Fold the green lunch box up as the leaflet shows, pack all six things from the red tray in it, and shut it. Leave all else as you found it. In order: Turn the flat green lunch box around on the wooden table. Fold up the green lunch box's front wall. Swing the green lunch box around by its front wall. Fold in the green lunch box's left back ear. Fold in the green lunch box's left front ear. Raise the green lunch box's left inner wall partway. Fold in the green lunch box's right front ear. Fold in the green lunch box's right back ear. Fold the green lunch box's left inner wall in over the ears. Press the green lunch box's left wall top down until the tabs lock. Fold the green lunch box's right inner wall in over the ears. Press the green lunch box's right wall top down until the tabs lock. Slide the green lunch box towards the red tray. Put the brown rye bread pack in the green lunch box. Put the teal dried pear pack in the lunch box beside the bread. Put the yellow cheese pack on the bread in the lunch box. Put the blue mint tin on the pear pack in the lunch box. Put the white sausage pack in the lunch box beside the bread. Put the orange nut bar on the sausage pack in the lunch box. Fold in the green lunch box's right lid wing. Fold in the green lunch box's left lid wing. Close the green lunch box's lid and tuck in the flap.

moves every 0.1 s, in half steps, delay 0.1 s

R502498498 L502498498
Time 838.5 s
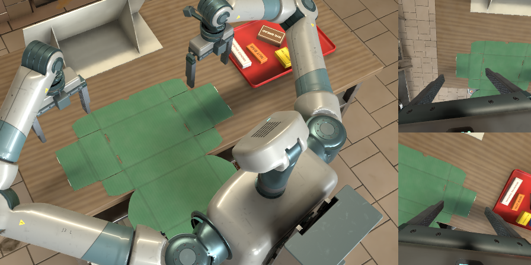C559 R526796477500600500574500567128e593766513 L430781419500600500574500567128e406751347

B496498501
B487493502
B475486504
B463480505
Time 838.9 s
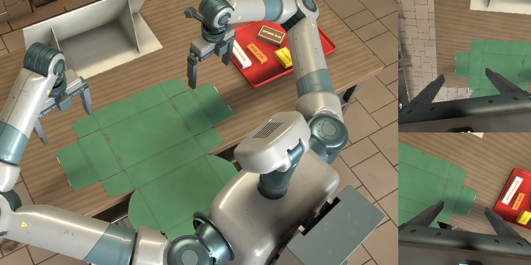C559 R530797475501600500574500567128e598766511 L434782417501600500574500567128e412751344

B454475507
B449472508
B448471508
B450472508
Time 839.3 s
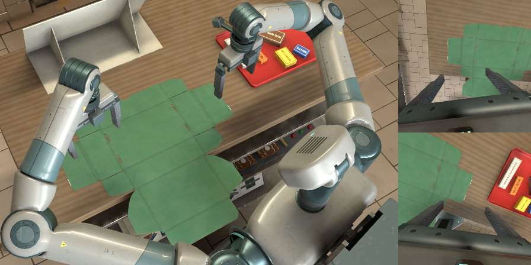C559 R552796466500600500572500569128e617766504 L457780405500600500572500569128e435751332

B456475507
B464480505
B475487504
B487494502
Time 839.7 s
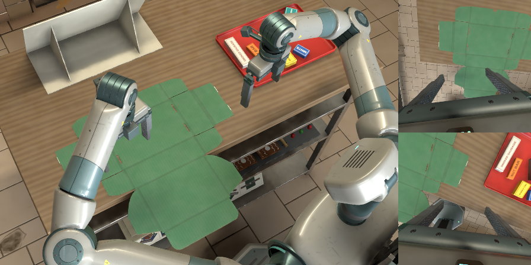C559 R567796461500600500571500570128e630766500 L473780399500600500571500570128e450751326

hold
hold
hold
hold
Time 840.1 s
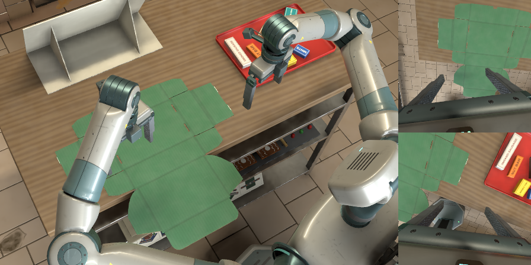C559 R567797460500600500571500570128e632766499 L473781398500600500571500570128e453751324

hold
hold
hold
R448518531505506494500e474468495 L473536493501472508500e499492474
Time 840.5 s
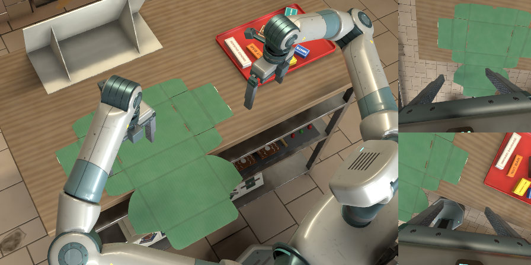C559 R568796460500600500571500570128e633766499 L474781397500600500571500570128e454751324

R399536564509510489500e445432486 L447570488502444516500e497480449
R366550586514514483500e416408477 L427596482504420523500e501470438
R362554590516516484475e399404465 L423602482505414525474e503466452
R370556589516518484500e386418456 L427600484505410527500e501484474
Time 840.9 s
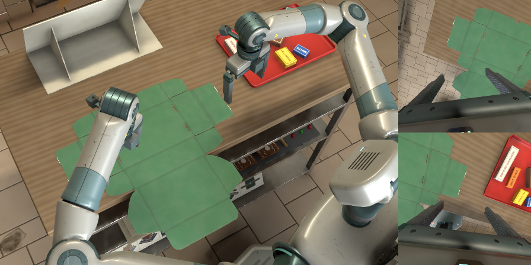C559 R551803470508600504575491566128e625758497 L465793396491600499545505589128e453748317

R378554584518518486460e374454452 L435594487505410527460e498506498
R389556575518516486475e369478448 L443590490505410527474e495526513
R396558565518516486470e367496442 L449588491503412526464e493532525
R407560557518516484500e370512438 L454586493503414525500e496534538
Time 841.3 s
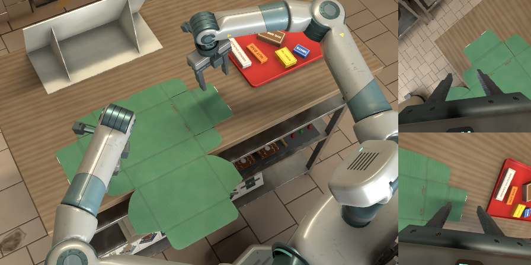C559 R529814485521597511580476556053e599747487 L453811394476597491485505599051e453748316

R420560548518514486475 L462582496504422523474
R445562528513510489500 L478574502504446517500
R469562511509506495472 L493562505503472510476
R488550501 L502544504
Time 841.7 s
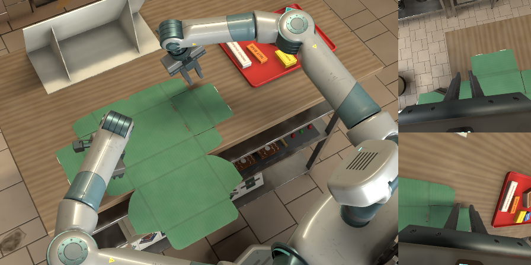C559 R517825491530594516581466548000e583752479 L447825394471594483450500587000e453754321

R498534498 L506528505
R502518498 L504514502
hold
hold
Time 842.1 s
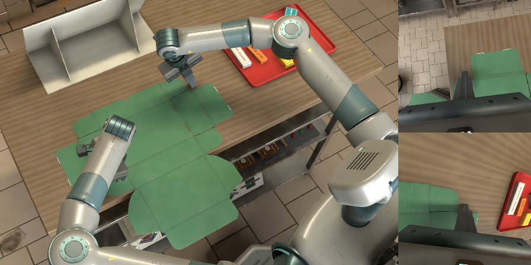C559 R517829491530594517581466547000e582755479 L448829394470594483450500586000e452756322

R499502488 L505502511
R501502476 L508502523
R513502469500506500500 L505502533500506500500
R531502473500514500500 L500502538500514500500
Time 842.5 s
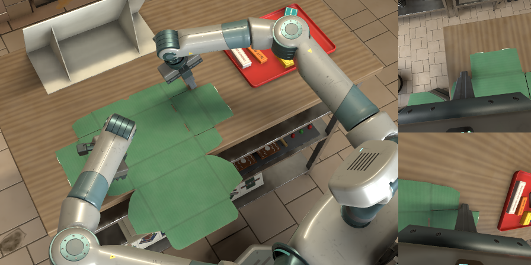C559 R517829488530594518581466547000e582755479 L448829396470594483450500586000e453756324

R553502475498522500500 L493504544502522500500
R567504473498526500500 L489504549502528500500
R578504468498530500500 L488502557500532500500
R580504462498534498500 L485502569500534500500
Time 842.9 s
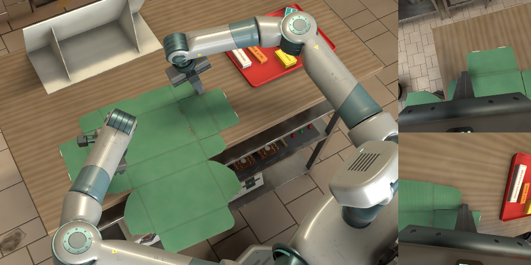C559 R525829484531594514587466537000e587754482 L447829402468594487461500592000e453756327

R585502457498538498500 L488504577502538500500
R590502451498542498500e559494528 L489504581502540500500
R591504443498544498500 L494504590502544500500
R589504439498546498500 L498504596502546500500
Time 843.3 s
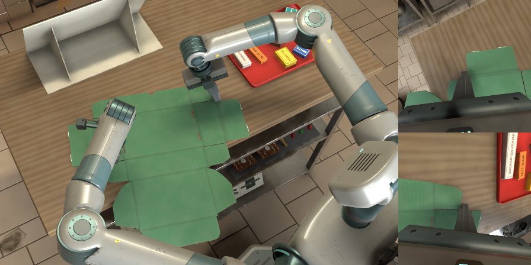C559 R540829475533594506593466513000e601752489 L444829416467594494485501599000e455757336

R584504432498546498500 L505502605502548500500
R580504430498548498500 L510502610504548500500
R574504425498548500500e554498518 L520502611504548500500
R571504423498548500500e551496515 L526504611506550501500
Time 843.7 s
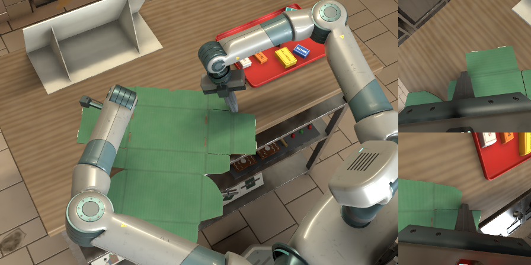C559 R552829465534594497594466490000e609752492 L445829431467594501509502600000e458757345

R565504420498548500500e545500513 L533504610506550501500
R556504424498546500500e539500510 L538502611504548500500
R546504428496546498500 L543504609500546500500
R540504430498544500500 L547502606502544500500
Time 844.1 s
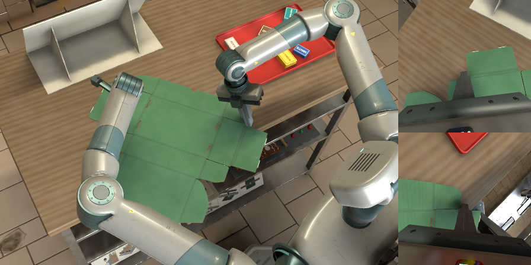C559 R564829451531594487586466462000e619750494 L451829452469594512540501592000e464759359

R533504433498542500500 L550502596502542500500
R529504435498538500500 L553504588504540500500
R520504440498534500500 L552504582504536500500
R513502449498532500500 L550504574504532498500
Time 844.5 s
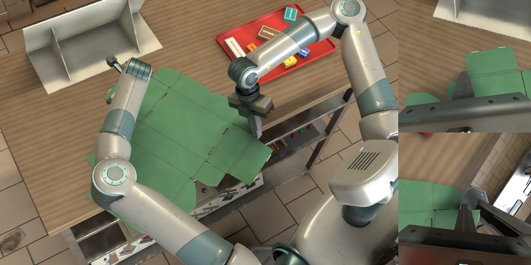C559 R568829441527594481576466445000e622750495 L458828466472594519558501581000e469760367

R508500459498526500500 L544504561502528498500
R508496467498522500500 L537502552502524498500
R516490478500514500500e510490499 L514494536
R525480489e522484500 L494484517
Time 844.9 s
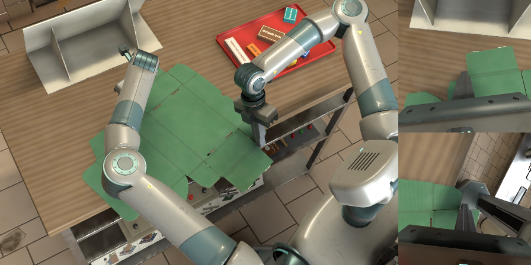C559 R570829434524594476567466434000e624750495 L464829475476594523570500571000e474761374

R527462495e526476499 L481462506502502500500
R521446496e525472497 L482444498
R511454495 L488450495
R504474496
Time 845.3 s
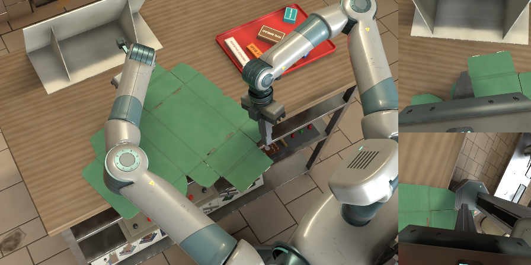C559 R574822433523594476566466432000e629745495 L462822477476594525572500570000e475758375

hold
hold
hold
hold
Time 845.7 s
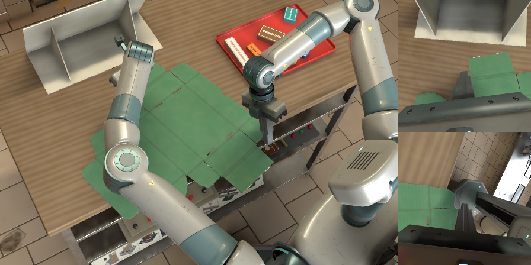C559 R574821434524594476566466433000e629744495 L462821477476594524572500570000e475758375

hold
R500498496
R500498496 L501496494
R501498494
hold
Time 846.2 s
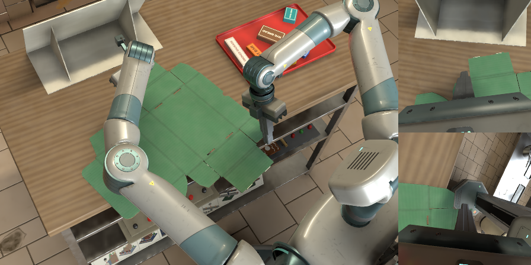C559 R574821433524594476566466433000e629744495 L462821477476594524572500570000e475758375

hold
R500498498
hold
hold
R472498555505500507500 L561500472503502486500
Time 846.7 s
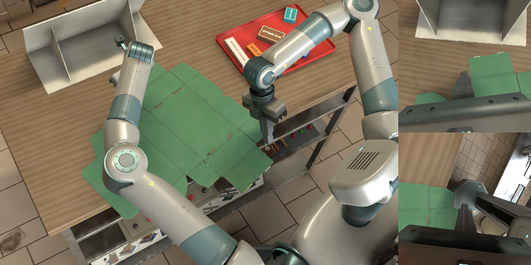C559 R574821433524594476566466433000e629744495 L462821477476594525572500570000e475758375

R446500613511500511500e519508506 L620502446507504471500e460504445
R427502653516500516500e519512506 L660502429510506459500
R425502661518498518516e512508503 L665502425511506455500
R427502653520498518500 L658504430509506453500
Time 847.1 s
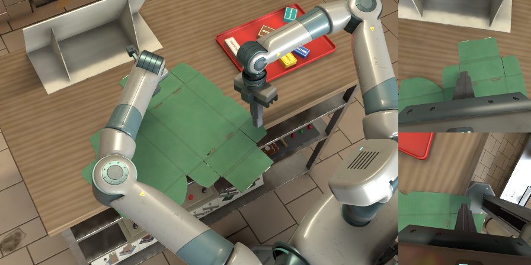C559 R564821455516597482568476431012e632746496 L484821467495595530572483567000e467759364

R432502644522498518520 L647504437509506451500
R438504630522498518500 L636504448509506451500
R444504613522498518516 L625506457509506451500
R456506588518498516500e498506502 L608510471509506457500
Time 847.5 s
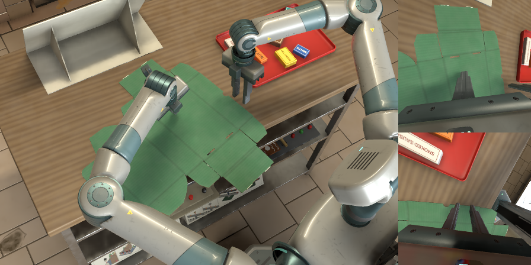C559 R553822478507600493571491430048e632747496 L508822458522591535566460563000e462767356

R467508563515500514516e500506502 L586516483508504463500
R480514534509500509500e498508502 L559526496505504476500
R489520513505500507509e496510502 L536536504
R494524499 L517538506
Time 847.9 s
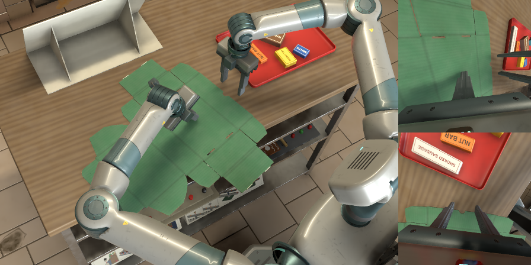C559 R548825486501600499571499430073e632748496 L520827457537585537560448561000e461776354

R495524493 L508534503
R497516494 L502528500
R498510496
L502526498498500500500
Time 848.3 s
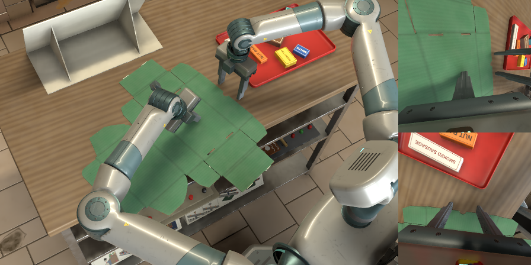C559 R548828485500600500571500430073e632749496 L520828457537584538560447560000e461777354

hold
hold
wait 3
R500498502
hold
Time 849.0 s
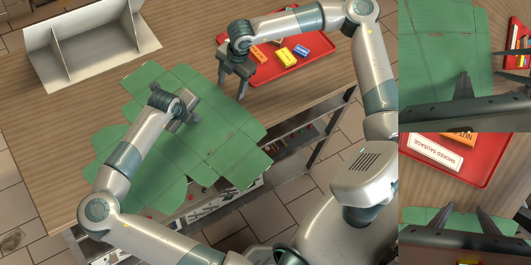C559 R548828485500600500571500430073e632750497 L520828457538584539559446560000e461778354

hold
R500500502
hold
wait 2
R496504498500504498500
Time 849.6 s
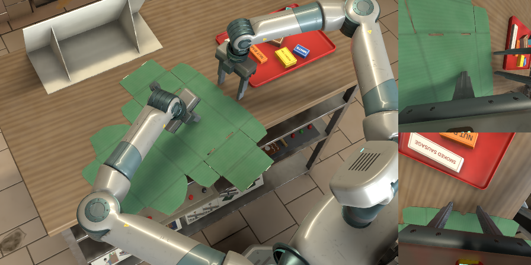C559 R547828485500600500571500430073e632750497 L520828457538584539559446560000e461778354

R492508495500508500500
R489508491500516500500
R491504491500522500500
R495498493498518498500
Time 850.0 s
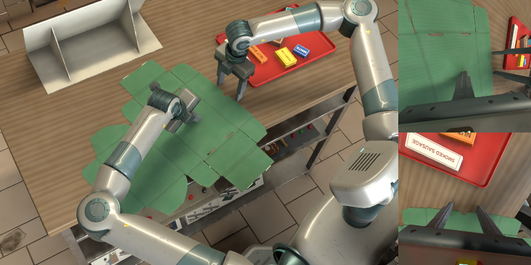C559 R547829485500600500567500426073e630750496 L520828457538584539559446560000e461778354

R493494491492510495500
R489492491487502491500
R487490489485496490500
R485490488485486492500
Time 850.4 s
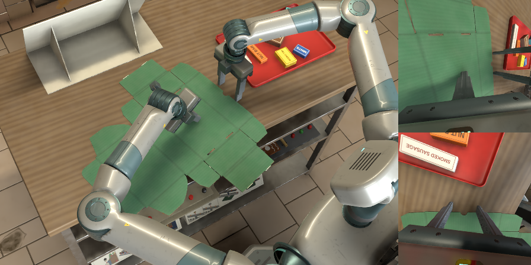C559 R547829485505600497563494423073e626750496 L520828457537584538560446560000e461778354

R483490486488478497500
R485492490490478503500
R489494493489482513500
R491494493489490527500
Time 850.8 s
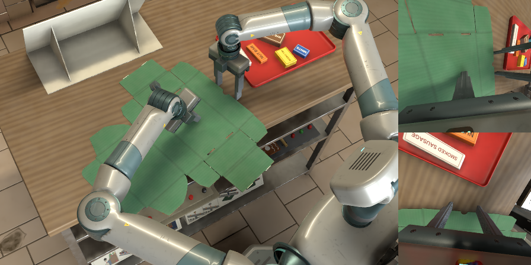C559 R546828484509599492572488431073e625752496 L520828457537584538560446560000e461778354

R489492491492496539500
R487482487492504539500 L504526500
R484468482488508533500
R478456476488506523500
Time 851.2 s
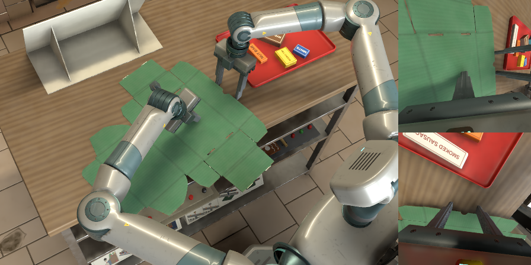C559 R545827484493599488573497432073e635754498 L520828457537584538560446560000e461778354

R473450471488502515500
R466448464e484482496
R458454455e467472492
R451462449
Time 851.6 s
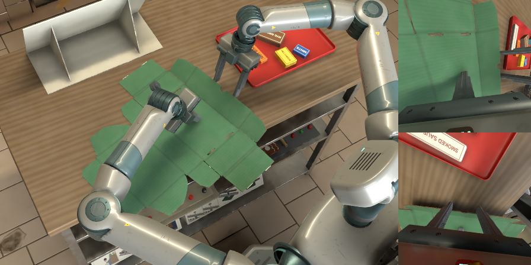C559 R542820481483597482571500430073e638754498 L520828457537584538560447560000e461778354

R446476444
R444490442500500500500
R442504442502500498500
R449514448504500496500
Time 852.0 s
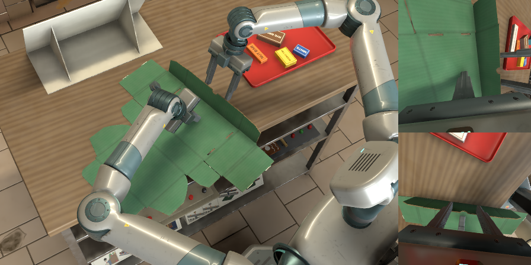C559 R533815471483597482571500430073e627749496 L520828457538584539560446560000e461778354

R460518460504500496500
R486506484500500500500
R509494509495500506500
R536484536486500515500
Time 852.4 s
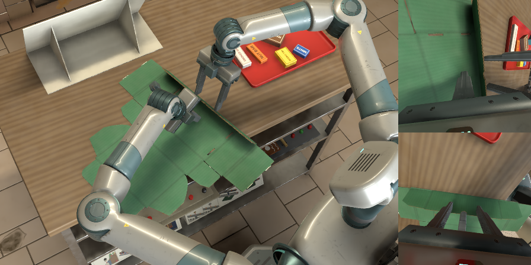C559 R527817466485598485571500430073e621748494 L520828457538584539559446560000e461778354

R553482554480498522500 L504524500
R558480558474488533500e630554522 L504518500
R555476554473472543500e627564516 L500508498498500500500
R540470540487450549500e598556508 L488488485502500496500
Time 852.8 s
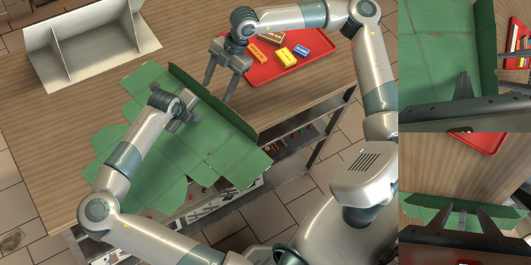C559 R535814473475593475573501431073e636754498 L520828457538584539559446560000e461778354

R526470525503430549492e558548504 L469466467509500489500
R511474509525414547500e520530502 L437452435518498484500
R502480496540406544484e498518502 L411448408524498478500
R497488492548402543500 L397470390525500476500
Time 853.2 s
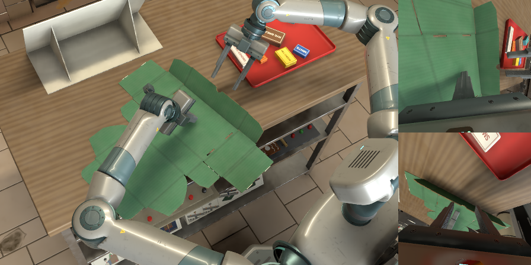C559 R540810479462584460589523462066e650762499 L516824454542581542556441558000e457779345

R497496492550400544493 L395494390523500476500e474552330
R496506496548398543500 L402518399520500478500
R495516493544402543496 L417530413518500482500
R482544480535424534500 L453532449513500487500
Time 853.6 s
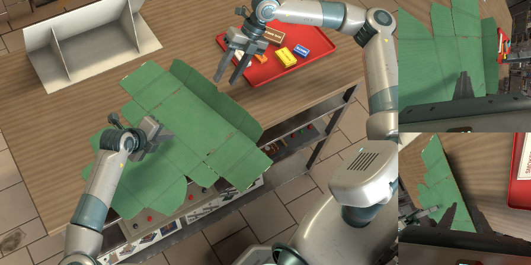C559 R539809478463585462584548525049e649765499 L498821435551568553547426549000e452787316

R471570467522452522500e470540503 L488530483
R470576465511476511500e468536501 L508530505
R475562473504490504490e472524501 L509534507
R486536482e480514500 L506526503
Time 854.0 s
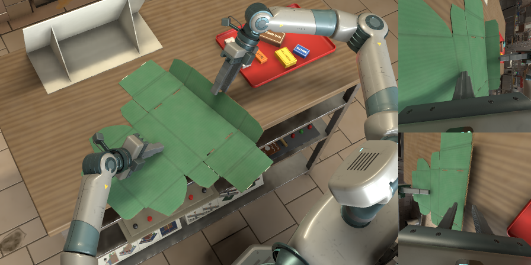C559 R535820474463585462560553560035e644772499 L492827430555561557543421544000e452793307

R493516491500500500489e490508501 Le503514506
hold
R500502500500502500476 L504522498
hold
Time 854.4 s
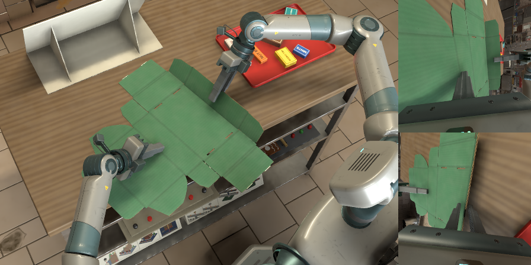C559 R533823472463585462559553561010e643773499 L492827430555560558542420543000e453794306

hold
hold
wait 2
R498482498502500498500
R496462496505500494500
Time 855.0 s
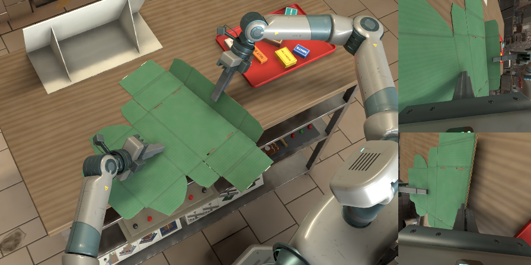C559 R534823472463585462559553561003e643773499 L492827430555560558542420542000e453795306

R493436491509500491500
R486416484511500489500
R473394471516500486500
R457380455518500484500e404402480
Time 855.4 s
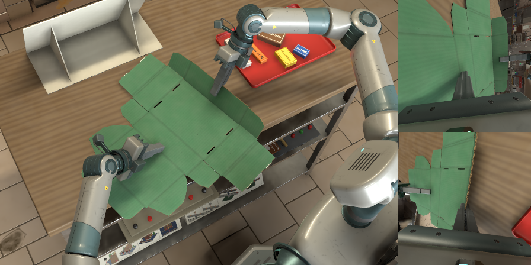C559 R532810470470590469563543564003e635763499 L492827430555560558542420543000e453795306

R433372433520500482500e373388464
R411376410520500482500e345380443
R387394385522500480500
R375420372524500478500
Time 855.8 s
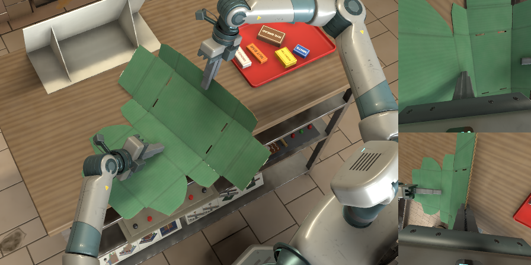C559 R522791460481596480568528568003e619748494 L492827430555560558542420543000e453795306

R370454365524500478500
R368486365524500478500
R375520374524500478500e321472348
R387544385522500480500e341494348
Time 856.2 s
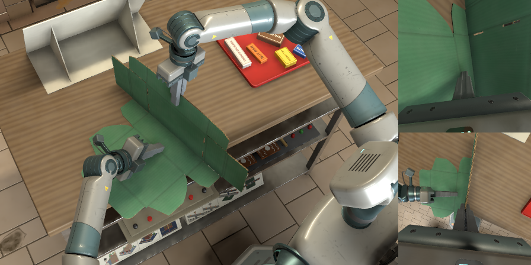C559 R498783435498600496570504571003e578731467 L492827430555560558542420542000e453795306

R407560406520500484500
R429562428515500488500
R456546457511500493500
R478528478
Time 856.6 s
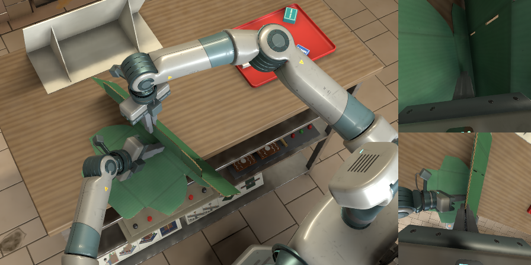C559 R485791422507600506570491571003e561733450 L492827430555559558542420542000e453795307

R491512493
R502500504500500504500
R531472531493500509500
R561446565486500517500
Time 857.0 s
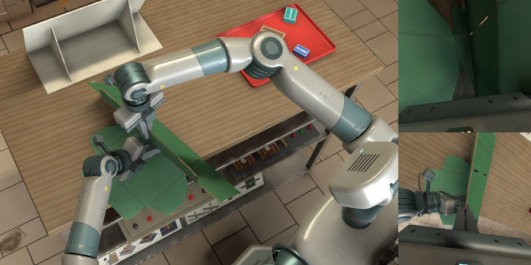C559 R484792421507600506570491571003e559734447 L492827430556559558542420542000e453795307

R596438599480500522500
R616448621477500526500
R625476630475500526500e679520656 L504516500
R629506632475500524500e686548644 L504508498
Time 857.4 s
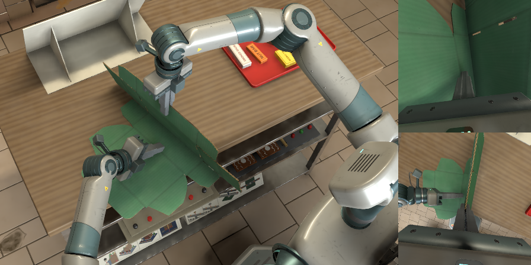C559 R499783436495600494570508571003e577732466 L492827430555560558542420542000e453795307

R607524610482500516500e654552607 L500488482492498501500
R574530576493500505500 L491464455486492499500
R542526543505502494500 L476446403480484496500
R526516519509500489500 L458436351477476493500e504432368
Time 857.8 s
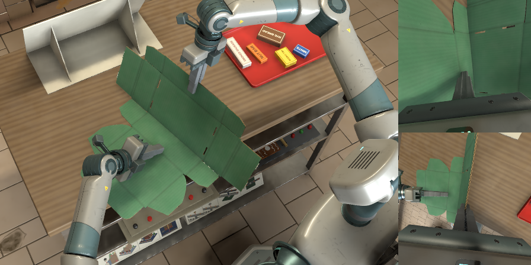C559 R516787455486598486568520570003e605739487 L491823424554563556539422549000e452790301

R521512510511500487500 L458450312469466489500
R521514512509500489500 L467466299461454484500
R522520518511500487500 L481480297456444481500
R526526525514500485500 L489488302454438481500
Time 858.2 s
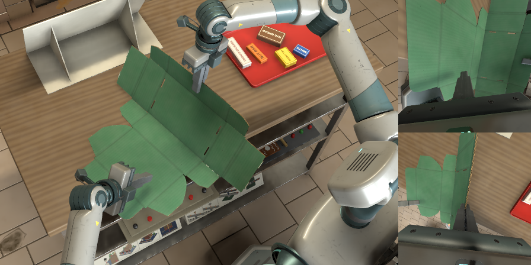C559 R518788456491599492570512571003e605738486 L484817395546569556522430568000e455781278

R533546532523500476500 L498492329454430479500
R540572538532500467500 L508492368455420473500
R542596541541500458500e438506473 L515494413457412469500
R536612536545500455500e416494455 L518494446461408468500
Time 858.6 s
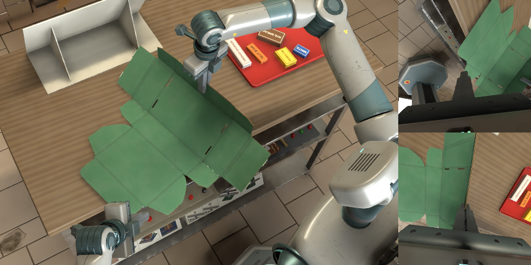C559 R525799463508599509570488571003e600738484 L484815366530579553473454585000e469772247

R528614525547500451500e396490437 L518494468467412470500
R517606514547500453500e378490419 L514494479474424475500
R509588507541498458500e385508423 L511496487482442480500
R506562503527498471500e416516443 L509496495489466489500
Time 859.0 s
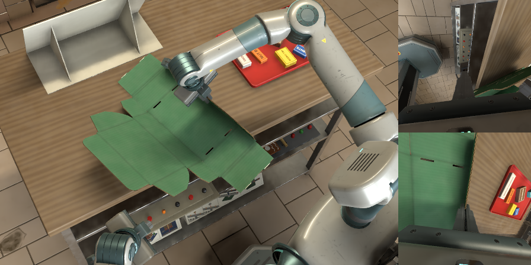C559 R527818466534587535561451562003e581736473 L486814362519584551431474568000e471771244

R504538502511498487500e460518476 L506498499
R508516503493500505500
R508502501480504520500 L494498501
R509494491475518528500 L468498503496502498500
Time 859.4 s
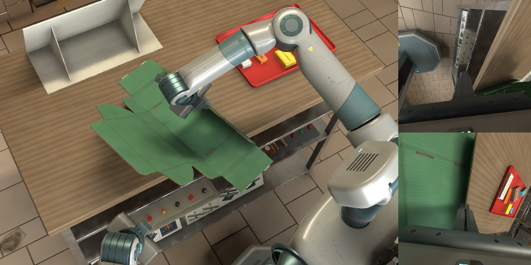C559 R528822467535586536561450561003e580738472 L486814362517585550426478564000e471771244

R504492478470532533500 L435498507494502495500
R502494464467546541500 L402498516492502495500
R501494454466556551500e603526567 L376500527490500495500
R502496442467566563500 L359498543488500495500e447510585
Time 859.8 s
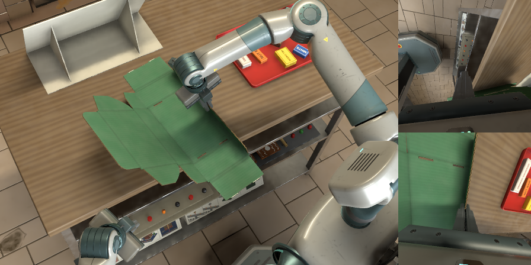C559 R528822461519597513583477551003e594740482 L472814364521586547426483565000e467772250

R501496436470570571500 L353498559488500495500e440506608
R497500429478568574500 L359498574490502495500e440504624
R494500427484566573500 L369498583492502495500
R486500420491564561500e546522519 L379500596492500497500
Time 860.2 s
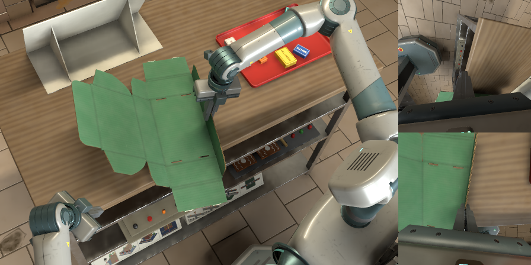C559 R528821452484599499597516519003e611743490 L450814373525587542426489567000e460773263

R479500415497564546500e481536504 L390502611494500497500
R469500410499566528500e415542485 L404506629494500497500
R457500409500570516500 L422512643494500495500
R449500410499570508500 L444516647494500495500
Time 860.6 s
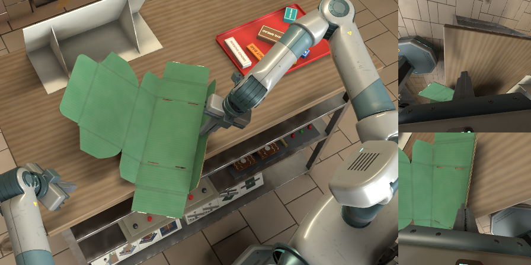C559 R522822436461591512588541476003e605748490 L429815395529588538427495568000e451773297

R449500416500568504500 L471520640494502497500
R452500426498560502500 L493520626496502500500
R458500439498552502500 L511518606496500500500
R467500454498538502500 L518512580
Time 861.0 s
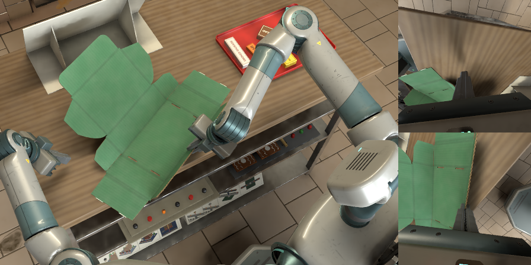C559 R513822423467591527572542445003e580746476 L426819417533588534428500569000e452773324

R481500472498522502500 L517506550
L510500521500500502500
R500500496498502502500
hold
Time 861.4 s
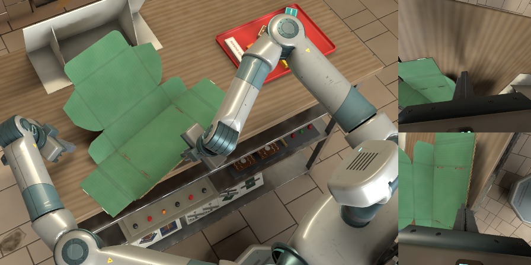C559 R511822420470590530566543438003e575746471 L427820423533588534427501569000e453773330

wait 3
L504498502
hold
L506498503
hold
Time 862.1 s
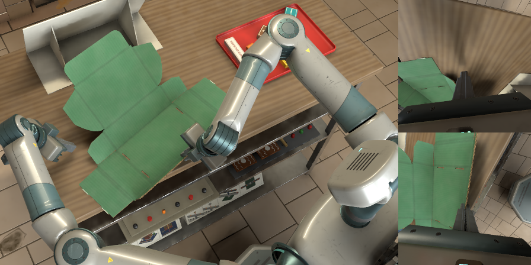C559 R511822420470590530566543438003e575746471 L427820424533588534427500569000e453773330

hold
hold
R500502500 L537512510
L571520514
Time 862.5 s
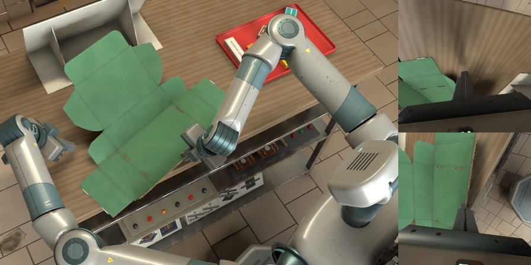C559 R511822420470590530566543438003e575746471 L429821424533588534427500569000e453773330

L597508492
L605486461e489504416
L610472445
L620476450
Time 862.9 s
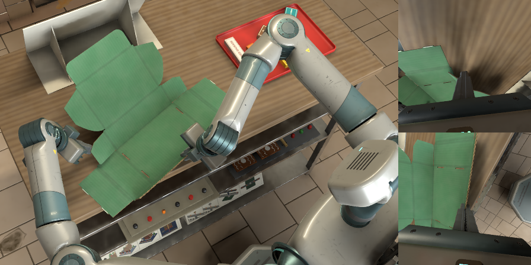C559 R511822420470591530566543438003e574746471 L445820420532588534427499568000e451775317

L623482483
L619486519
L599490553
L577494573
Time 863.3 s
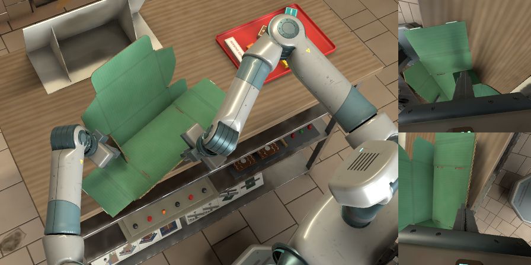C559 R511822420470590530566543438003e575746471 L463818420532588534427499568000e450775313

L547498571
L524500555
L508498519
L502496482
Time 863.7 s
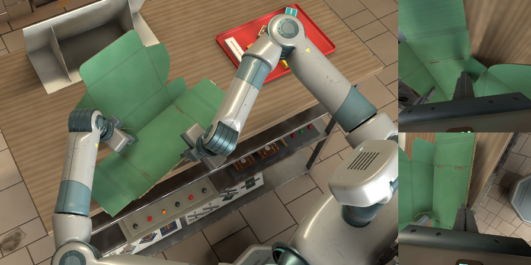C559 R510822420470590530566543438003e574746471 L470818431533588534427501569000e452774324

Re505508507 L487496432e493498435
L477496391
L475500359
L485502341
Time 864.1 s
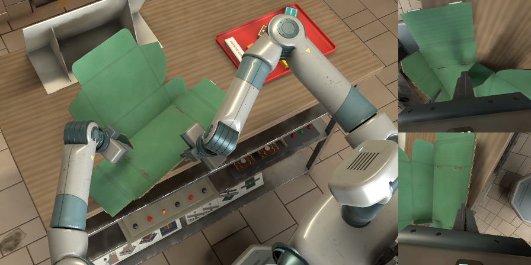C559 R510822420469590530566543438003e574746471 L467818415532588534427500569000e450774309

L508506334
L530506334
L563508344
L587508366e536492367
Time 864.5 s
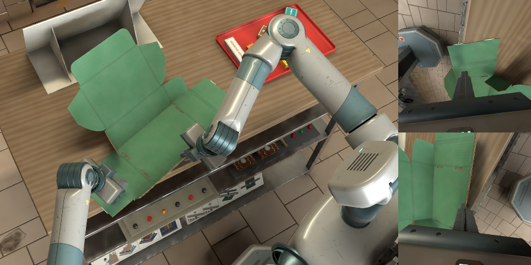C559 R510822420469590530566543438003e575746471 L470819387532588535427499568000e454775281

L601506422
L592504484
L544500543
L489496583
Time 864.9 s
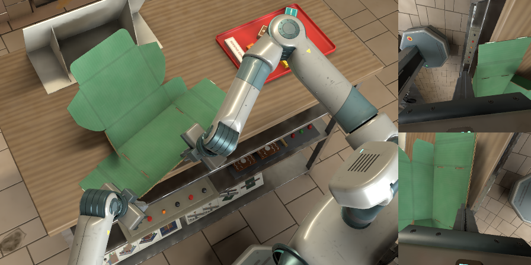C559 R510822419469590530566543438003e575746471 L484820380532588535427500568000e456774274

L463488607
L470486615
L504486615e479494618
L537488607
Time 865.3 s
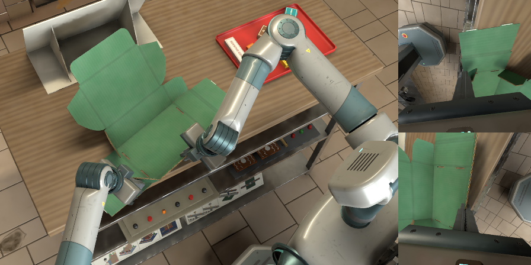C559 R510822420470590530566543438003e575746471 L479819396533588534428501569000e452775288

L563492585
L574496560502498502500
L563498533
L539500514
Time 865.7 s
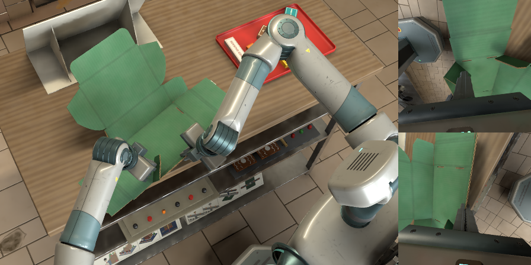C559 R510822420469590530566543438003e574746471 L490818410532588534427500569000e450774306

L494498501
L451496491
L408494472
R502498500 L382494451
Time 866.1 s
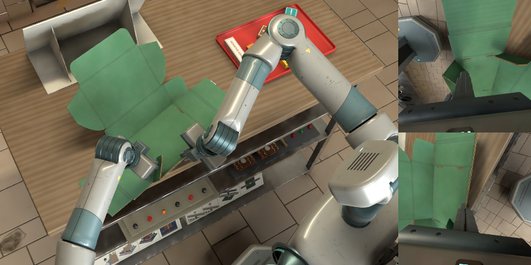C559 R510822420469590530566543438003e574746471 L484818409532588534427500568000e450774304

R504490500496500504500 L367488429
R504482500493500505500 L362482413e508492422
R506476503491500507500 L362486397500500500500e511490419
R506476503e522492516 L367496389502500498500
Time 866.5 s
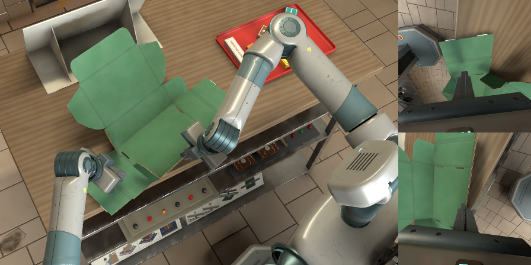C559 R510821420468591528565542437003e576746472 L463816398533588535427500568000e451775294

R504484500496500504500 L384522397
R502488500498500504500 L410544418504500498500
L458562459502500498500
L500560500
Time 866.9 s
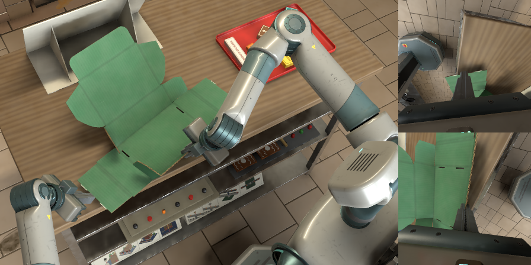C559 R511818420466590526564542436003e579744474 L443822381535586537427500568000e454776279

R502502500 L531536529
R502510500500500498500 L540504540
R500520498504500496500 L538466538498500504500
R498526496507500495500 L537432534493500507500
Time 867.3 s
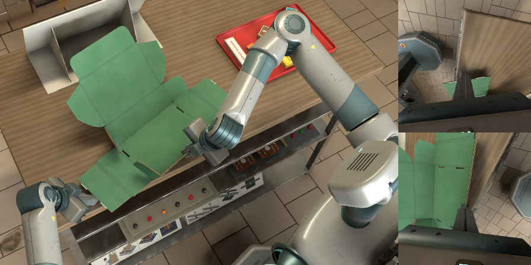C559 R511819420467591527564542436003e578745473 L447826386534587536427500568000e454778281

R499520494504498496500 L542406541489500511500
L551392550484500516500
R502502498 L563392565478500520500
L572402576473500523500
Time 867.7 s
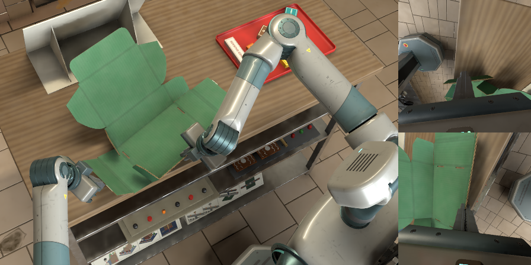C559 R510822420469590529565543437003e575746471 L454811393528591530427500568000e452772289

L580420583473500525500
L583440587473500525500e510424652
L583464585478500522500
L580480581482500518500
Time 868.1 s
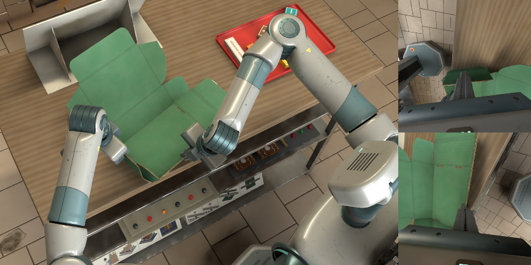C559 R510822420469590529565543437003e575746471 L469798409514598513427501568000e452756319

L564484563489500513500
L547478545
L527458527502500500500
L520448518509500493500
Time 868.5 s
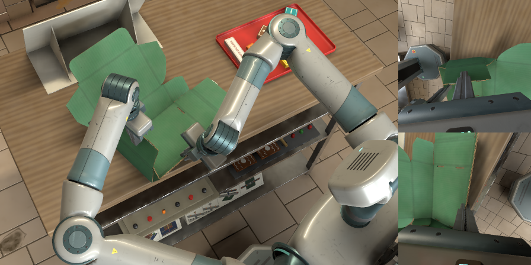C559 R510822420469591529565542437003e575746471 L478794418508599508427500568000e455751332

L524486523518500484500
L529548527522500478500
L526604525525500476500
L516632516522500480500
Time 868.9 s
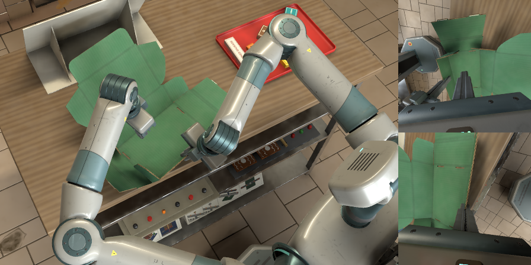C559 R511822420469591529565543437003e575746471 L482799422518596519427500568000e453758329

L508640505516500486500e485602456
L506636501511500489500e492590465
R502502500 L510610505e496568477
L513580509e500548496
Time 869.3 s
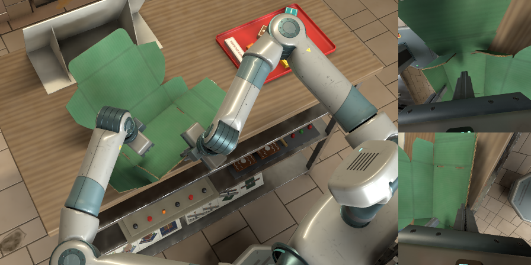C559 R510822420469591529566542438003e575746471 L482822423526593526427501568000e451774323

L511550509e502528504
L510532505e502520504
L504516502e500508500
Le502506504
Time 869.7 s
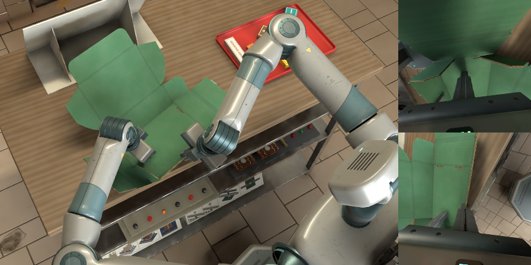C559 R510822420469590529565543438003e575746471 L484828424526593527427500568000e451777323

hold
hold
L502510500500500500500
hold
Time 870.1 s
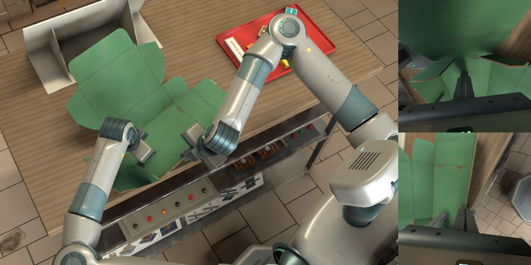C559 R510822420469590529565543438003e575746471 L484828424526593527427500568000e451777323

hold
R502500500498500502500
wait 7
R502500500500500500525
hold
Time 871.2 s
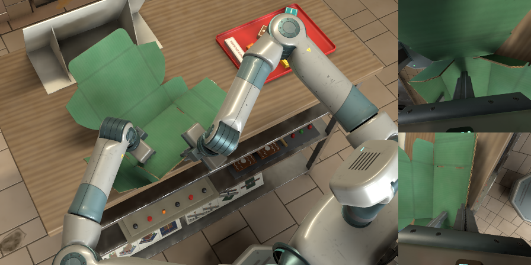C559 R510822420468590529565543438003e575746471 L484828424526593528427500568000e451777323

hold
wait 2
R504496500
R508488497500500498500
R520460486
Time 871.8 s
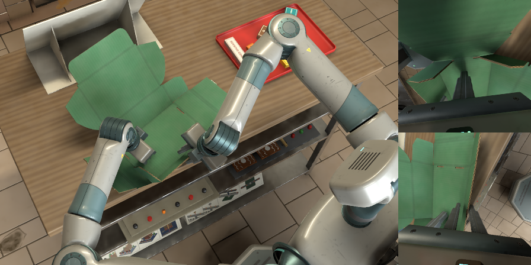C559 R511822419469590529565543438028e575745471 L484828424526593528427500568000e451777323

R532436479496498500500
R550426483486496502500
R566436501471494505500
R579460529459492508500
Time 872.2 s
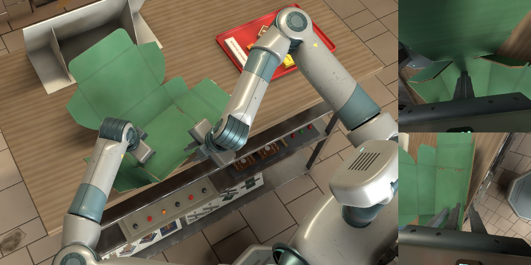C559 R516812417468591525566540437028e578740472 L484828424526592528427500568000e451777323

R587478552451490509500e678582622
R595496570447490506492e705618618
R602506583445490504500e727628599
R607520590446490498485
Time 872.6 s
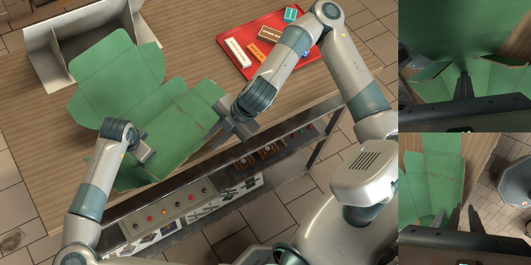C559 R533809427463593493569522431020e614756494 L484828424526593528427500568000e451777323

R607534590448490494500
R589550586459492492493
R556564578475494493500
R505556571488498497500
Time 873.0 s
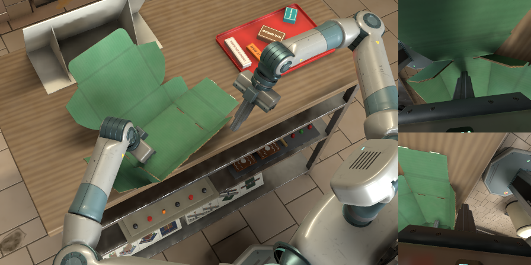C559 R548815441466589469572503431000e642769499 L484828424525593527427500568000e451777322

R453530567
R411504559e432502501
R389488542e396490497
R382486512e384488494
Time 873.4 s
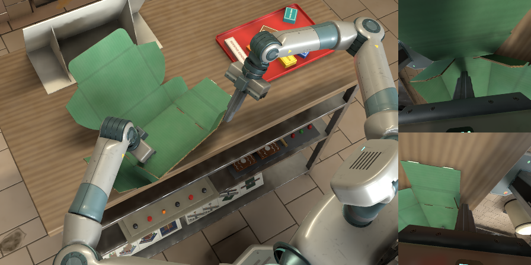C559 R540820452468588465573500432000e644775499 L484828424525593527427500568000e451777323

R386486474502500500500e382490489
R405492444
R432496424
R459498427
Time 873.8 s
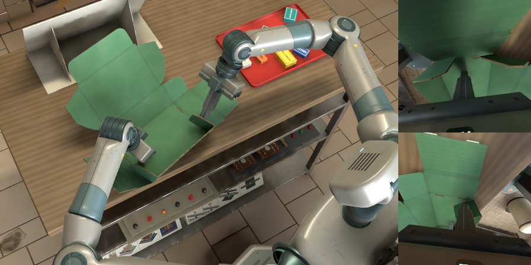C559 R521818446469589466573499432000e621773497 L484828424526593527427500568000e451778323

R482500446
R496500485
R503498532
R514496578
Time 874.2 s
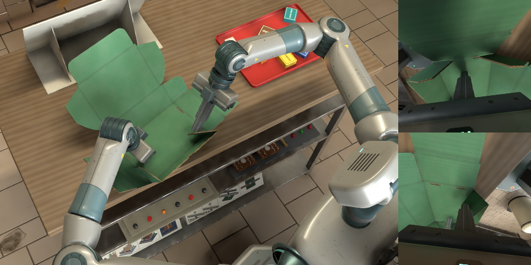C559 R518818440468588466573500432000e617772496 L484828424526593528427500568000e451778323

R528498614
R531500640
R521504657e546504507
R496506667
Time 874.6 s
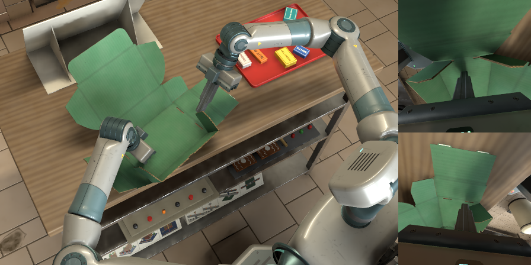C559 R522818463468588466573500432000e627774498 L484828424526593528427500568000e451777323

R468508666
R440516652
R416520630
R401522594
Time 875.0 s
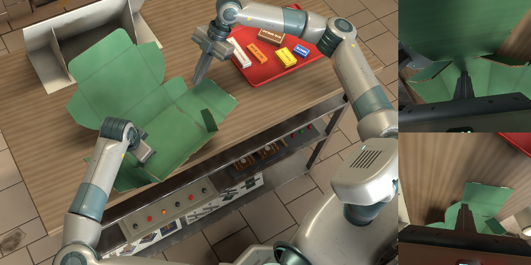C559 R516820488468588465573499432000e623774497 L484828424525593528427500568000e451776322

R401518542
R427508490
R484492444
R535480415
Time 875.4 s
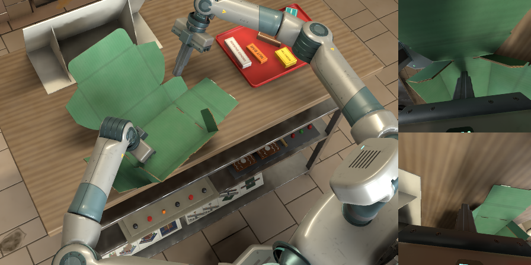C559 R502822493468588465573499432000e604774492 L484828424526593528427500568000e451776323

R559476398
R549480382
R517484377e517492506
R484488384
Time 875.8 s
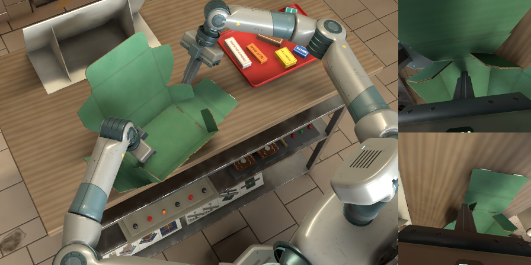C559 R509819477467589467573501431000e614774495 L484828424525593528427500568000e451776322

R450492402
R433494427
R432500455
R452502479
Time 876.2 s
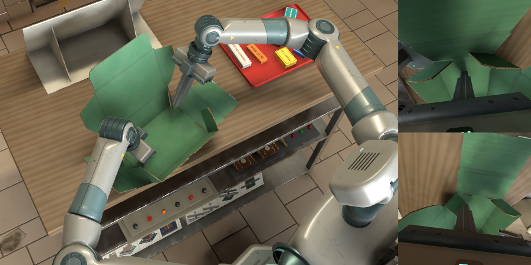C559 R500818461468589466573500431000e605772493 L484828424526593528427500568000e451777323

R485500494
R527498507
R576496520
R613490536504500496500
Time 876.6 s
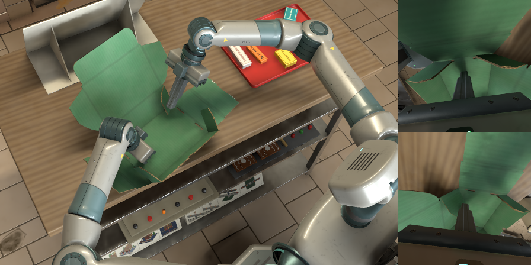C559 R502818461468588466573500432000e607772493 L484828424526593528427500568000e451777323

R628470546513500487500
R611446538527500475500
R567420511540500460500
R520418482547500455540
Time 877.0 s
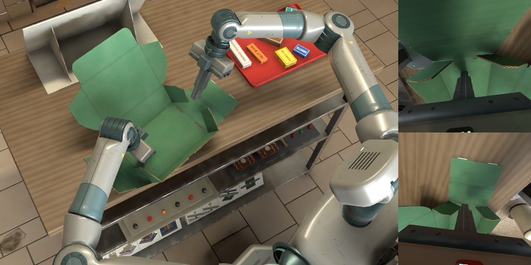C559 R520811467478595478573501431000e617763496 L484828424525593527427500568000e451777322

R484442462545500457540
R472474463534500465540
R480494476520500480540
R491498489509500491540
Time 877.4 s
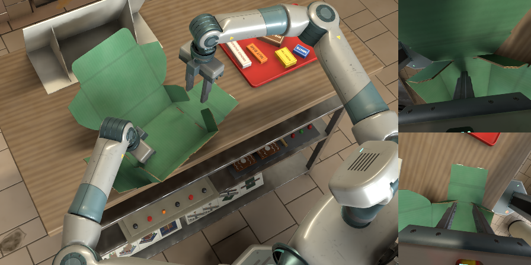C559 R518804462498600498573500431064e601751489 L484828424526593528427500568000e451777323

R500498498504500498540
R502498500500500500533
hold
hold
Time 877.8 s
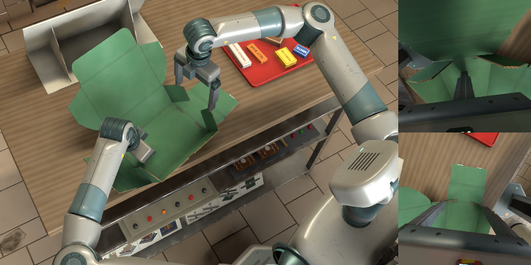C559 R517804461500600500573500431122e597749487 L484828424526593528427500568000e451777323

hold
R500516502 L502496498
R498530504 L500478496500504502500
R500532502e500514504 L495434491503522506500
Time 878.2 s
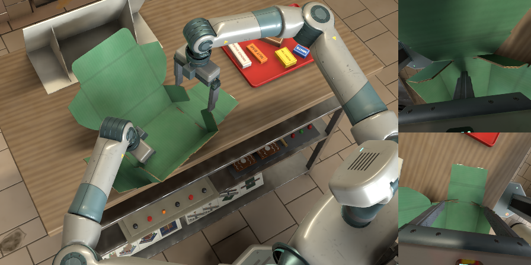C559 R517806462500600500573500431122e597751487 L483827424526593527427500569000e451777323

R502520498500500500491 L489390489509542513500
R507510495 L486366484514564522500
R509510495500500500490 L480366480517578526500
L462376462519592530500
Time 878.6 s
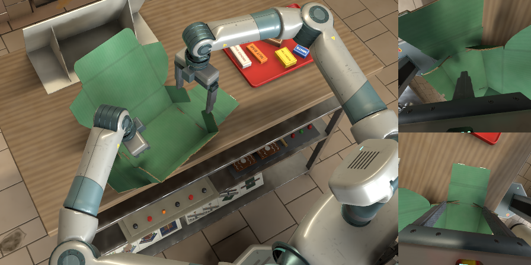C559 R517808462500600500573500431105e597751487 L481810422525593526448490585000e451770323

R504508496500500500482 L440390439519600530500
L419414413521604530500
L405442395525604529514e494490421
L392490380530596523507e494522385
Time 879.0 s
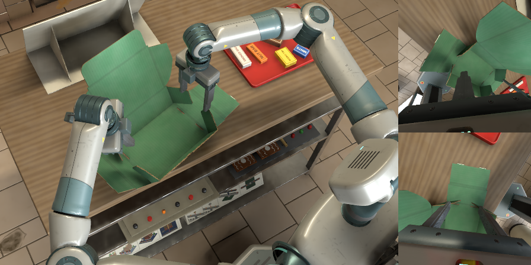C559 R517809462500600500573500431086e598751487 L470793412523594524506474596003e451762319

L387534375533588516494
L399576389531574511500
L421598411525560509500
L452610445515538506500
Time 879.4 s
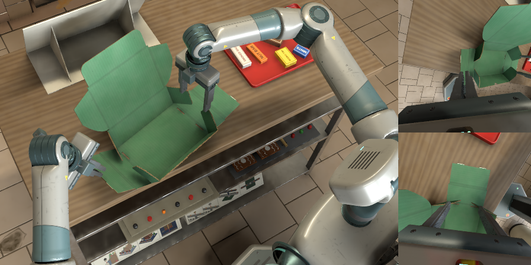C559 R517809461501600500573500431086e598751487 L450801390528591530556459572006e451771293

L478606476
L504576502500506504500
L520532518495500506500
R502506500 L529478527489500513500
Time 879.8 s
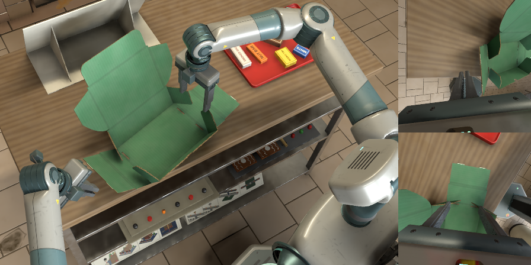C559 R517809461501600500573500431086e598751487 L449816388529591530563458566006e452778290

R502512500 L529440529482500520507
R502520498e496512500 L533420534473500525500e488436591
R502530498500500502487e498522502 L536422536469500529523e491426608
R502534498 L543430545467500531500e500412613
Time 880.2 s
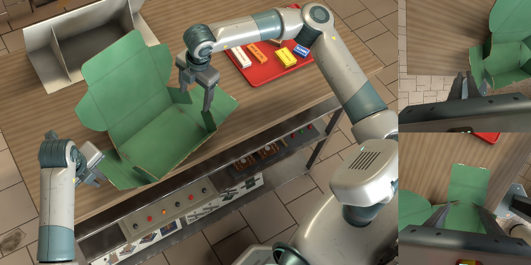C559 R517809461500600501573500431085e598751488 L453806393519596520566473570028e451772298

R500534498498500500471 L549442551469500529523e510400616
L556458558475500524500e517398604
R500518498498500500485 L560474563482500516521e522410593
R500516498 L558494558491500509500e520442577
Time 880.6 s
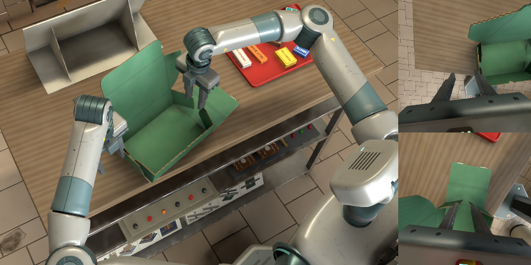C559 R517813461500600500573500431029e598753488 L461797401503600503569496572074e452756317

L553512554498500504508e514476560
L545530545
L538544540
L531556531
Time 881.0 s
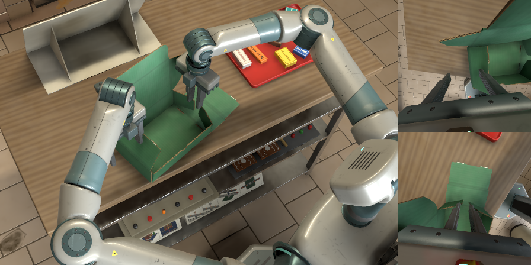C559 R517813461500600500573500431026e598754488 L471801411500600500569500573088e455750329

L522562522500500500500
L513562513
L506560505
L504554502
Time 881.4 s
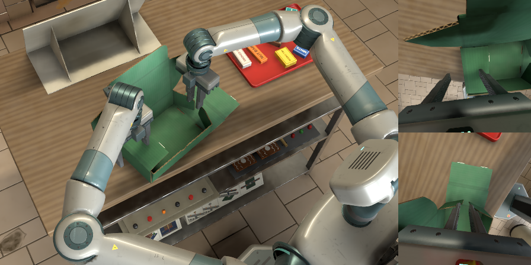C559 R517813461500600500573500431026e598754488 L473811414500600500569500572088e454755332

L506550505500500500496
L508548505
L508542505500500500484
L504532500
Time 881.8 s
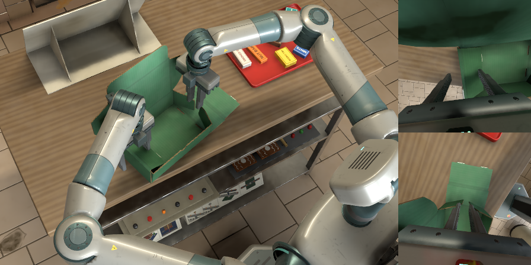C559 R517813461500600500573500431026e598754488 L474819415500600500569499572068e454760333

L500522496498500500478
L497510494
L495504493498500500479
L497500494
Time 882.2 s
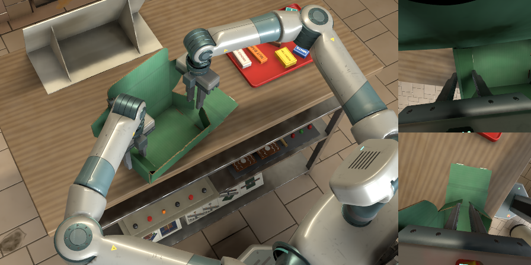C559 R517813461500600500573500431027e598754488 L474822415501600500569500572033e454761333

L500496498
hold
L500496500500500502490
L500498500500500502490
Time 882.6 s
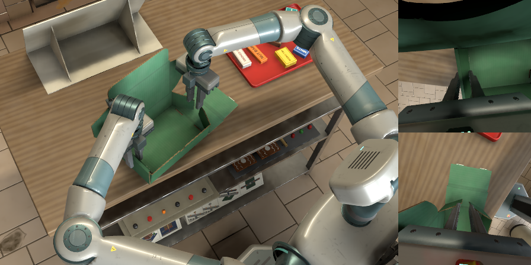C559 R517814461500600500573500431026e598754488 L473822414500600499569500572018e453761332

L502496502502500500491
L504496502502498500491
L504498502502498500494
L504498502502500500495
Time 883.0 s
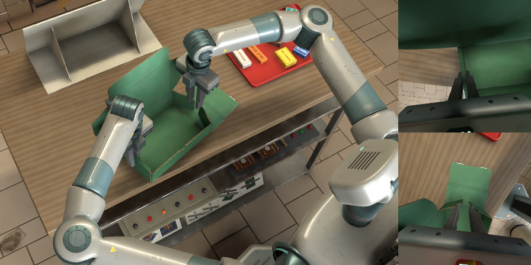C559 R517813461500600501573500431026e598754488 L473822414500600500569500572009e453761332

L504498502502500500495
hold
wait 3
L506502505502498500506
L506508505
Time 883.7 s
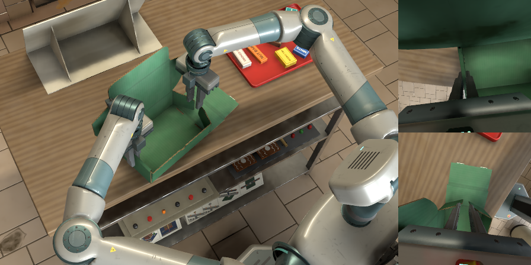C559 R517813461500600501573500431026e598754488 L473822414500600499569500572009e453761332

L506514505
L506518503
hold
L504516502500500500506
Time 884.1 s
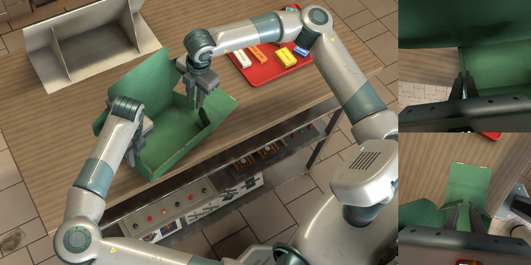C559 R517813461500600501573501431027e598754488 L473823414499600500569500572010e453762332

hold
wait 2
L504500500500498500490
L504494498
L502492498
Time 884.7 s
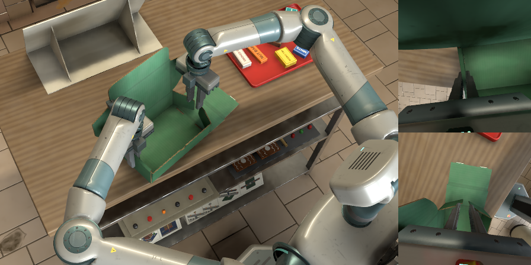C559 R517813461500600500573500431027e598754488 L473823414500600500569500572009e453762332

hold
L502494500
hold
hold
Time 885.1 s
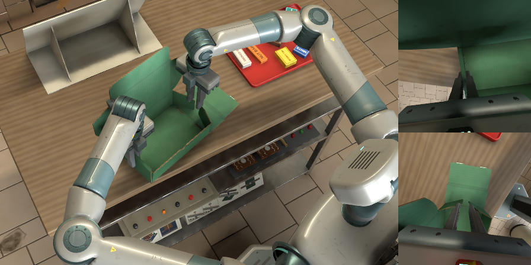C559 R517813461500600500573500431027e598754488 L473822414499600499569501572009e453762332

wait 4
L500498498
R500506498
hold
hold
L500504500502498498505
L500508500
L500514500
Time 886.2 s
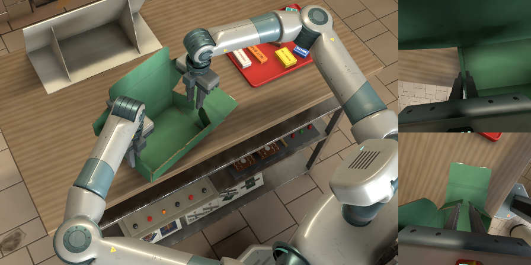C559 R517813461500600500573500431027e598754488 L473823414500600500569500572009e453762331

L500514500e500502500
L500514500
hold
hold
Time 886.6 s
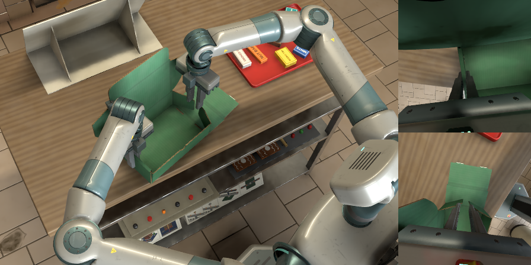C559 R517813461500600500573500431027e598754488 L473823414500600500569500572009e453761331

hold
L500504498500500500490
L500494498
L500492498
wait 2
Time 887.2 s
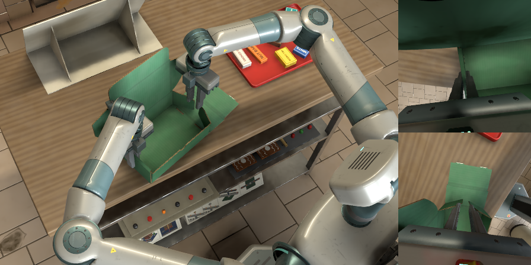C559 R517814461500600500573500431027e598754488 L473823414499600500569500572009e453761331

hold
L502496498
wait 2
L502504498500498498504
L502510500
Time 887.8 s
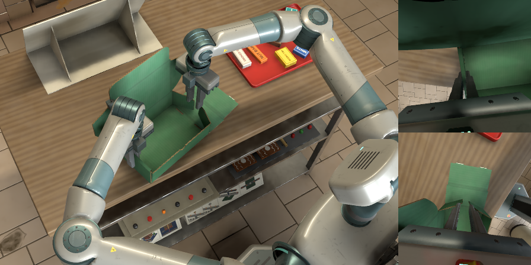C559 R517814461500600500573500431027e598754488 L473823413499600500569501572009e453761331

L502514500
L502516500
hold
hold
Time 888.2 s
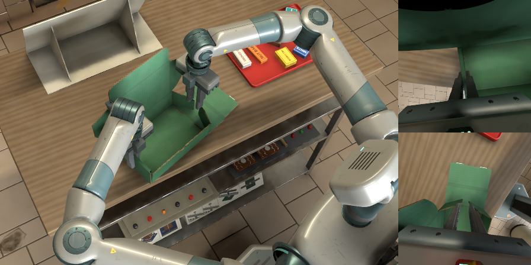C559 R517813461500600500573500431027e598754488 L473823413500600500569500572009e453761331

hold
R502508498 L500510498
R502510498 L500504498
hold
R502512498500500500494
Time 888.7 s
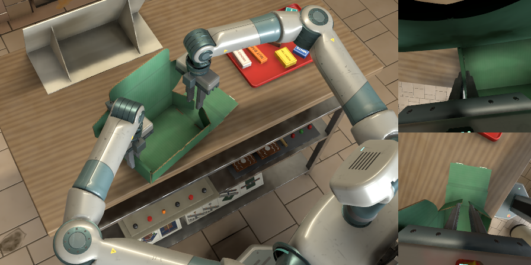C559 R517814461500600500573500431027e598754488 L473823413500600500569500572009e453761331

L500508498
R502508498500502500493 L500512498
L500518498
L500526498
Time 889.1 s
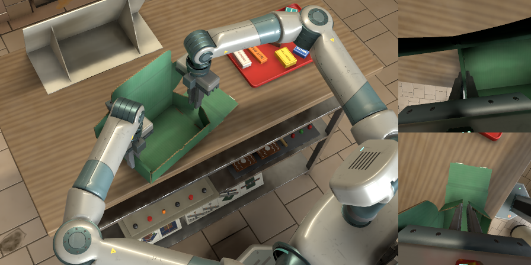C559 R517814461500600501572501431014e598754488 L473823413500600500569500572009e453761331

L500534498
L500540498
hold
hold
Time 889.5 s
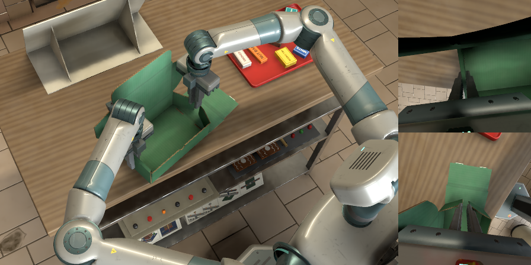C559 R518814461500600501572501431014e598754488 L473826414500600500569500572009e453763331

L500524496
hold
L500520496
hold
L500512496500498500490
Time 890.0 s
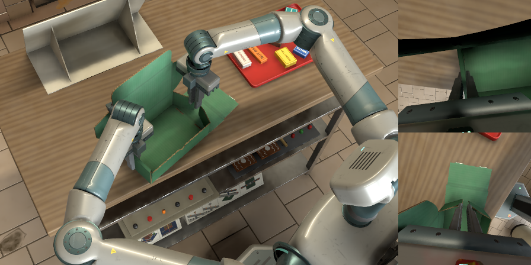C559 R518814461500600501572501431014e598754488 L473826414500600500569500572009e453763331

L500502496
L500496496500500500517
hold
L500496498
hold
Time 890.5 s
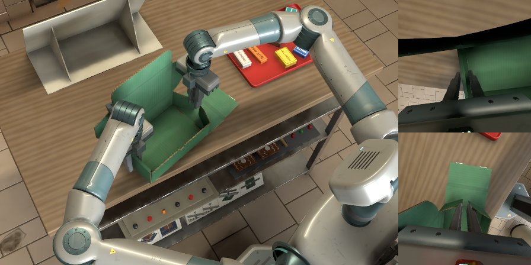C559 R517815461500600500572500431013e598754488 L473826413500600500569500572027e453763330

L504494502
L507492507
L515488514
L522484520
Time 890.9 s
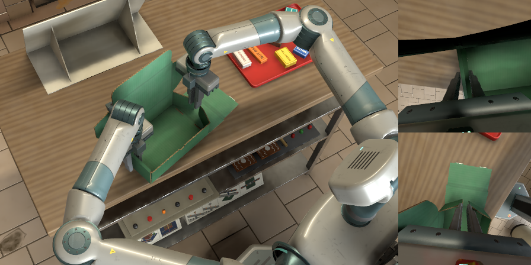C559 R517815461500600501572500431014e598754488 L473826414500600500569500572027e453763331

L528482525500500500540
L527482527500500500540
L524486523500500500540
L513492511500498500517
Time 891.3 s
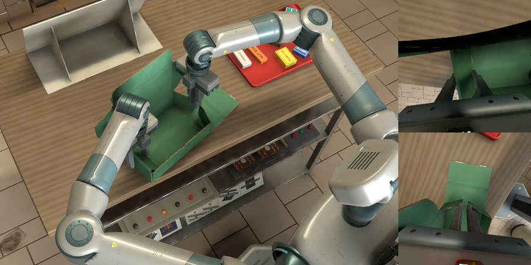C559 R517814461500600501572500431013e598754488 L477823418500600500569500572073e455761337

hold
L502498498500500500500
L502498498
hold
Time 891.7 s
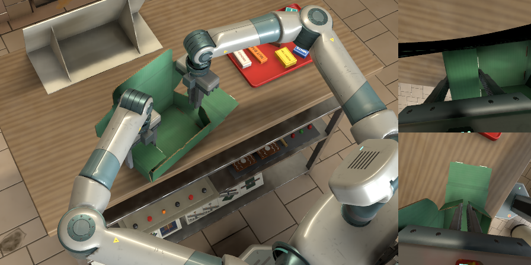C559 R517814461500600501572500431013e598754488 L478822419500600500569500573081e455761337

hold
hold
L502472504504500496500
L499448506509500491500
L497438508522500478500
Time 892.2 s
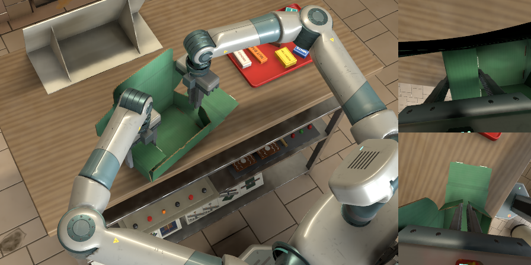C559 R517815461500600501572500431013e598754488 L478820419501600501569498572081e455761337

L493446505533500469503
L490462501536500468500
L490474499531500471506
L490486495522500480500e491520451
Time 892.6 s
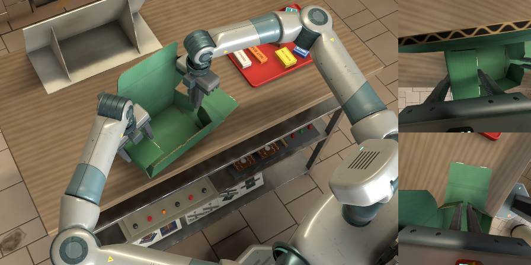C559 R517814461500600501572501431013e598754488 L476811420519596520566472570081e452764324

L489492493514500485500e494516461
L489496489509500489494
L489500489507500495483
L493514491491500509500
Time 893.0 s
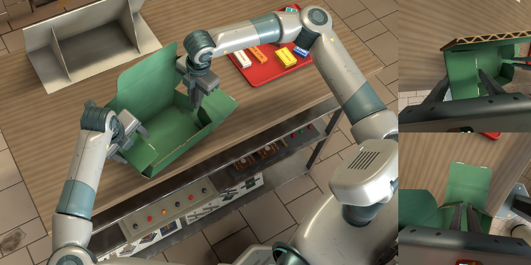C559 R517814461500600501572500431013e598754488 L474811419526593527564463567075e451765319

L496528496473500525490
L500536498462500534490
L500536500462500536490
L496534496469500531490
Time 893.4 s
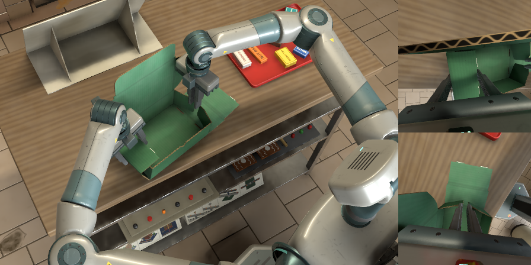C559 R517815461500600501572500431014e598754488 L474816418511599511568485572070e452762328

L493532491478500522490
L489530487486500515500
L490528485
L492520485
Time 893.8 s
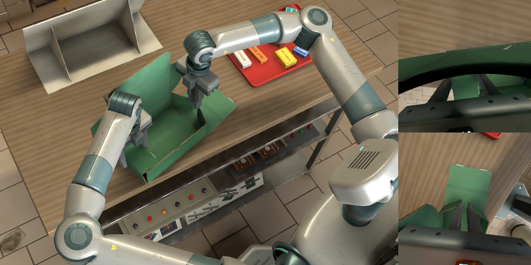C559 R517815461500600500572500431014e598754488 L472820417501600502569498572070e454761333

L491522487496500502500
L493520487
L495518489
L495516489
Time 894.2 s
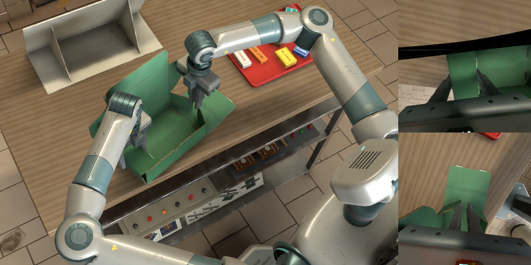C559 R518815461500600500572500431014e598755488 L472821417500600501569499572069e454761333

hold
hold
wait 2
L498506498496500500505
L502498504
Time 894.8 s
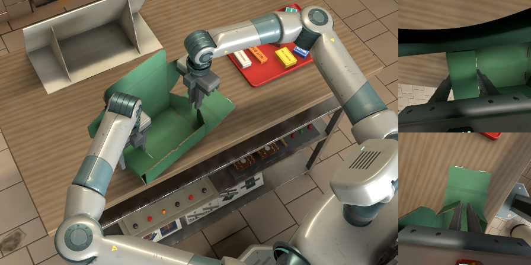C559 R518815461500600500572500431014e598755488 L472821416500600501569499572069e454761333

L507496511498502500500
L513496513498504502500
L515500512
L511508507500504500500
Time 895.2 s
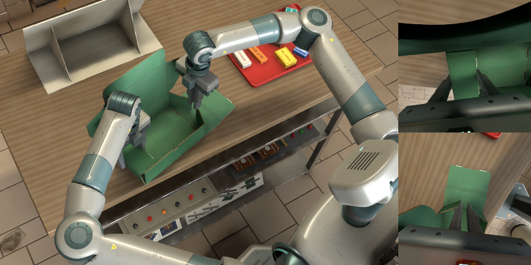C559 R517815461500600500572500431014e598755488 L472820418500600500570500571070e454761335

L508516503
L504526498500504498490
L500526496
L498522496502502500480
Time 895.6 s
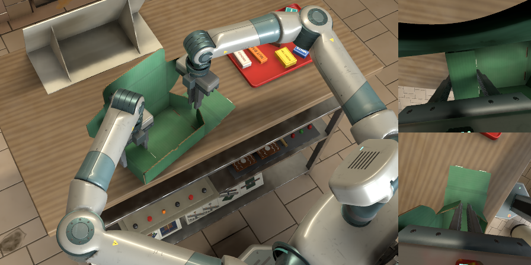C559 R517815461500600500572500431014e598755488 L473823418500600499571501570067e454762336

L497516494502500500500
L497510494
hold
hold
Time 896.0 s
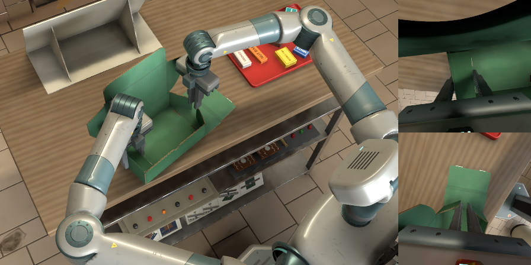C559 R517815461500600500572500431014e598754488 L472826417500600500571500570049e454764334

hold
hold
L495496491
L489494487
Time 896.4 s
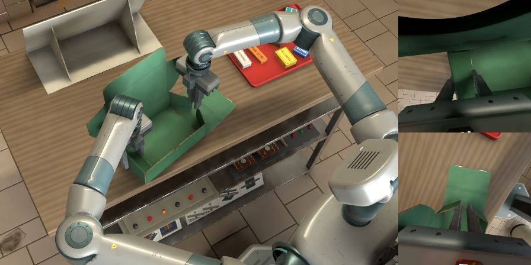C559 R517815461500600500572500431014e598754488 L472826417500600500571500570049e454764334

L484490480e496494481
L484486480500498500482e498488486
L488486485
L493490491
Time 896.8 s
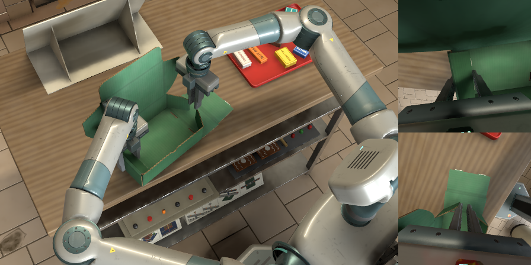C559 R517815461500600500572500431014e598755488 L469824414500600500571500571031e453762331

L498494496500500500497
L500496498
hold
L502498500500500500490
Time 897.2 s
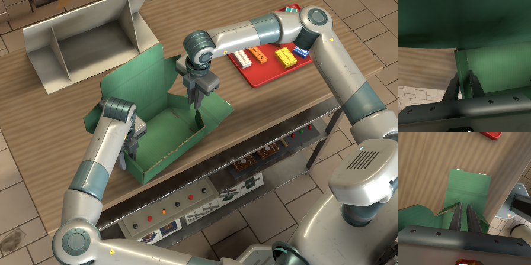C559 R517815461500600500572500431014e598755488 L468824414500600500571500570028e453762330

L502496500500500500490
L502496500500500500491
L502496500500500500491
L504496500502500500494
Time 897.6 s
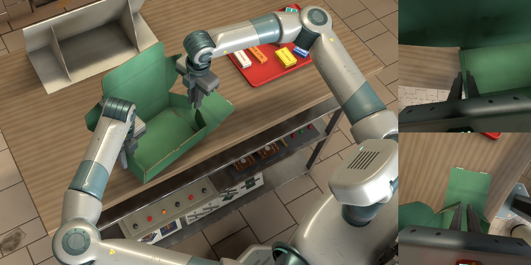C559 R517815461500600500572500431013e598755488 L468824414500600499571500570013e453762330

L504496500502500500494
L504496502502500498494
hold
R502502498
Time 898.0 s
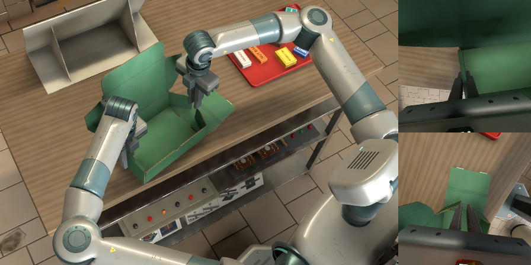C559 R517815461500600501572500431013e598754488 L468824413498600497571503570010e453761332

hold
hold
L502504498
R502496498 L500512496
R502472498 L499518494
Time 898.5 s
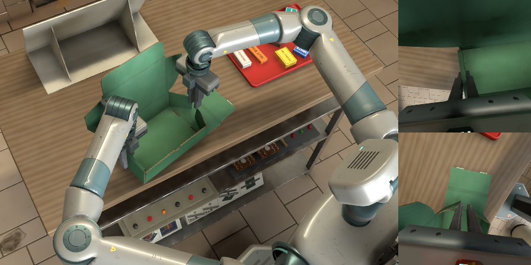C559 R517815461500600500572500431014e598754488 L468825413498600498572503570010e453762331

R497442490500502504500 L497516494
R477430451498516520500 L499510494502500498500
R452434404496532538500
R430452368491544549500
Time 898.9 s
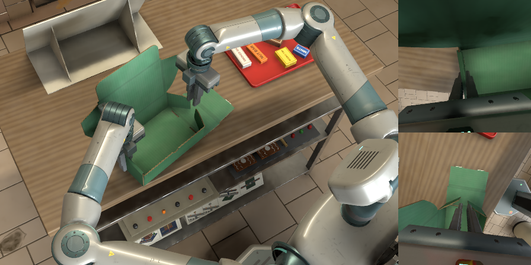C559 R514805455490600500566506425014e598750487 L467827413500600499572500570009e453764329

R415466350484550555493
R404480343476554556500
R398488340470556557488
R398494342468556557500
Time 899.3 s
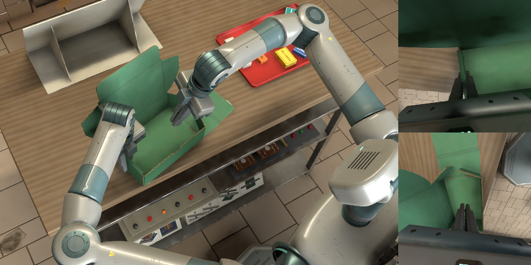C559 R500801432463593498541515410000e593750485 L467828413500600499572500570009e453764329

R401494351466556557500 L502498500
R411498376470548551500e419544451
R424504405475540544500
R435516445485524529500
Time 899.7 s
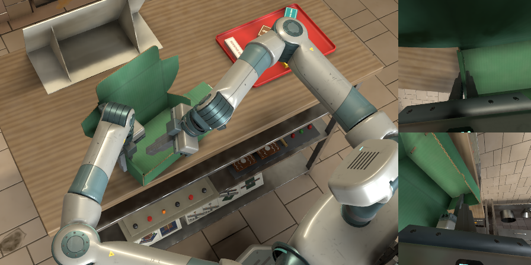C559 R483801409436577499507505400000e579755477 L467828413500600499572500570009e453764329

R446526476
R464522496
hold
hold
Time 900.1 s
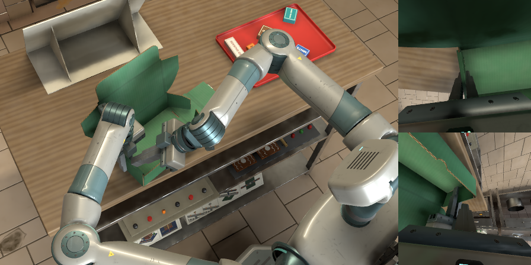C559 R474805404430571501499500400000e572762472 L467828413500600499572500570009e453764329

R502498500
hold
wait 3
R504498498
R506498499
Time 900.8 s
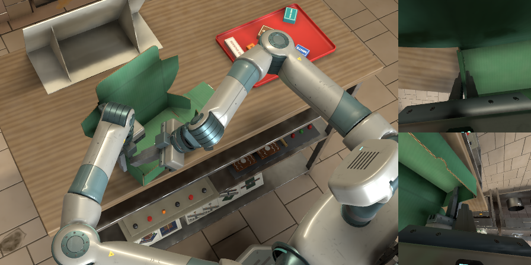C559 R474805404429571501499500400000e572762472 L467828413500600499572500570009e453764329

hold
hold
hold
R500506500500502500500 L504498500
R500514500
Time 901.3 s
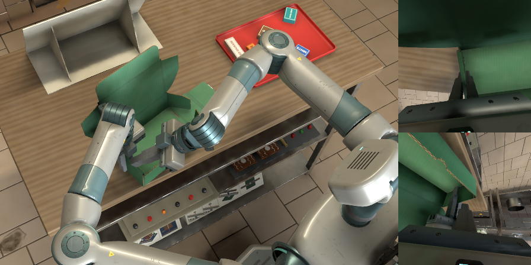C559 R474805404429571501499500400000e572762472 L467828413500600499572500570009e453764329

R498520500 L504500500
R500522502
R500520500
R500522500
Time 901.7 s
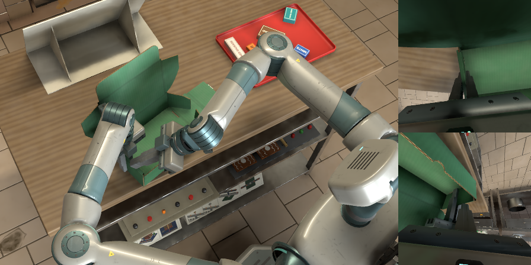C559 R474808404429571501498500400000e571765472 L467828413500600499572500570009e453764329

R500526500
R500530500
hold
R502530502
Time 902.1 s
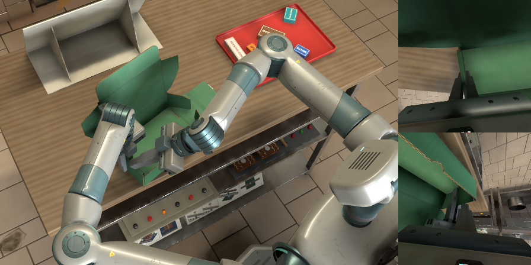C559 R473808404428569502498501400000e571766472 L467828413500600499572500570009e453764329

hold
hold
hold
L502500502
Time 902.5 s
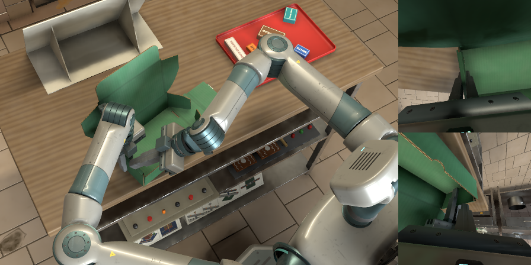C559 R473808404427569501499500400000e571767472 L467828413500600499572500570009e453764330

L500500502
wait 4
R506510503
R506492501e498482498
R512488503e502478500
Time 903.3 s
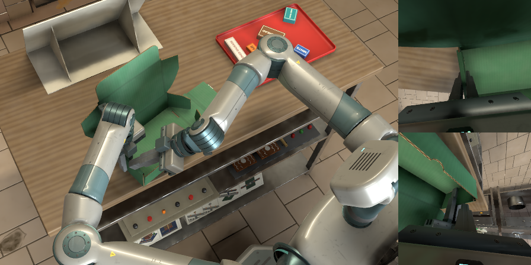C559 R473808404427569501499500400000e571767472 L467828413500600499572500570009e453764330

R515490506
R514498503
R510510501 L502500500
R506520501
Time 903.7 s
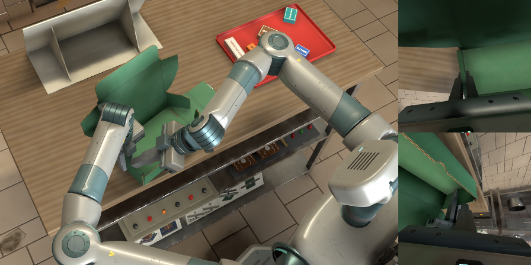C559 R475807404429571501498500400000e572764472 L467828413500600500572500570009e453764330

R504524500
R504530500
R504536502
hold
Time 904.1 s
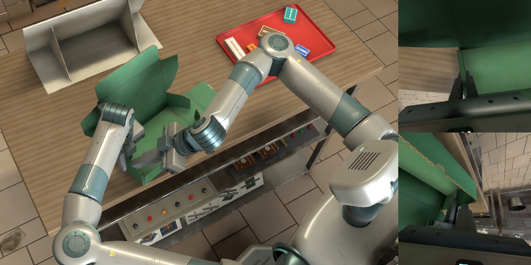C559 R475808404428569501498500400000e572766473 L467828413500600500572500570009e453764330

hold
hold
hold
hold
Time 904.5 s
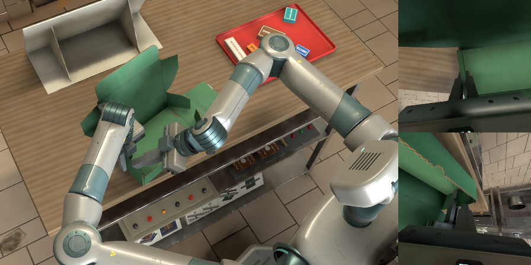C559 R475809404427568501499500400000e572767473 L467828413500600499572500570009e453765330

hold
hold
L502498500502500500504
hold
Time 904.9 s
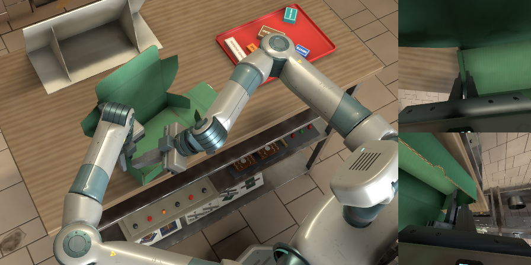C559 R475809404427568501499500400000e573767473 L467828413500600499572500570011e453765330

hold
hold
hold
hold
L500500500
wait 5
L498502502
R502534500
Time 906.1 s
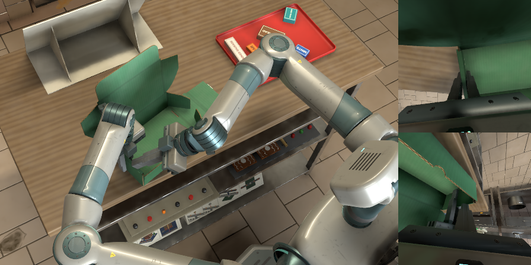C559 R475809404427568501499500400000e573767473 L467828413500600500572500570013e453765329

hold
hold
hold
R502520500
R502504500
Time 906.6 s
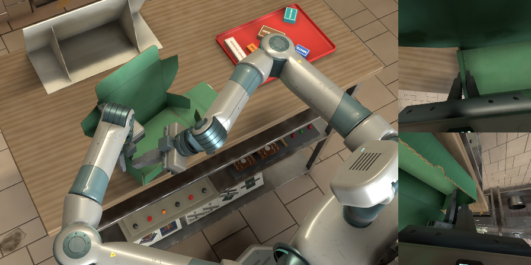C559 R475809404427568501498500400000e572767473 L467828413500600500572500570013e453765329

R500492498
R500484498
R500482498
R504486498500500500500
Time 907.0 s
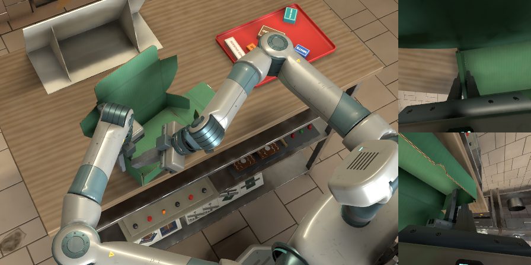C559 R474807404429571501498500400000e572765472 L466828413500600500572500570014e453765329

hold
hold
hold
L502498500500500500496
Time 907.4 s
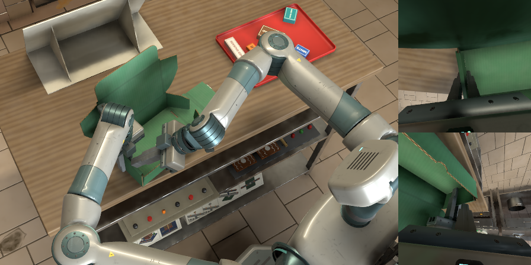C559 R475806404429571501498500400000e572764472 L466828413500600500572500570014e453765329

hold
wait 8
L506498499
hold
hold
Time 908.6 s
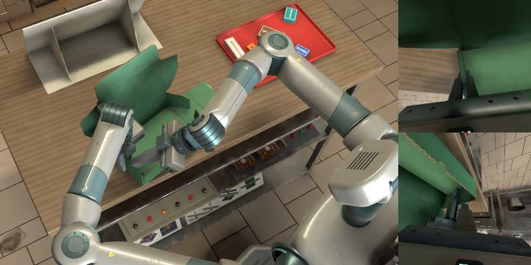C559 R475806404429571501498500400000e572764472 L466828413500600500572500570010e453765329

hold
R502508500e500502500
R502520500
R502526500
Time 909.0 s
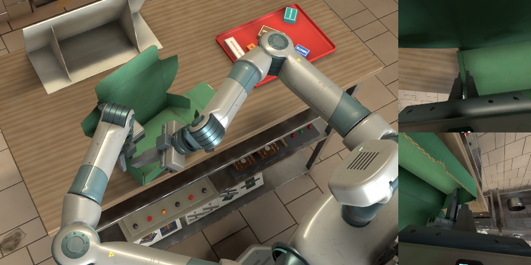C559 R475808404429571501498500400000e572764472 L467828413500600500572500570010e453764329

R504526500
R504530500
R504534500
hold
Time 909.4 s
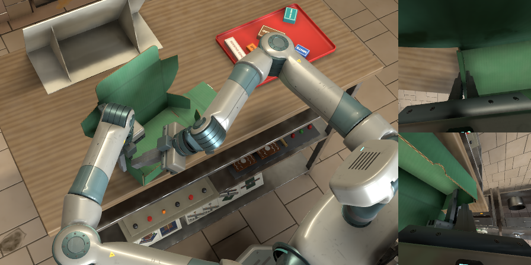C559 R475808404428569501498500400000e572766473 L467828413500600500572500570010e453765329

R502534500
hold
hold
hold
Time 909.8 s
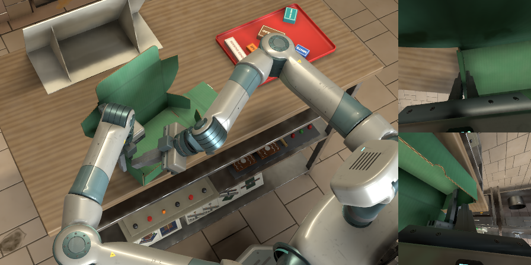C559 R475809404427568501498500400000e572767473 L467828413500600500572500570010e453765329

hold
hold
hold
hold
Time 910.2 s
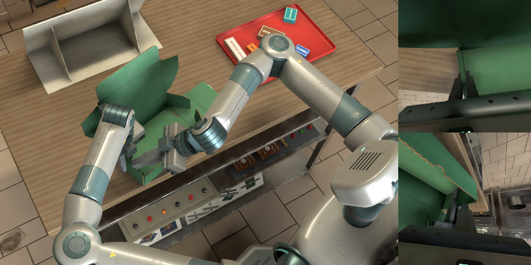C559 R475809404427568501498500400000e572767473 L467828413500600500572500570010e453765329

R502532498
L502498500500500500516
hold
hold
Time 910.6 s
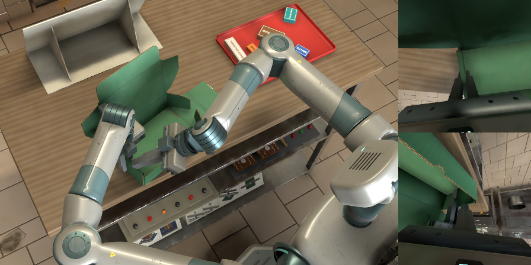C559 R475809404427568501498500400000e572767473 L467828413500600500572500570010e453765329

hold
hold
hold
L500498502
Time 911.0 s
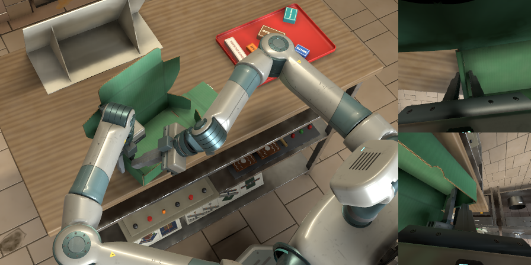C559 R475809404427568501498500400000e572767473 L467828413500600500572500570026e453765329

L501494506
L505488513
L509480525
L514474538500500500540
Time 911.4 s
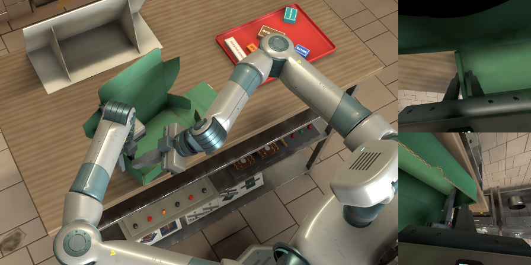C559 R475809404427568501498500400000e572767473 L468826415500600500572500570027e453764331

L519474548500500500540
L521476550498500500540
L516484538500500500539
L508492521500500500500
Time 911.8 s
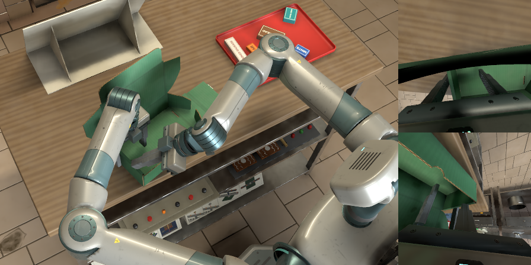C559 R475809404427568501498500400000e572767473 L471822423500600500572500570106e455762340

hold
hold
hold
hold
hold
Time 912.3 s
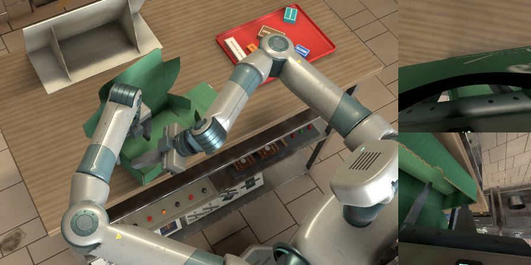C559 R475809404427568501498500400000e572767473 L471822424500600500572500570106e456761341

L498502500
hold
hold
L498500500
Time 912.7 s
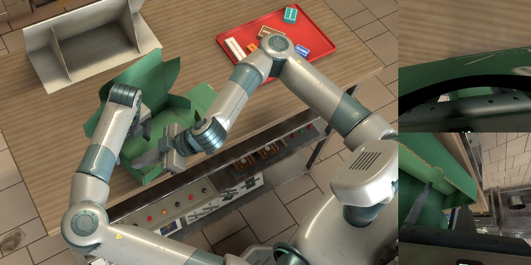C559 R475809404427568501498500400000e572767473 L471822424500600500572500570106e456762340

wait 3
L496498479
L494498461
L491498451
L493498455
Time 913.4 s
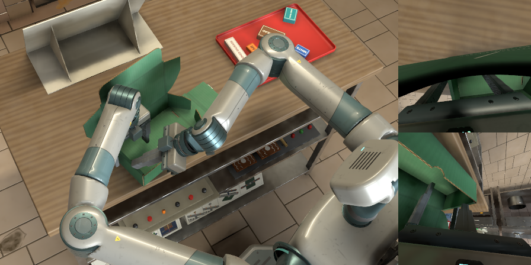C559 R475809404427568501498500400000e572767473 L470822420500600500572500570106e454762336

L495498471
hold
L500500496
L500500500500500500471
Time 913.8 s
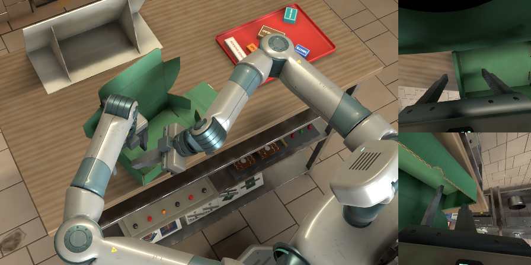C559 R475809404427568501498500400000e572767473 L469822415500600500572500570106e453762332

hold
L500500500
hold
R502524498 L500500500500500500469
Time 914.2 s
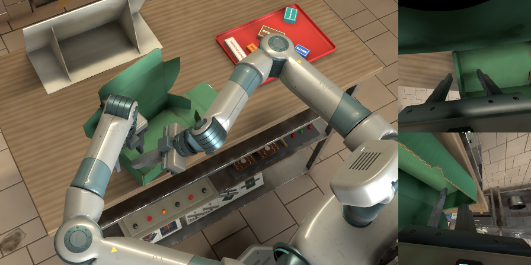C559 R475809404427568501498500400000e572767473 L469822415500600500572500570077e453762332

R502502498
R506478499
R518456500 L502498498
R530442501 L504496498
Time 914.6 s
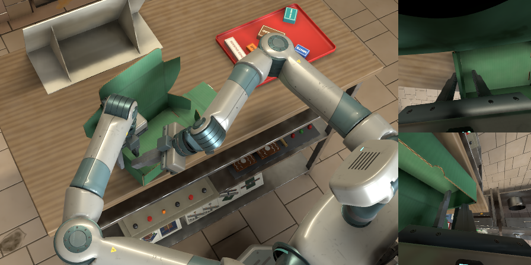C559 R475809404429570501498500400000e572766472 L469823415500600500572500570046e453762332

R532454503e515466510
hold
hold
hold
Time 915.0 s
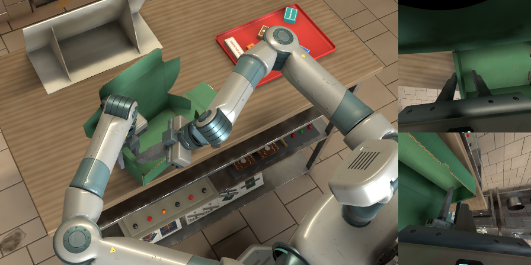C559 R479801405429571501498500400000e574760474 L469822415500600500572500570046e453762332

hold
hold
hold
hold
L506496501
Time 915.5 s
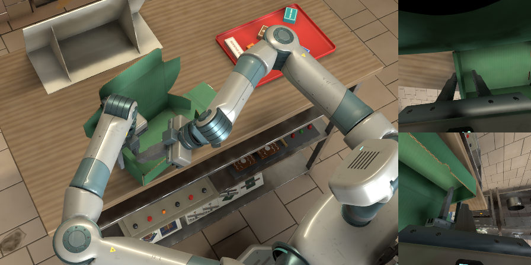C559 R479801405429571501498500400000e574760474 L469822415500600500572500570046e453762332

hold
hold
hold
hold
R532498544514480479500 L499500494
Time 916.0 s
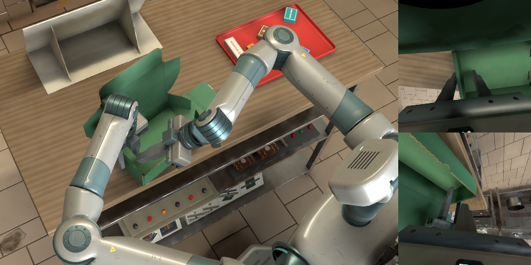C559 R479801405429571501498500400000e574760474 L469822415500600500572500570046e453761332

R563496587527458459500e566428537 L493500489
R586492622536442444500e582412543 L489498487
R595492627537438440514e569424529 L491498489500502500480
R601496629531440439510 L493498491
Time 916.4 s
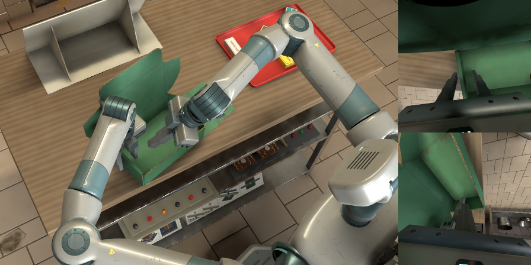C559 R488801419447585499523514404000e582751478 L468822414500600500572500570045e453762330

R606500636522444440519 L497500494500500500476
R610506640514450441500
R612510641508456441511
R601518625505464450500
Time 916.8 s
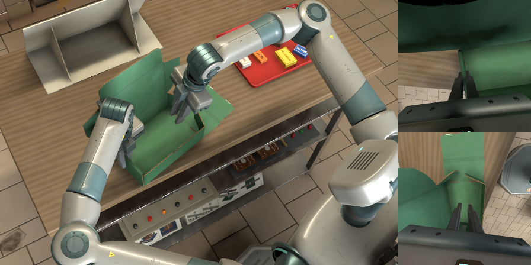C559 R505802443479598499557511419030e593744483 L467822413500600500572500570010e453762329

R584526601504476464511 L502498500500500500497
R566540577504486480500
R552550558503494490505
R534558538
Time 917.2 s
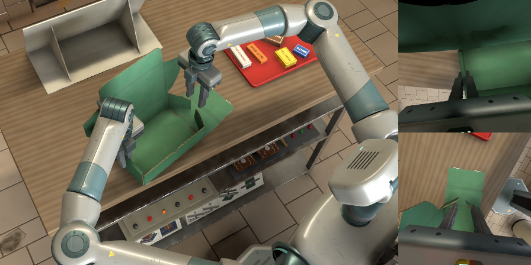C559 R520808461499600500570500428046e601748488 L467822413500600500572500570009e453762329

R518564518500500498504
R486554484
R449534448e434512473
R425512426
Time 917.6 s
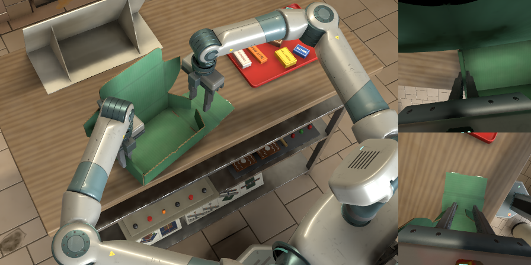C559 R519817460500600499570499428050e599753488 L467822413500600500572500570009e453762329

R424502423502500500513
R438498437
R453498453502500502529
R469498469 L504498500
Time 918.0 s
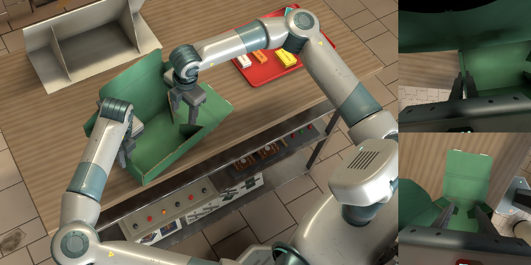C559 R507818449501600500570500428091e586752481 L467822413500600500572500570009e453762329

R486498482500500502533
R502498498
R520498516
R548496541
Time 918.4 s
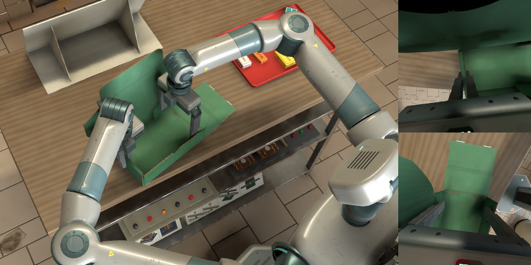C559 R505818447500600500570500428124e584752480 L467822413500600500572500569010e453762329

R577494571498496502460
R595488589495472510460 L502488500500500500500
R599480591490440523467 L502474500
R593474586484414533460 L504462500502500498500
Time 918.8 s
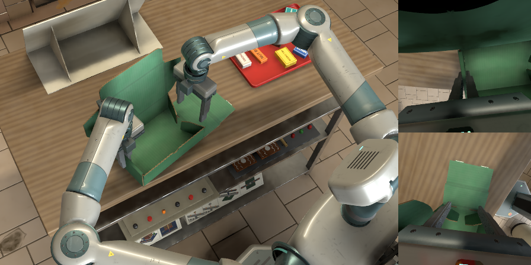C559 R519816461495600497579503439076e603754491 L467821413500600500572500569009e453761329

R588474580484402537460e661572555 L504458498
R581478573486402537468e639586537 L504464498502500496500
R571492566494408536500 Le502490502
R562504559502416536486e605564515
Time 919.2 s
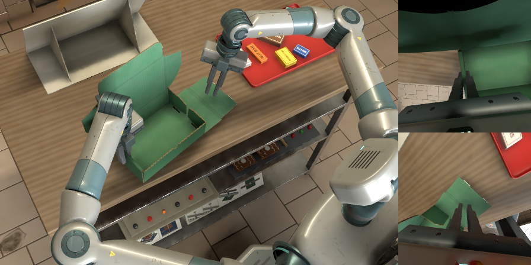C559 R533813474479596481598520490015e630767498 L467815413502600501572498569009e453759329

R557508552506420537500 L500494498
R553514546508422537500
R548518543506424537500
R537532534506428535500
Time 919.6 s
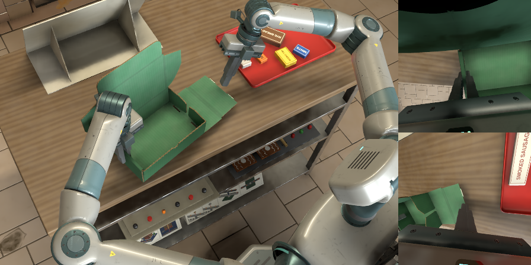C559 R541814482470592473588538530000e643773499 L467815413502600501572498569009e453758328

R520562518509440531500
R500576498507454525500
R471560469506474515500
R453518453506488505500 L500502498
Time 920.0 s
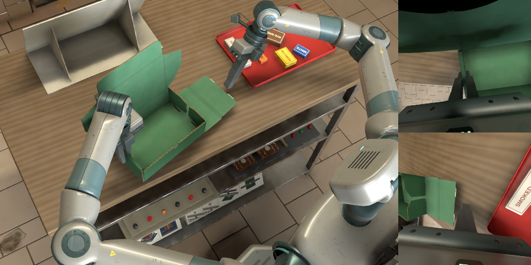C559 R543826484464587465564550559000e651784498 L467815413502600501572498569009e453758329

R455462451509496495500e433472505 L500510498
R466420462513500487500 L500520498
R475402471518500484500 L502532498500500502500
R475404471520500480500 L506534501
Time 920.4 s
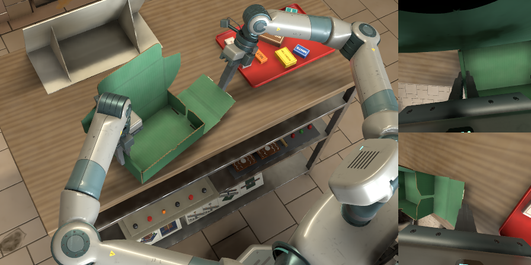C559 R537817478469591471565542563000e640777499 L466818413501600500572500569010e453760329

R471414469525500474500 L506528501
R466420464527500471525 L502516500500500500500
R460426458532500467500
R455436453532500467540e368406460
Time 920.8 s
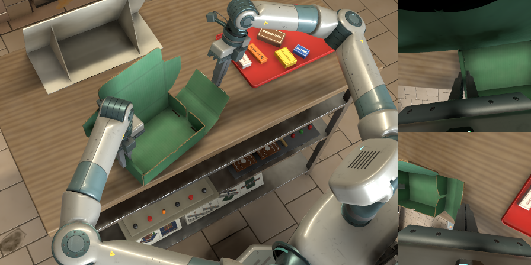C559 R531803472485598485570522568025e621763497 L467822413501600500572499569010e453762329

R448448444529500471524e369392446 L502498498
R444464442523500476530e384400441
R444486442516500486500e409438450
R447506446507502495516e426476462
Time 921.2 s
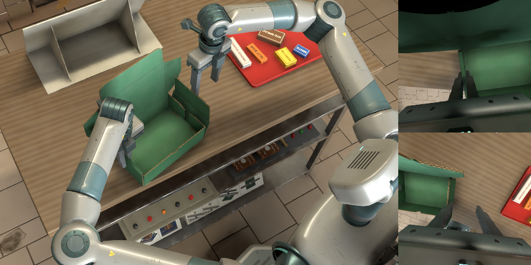C559 R521796463500600499572501570072e601746488 L467822413500600500572500569009e453762329

R453528453
R460542460
R467556466
R476566475
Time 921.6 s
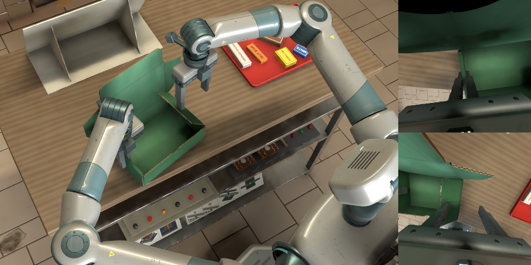C559 R513802455500600500572500569088e593748484 L467822413500600500572500569009e453761329

R489566487
R498562496
R502556498
R498550498500498500497
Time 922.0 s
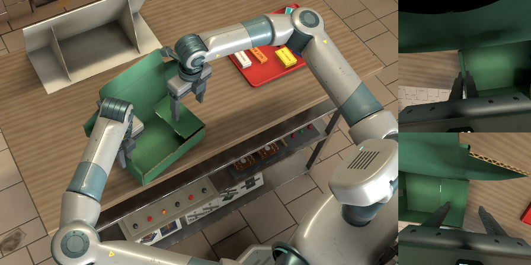C559 R512813454500600500572501569088e591754485 L467822413500600500572499569009e453761329

R492546499
R490540501500500500487
R494534501
R500524504502500498479
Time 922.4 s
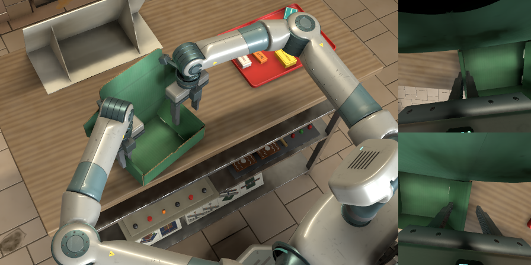C559 R510820453500600499572501569072e590758484 L467822413500600500572499569009e453761329

R505512507
R507502507502500500479
hold
R508498505
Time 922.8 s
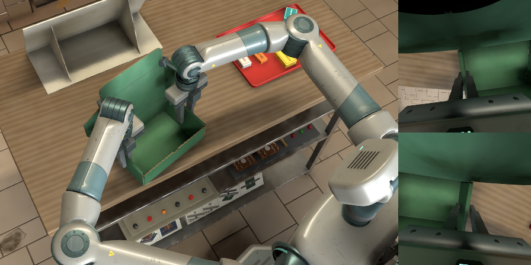C559 R510822454500600500572500570031e590759485 L467822413501600500572499569009e453761329

hold
R506496505500500498482
hold
hold
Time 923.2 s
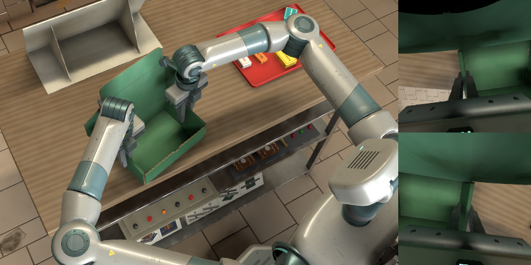C559 R510822454499600499572501570022e590759485 L468822414501600501572499569010e453761329

hold
hold
R510500505502502496490
hold
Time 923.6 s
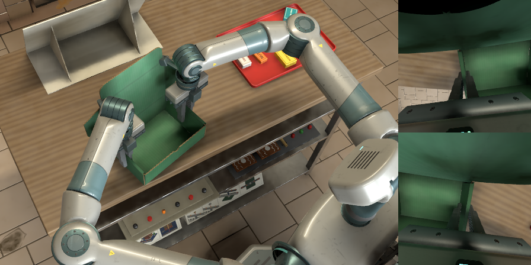C559 R510822454499600499572502570021e590759485 L467822414501600501572499569010e453762329

hold
hold
hold
hold
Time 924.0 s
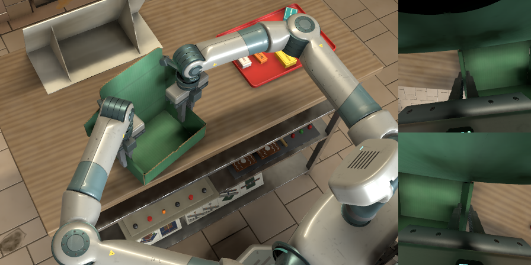C559 R510822454499600499572502569020e590759485 L467822414501600501572499569009e453762329

R502498500500500500500
hold
hold
R504498500
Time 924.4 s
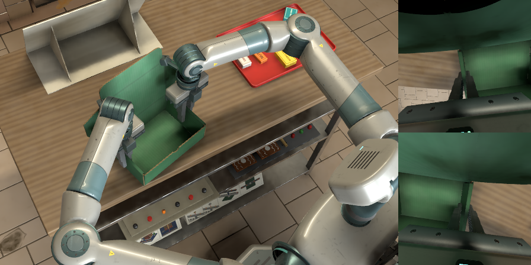C559 R510822454498600498572503569019e591760485 L467822413501600500572499569009e453762329

R502498500500500500500
hold
hold
hold
R502498498500500500500
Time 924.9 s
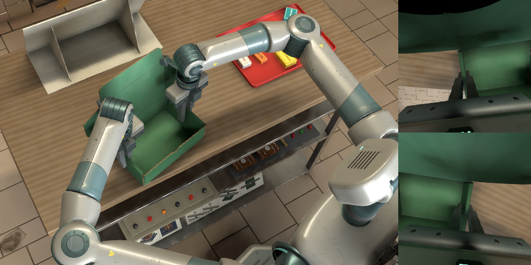C559 R510822454498600498572503569019e591760485 L467822413501600500572499569009e453762329

hold
hold
hold
R504498500500500500515 L504498500
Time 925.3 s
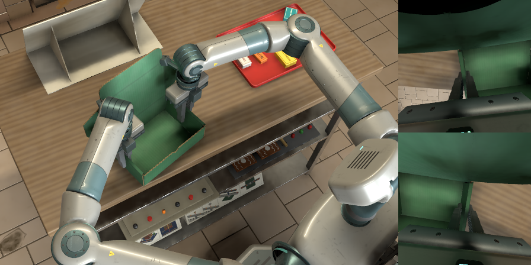C559 R509822453497600498572504569019e591760485 L467822413501600500572499569009e453761329

R504500500502500498511
R504510502505500494500 L506498503
R504520502 L506498503
R506522503
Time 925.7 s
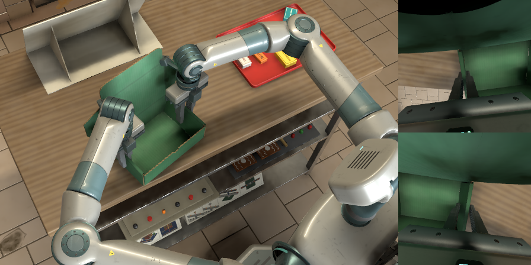C559 R510823454499600499572502569030e590760485 L467822413500600500572500569009e453761329

R508518503
R510508505
R510500505502500500470
R509498507
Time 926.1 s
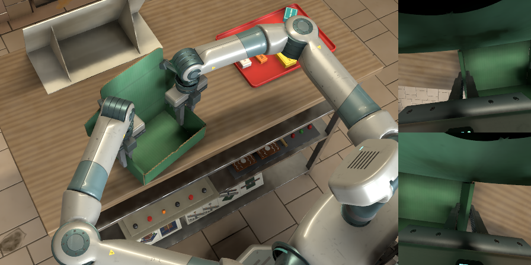C559 R510825454499600499572501570029e590762485 L468822414501600500572499569009e453761330

R509496507
hold
hold
R502498500
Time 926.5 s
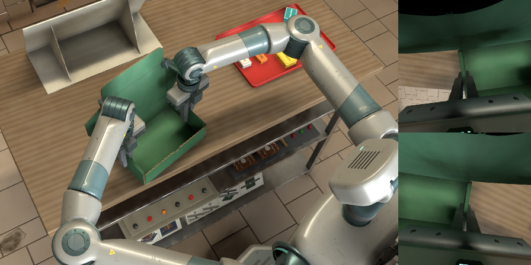C559 R511825455500600500572500569009e591761485 L468822414500600500572499569010e453761330

hold
R502498500500500500500
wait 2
R502498500500500500514 L502498498500500502517
R504498500500500500504
hold
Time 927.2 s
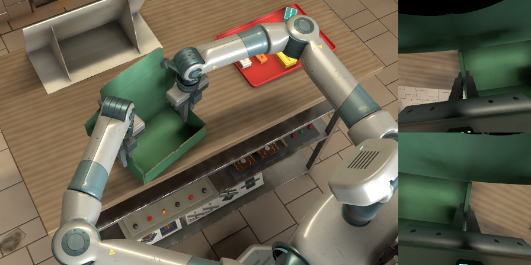C559 R511825455500600500572500570021e591761485 L467822414500600500572500569026e453761330

L502498500500500500500
L502496500
L502490500
L504480498
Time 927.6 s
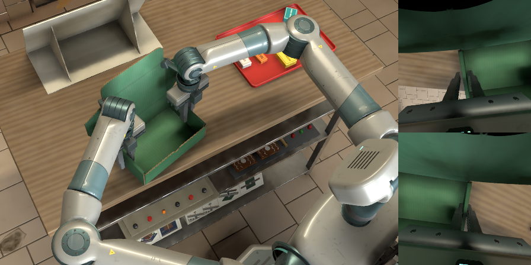C559 R511825455500600500572500570013e591761485 L467822414500600500572500569026e453761330

L504454498
L506430497
L506414497
L514412499504504500500
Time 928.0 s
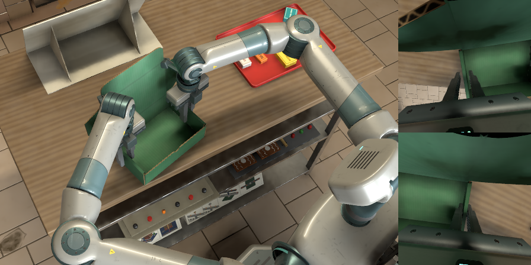C559 R511825455500600500572500569013e591761485 L468814413500600500572500569026e453756330

L548428519526524505500
R502498500500500500497 L590446542549546509500
L630464562567562515500e490516461
R502498498 L653474575575566518485
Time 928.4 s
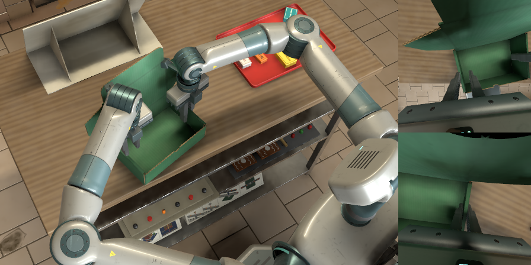C559 R511825455500600500572500570010e591761485 L477803418498598518582492556026e453755326

L664486584574562524500
L670496588571558528489
L663502590569554531500
L648506584565550531500
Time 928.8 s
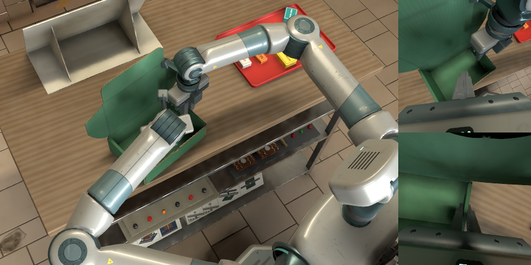C559 R511825455500600500572500569011e591761485 L500801430497585553597489523000e453759327

L603516571548536521500
L558526558
L522532543
L507534529
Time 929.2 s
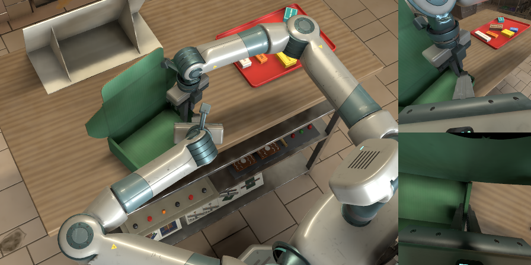C559 R511825455500600500572500570011e591761485 L519804444501565576600500498000e455771339

L502532514
L501530506
L502528500
L502534500
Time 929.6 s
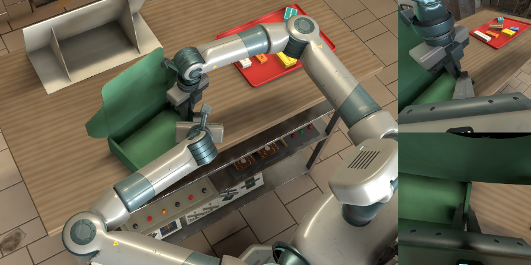C559 R511825455500600500572500570011e591761485 L520808447502564577600500498000e455775340

L502538500
L500544500
hold
hold
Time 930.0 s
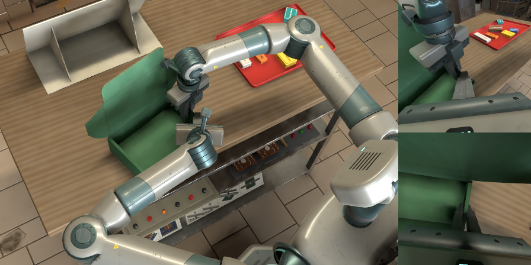C559 R511825455500600500572500570011e591761485 L520808446502561579600500498000e455778338

hold
L502526500
R500500500500500500503 L502508500
L502492500e501466512
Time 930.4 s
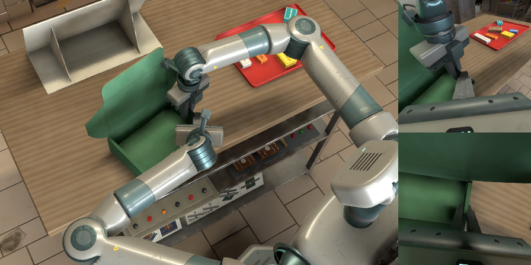C559 R511825455500600500572500570011e591761485 L520808446502561579600500498000e455777339

Re500500500 L502480500
R502500498 L502478500
R504502498 L504482498
R504512498
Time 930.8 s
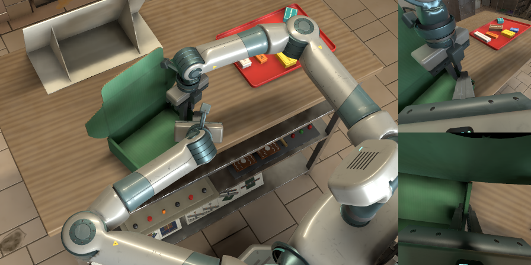C559 R511825455500600500572500570014e591761485 L519806447502564577600500498000e455772340

R502512500
hold
hold
hold
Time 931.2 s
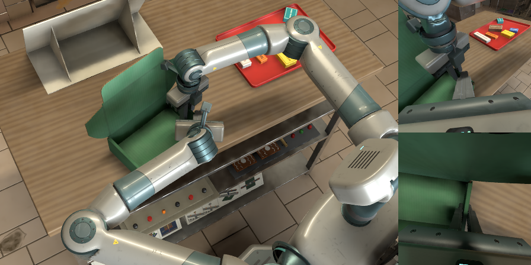C559 R511827455500600500572500570014e591762485 L520806447502564576600500498000e455771340

R502498498500500500496
hold
hold
hold
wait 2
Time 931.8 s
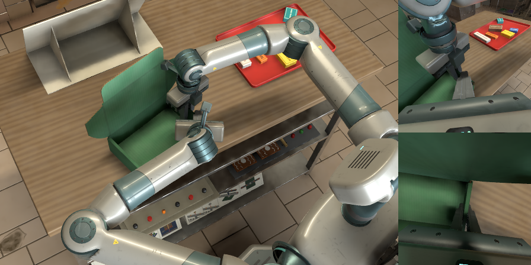C559 R511827455500600500572500570011e591762486 L520806447502564576600500498000e455771340

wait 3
R502500498
L500500498
R500500498
hold
L502498498
hold
R502500498
hold
R502500498500500500497
hold
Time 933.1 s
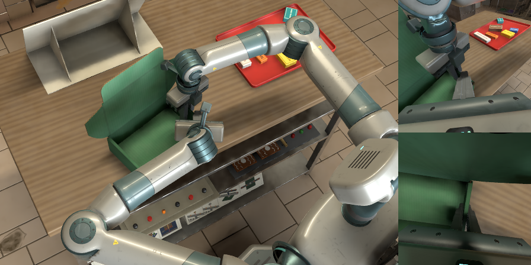C559 R511827455500600500572500570009e591762485 L519806446502564576600500498000e455771340

hold
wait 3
L502502498
L502508498
L502516498
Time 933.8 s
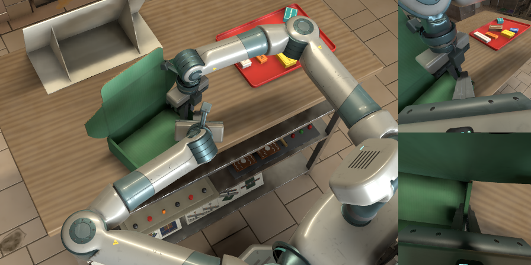C559 R511827455500600500572500570009e591762485 L520807446502564576600500498000e455772340

L500522500
L500524500
L500528500
L500536500
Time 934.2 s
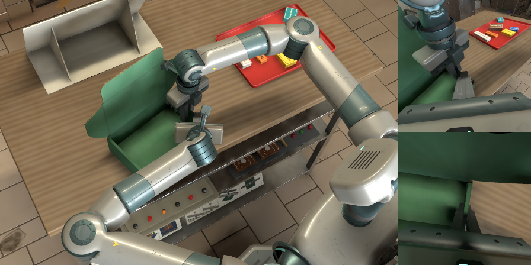C559 R511827455500600500572500570010e591762485 L519808446502563577600500498000e455774339

L500540500
L500542500
hold
hold
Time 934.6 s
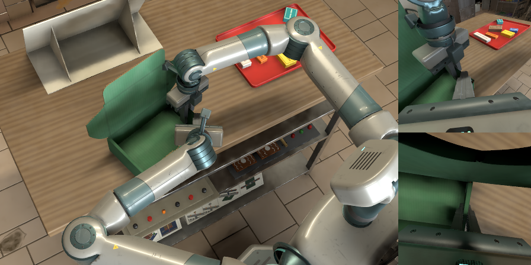C559 R511827455500600500572500570010e591763485 L519809446502561579600500498000e455777338

hold
hold
L502516500
L500492498
L496468481
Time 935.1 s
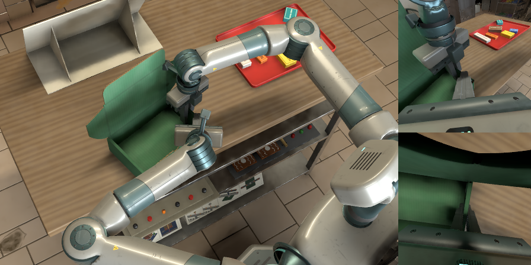C559 R511827455500600500572500570009e591763485 L519809446502562579600500498000e455776338

L484448462492496499500
L452446441479486492500
L415462427460472482500
L378480419441458472500
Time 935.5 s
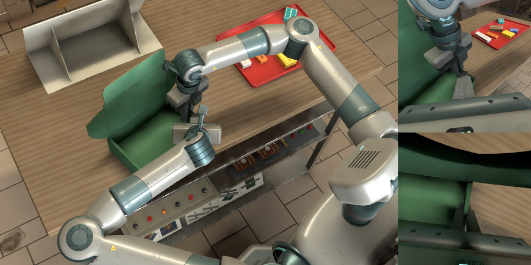C559 R511827455500600500572500570009e591763485 L514802440500568573600497503000e453765332

L358488413431450465500
L356496412425442466500
L364502415423436472500
L378510423422432480500
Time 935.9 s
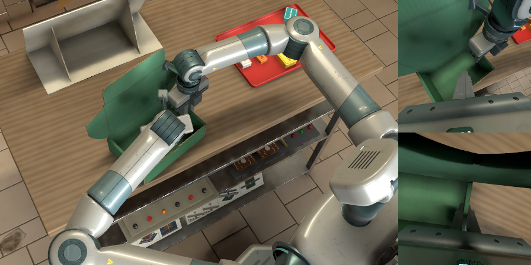C559 R511827455500600500572500570009e591762485 L491801426499591541592485535000e453755326

L391516430423434484500
L417524445445452490500
L444528462470474497500e504498517
L470524477
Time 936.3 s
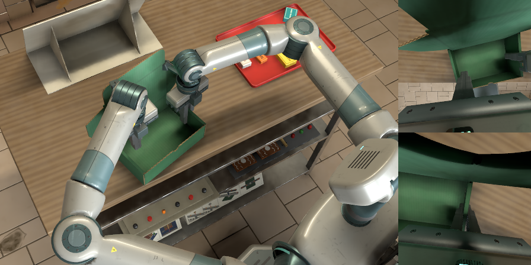C559 R511827455500600500572500570009e591762485 L474804416501600505575496566000e454752331

hold
hold
hold
hold
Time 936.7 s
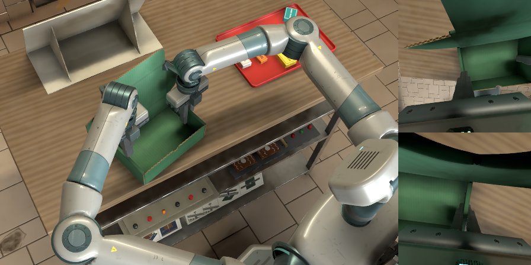C559 R511827455500600500572500570009e591763485 L470807413500600500572500569000e454752330

L502510502
L501522506
L501530506500498500500
L502528504
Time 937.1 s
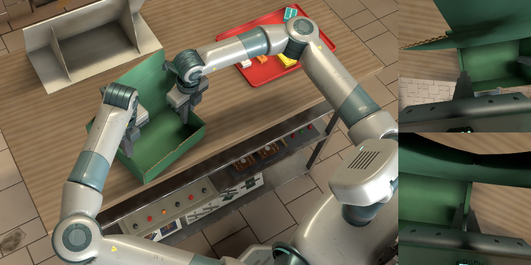C559 R511827455500600500572500570009e591763485 L470810414500600500572500569000e454754331

L502526500
L502528498
L502536498
L502540498
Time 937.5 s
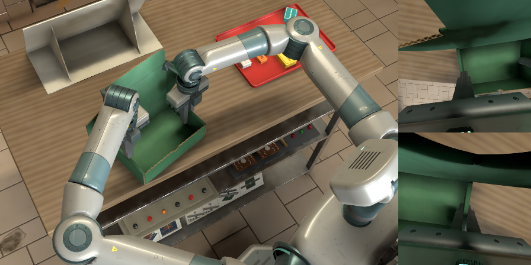C559 R511827455500600500572500569009e590763485 L470811414499600501572500570000e454755331

hold
hold
hold
R500498500500500500495 L500514498
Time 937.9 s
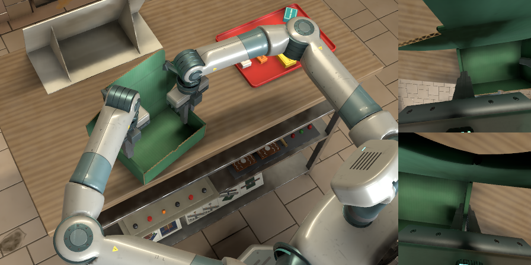C559 R511827455500600500572500569009e590763485 L470811414499600501572500570000e454755331

R502498504500500500495 L502488498
R510496521500500500495 L502466498
R519494546 L500448498
R533494572 L494448499
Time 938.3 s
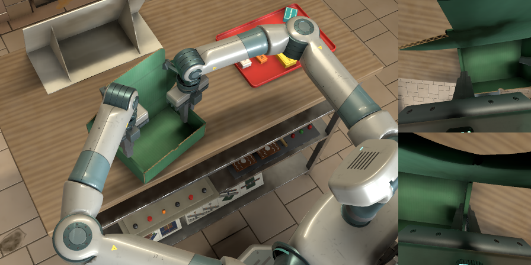C559 R511827457500600500572500570009e591763486 L470809414500600500572500570000e454754332

R541494591 L486460501
R544496599 L474474501
R542498601 L466482502500500500517
R539500591 L457484504
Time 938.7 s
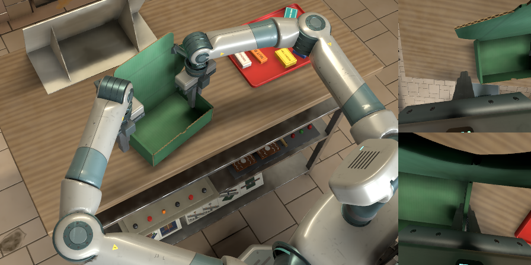C559 R519827474500600499572500570009e602763491 L466802415500600500572500570013e455751331

R532502576 L458488502500500500521
R523500547 L470490501
R512500521502500500523 L484494498500500502517
hold
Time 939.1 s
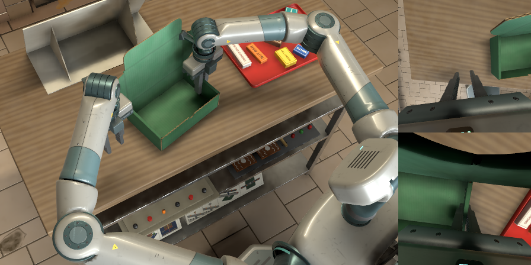C559 R523827484500600500572500569020e608764493 L460801415501600500572499570051e455751331

R502498500
hold
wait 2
R502444498
R502392498
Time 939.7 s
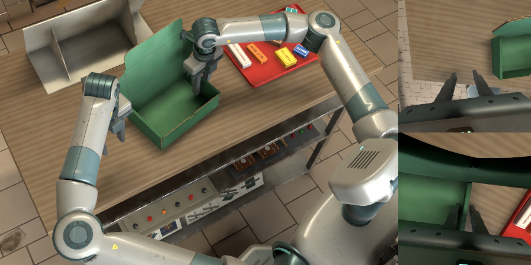C559 R523827484500600500572500570032e608763493 L460801415500600500572500570051e455750331

R500362498e489426487
R510376503500502500500e495430487 L502498498
R549416533500522500500 Le502498504
R591456568500546500500
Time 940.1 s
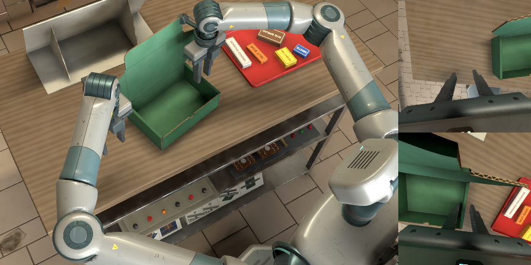C559 R523808485500600500572500569032e607753492 L460800415500600500572500570051e455750332

R624484604498564500500
R630496620498570500540
R630504624500570500540
R626512620500568500540
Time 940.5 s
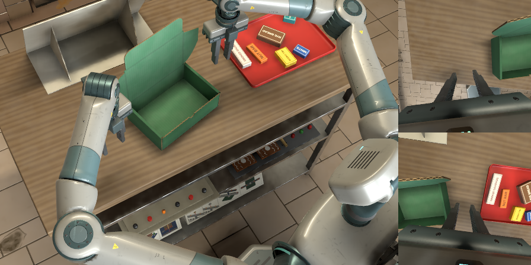C559 R543803502500600500592500539062e629752497 L460800415500600500572500570051e455750331

R624518616500568498540
R623524614500568498528
R623530610500566498500
R623534610502566500500e576516500
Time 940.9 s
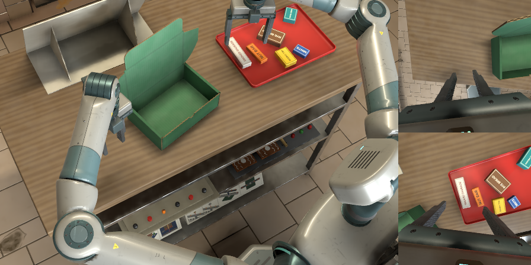C559 R561806520500600499600500504114e642755498 L460800415500600500572500570051e455750331

R622538605502564500500
R612536596502560500500
R578526565502542498500
R541512533502522498500
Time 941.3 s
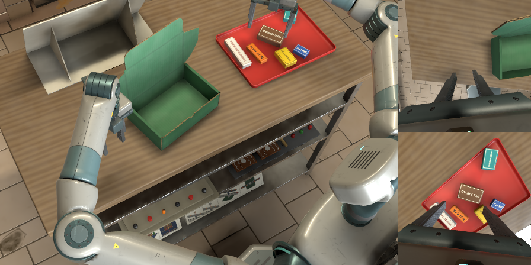C559 R584813541499600499593500462114e658759498 L460800415500600500572500570051e455750331

hold
hold
hold
R500496498500500500500
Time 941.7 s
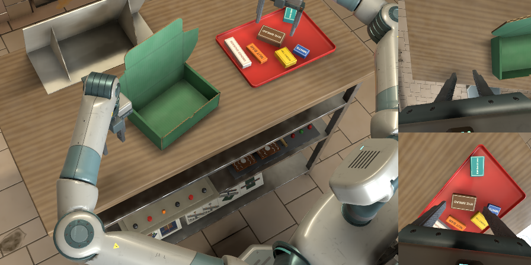C559 R587814543500600500590500457114e658759498 L460801415500600500572500570051e455750332

hold
hold
R500498496
R498510498
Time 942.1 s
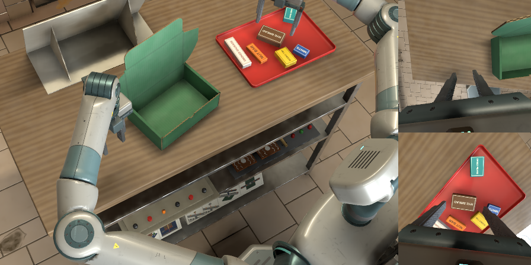C559 R587814543500600500590500457114e658759498 L460801415500600500572500570051e455750332

R496534500
R494550501
R494556501
R498550500
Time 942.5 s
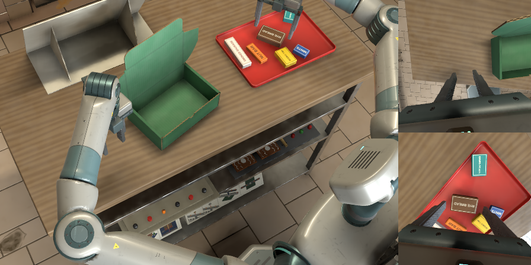C559 R586820544500600500590500457114e658761498 L460801415500600500572500570051e455750332

R500542498
R502530496
hold
R498504498
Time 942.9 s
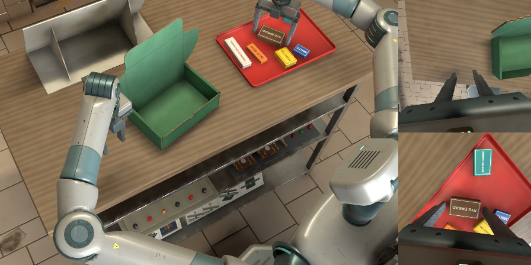C559 R586827544500600500590500457114e658764498 L460801415500600500572500570051e455750332

hold
R500498498500500500469
hold
hold
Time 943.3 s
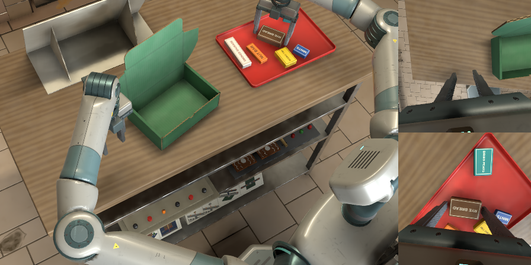C559 R586828544500600500590500457090e658765498 L460801415500600500572500570051e455750332

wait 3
R500496496500500500490
hold
R499496494
R499494494
hold
hold
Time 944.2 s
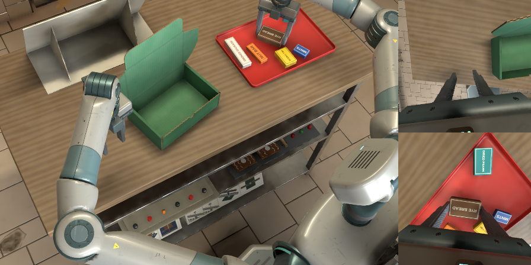C559 R586828544500600500590500457089e658765498 L460801415500600500572500570051e455750332

hold
R500450498
R495408493
R467394466502506500500
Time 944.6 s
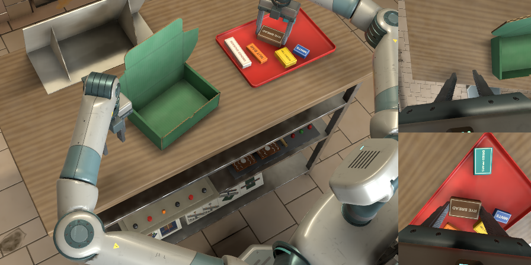C559 R586824544500600500590500457089e658762498 L460801415500600500572500570051e455750332

R437414433500510500500e456458501
R404436401500514500500
R382446381500514500500
R369454367500516500500
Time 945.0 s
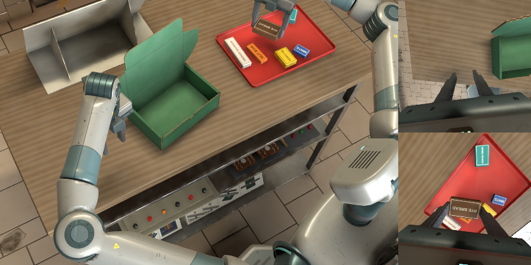C559 R575810533500600500588500452089e650756498 L460800415500600500572500570051e455750332

R362458359500516500500
R364468357498516500500e382474491
R370476357498514500500e381474485
R376486360498514502500e383480482
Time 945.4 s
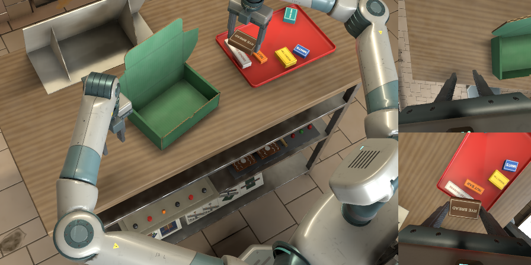C559 R551803509501600501583500444089e632751497 L460801415500600500572500570051e455750332

R380494363500514502500e382484475
R381498367500516502500e377488469
R381504373500516502500e370488460
R378508378500516500500
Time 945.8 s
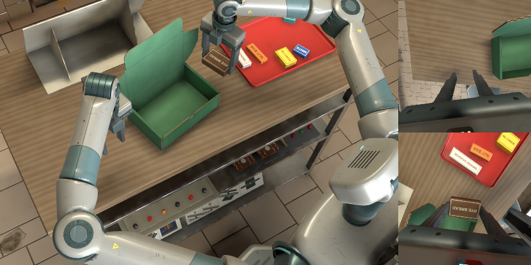C559 R530803486500600500577500436089e611748492 L460801415500600500572500570051e455750332

R380512385500514502500
R388514396500512502500
R405512413500510502500
R439508445500508502500
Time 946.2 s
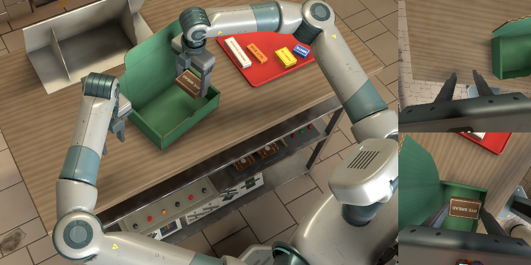C559 R510805467501600500571500430089e590747483 L459801415500600500572500570051e455750331

R471502473
hold
R502498498
hold
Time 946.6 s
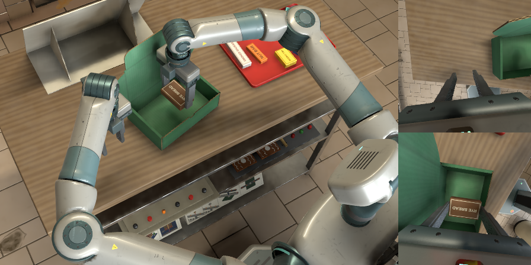C559 R504806462500600500570500428089e587747480 L459801415500600500572500570051e455750331

hold
hold
hold
R504498502
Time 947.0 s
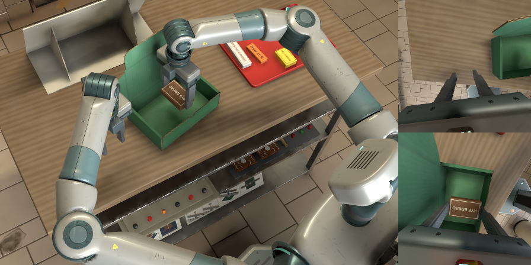C559 R504806462500600500570500428089e587748481 L459801415500600500572500570051e455750331

hold
R504500502
hold
R504498500
hold
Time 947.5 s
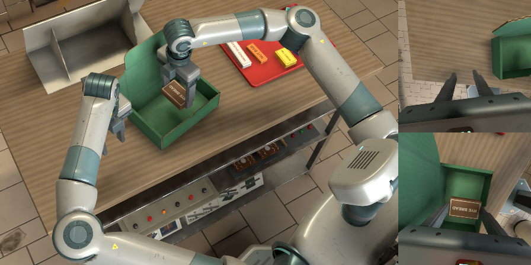C559 R504806462500600500570500428089e587748481 L459801415500600500572500570051e455750331

hold
R504538498
R504578500
R504606500
R502604502
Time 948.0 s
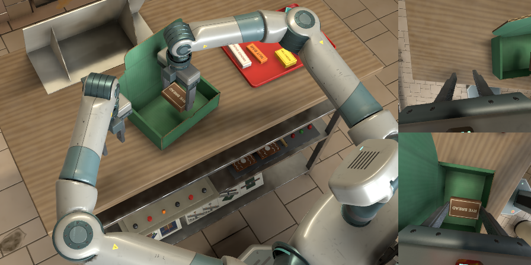C559 R504814462500600500570500428089e587754482 L460801415500600500572500570051e455750331

R504576498
R504548498
hold
R502508498500500500514
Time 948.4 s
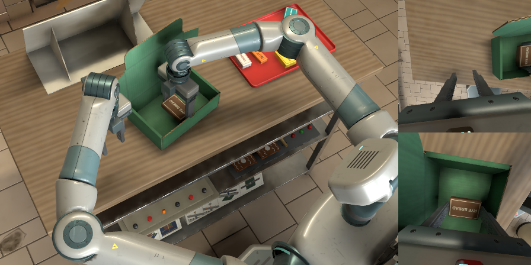C559 R504827463500600500570500428089e587759483 L459801415500600500572500570051e455750331

R502500498500500500508
hold
R502498500
hold
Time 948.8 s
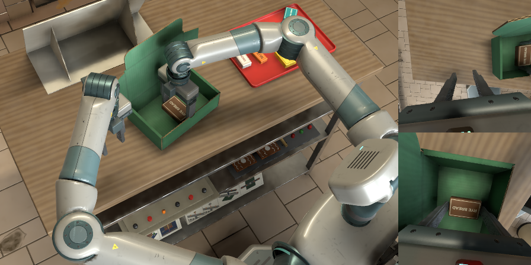C559 R504828463500600500570500428097e587760483 L459801415500600500572500570051e455750331

hold
R502446498
R502394498
R502362498
R512374503500498500500
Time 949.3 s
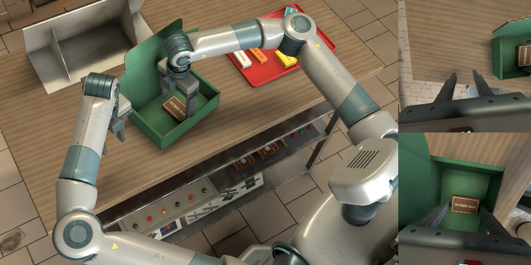C559 R504815463500600500570500428097e587753482 L459801415500600500572500570051e455750331

R543414531500494500500
R584452565500488500500e578478539
R624480598500484500500e620496559
R646490618500482500486e642508563
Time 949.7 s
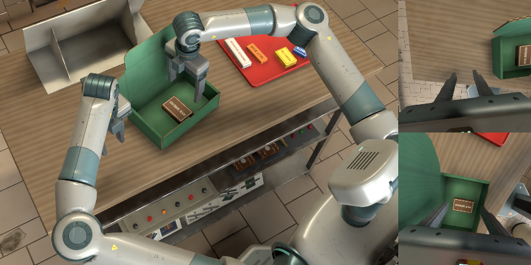C559 R515803471500600500574501432097e599747487 L459801415500600500572500570051e455750331

R645494628498482500500e641512553
R633494633498482498486e627514540
R618498637500482498500
R612498641500482498500
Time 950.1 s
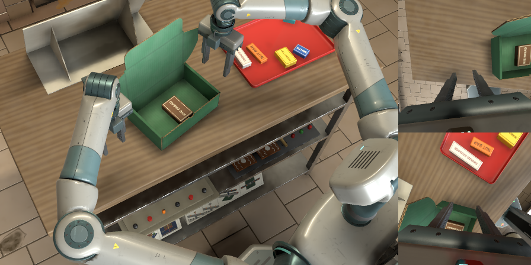C559 R538803494499600500581500441070e623749495 L460801415500600500572500570051e455750331

R612502637500482498500
R617506631500482500500
R618510623502484500500
R620514619502484500497
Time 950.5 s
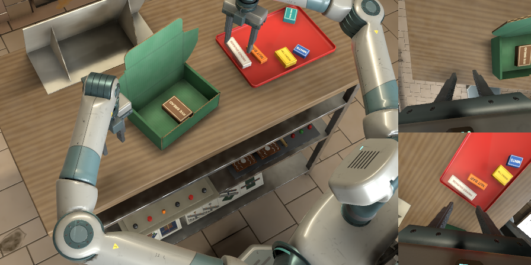C559 R555804515499600499586500449070e635752497 L460801415500600500572500570051e455750331

R618516619502484498500e568514501
R618518619502482498500
R618520619502482498500
R618522617502484498500
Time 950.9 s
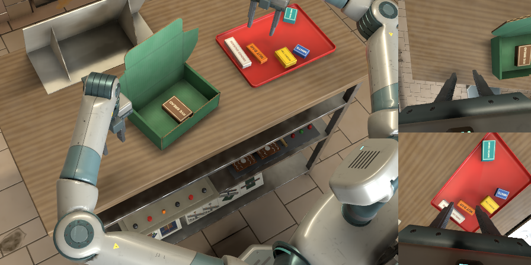C559 R575807536500600499591500458067e649755498 L460801415500600500572500570051e455750331

R618524615502484500500
R616524615502484500500
R611524608502484500500
R600522597502484498500
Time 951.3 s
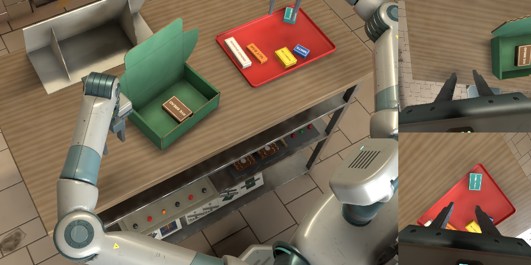C559 R598812558499600499595500468067e656758498 L460800415500600500572500570051e455750331

R569514566
hold
hold
hold
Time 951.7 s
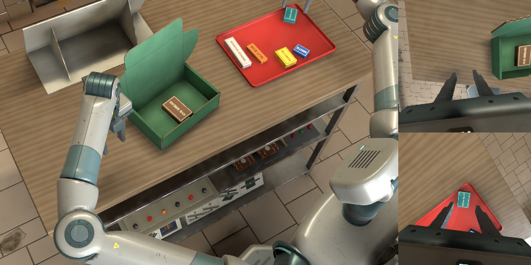C559 R607814567500600499596500473067e655759498 L460801415500600500572500570051e455750331

hold
hold
R500498498
R498502498
R494522495500498500500
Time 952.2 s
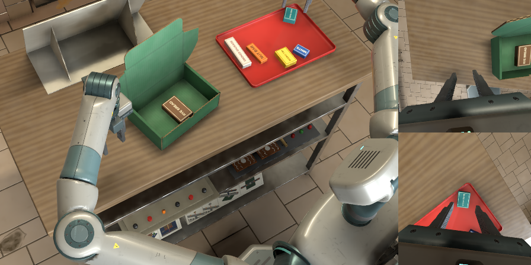C559 R607814567500600500596500472067e655759498 L460801415500600500572500570051e455750332

R491544493500496500500
R493554491
R495554493
R498544496
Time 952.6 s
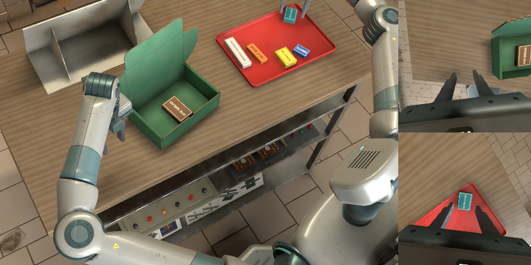C559 R605821567500600500597500474067e656762498 L460801415500600500572500570051e455750332

R498536496
R500522496
hold
hold
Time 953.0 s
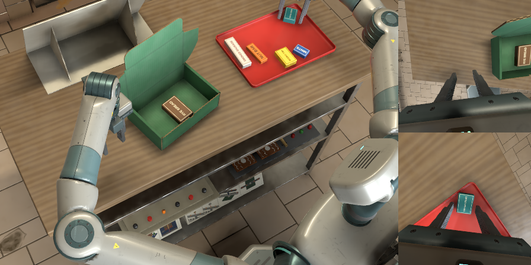C559 R605828566500600499597500474067e656765498 L460801415500600500572500570051e455750332

hold
R500496498502500500471
hold
hold
hold
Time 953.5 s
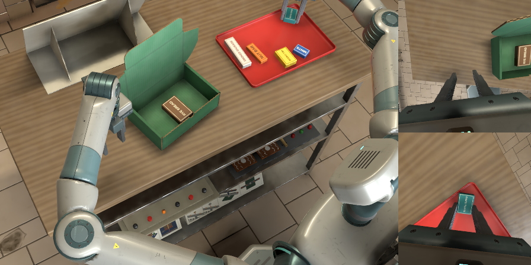C559 R605828567500600500597500474044e657765498 L460801415500600500572500570051e455750332

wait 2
R500496496500500500490
hold
R499496494
hold
R499496494
hold
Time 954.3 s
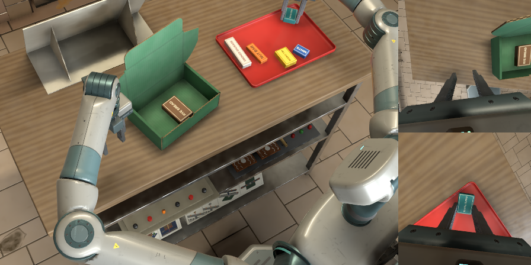C559 R605828566500600500597500474044e657765498 L460801415500600500572500570051e455750332

hold
R500450496e484472502
R495408491500498500500
R471398469500488500500
R444424438500478500500
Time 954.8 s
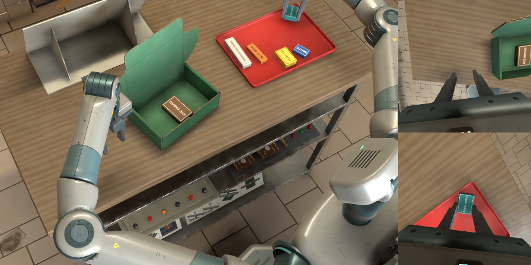C559 R605819566500600500597500475044e657760498 L460801415500600500572500570051e455750332

R415450409500470500500
R397460388500468500500
R381464373498468500500
R370466359498468500500
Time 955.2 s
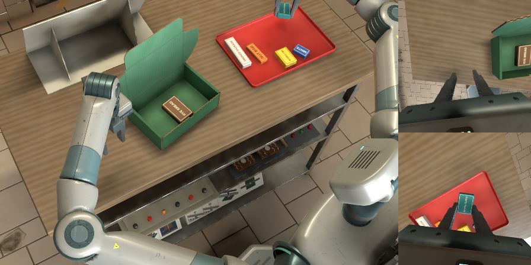C559 R590810551500600501600500491044e656757498 L460801415500600500572500570051e455750332

R363470353498468500500e433484503
R359472348498466500500e417480501
R359474346498466502500e408476498
R361478348498468502500
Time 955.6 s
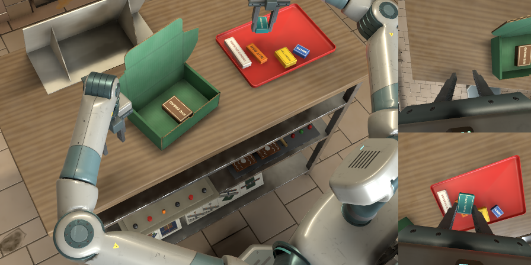C559 R567805527501600501599499511044e644753498 L460801415500600500572500570051e455750332

R367484351498468502500
R373488354498468500500
R381494355498466500500
R384496357498468500500
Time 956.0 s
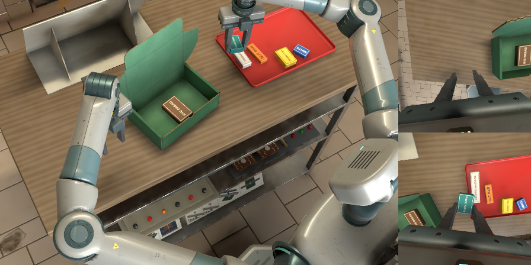C559 R547803505500600501596500527044e630751497 L460801415500600500572500570051e455750332

R384500363500468502500e379492469
R383502369500468502500e373492460
R381504375500468502500e370496452
R380508379500470502500e369500444
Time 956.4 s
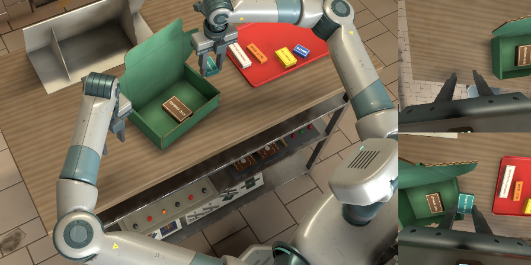C559 R524803479501600500588499547044e604749490 L460801415500600500572500570051e455750332

R380508381500470502500e366500433
R384510383500470502500
R391510390500472502500
R406510403500474502500
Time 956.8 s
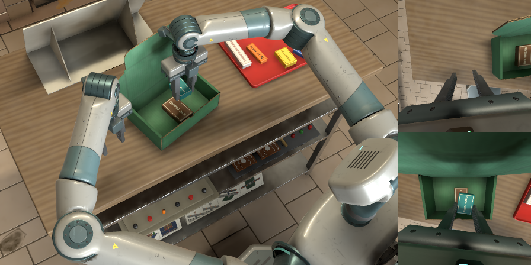C559 R506804461501600500579499561044e587749481 L459801415500600500572500570051e455750332

R439506435
R471502467
hold
R502498500
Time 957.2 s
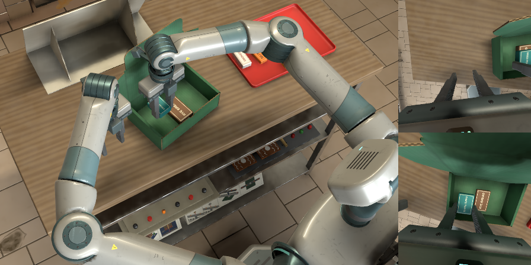C559 R493806448500600500572500569044e574750472 L459801415500600500572500570051e455750332

hold
hold
R504540500
R506580505
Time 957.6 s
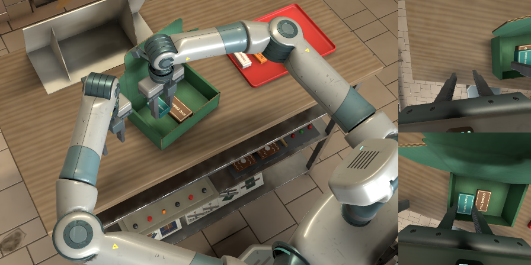C559 R492806448500600500572500569044e574750472 L459801415500600500572500570051e455750331

R506610505 L504498500
R504604504
R502578500
R502548498
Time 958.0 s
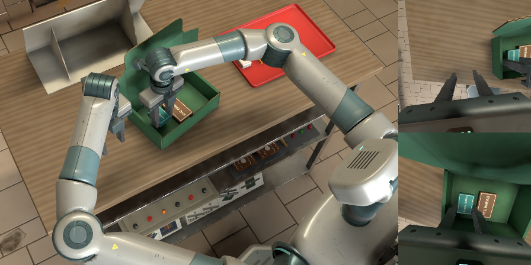C559 R493824449500600500572500569044e574761474 L459801415500600500572500570051e455750331

R502522498
R504508498500498500515
R504500500500498500508
hold
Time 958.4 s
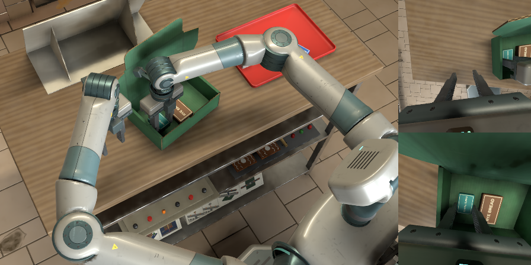C559 R493828449500600500572500570059e574762474 L460801415500600500572500570051e455750331

hold
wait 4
R504500502
R506500503
hold
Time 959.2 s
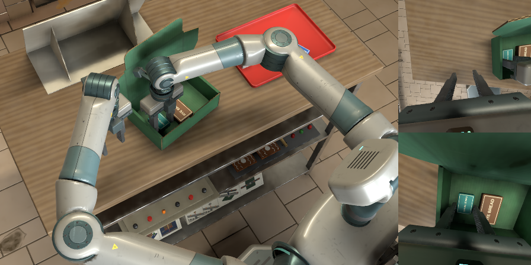C559 R493828449500600500571500570052e574762474 L459801415500600500572500570051e455750331

hold
hold
R502444500
R502392500
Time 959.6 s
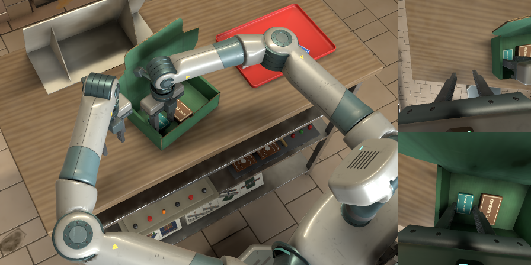C559 R493828449500600500571500570052e575762474 L460801415500600500572500570051e455750331

R502360498
R510372501500502500500
R542414523500504500500
R579454551500508500500
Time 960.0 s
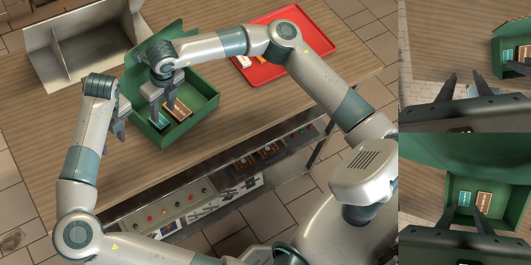C559 R494807449500600500572500570052e576750474 L460801415500600500572500570051e455750331

R622480579500510500500
R649490596500510500504e640500585
R666492604498510500500e660502583
R674494607498510498504
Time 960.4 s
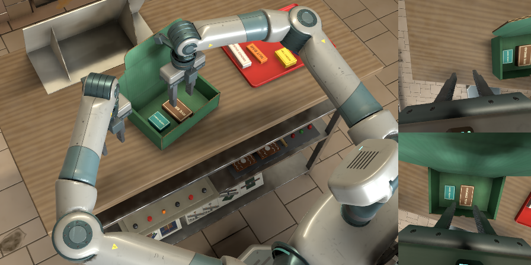C559 R510803460499600500575500566056e591749484 L460801415500600500572500570051e455750332

R670496607498510498500
R664496604500510498505
R658498599500510498500
R657500597500512498500e655516520
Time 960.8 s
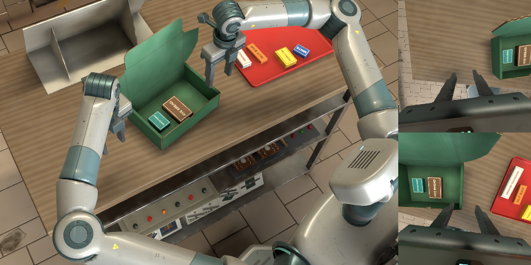C559 R538803479499600500579501562065e621751495 L460801415500600500572500570051e455750331

R653506595500512498500e646520511
R649514592500510498500e640524503
R645524590500510498500e631532496
R641532589500510498500e630532488
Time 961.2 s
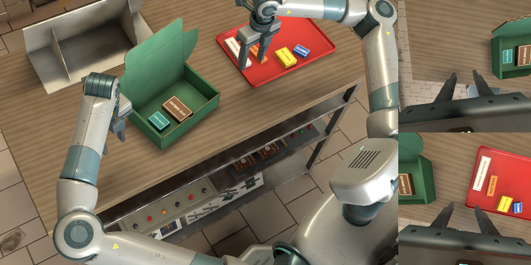C559 R564804496499600500583501556065e648754498 L460800415500600500572500570051e455750331

R640540587500510498500e619534482
R632542582500510498500e611530478
R606536566
R574524546
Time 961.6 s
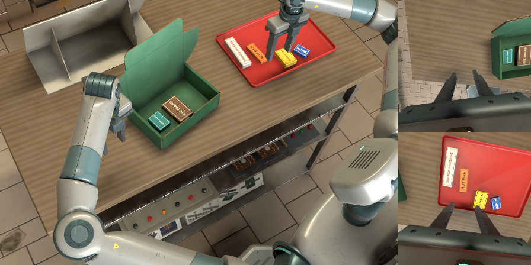C559 R591811513500600500586501551065e674761494 L460801415500600500572500570051e455750332

R538512522502502498500
R515504508
hold
R502498498500502500500
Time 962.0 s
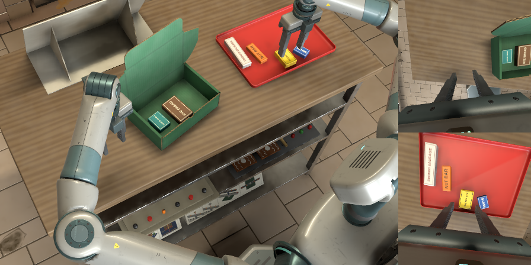C559 R598814517500600500587500550065e678762493 L460801415500600500572500570051e455750332

hold
hold
R501522494
R501546492500498500500
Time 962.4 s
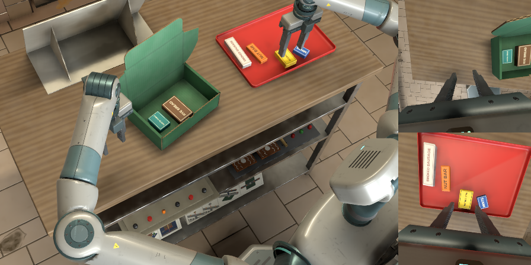C559 R598814517500600500587500549065e678762493 L460801415500600500572500570051e455750332

R503558492
R501554494
R500544496
R500536498
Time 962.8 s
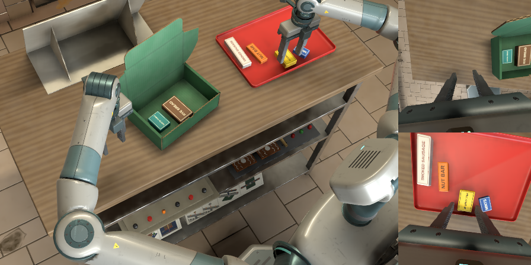C559 R598823517500600500587500550065e680766493 L460801415500600500572500570051e455750332

R500524498
hold
hold
hold
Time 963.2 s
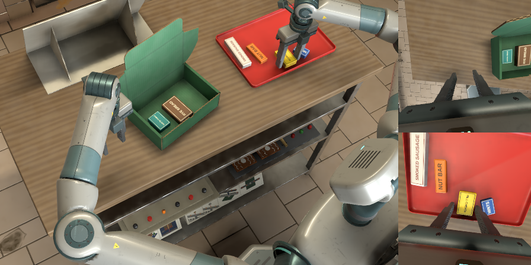C559 R598828517500600500587500550065e680767493 L460801415500600500572500570051e455750332

R500496496500500500476
hold
hold
R500498498
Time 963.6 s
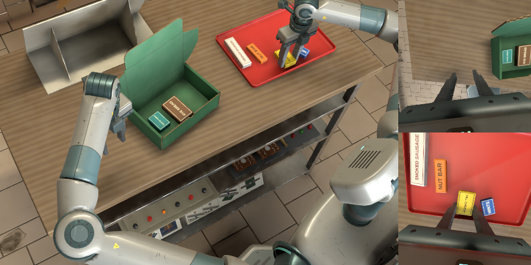C559 R598828516500600500587500550048e680767493 L460801415500600500572500570051e455750332

hold
R500498498502500500490
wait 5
R498498496
hold
hold
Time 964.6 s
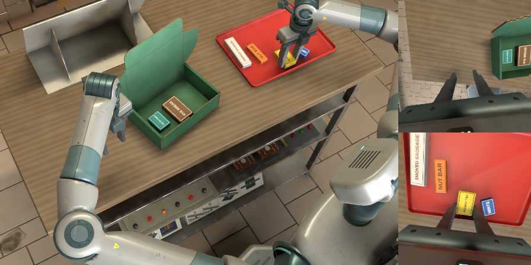C559 R598828516500600500587500550047e680767493 L460801415500600500572500570051e455750332

hold
R500450498
R493408493
R461392474500496500500e452458513
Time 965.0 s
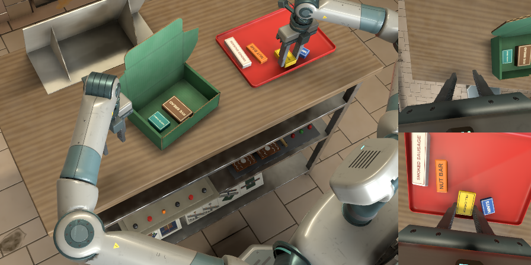C559 R598822516500600500587500550047e679765493 L460801415500600500572500570051e455750332

R421408449500492500500e419458522
R379428425500490498500e387456526
R353440410500490500500
R340450400500488500500
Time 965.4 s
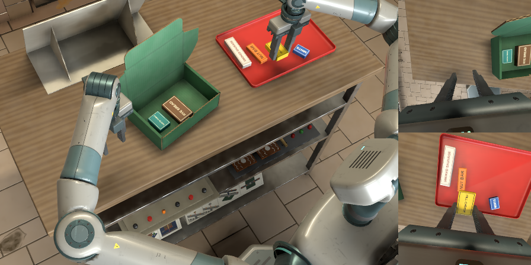C559 R580808506500600500584500554047e663758497 L460801415500600500572500570051e455750332

R338458398500488500500
R340472398500488500500e335470501
R344486401500488502500e338476491
R347496403500488502500e341484481
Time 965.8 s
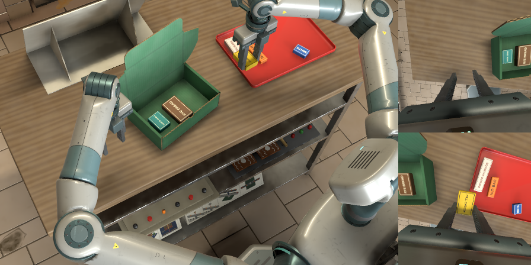C559 R553803489501600500580499560047e635752497 L460800415500600500572500570051e455750332

R347500405500488502500e342490471
R351504408500488502500e343492461
R353508408500488502500
R357512410500488502500
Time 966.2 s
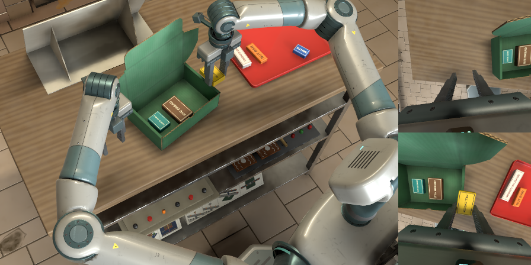C559 R527803474501600500576499565047e608750491 L460801415500600500572500570051e455750332

R364514415500490502500
R394512434500492502500
R432510459
R468504480502496504500
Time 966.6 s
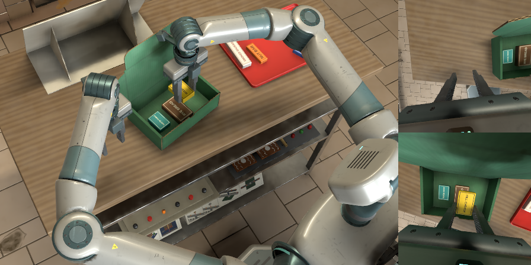C559 R508806462502600500572499569047e591750484 L459801415500600500572500570051e455750332

hold
hold
hold
hold
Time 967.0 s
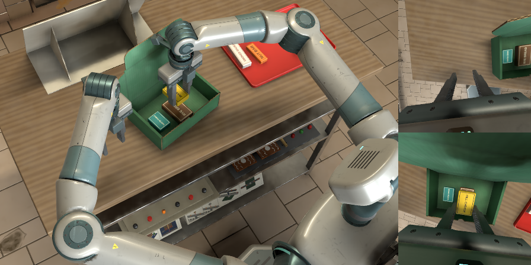C559 R505806461500600500571500570047e587751482 L460801415500600500572500570051e455750331

hold
hold
R504498502
R506498503
hold
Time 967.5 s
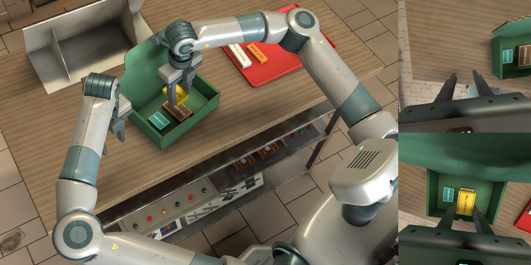C559 R505806461500600500571500570047e587751482 L460801415500600500572500570051e455750331

hold
hold
R502538500
R504576500
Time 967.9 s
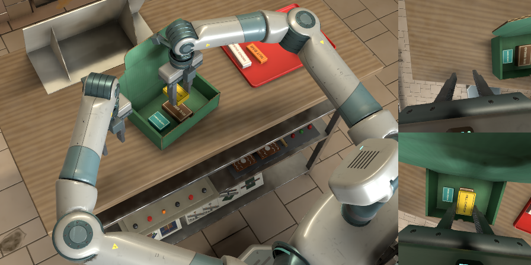C559 R505807461500600500571500570047e587752482 L460801415500600500572500570051e455750331

R504594500
R504580498
R502546498
R502520498500500500514
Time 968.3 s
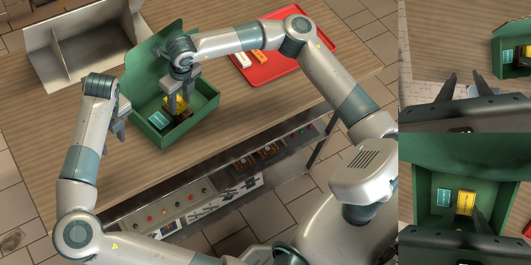C559 R506822461500600500571500570047e588760484 L460801415500600500572500570051e455750331

R502504498500500500508
hold
hold
hold
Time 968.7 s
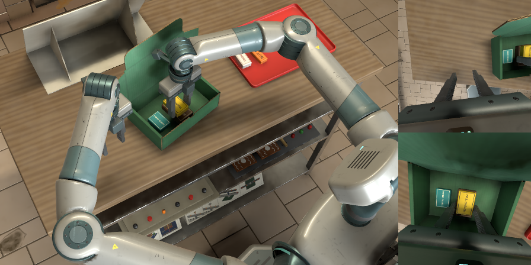C559 R506822461500600500571500570055e588760484 L460801415500600500572500570051e455750331

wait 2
R502456498
R502418500
R502394498
R512402503e501442490
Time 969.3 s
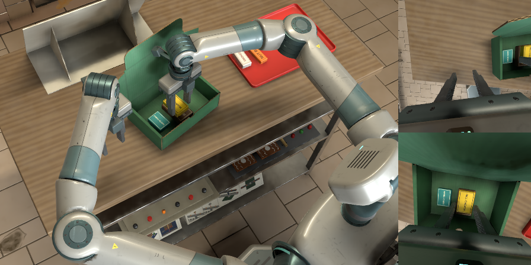C559 R505817461500600500571500570055e588757483 L460801415500600500572500570051e455750331

R546432525500498500500
R589460556500496500500
R634482583500494500500
R660490600500494500503
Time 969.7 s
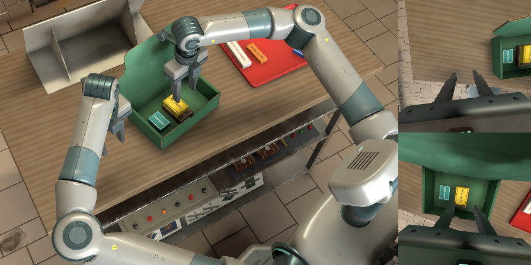C559 R514804466500600500570500571055e600750488 L459801415500600500572500570051e455750332

R668492602498492500500
R664496600498492500503
R659498595500492498500e658514531
R657500595500494498500
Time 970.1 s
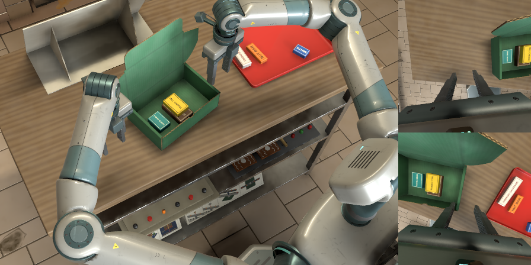C559 R538803482499600500568501574059e621752496 L460801415500600500572500570051e455750331

R653504593500494498500
R649510590500494498500
R646516588500492498500
R644520588500492498500e624528489
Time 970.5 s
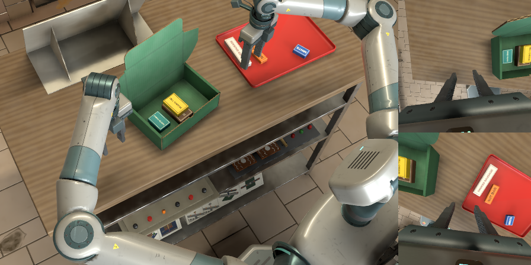C559 R568804500499600500564501577059e654757498 L460800415500600500572500570051e455750332

R644524588500492498500e619524482
R642528585500494498500e611524478
R642532585500494498500e605526473
R636532581502494498500e594526472
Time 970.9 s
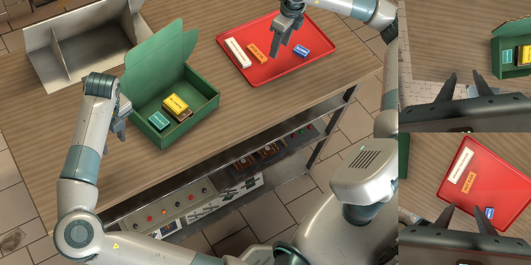C559 R592808515500600499561501580059e675761494 L460801415500600500572500570051e455750332

R613528568e575520474
R583520549502496498500
R547510527
hold
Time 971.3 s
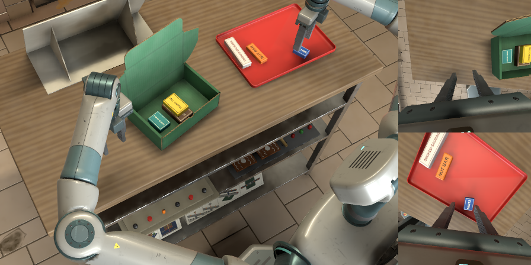C559 R611813527500600500558500581059e686764490 L460800415500600500572500570051e455750332

hold
hold
hold
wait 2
R498498496
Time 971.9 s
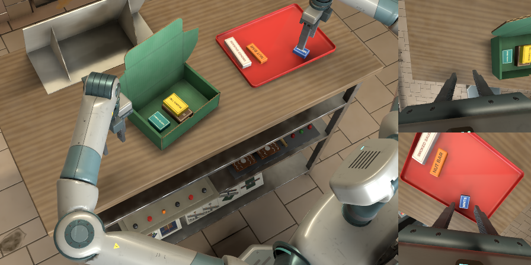C559 R612814528500600500558500581059e686764490 L460801415500600500572500570051e455750332

R497496494
hold
R498496496
hold
hold
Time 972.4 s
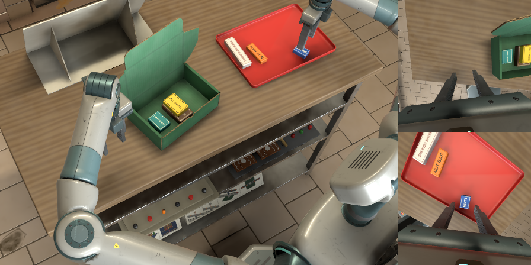C559 R612814528500600500558500581059e686764490 L460801415500600500572500570051e455750332

R500522498
R500546498500502500500
R502560498
R500556498
R500546496
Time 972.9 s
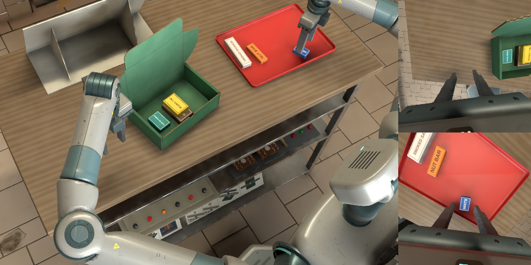C559 R612821528501600500559500581059e687767490 L460801415500600500572500570051e455750332

R500536496
R500522496
hold
hold
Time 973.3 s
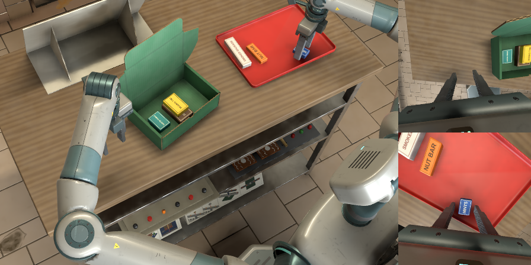C559 R612827528501600500559500581059e688768490 L460801415500600500572500570051e455750332

hold
R498498498500500502470
hold
hold
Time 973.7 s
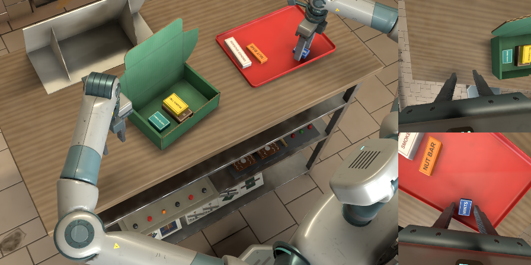C559 R612828528500600500559500581036e688768489 L460801415500600500572500570051e455750332

R500496498
hold
hold
R500450498500500500490
R495408493
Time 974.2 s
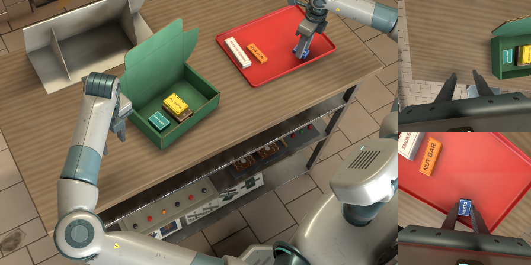C559 R612826528500600500559500581035e688768489 L460801415500600500572500570051e455750332

R465398474500502500500e460466516
R427418450500504498500e437466523
R389442426500506498500e412468531
R362452413500506498500e394472533
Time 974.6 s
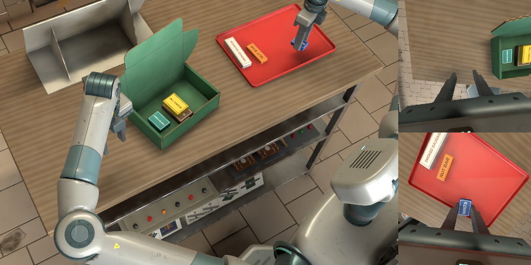C559 R602811521500600500560500580035e680762492 L460800415500600500572500570051e455750332

R346456399500506500500e372468533
R336460394500506500500e354468529
R335466390e343470521
R335472390500506502500e342468511
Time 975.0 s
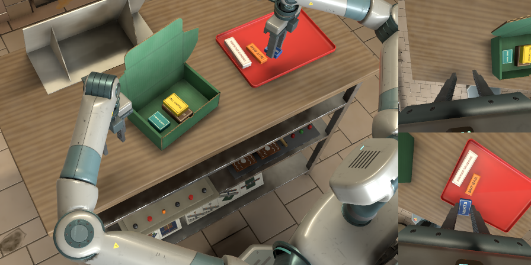C559 R578805507501600500563499578035e663758497 L460801415500600500572500570051e455750332

R338480392500506502500
R344488397500506502500
R348494399500506502500
R350498402500506502500
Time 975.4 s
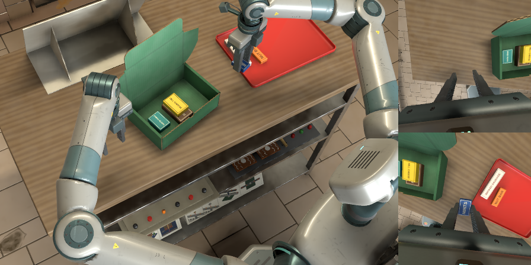C559 R550803489501600500566499575035e636753498 L460801415500600500572500570051e455750332

R351500404500506502500e341486461
R355504406500506502500e346486451
R357506406500506502500
R359508409
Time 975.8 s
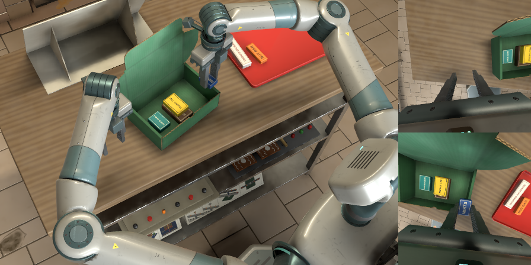C559 R521803471501600500569499573035e603750489 L460801415500600500572500570051e455750332

R359510409500506502500
R365510411
R381510423502506502500
R406508438
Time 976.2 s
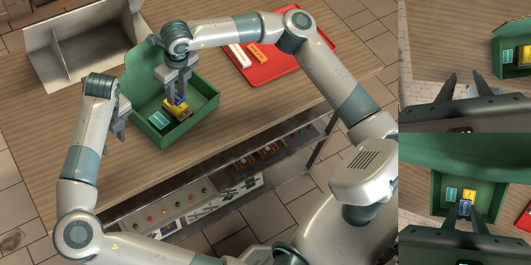C559 R498805455502600499571499571035e579750476 L459801415500600500572500570051e455750332

R442504464
hold
hold
hold
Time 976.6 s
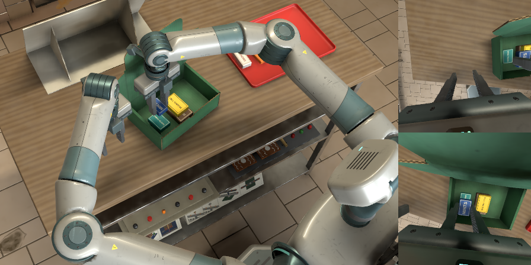C559 R490806451501600500572499570035e572750470 L459801415500600500572500570051e455750332

hold
R502498498
hold
hold
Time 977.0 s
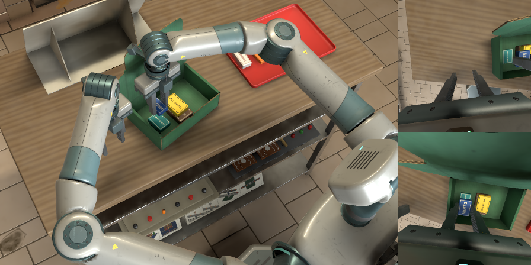C559 R490806451500600500572500570035e572750470 L459801415500600500572500570051e455750331

R506500501
hold
hold
R504498500
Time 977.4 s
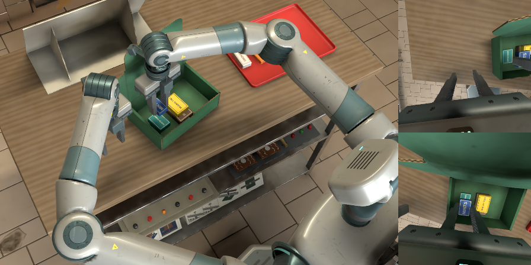C559 R490806451500600500572500570035e572750470 L460801415500600500572500570051e455750331

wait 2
R504538502
R504576502
R506596503
R504582500
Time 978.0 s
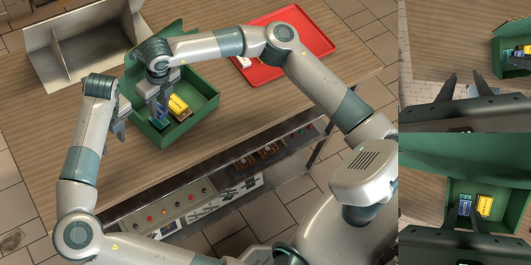C559 R490816451501600500571499570035e573756472 L459801415500600500572500570051e455750331

R504550500
R504522500500500502514
R504504500500500502508
hold
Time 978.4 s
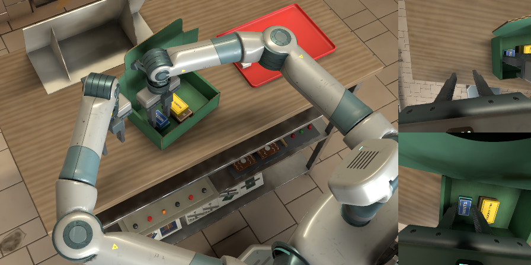C559 R490823451500600500572500570049e573760473 L460801415500600500572500570051e455750331

hold
hold
hold
R502456498
R502416498
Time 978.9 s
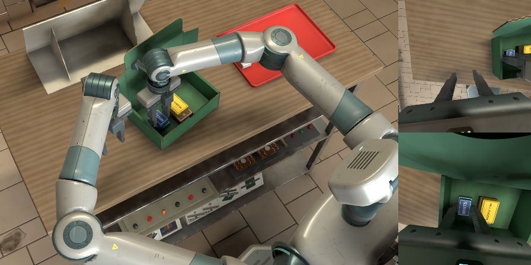C559 R491823451500600500572500570043e573760473 L459801415500600500572500570051e455750331

R502392498
R510400503500502500500
R537430530500506500500
R574462562500510500500
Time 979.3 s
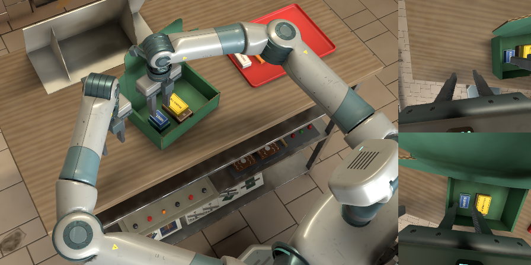C559 R491807452500600500572500569043e573752472 L460801415500600500572500570051e455750331

R610482596500514500500
R634490617498516500500e630500584
R649492629498516500500
R651494631500516498500
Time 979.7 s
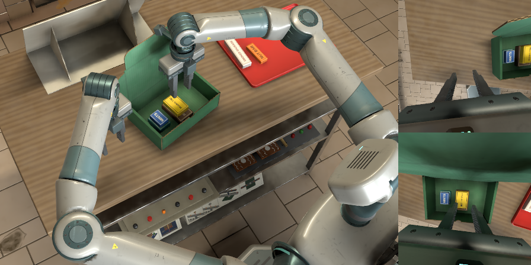C559 R512803471499600500578501562043e596749486 L460801415500600500572500570051e455750332

R642496636500516498500
R626496640500516498500
R609498648500516498500
R597502651500516498500
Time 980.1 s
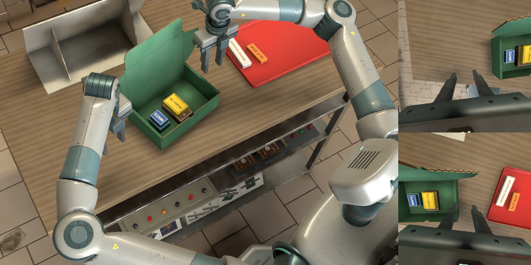C559 R534803495499600500584501555043e619752495 L460801415500600500572500570051e455750331

R593518643500514498500e575516516
R593538629500514500500e569522515
R586554604502512500500
R572560580502510500500
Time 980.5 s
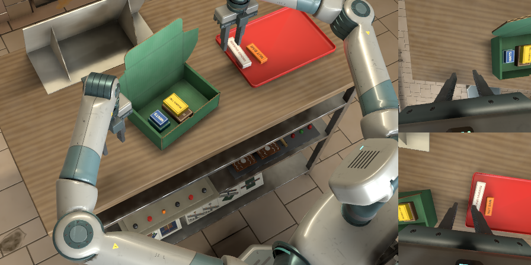C559 R548807516500600499587501548043e629754497 L460801415500600500572500570051e455750331

R545542549
R522522522
hold
hold
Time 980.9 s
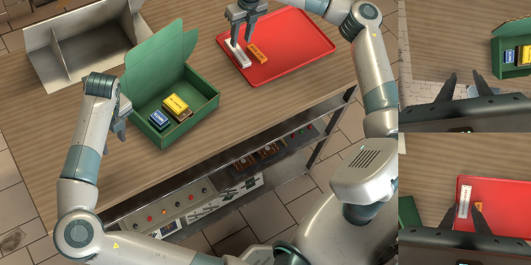C559 R556814524500600500589501546043e637758498 L460801415500600500572500570051e455750331

hold
hold
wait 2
R498496496
hold
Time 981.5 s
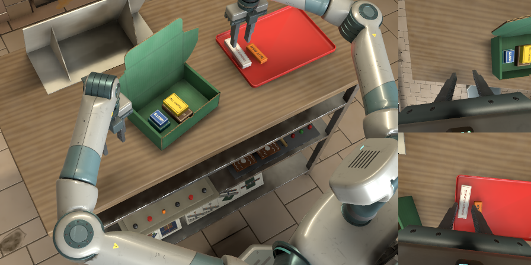C559 R556814524500600500589500546043e637758498 L460801415500600500572500570051e455750332

hold
hold
hold
R500516496
R498532496500498500500
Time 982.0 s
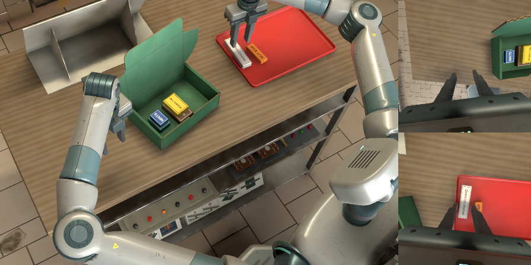C559 R555814524500600500589500546043e636758498 L460801415500600500572500570051e455750332

R498546496
R500544496500498500476
R502540496
R502532496
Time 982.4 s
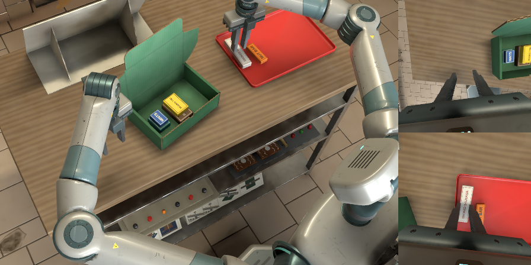C559 R555822524500600500588500547019e637762499 L460801415500600500572500570051e455750331

R500522498
R500510498
hold
R500504498500500500489
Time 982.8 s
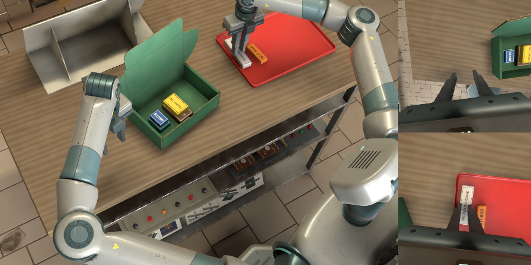C559 R555824524500600500588500547019e637763499 L460800415500600500572500570051e455750331

hold
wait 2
R502504500
R505504507
R508504515
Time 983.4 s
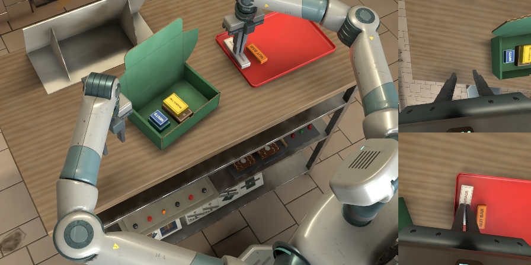C559 R555824524500600500588500547007e637763499 L460801415500600500572500570051e455750332

R512504521
R512504521
R510504517
R507500511
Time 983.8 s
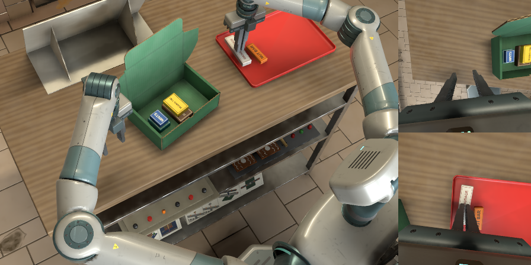C559 R556824527500600500588500547006e637764499 L460801415500600500572500570051e455750332

R503476510
R499450514500500500540
R492434521500500500540
R488440523500500500540
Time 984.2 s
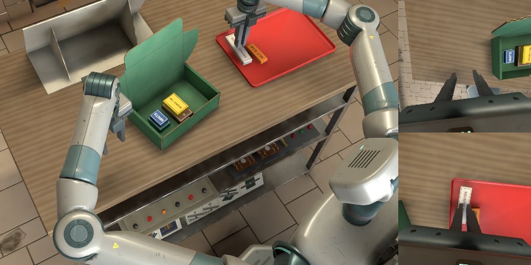C559 R556818530500600500588500547042e636761499 L460801415500600500572500570051e455750332

R490462519500500500515
hold
R500494502
hold
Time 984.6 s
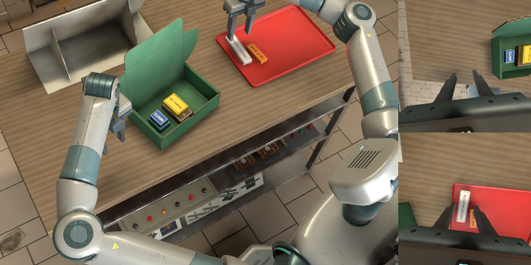C559 R555814533500600499588500547057e632759498 L460801415500600500572500570051e455750331

hold
hold
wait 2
R501522492
R499544486502502500500
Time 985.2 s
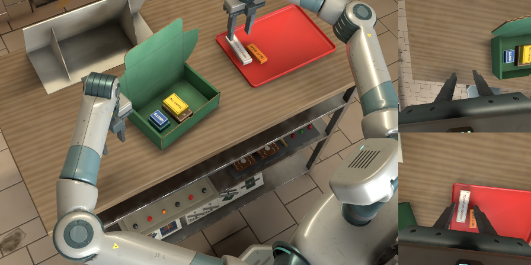C559 R555814533500600499588500547057e632759498 L460801415500600500572500570051e455750331

R499558486
R501554490500502500492
R502546496
R502538496500500500500
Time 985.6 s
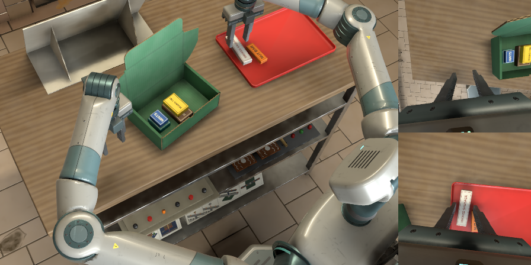C559 R555822531500600500589500546049e634763499 L460801415500600500572500570051e455750331

R500524498
hold
hold
hold
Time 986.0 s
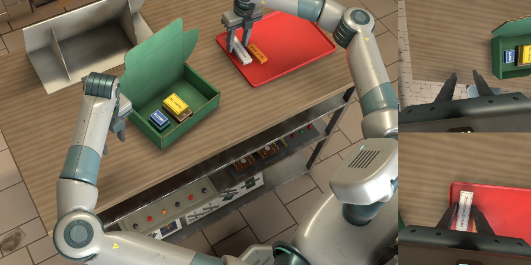C559 R555828531500600500589500546049e634765499 L460801415500600500572500570051e455750331

R502498498500500500480
hold
hold
hold
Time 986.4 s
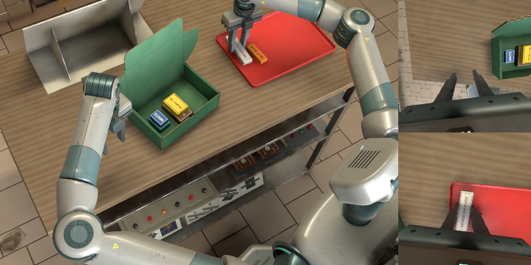C559 R555828531500600500589500546036e634765499 L460801415500600500572500570051e455750331

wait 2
R500450498500500500490
R495406491e483452494
R468376460500494500500
R440384423500488500500
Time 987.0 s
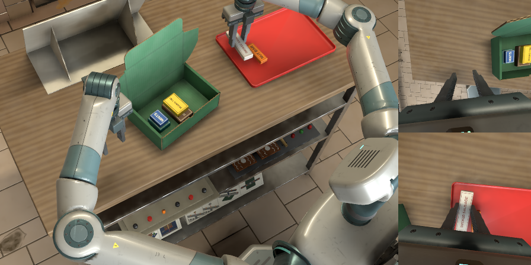C559 R554819531500600500589500546035e634762499 L460801415500600500572500570051e455750331

R416408386500482500500
R408434367500480500500
R412460348500478500500
R419480338500478500500
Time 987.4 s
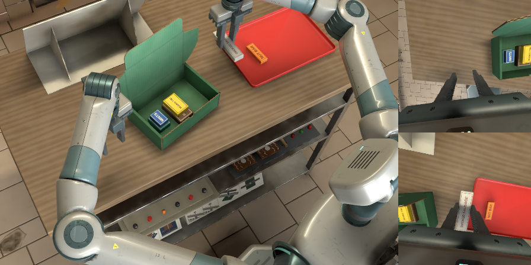C559 R538803509500600501583500556035e621752496 L460801415500600500572500570051e455750332

R418496344498478500500e416490477
R406504359498480500500e401494469
R389514390498480500500e382502459
R380522419498484500500e377508451
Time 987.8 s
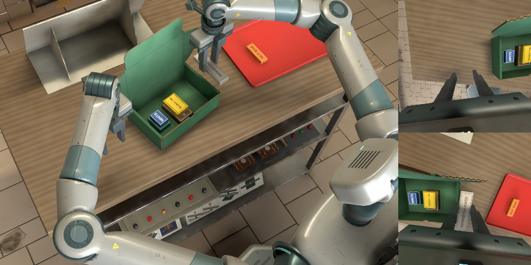C559 R525803487500600501576499565035e611751493 L460800415500600500572500570051e455750332

R411518452500488502500
R452510477500494502500
hold
hold
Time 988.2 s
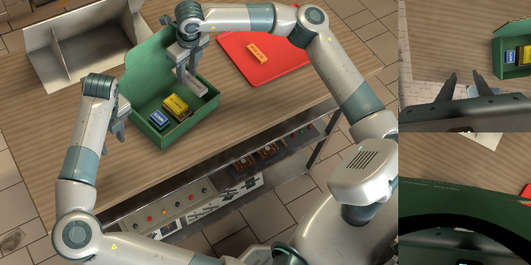C559 R510806479501600500572500570035e595751486 L459801415500600500572500570051e455750332

hold
hold
hold
hold
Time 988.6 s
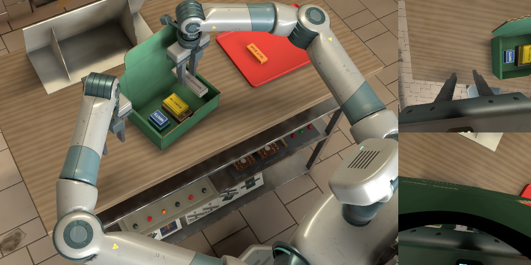C559 R511806479500600500572500570035e595752486 L460801415500600500572500570051e455750331

R504496500
hold
R504498500
hold
hold
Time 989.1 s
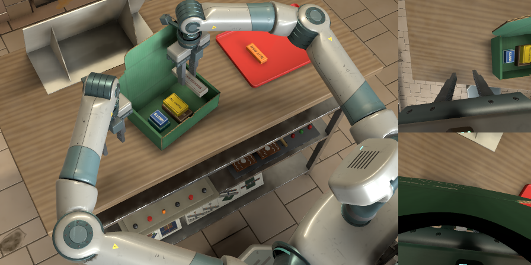C559 R511806479500600500572500570035e595751486 L460801415500600500572500570051e455750331

R504538498
R504578498
R504608500
R504606500
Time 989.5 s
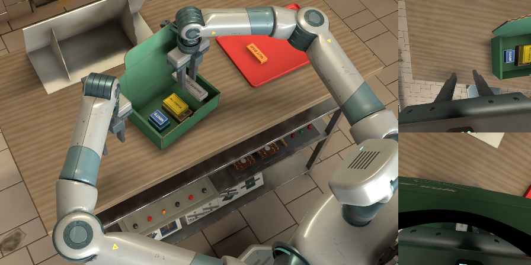C559 R511817479500600500572500570035e596757487 L460801415500600500572500570051e455750331

R504578500
R504548498
R502520498
R502508498500500500515
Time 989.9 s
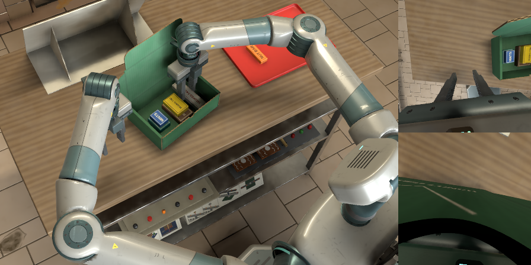C559 R511828479500600500572500570035e596764488 L460801415500600500572500570051e455750331

R500502498500500500508
hold
hold
hold
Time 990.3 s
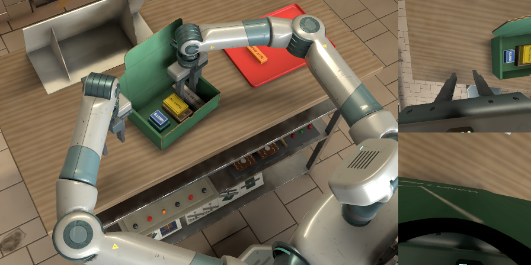C559 R511828479500600500572500570043e596764488 L460801415500600500572500570051e455750331

hold
R502442498
R502390498
R502360498
R512374503
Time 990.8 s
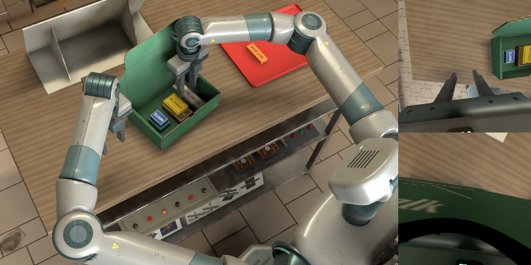C559 R511815479500600500572500570043e596757487 L460801415500600500572500570051e455750331

R555412528500504500500
R602448559500508500500
R637478589500510500500e628494548
R648490604500510500509
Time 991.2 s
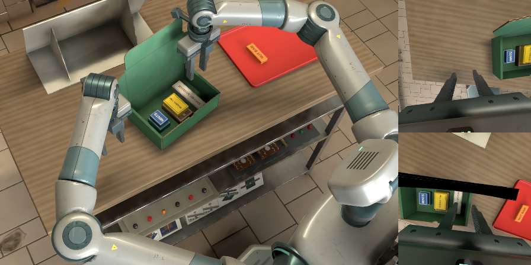C559 R524803487500600500574500567043e609751492 L459801415500600500572500570051e455750331

R647496610500510500500
R641500612500512498506
R635514607500512498500
R632530601500510498500
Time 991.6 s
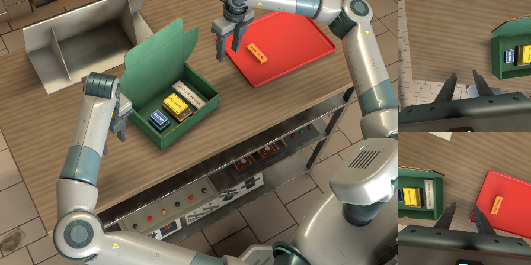C559 R546803504499600500578500563054e627752497 L460801415500600500572500570051e455750331

R631548594500510500500
R623556588500510500500e598532504
R592546564
R556528536500504498500
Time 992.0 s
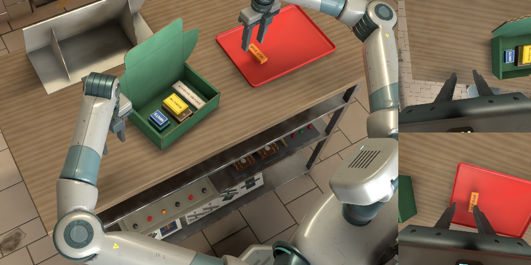C559 R569812522499600500582501558054e651759498 L460801415500600500572500570051e455750331

R523512514
hold
hold
hold
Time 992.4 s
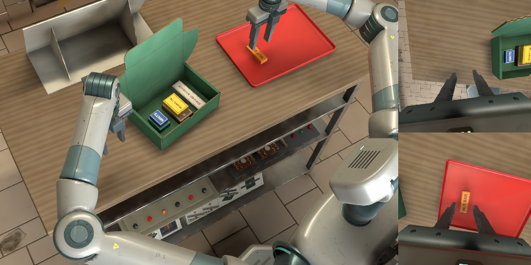C559 R572814524500600500582500557054e653760498 L460801415500600500572500570051e455750332

hold
hold
R500496496
hold
R500496496
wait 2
R498522498
R498546498500498500500
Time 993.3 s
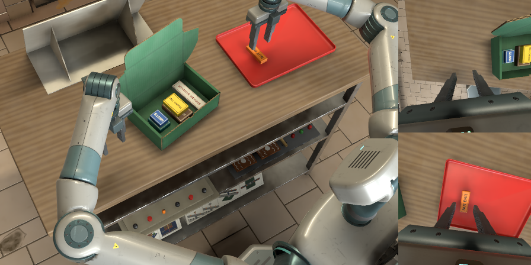C559 R572814524500600500582500557054e653760498 L460801415500600500572500570051e455750332

R500558498
R500554498
R502546496
R500538496
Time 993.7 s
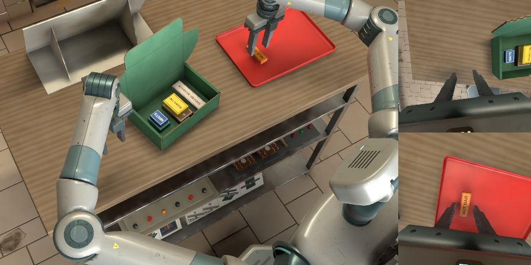C559 R572823524500600500581500558054e653764499 L460801415500600500572500570051e455750332

R500524498
R500510498
hold
hold
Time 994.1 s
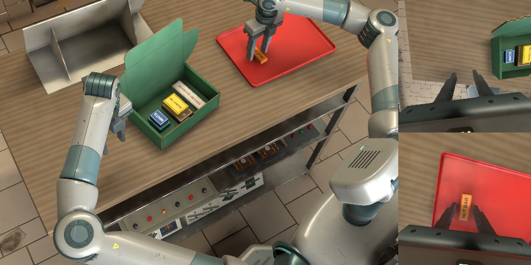C559 R572828524500600500581500558054e653766499 L460801415500600500572500570051e455750332

R500498498500500500469
hold
hold
hold
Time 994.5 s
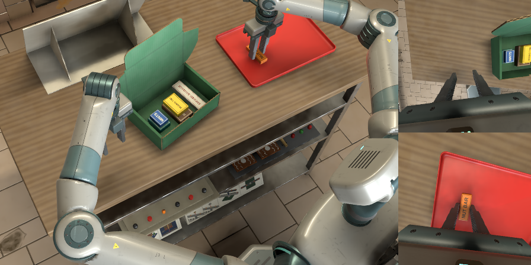C559 R572828524500600500581500558029e653766499 L460801415500600500572500570051e455750332

hold
hold
R502450496500500500490
R495408491
R463384466502496500500
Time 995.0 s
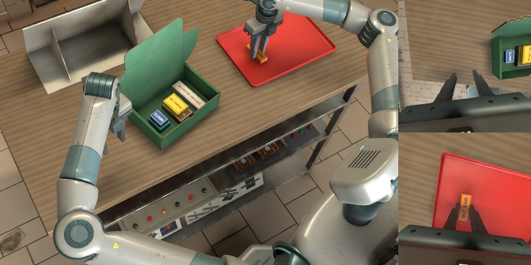C559 R572821524500600500581500558029e653763499 L460801415500600500572500570051e455750332

R426394436502494500500e428446498
R391412406500492500500
R371428390500490500500
R364454381500490500500
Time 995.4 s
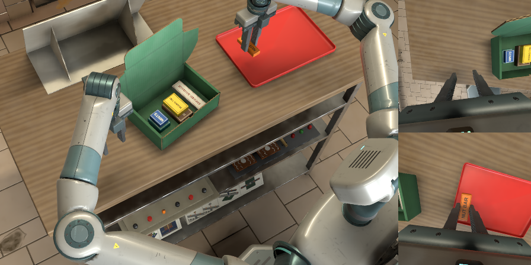C559 R559807513500600500579500561029e644756498 L460800415500600500572500570051e455750332

R362476381500490500500
R364492381500490500500e360482471
R364498383498490502500
R367508385500490502500
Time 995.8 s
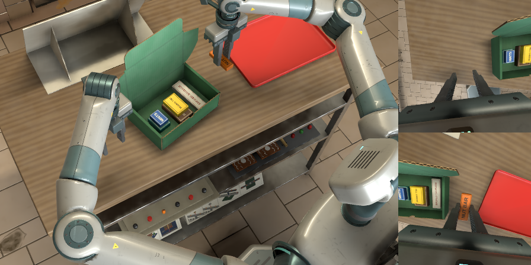C559 R532803491501600500575499566029e616751494 L460801415500600500572500570051e455750332

R377518392500490502500
R412520420
R449514454500496502500
R482506482
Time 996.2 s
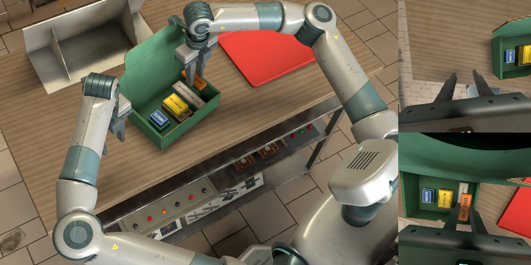C559 R515806476501600500572499569029e598751488 L459801415500600500572500570051e455750332

hold
R502498498
hold
hold
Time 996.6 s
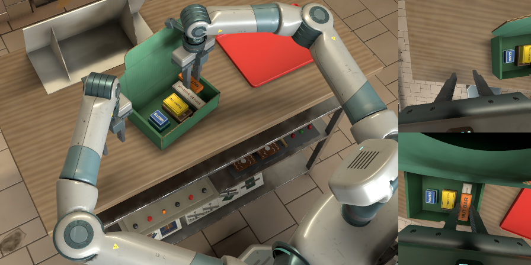C559 R514806475500600500572500570029e598752487 L460801415500600500572500570051e455750332

hold
hold
R504498500
hold
R504498500
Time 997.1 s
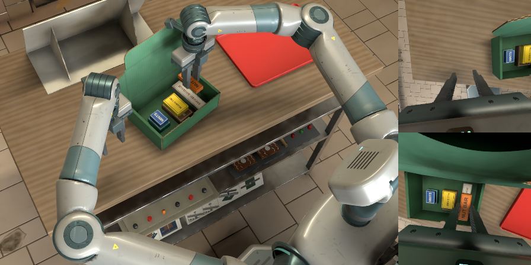C559 R514806475500600500572500570029e598752487 L460801415500600500572500570051e455750331

R504498500
hold
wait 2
R502540498
R502578498
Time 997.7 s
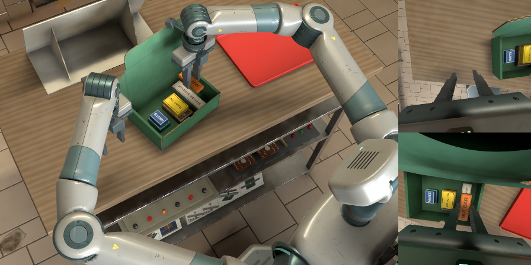C559 R514806476500600500572500570029e598752488 L460801415500600500572500570051e455750332

R504598500
R502586500
R502554500
R502526498500500500515
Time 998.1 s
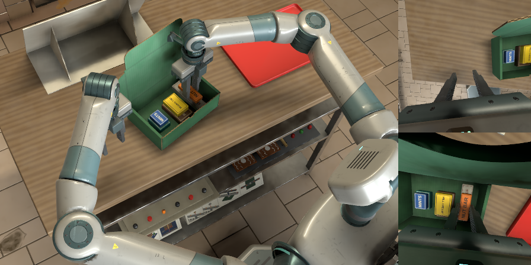C559 R514823476500600500572500570029e598761489 L460801415500600500572500570051e455750332

R502506498500500500508
hold
hold
hold
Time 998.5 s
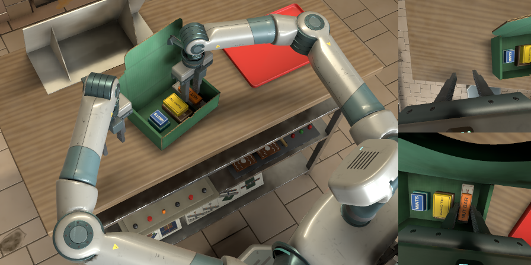C559 R514824476500600500572500570037e598762489 L460801415500600500572500570051e455750331

hold
R502462498 L482452514510458505500
R502426498 L464404532521416510500
R502394498 L452370555529388513500
R506382497500504500500e495436487 L452366571533386512477
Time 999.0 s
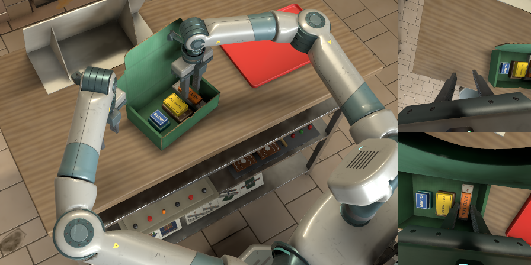C559 R514814475500600500572500570037e598757489 L455789420494600508541495591051e457744332

R520366500500526500500e507424489 L454372592533392508500
R534356504500554500500e523408488 L460382610536398504478
R546358521498580502500e537410492 L475404624534404502500
R554370542494596501510e549414493 L492426632534408500493
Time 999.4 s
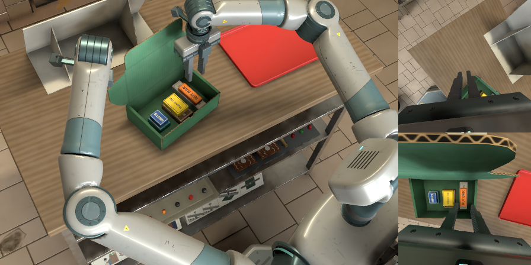C559 R518791476500600500587500549037e602742487 L447769437483597520481477595014e464732344

R555390566490608503500e557432498 L511450640533412495500
R551406584487614505506e554450500 L531468642531420495495
R530434594487614505500e528470499 L559482629523444496500
R504458595488612503500 L583492609514468499500
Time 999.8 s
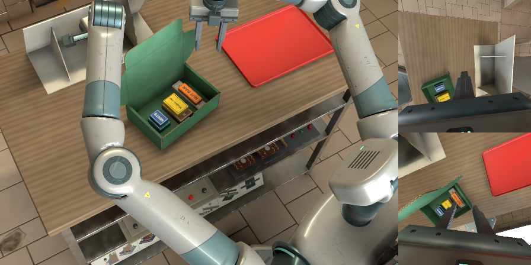C559 R527774490495600495599504485051e611731487 L451762461475594525439465571000e476728364

R472480594488604499500 L595498587
R446492593488596497500 L599502571504496500500
R448498573492572497500 L577502548
R467500541498542498500 L548502525
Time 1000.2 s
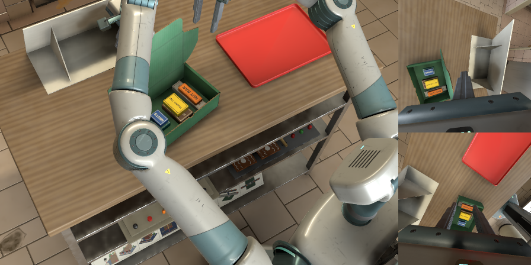C559 R520772506492599490575499434051e601731483 L467762475474593526435463566000e487727376

hold
R498498500
L502496496
hold
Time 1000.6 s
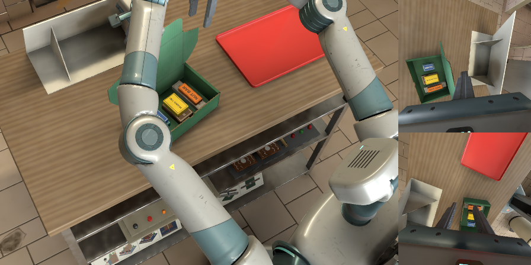C559 R519772508492599491570499428051e599731482 L470762476474593527435462566000e488727377

hold
hold
hold
R499498494 L501498494
R499498492 L499498494
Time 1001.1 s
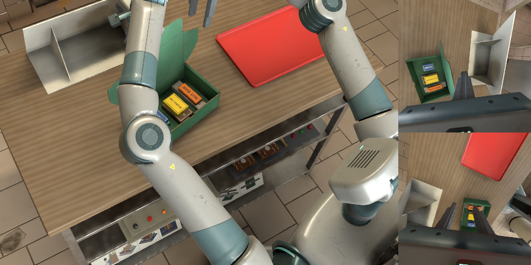C559 R519772508492599491570499428051e599731482 L469762476474593527435463566000e488727377

L499498494
hold
R500498496
hold
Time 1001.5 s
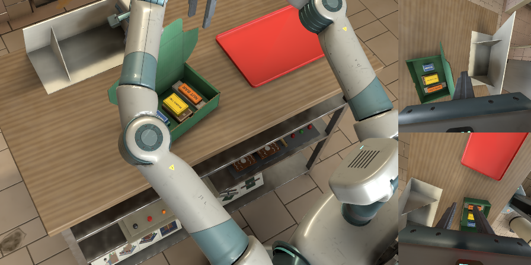C559 R518772508492599491570499428051e599731482 L469762476474593527435463566000e487727376

hold
R496526496498502500500
R492554495498502498500
R492572495
R494568495498500500479
R499544494
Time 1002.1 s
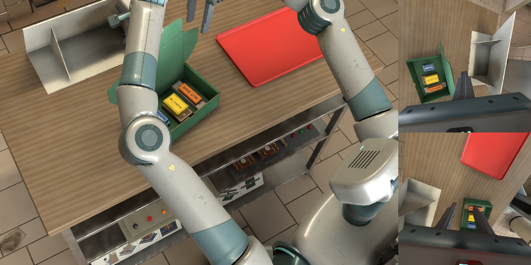C559 R517781507493599490569498428051e599736484 L469762476474593527435463566000e487727376

hold
hold
R500498496500500500470 L505496492
L523488474
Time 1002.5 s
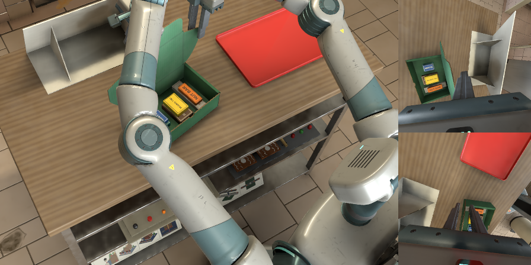C559 R517785507492599490569498428030e600738485 L469762476474593527435463566000e487727376

L543482454
L552484443
L552496443
L548512449
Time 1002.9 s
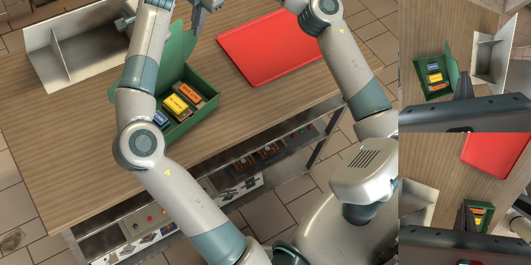C559 R517785507493599490570498428002e600738485 L476760469473592527436462566000e483724369

L543528456
L534546463
L525558471
L516558482e481524490
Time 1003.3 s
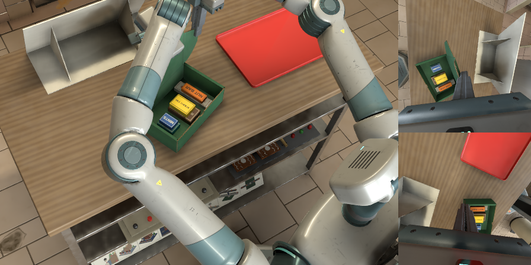C559 R517785507492599490570498429002e600738485 L482763463473592528435461566000e479725365

L509556489
L500544496
L491526493
L461494472496500496500
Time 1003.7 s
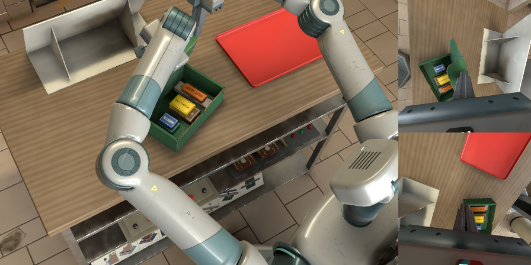C559 R517785507493599490569498428002e599738484 L485771460474592528435462566000e476728363

L430468442495500491500
L395464425489502475500
L385478423480504458540
L399508445475504451540
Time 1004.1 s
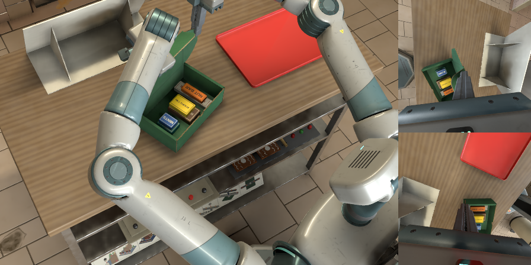C559 R517785507492599490570498428002e600738485 L473767452483595524433471568000e471729355

L419534465471504453540
L450540481474504465516
L475526489
L493510493493502493500
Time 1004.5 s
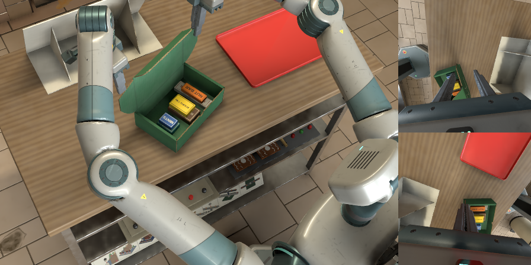C559 R517785507492599489570498428002e600738485 L460771446508599510430498572056e472734361

hold
hold
hold
hold
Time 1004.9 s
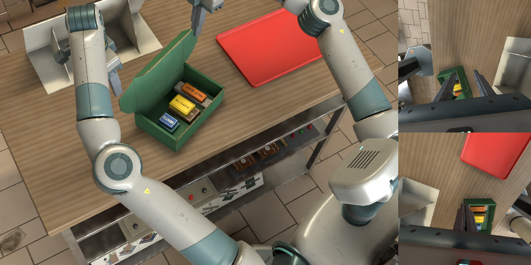C559 R517785507492599489570498428002e600738485 L459772445511599507431503572056e473735363

hold
L502498498
R504500500 L504498498
hold
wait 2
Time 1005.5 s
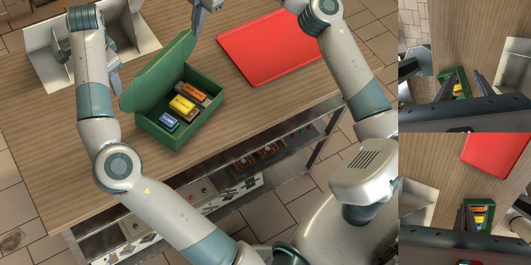C559 R517785507492599489570498428002e600738485 L459772446511599507431502572056e473734364

hold
L522520486502484502500
L541542472502470502500
L548560465502466502500
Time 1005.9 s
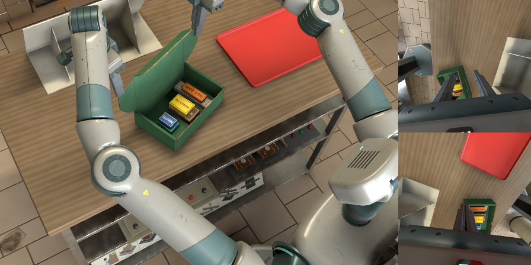C559 R517785507492599489570498428002e600738485 L461775444509599508426501567056e470736359

L535564476
L521556490500490500474
L510534499
hold
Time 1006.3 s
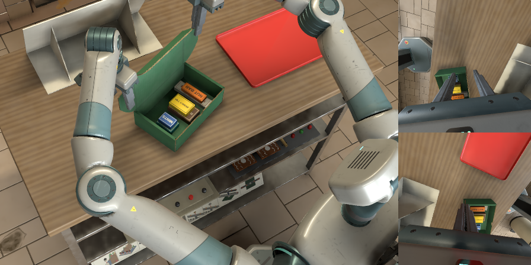C559 R517785507492599489570498428002e600738485 L466785442507599509420500560030e465741353

L502502498
L502500498502500500470
hold
hold
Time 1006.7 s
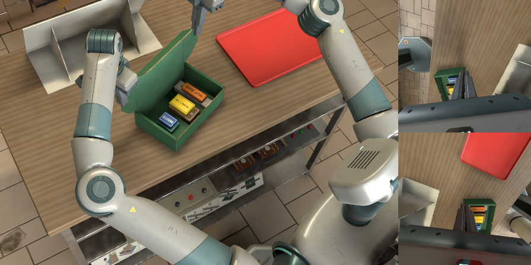C559 R517785507492599490570498428002e600738485 L466785441507599509420500559003e465741353

hold
R502500496 L502498500500494500500
R505498494502502500500 L504498500500482500500
R511498489504516502500 L510498501502464500500
R520498478506548503500 L520500500504444502500
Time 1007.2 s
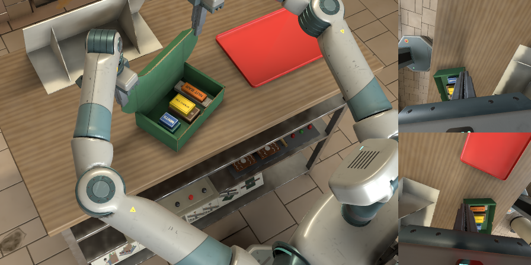C559 R517785507492599490569499428002e602738486 L466785442507599509416501555002e465741353

R528498467504578502500e560482518 L530500499504424502500
R527498457502600500500e553476512 L538500504502412500500
R519500452500606500500e542464500 L539500508502406500500
R514502447500606504500e539460496 L543502511506406503500
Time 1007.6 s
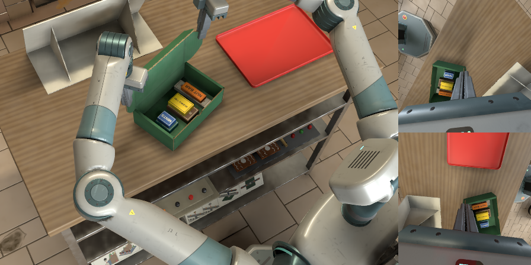C559 R521785502487599497530501405002e613734488 L471785442501599513401499514002e464739351

R512504445503604510500 L547504513510408505500
R510508441506602517500 L549508513517412510500
R508512443508598523500 L549512513523416510500
R506518444511588529500 L547518511529424513500e508478499
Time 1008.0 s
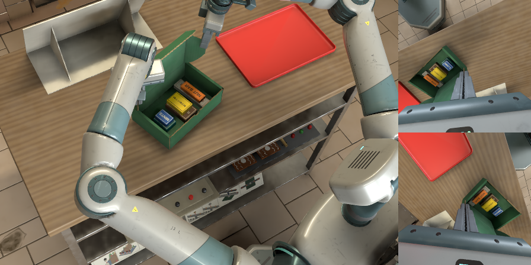C559 R523786493482598510469504405002e621727488 L478786444489598517408496460002e466735351

R506522446514580536500 L543522509535432516500
R511530451520564540500 L538530502540450522500
R515536457525548545500 L533536495545468527500
R520544464533526546500 L528544485547486535500
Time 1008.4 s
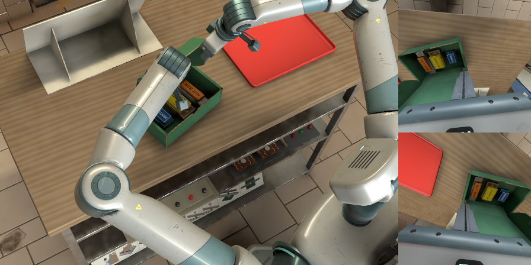C559 R524791485469590531430501429002e627723487 L485791445469590530430500429002e466732349

R525550471538510542500 L524548478544496539500
R523550474538500538500e502534516 L521550476540502538500
R520546480535498532500 L516546480534502536500
R514532485524498523500 L512532485524502525500
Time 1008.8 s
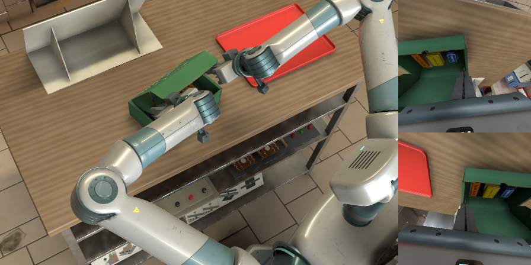C559 R527798481452572550426498433002e630726489 L488798443452573549431503427002e465735348

R507516491511500511520
hold
hold
hold
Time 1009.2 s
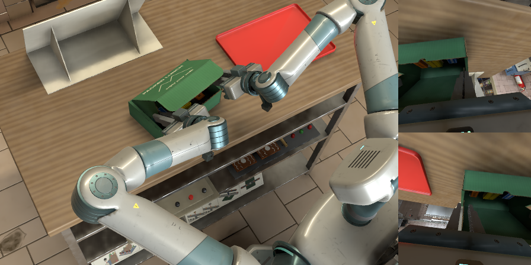C559 R529802479445561557427497432022e628731491 L489802441445562556430502428002e464738350

R500496496
R520476480502498498500
R545452458504494496500e528460487
R566444467499494492500
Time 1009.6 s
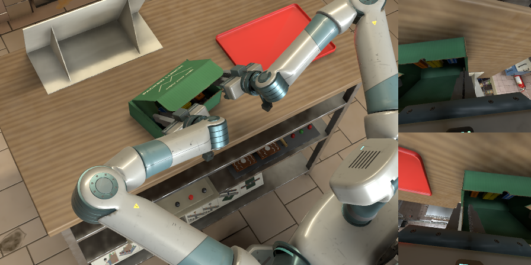C559 R530800478445562557427498432022e630728490 L489802441445562556430502428002e464738350

R571454497490496485500
R550472542473496471500
R520482577456494461497
R485484587446490458500
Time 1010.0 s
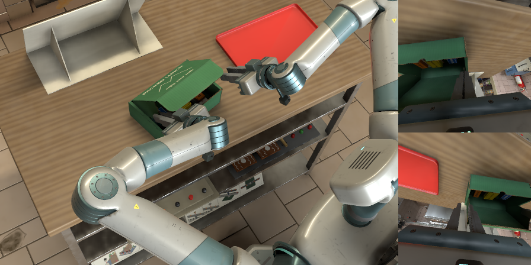C559 R541793479452572550429501430022e645724489 L489802441445562556430502428002e464739350

R455482582447488464500e476504501
R436482572453486469500e429506503
R427488563457486473506e401516504 L500500498
R422498548460480480500e391532504
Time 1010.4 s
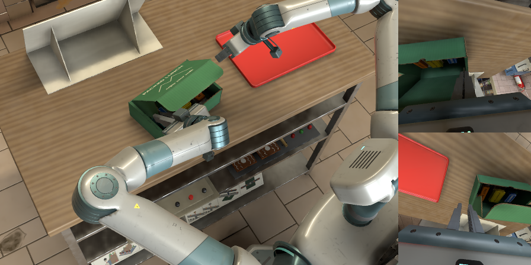C559 R533791494468592522433494426019e637725489 L489802441445562556430502428002e464738350

R422510534461476486500
R421516526463472490500
R416520513463472492515
R402526479460470496500
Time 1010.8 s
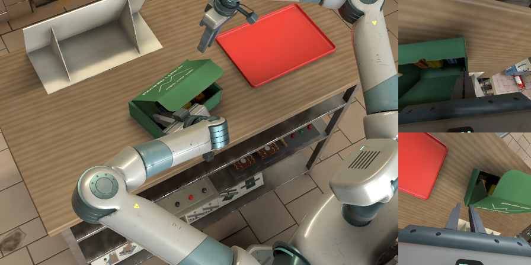C559 R522792500476597498441484421025e623731490 L489802441445562556430502428002e464739350

R388534442458470500540
R379540409459472504540
R381544393463478506540
R398556399477486506500
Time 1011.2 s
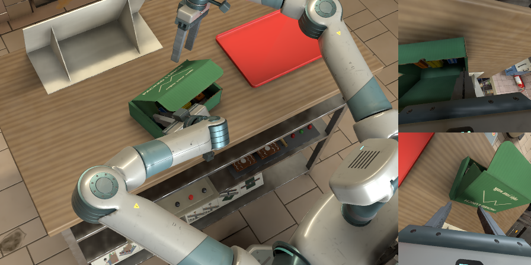C559 R501799491481592467457462418080e591746483 L489802441445562556430502428002e465738351

R425564416489494505528
R458554445
R485536472 L502500500500500500520
R499518490
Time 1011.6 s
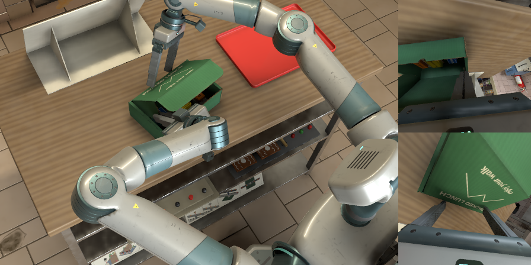C559 R488809478480589459461455420116e583752479 L489802441445562556430502428002e465738351

R503510494500500500500
L500498498
L505492492
L525468469498504502500e505470488
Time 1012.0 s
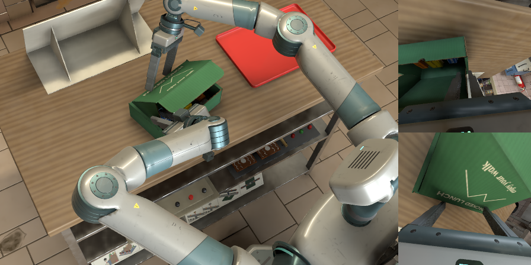C559 R488810477480589458462454420117e584753480 L490802441445562556430502428022e464739351

L540446446496506502500e509450477
L524444430490504497500e497450449
L491452429481502486500e482470420
L465446432467498468500e468496402
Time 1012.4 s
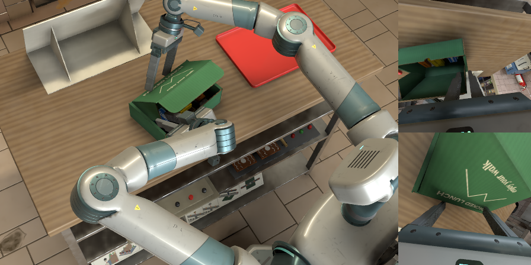C559 R488810477480589458461453420116e584753480 L494795433446564555428500430022e464731343

L458428439453498455497e471502410
L486398464445500446500
L521374494446502444489
L568386541457502455500
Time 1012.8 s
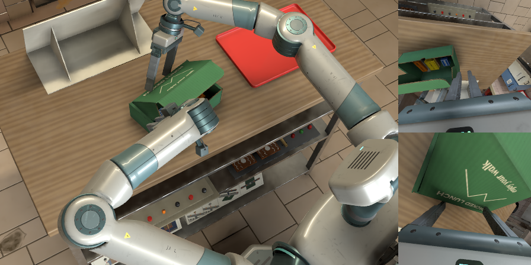C559 R488810477480589458461454420116e584753480 L488782424465587534429499430007e463727334

L610426586475502473494
L633482615487500489500
L638524625
L621548611
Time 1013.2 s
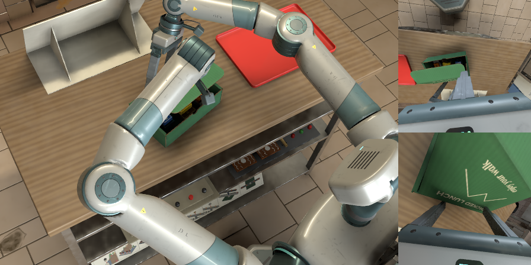C559 R488810477480589458461454420117e584753480 L505771438481596519428500430000e476721357

R504502498 L595558589
L560550557
L531530527
hold
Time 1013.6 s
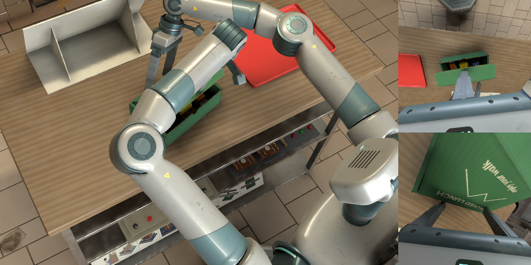C559 R488810477480589458461453420117e584753480 L520779452481596518429499430000e484723370

hold
L500500498
hold
hold
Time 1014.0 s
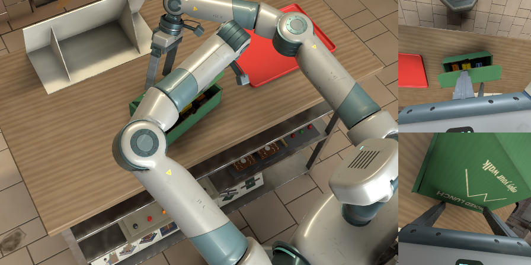C559 R488810477480589458461453420117e584753480 L521780453481596519428500430000e485724372

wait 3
R504502500502498498500 L503512494504498502500
R504502502502496498500 L505526492507498507500
R504504500 L505550494513498511500e492510499
R506504499 L500566498516500516500
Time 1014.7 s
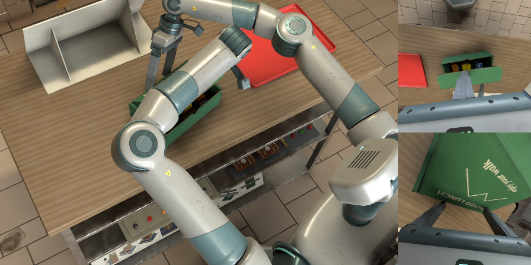C559 R488810477480588458462453420117e583753479 L522784453477595523429500429000e484724371

R506504497 L496570504518500518500
R506506499 L491566509516500516500
R506508499 L487554513513500513500
R504512498 L482546516
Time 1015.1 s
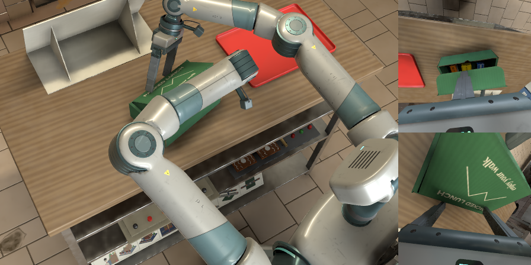C559 R488811477480589458462454420116e583753480 L521794454469590531429500429000e483727372

R504514498 L480540518504500504500
R504516498 L480536520
R504518498 L484532514
R504522498 L491528507
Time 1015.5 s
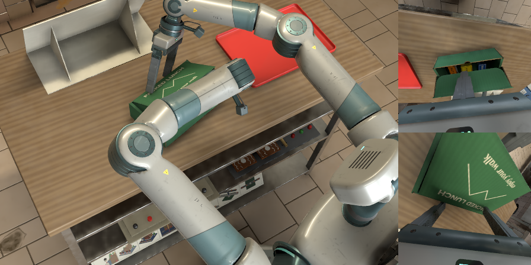C559 R488812477480589458463454420117e583754480 L518801457467588533429500430000e482731373

R504524498 L498524500
R504526498 L503524494
R504526498 L505522492
R504526498 L507520491
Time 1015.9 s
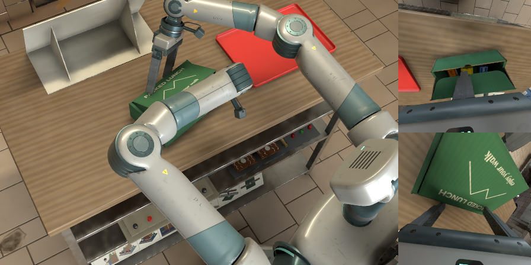C559 R488813477480588457463452420118e584755480 L518807456467588533429500429000e481735374

R504528498 L509514489
R504530498 L514506485
R502530500 L525492474
R502530500 L534480461
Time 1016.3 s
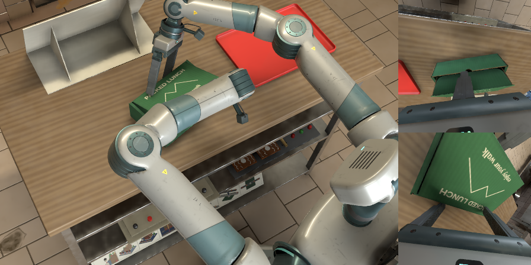C559 R488815477480588457464453420118e584756480 L521809454467588533429500429000e481735375

R502532500 L524470448e498472482
R500528502 L502466440e486470464
R500524502 L477462433e470472444
L465462432e463478436
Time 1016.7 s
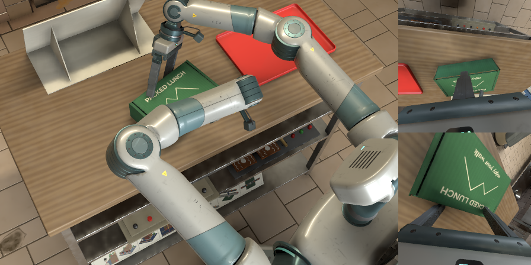C559 R488818477480588457464453420118e583758480 L522803445467588534429500429000e480730370

L469472448
hold
hold
hold
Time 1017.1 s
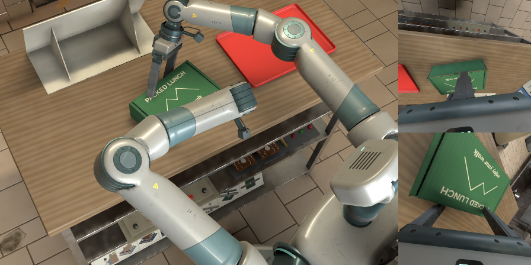C559 R488818477480588456464452420118e583759480 L519800438467588534429500430000e476728363

hold
hold
R499468508 L478486480494512497500
R499424514508502497500 L456472461490524497500
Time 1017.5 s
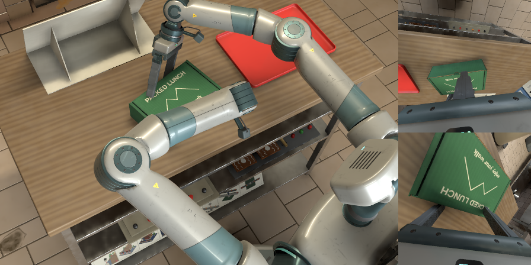C559 R488818477480588456464452420117e583758480 L518800438468589533428499431000e475728362

R508390523512500497500 L439460447487534495500
R524384523516494498500e502426482 L438454443487536495518
R549396535522492498500e521426496 L437452449483536492500
R567408549526488499495e542426504 L436450457481534490533
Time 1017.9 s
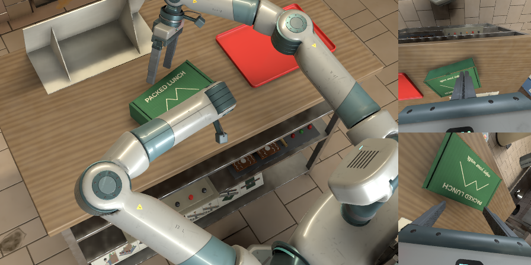C559 R491800482482591464465459416116e584746479 L507792429477592531415497447018e466728345

R584416561528488499500 L433450465479534488500
R595420568528486499479 L431448471479534486540
R605426570528486499500 L431446472479532486540
R605434570526486501500 L434448475479530488515
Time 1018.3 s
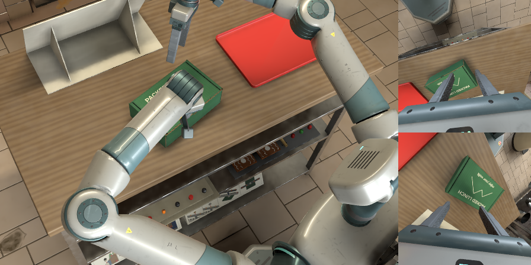C559 R506786493484596478472475408091e598734482 L495784424491597523406499465076e462731335

R577456548518490500500 L454462483485522492500
R544478525
hold
R502498500
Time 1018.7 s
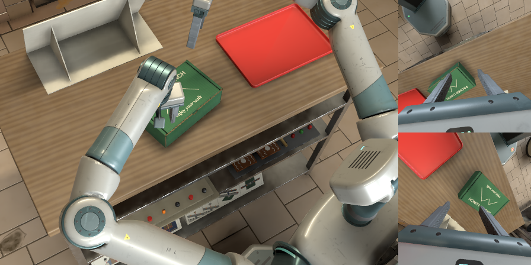C559 R516781500485598485476482405091e606730484 L489779422496598517403501474080e461731333

L500498498
hold
hold
hold
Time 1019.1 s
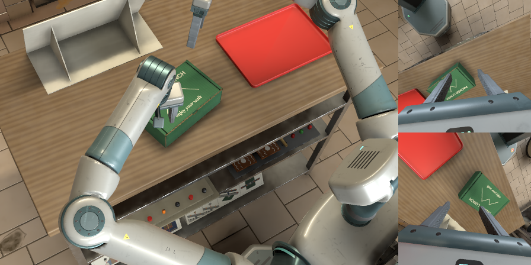C559 R516781500485598485476482405091e606730484 L489779422496598517403500474080e461731333

hold
hold
hold
hold
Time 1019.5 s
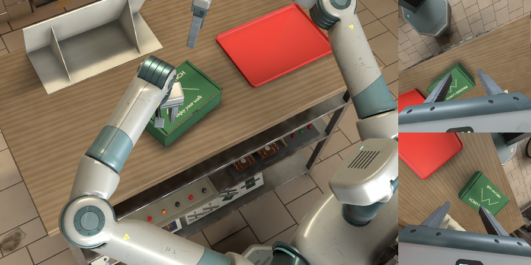C559 R516781500485598485476482405091e606730484 L489779422496598517403500474080e461731333

hold
hold
hold
hold
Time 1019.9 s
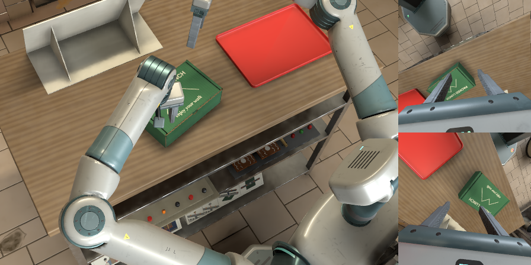C559 R516781500485598485476482405091e606730484 L489779422496598517403500474080e461731333

done
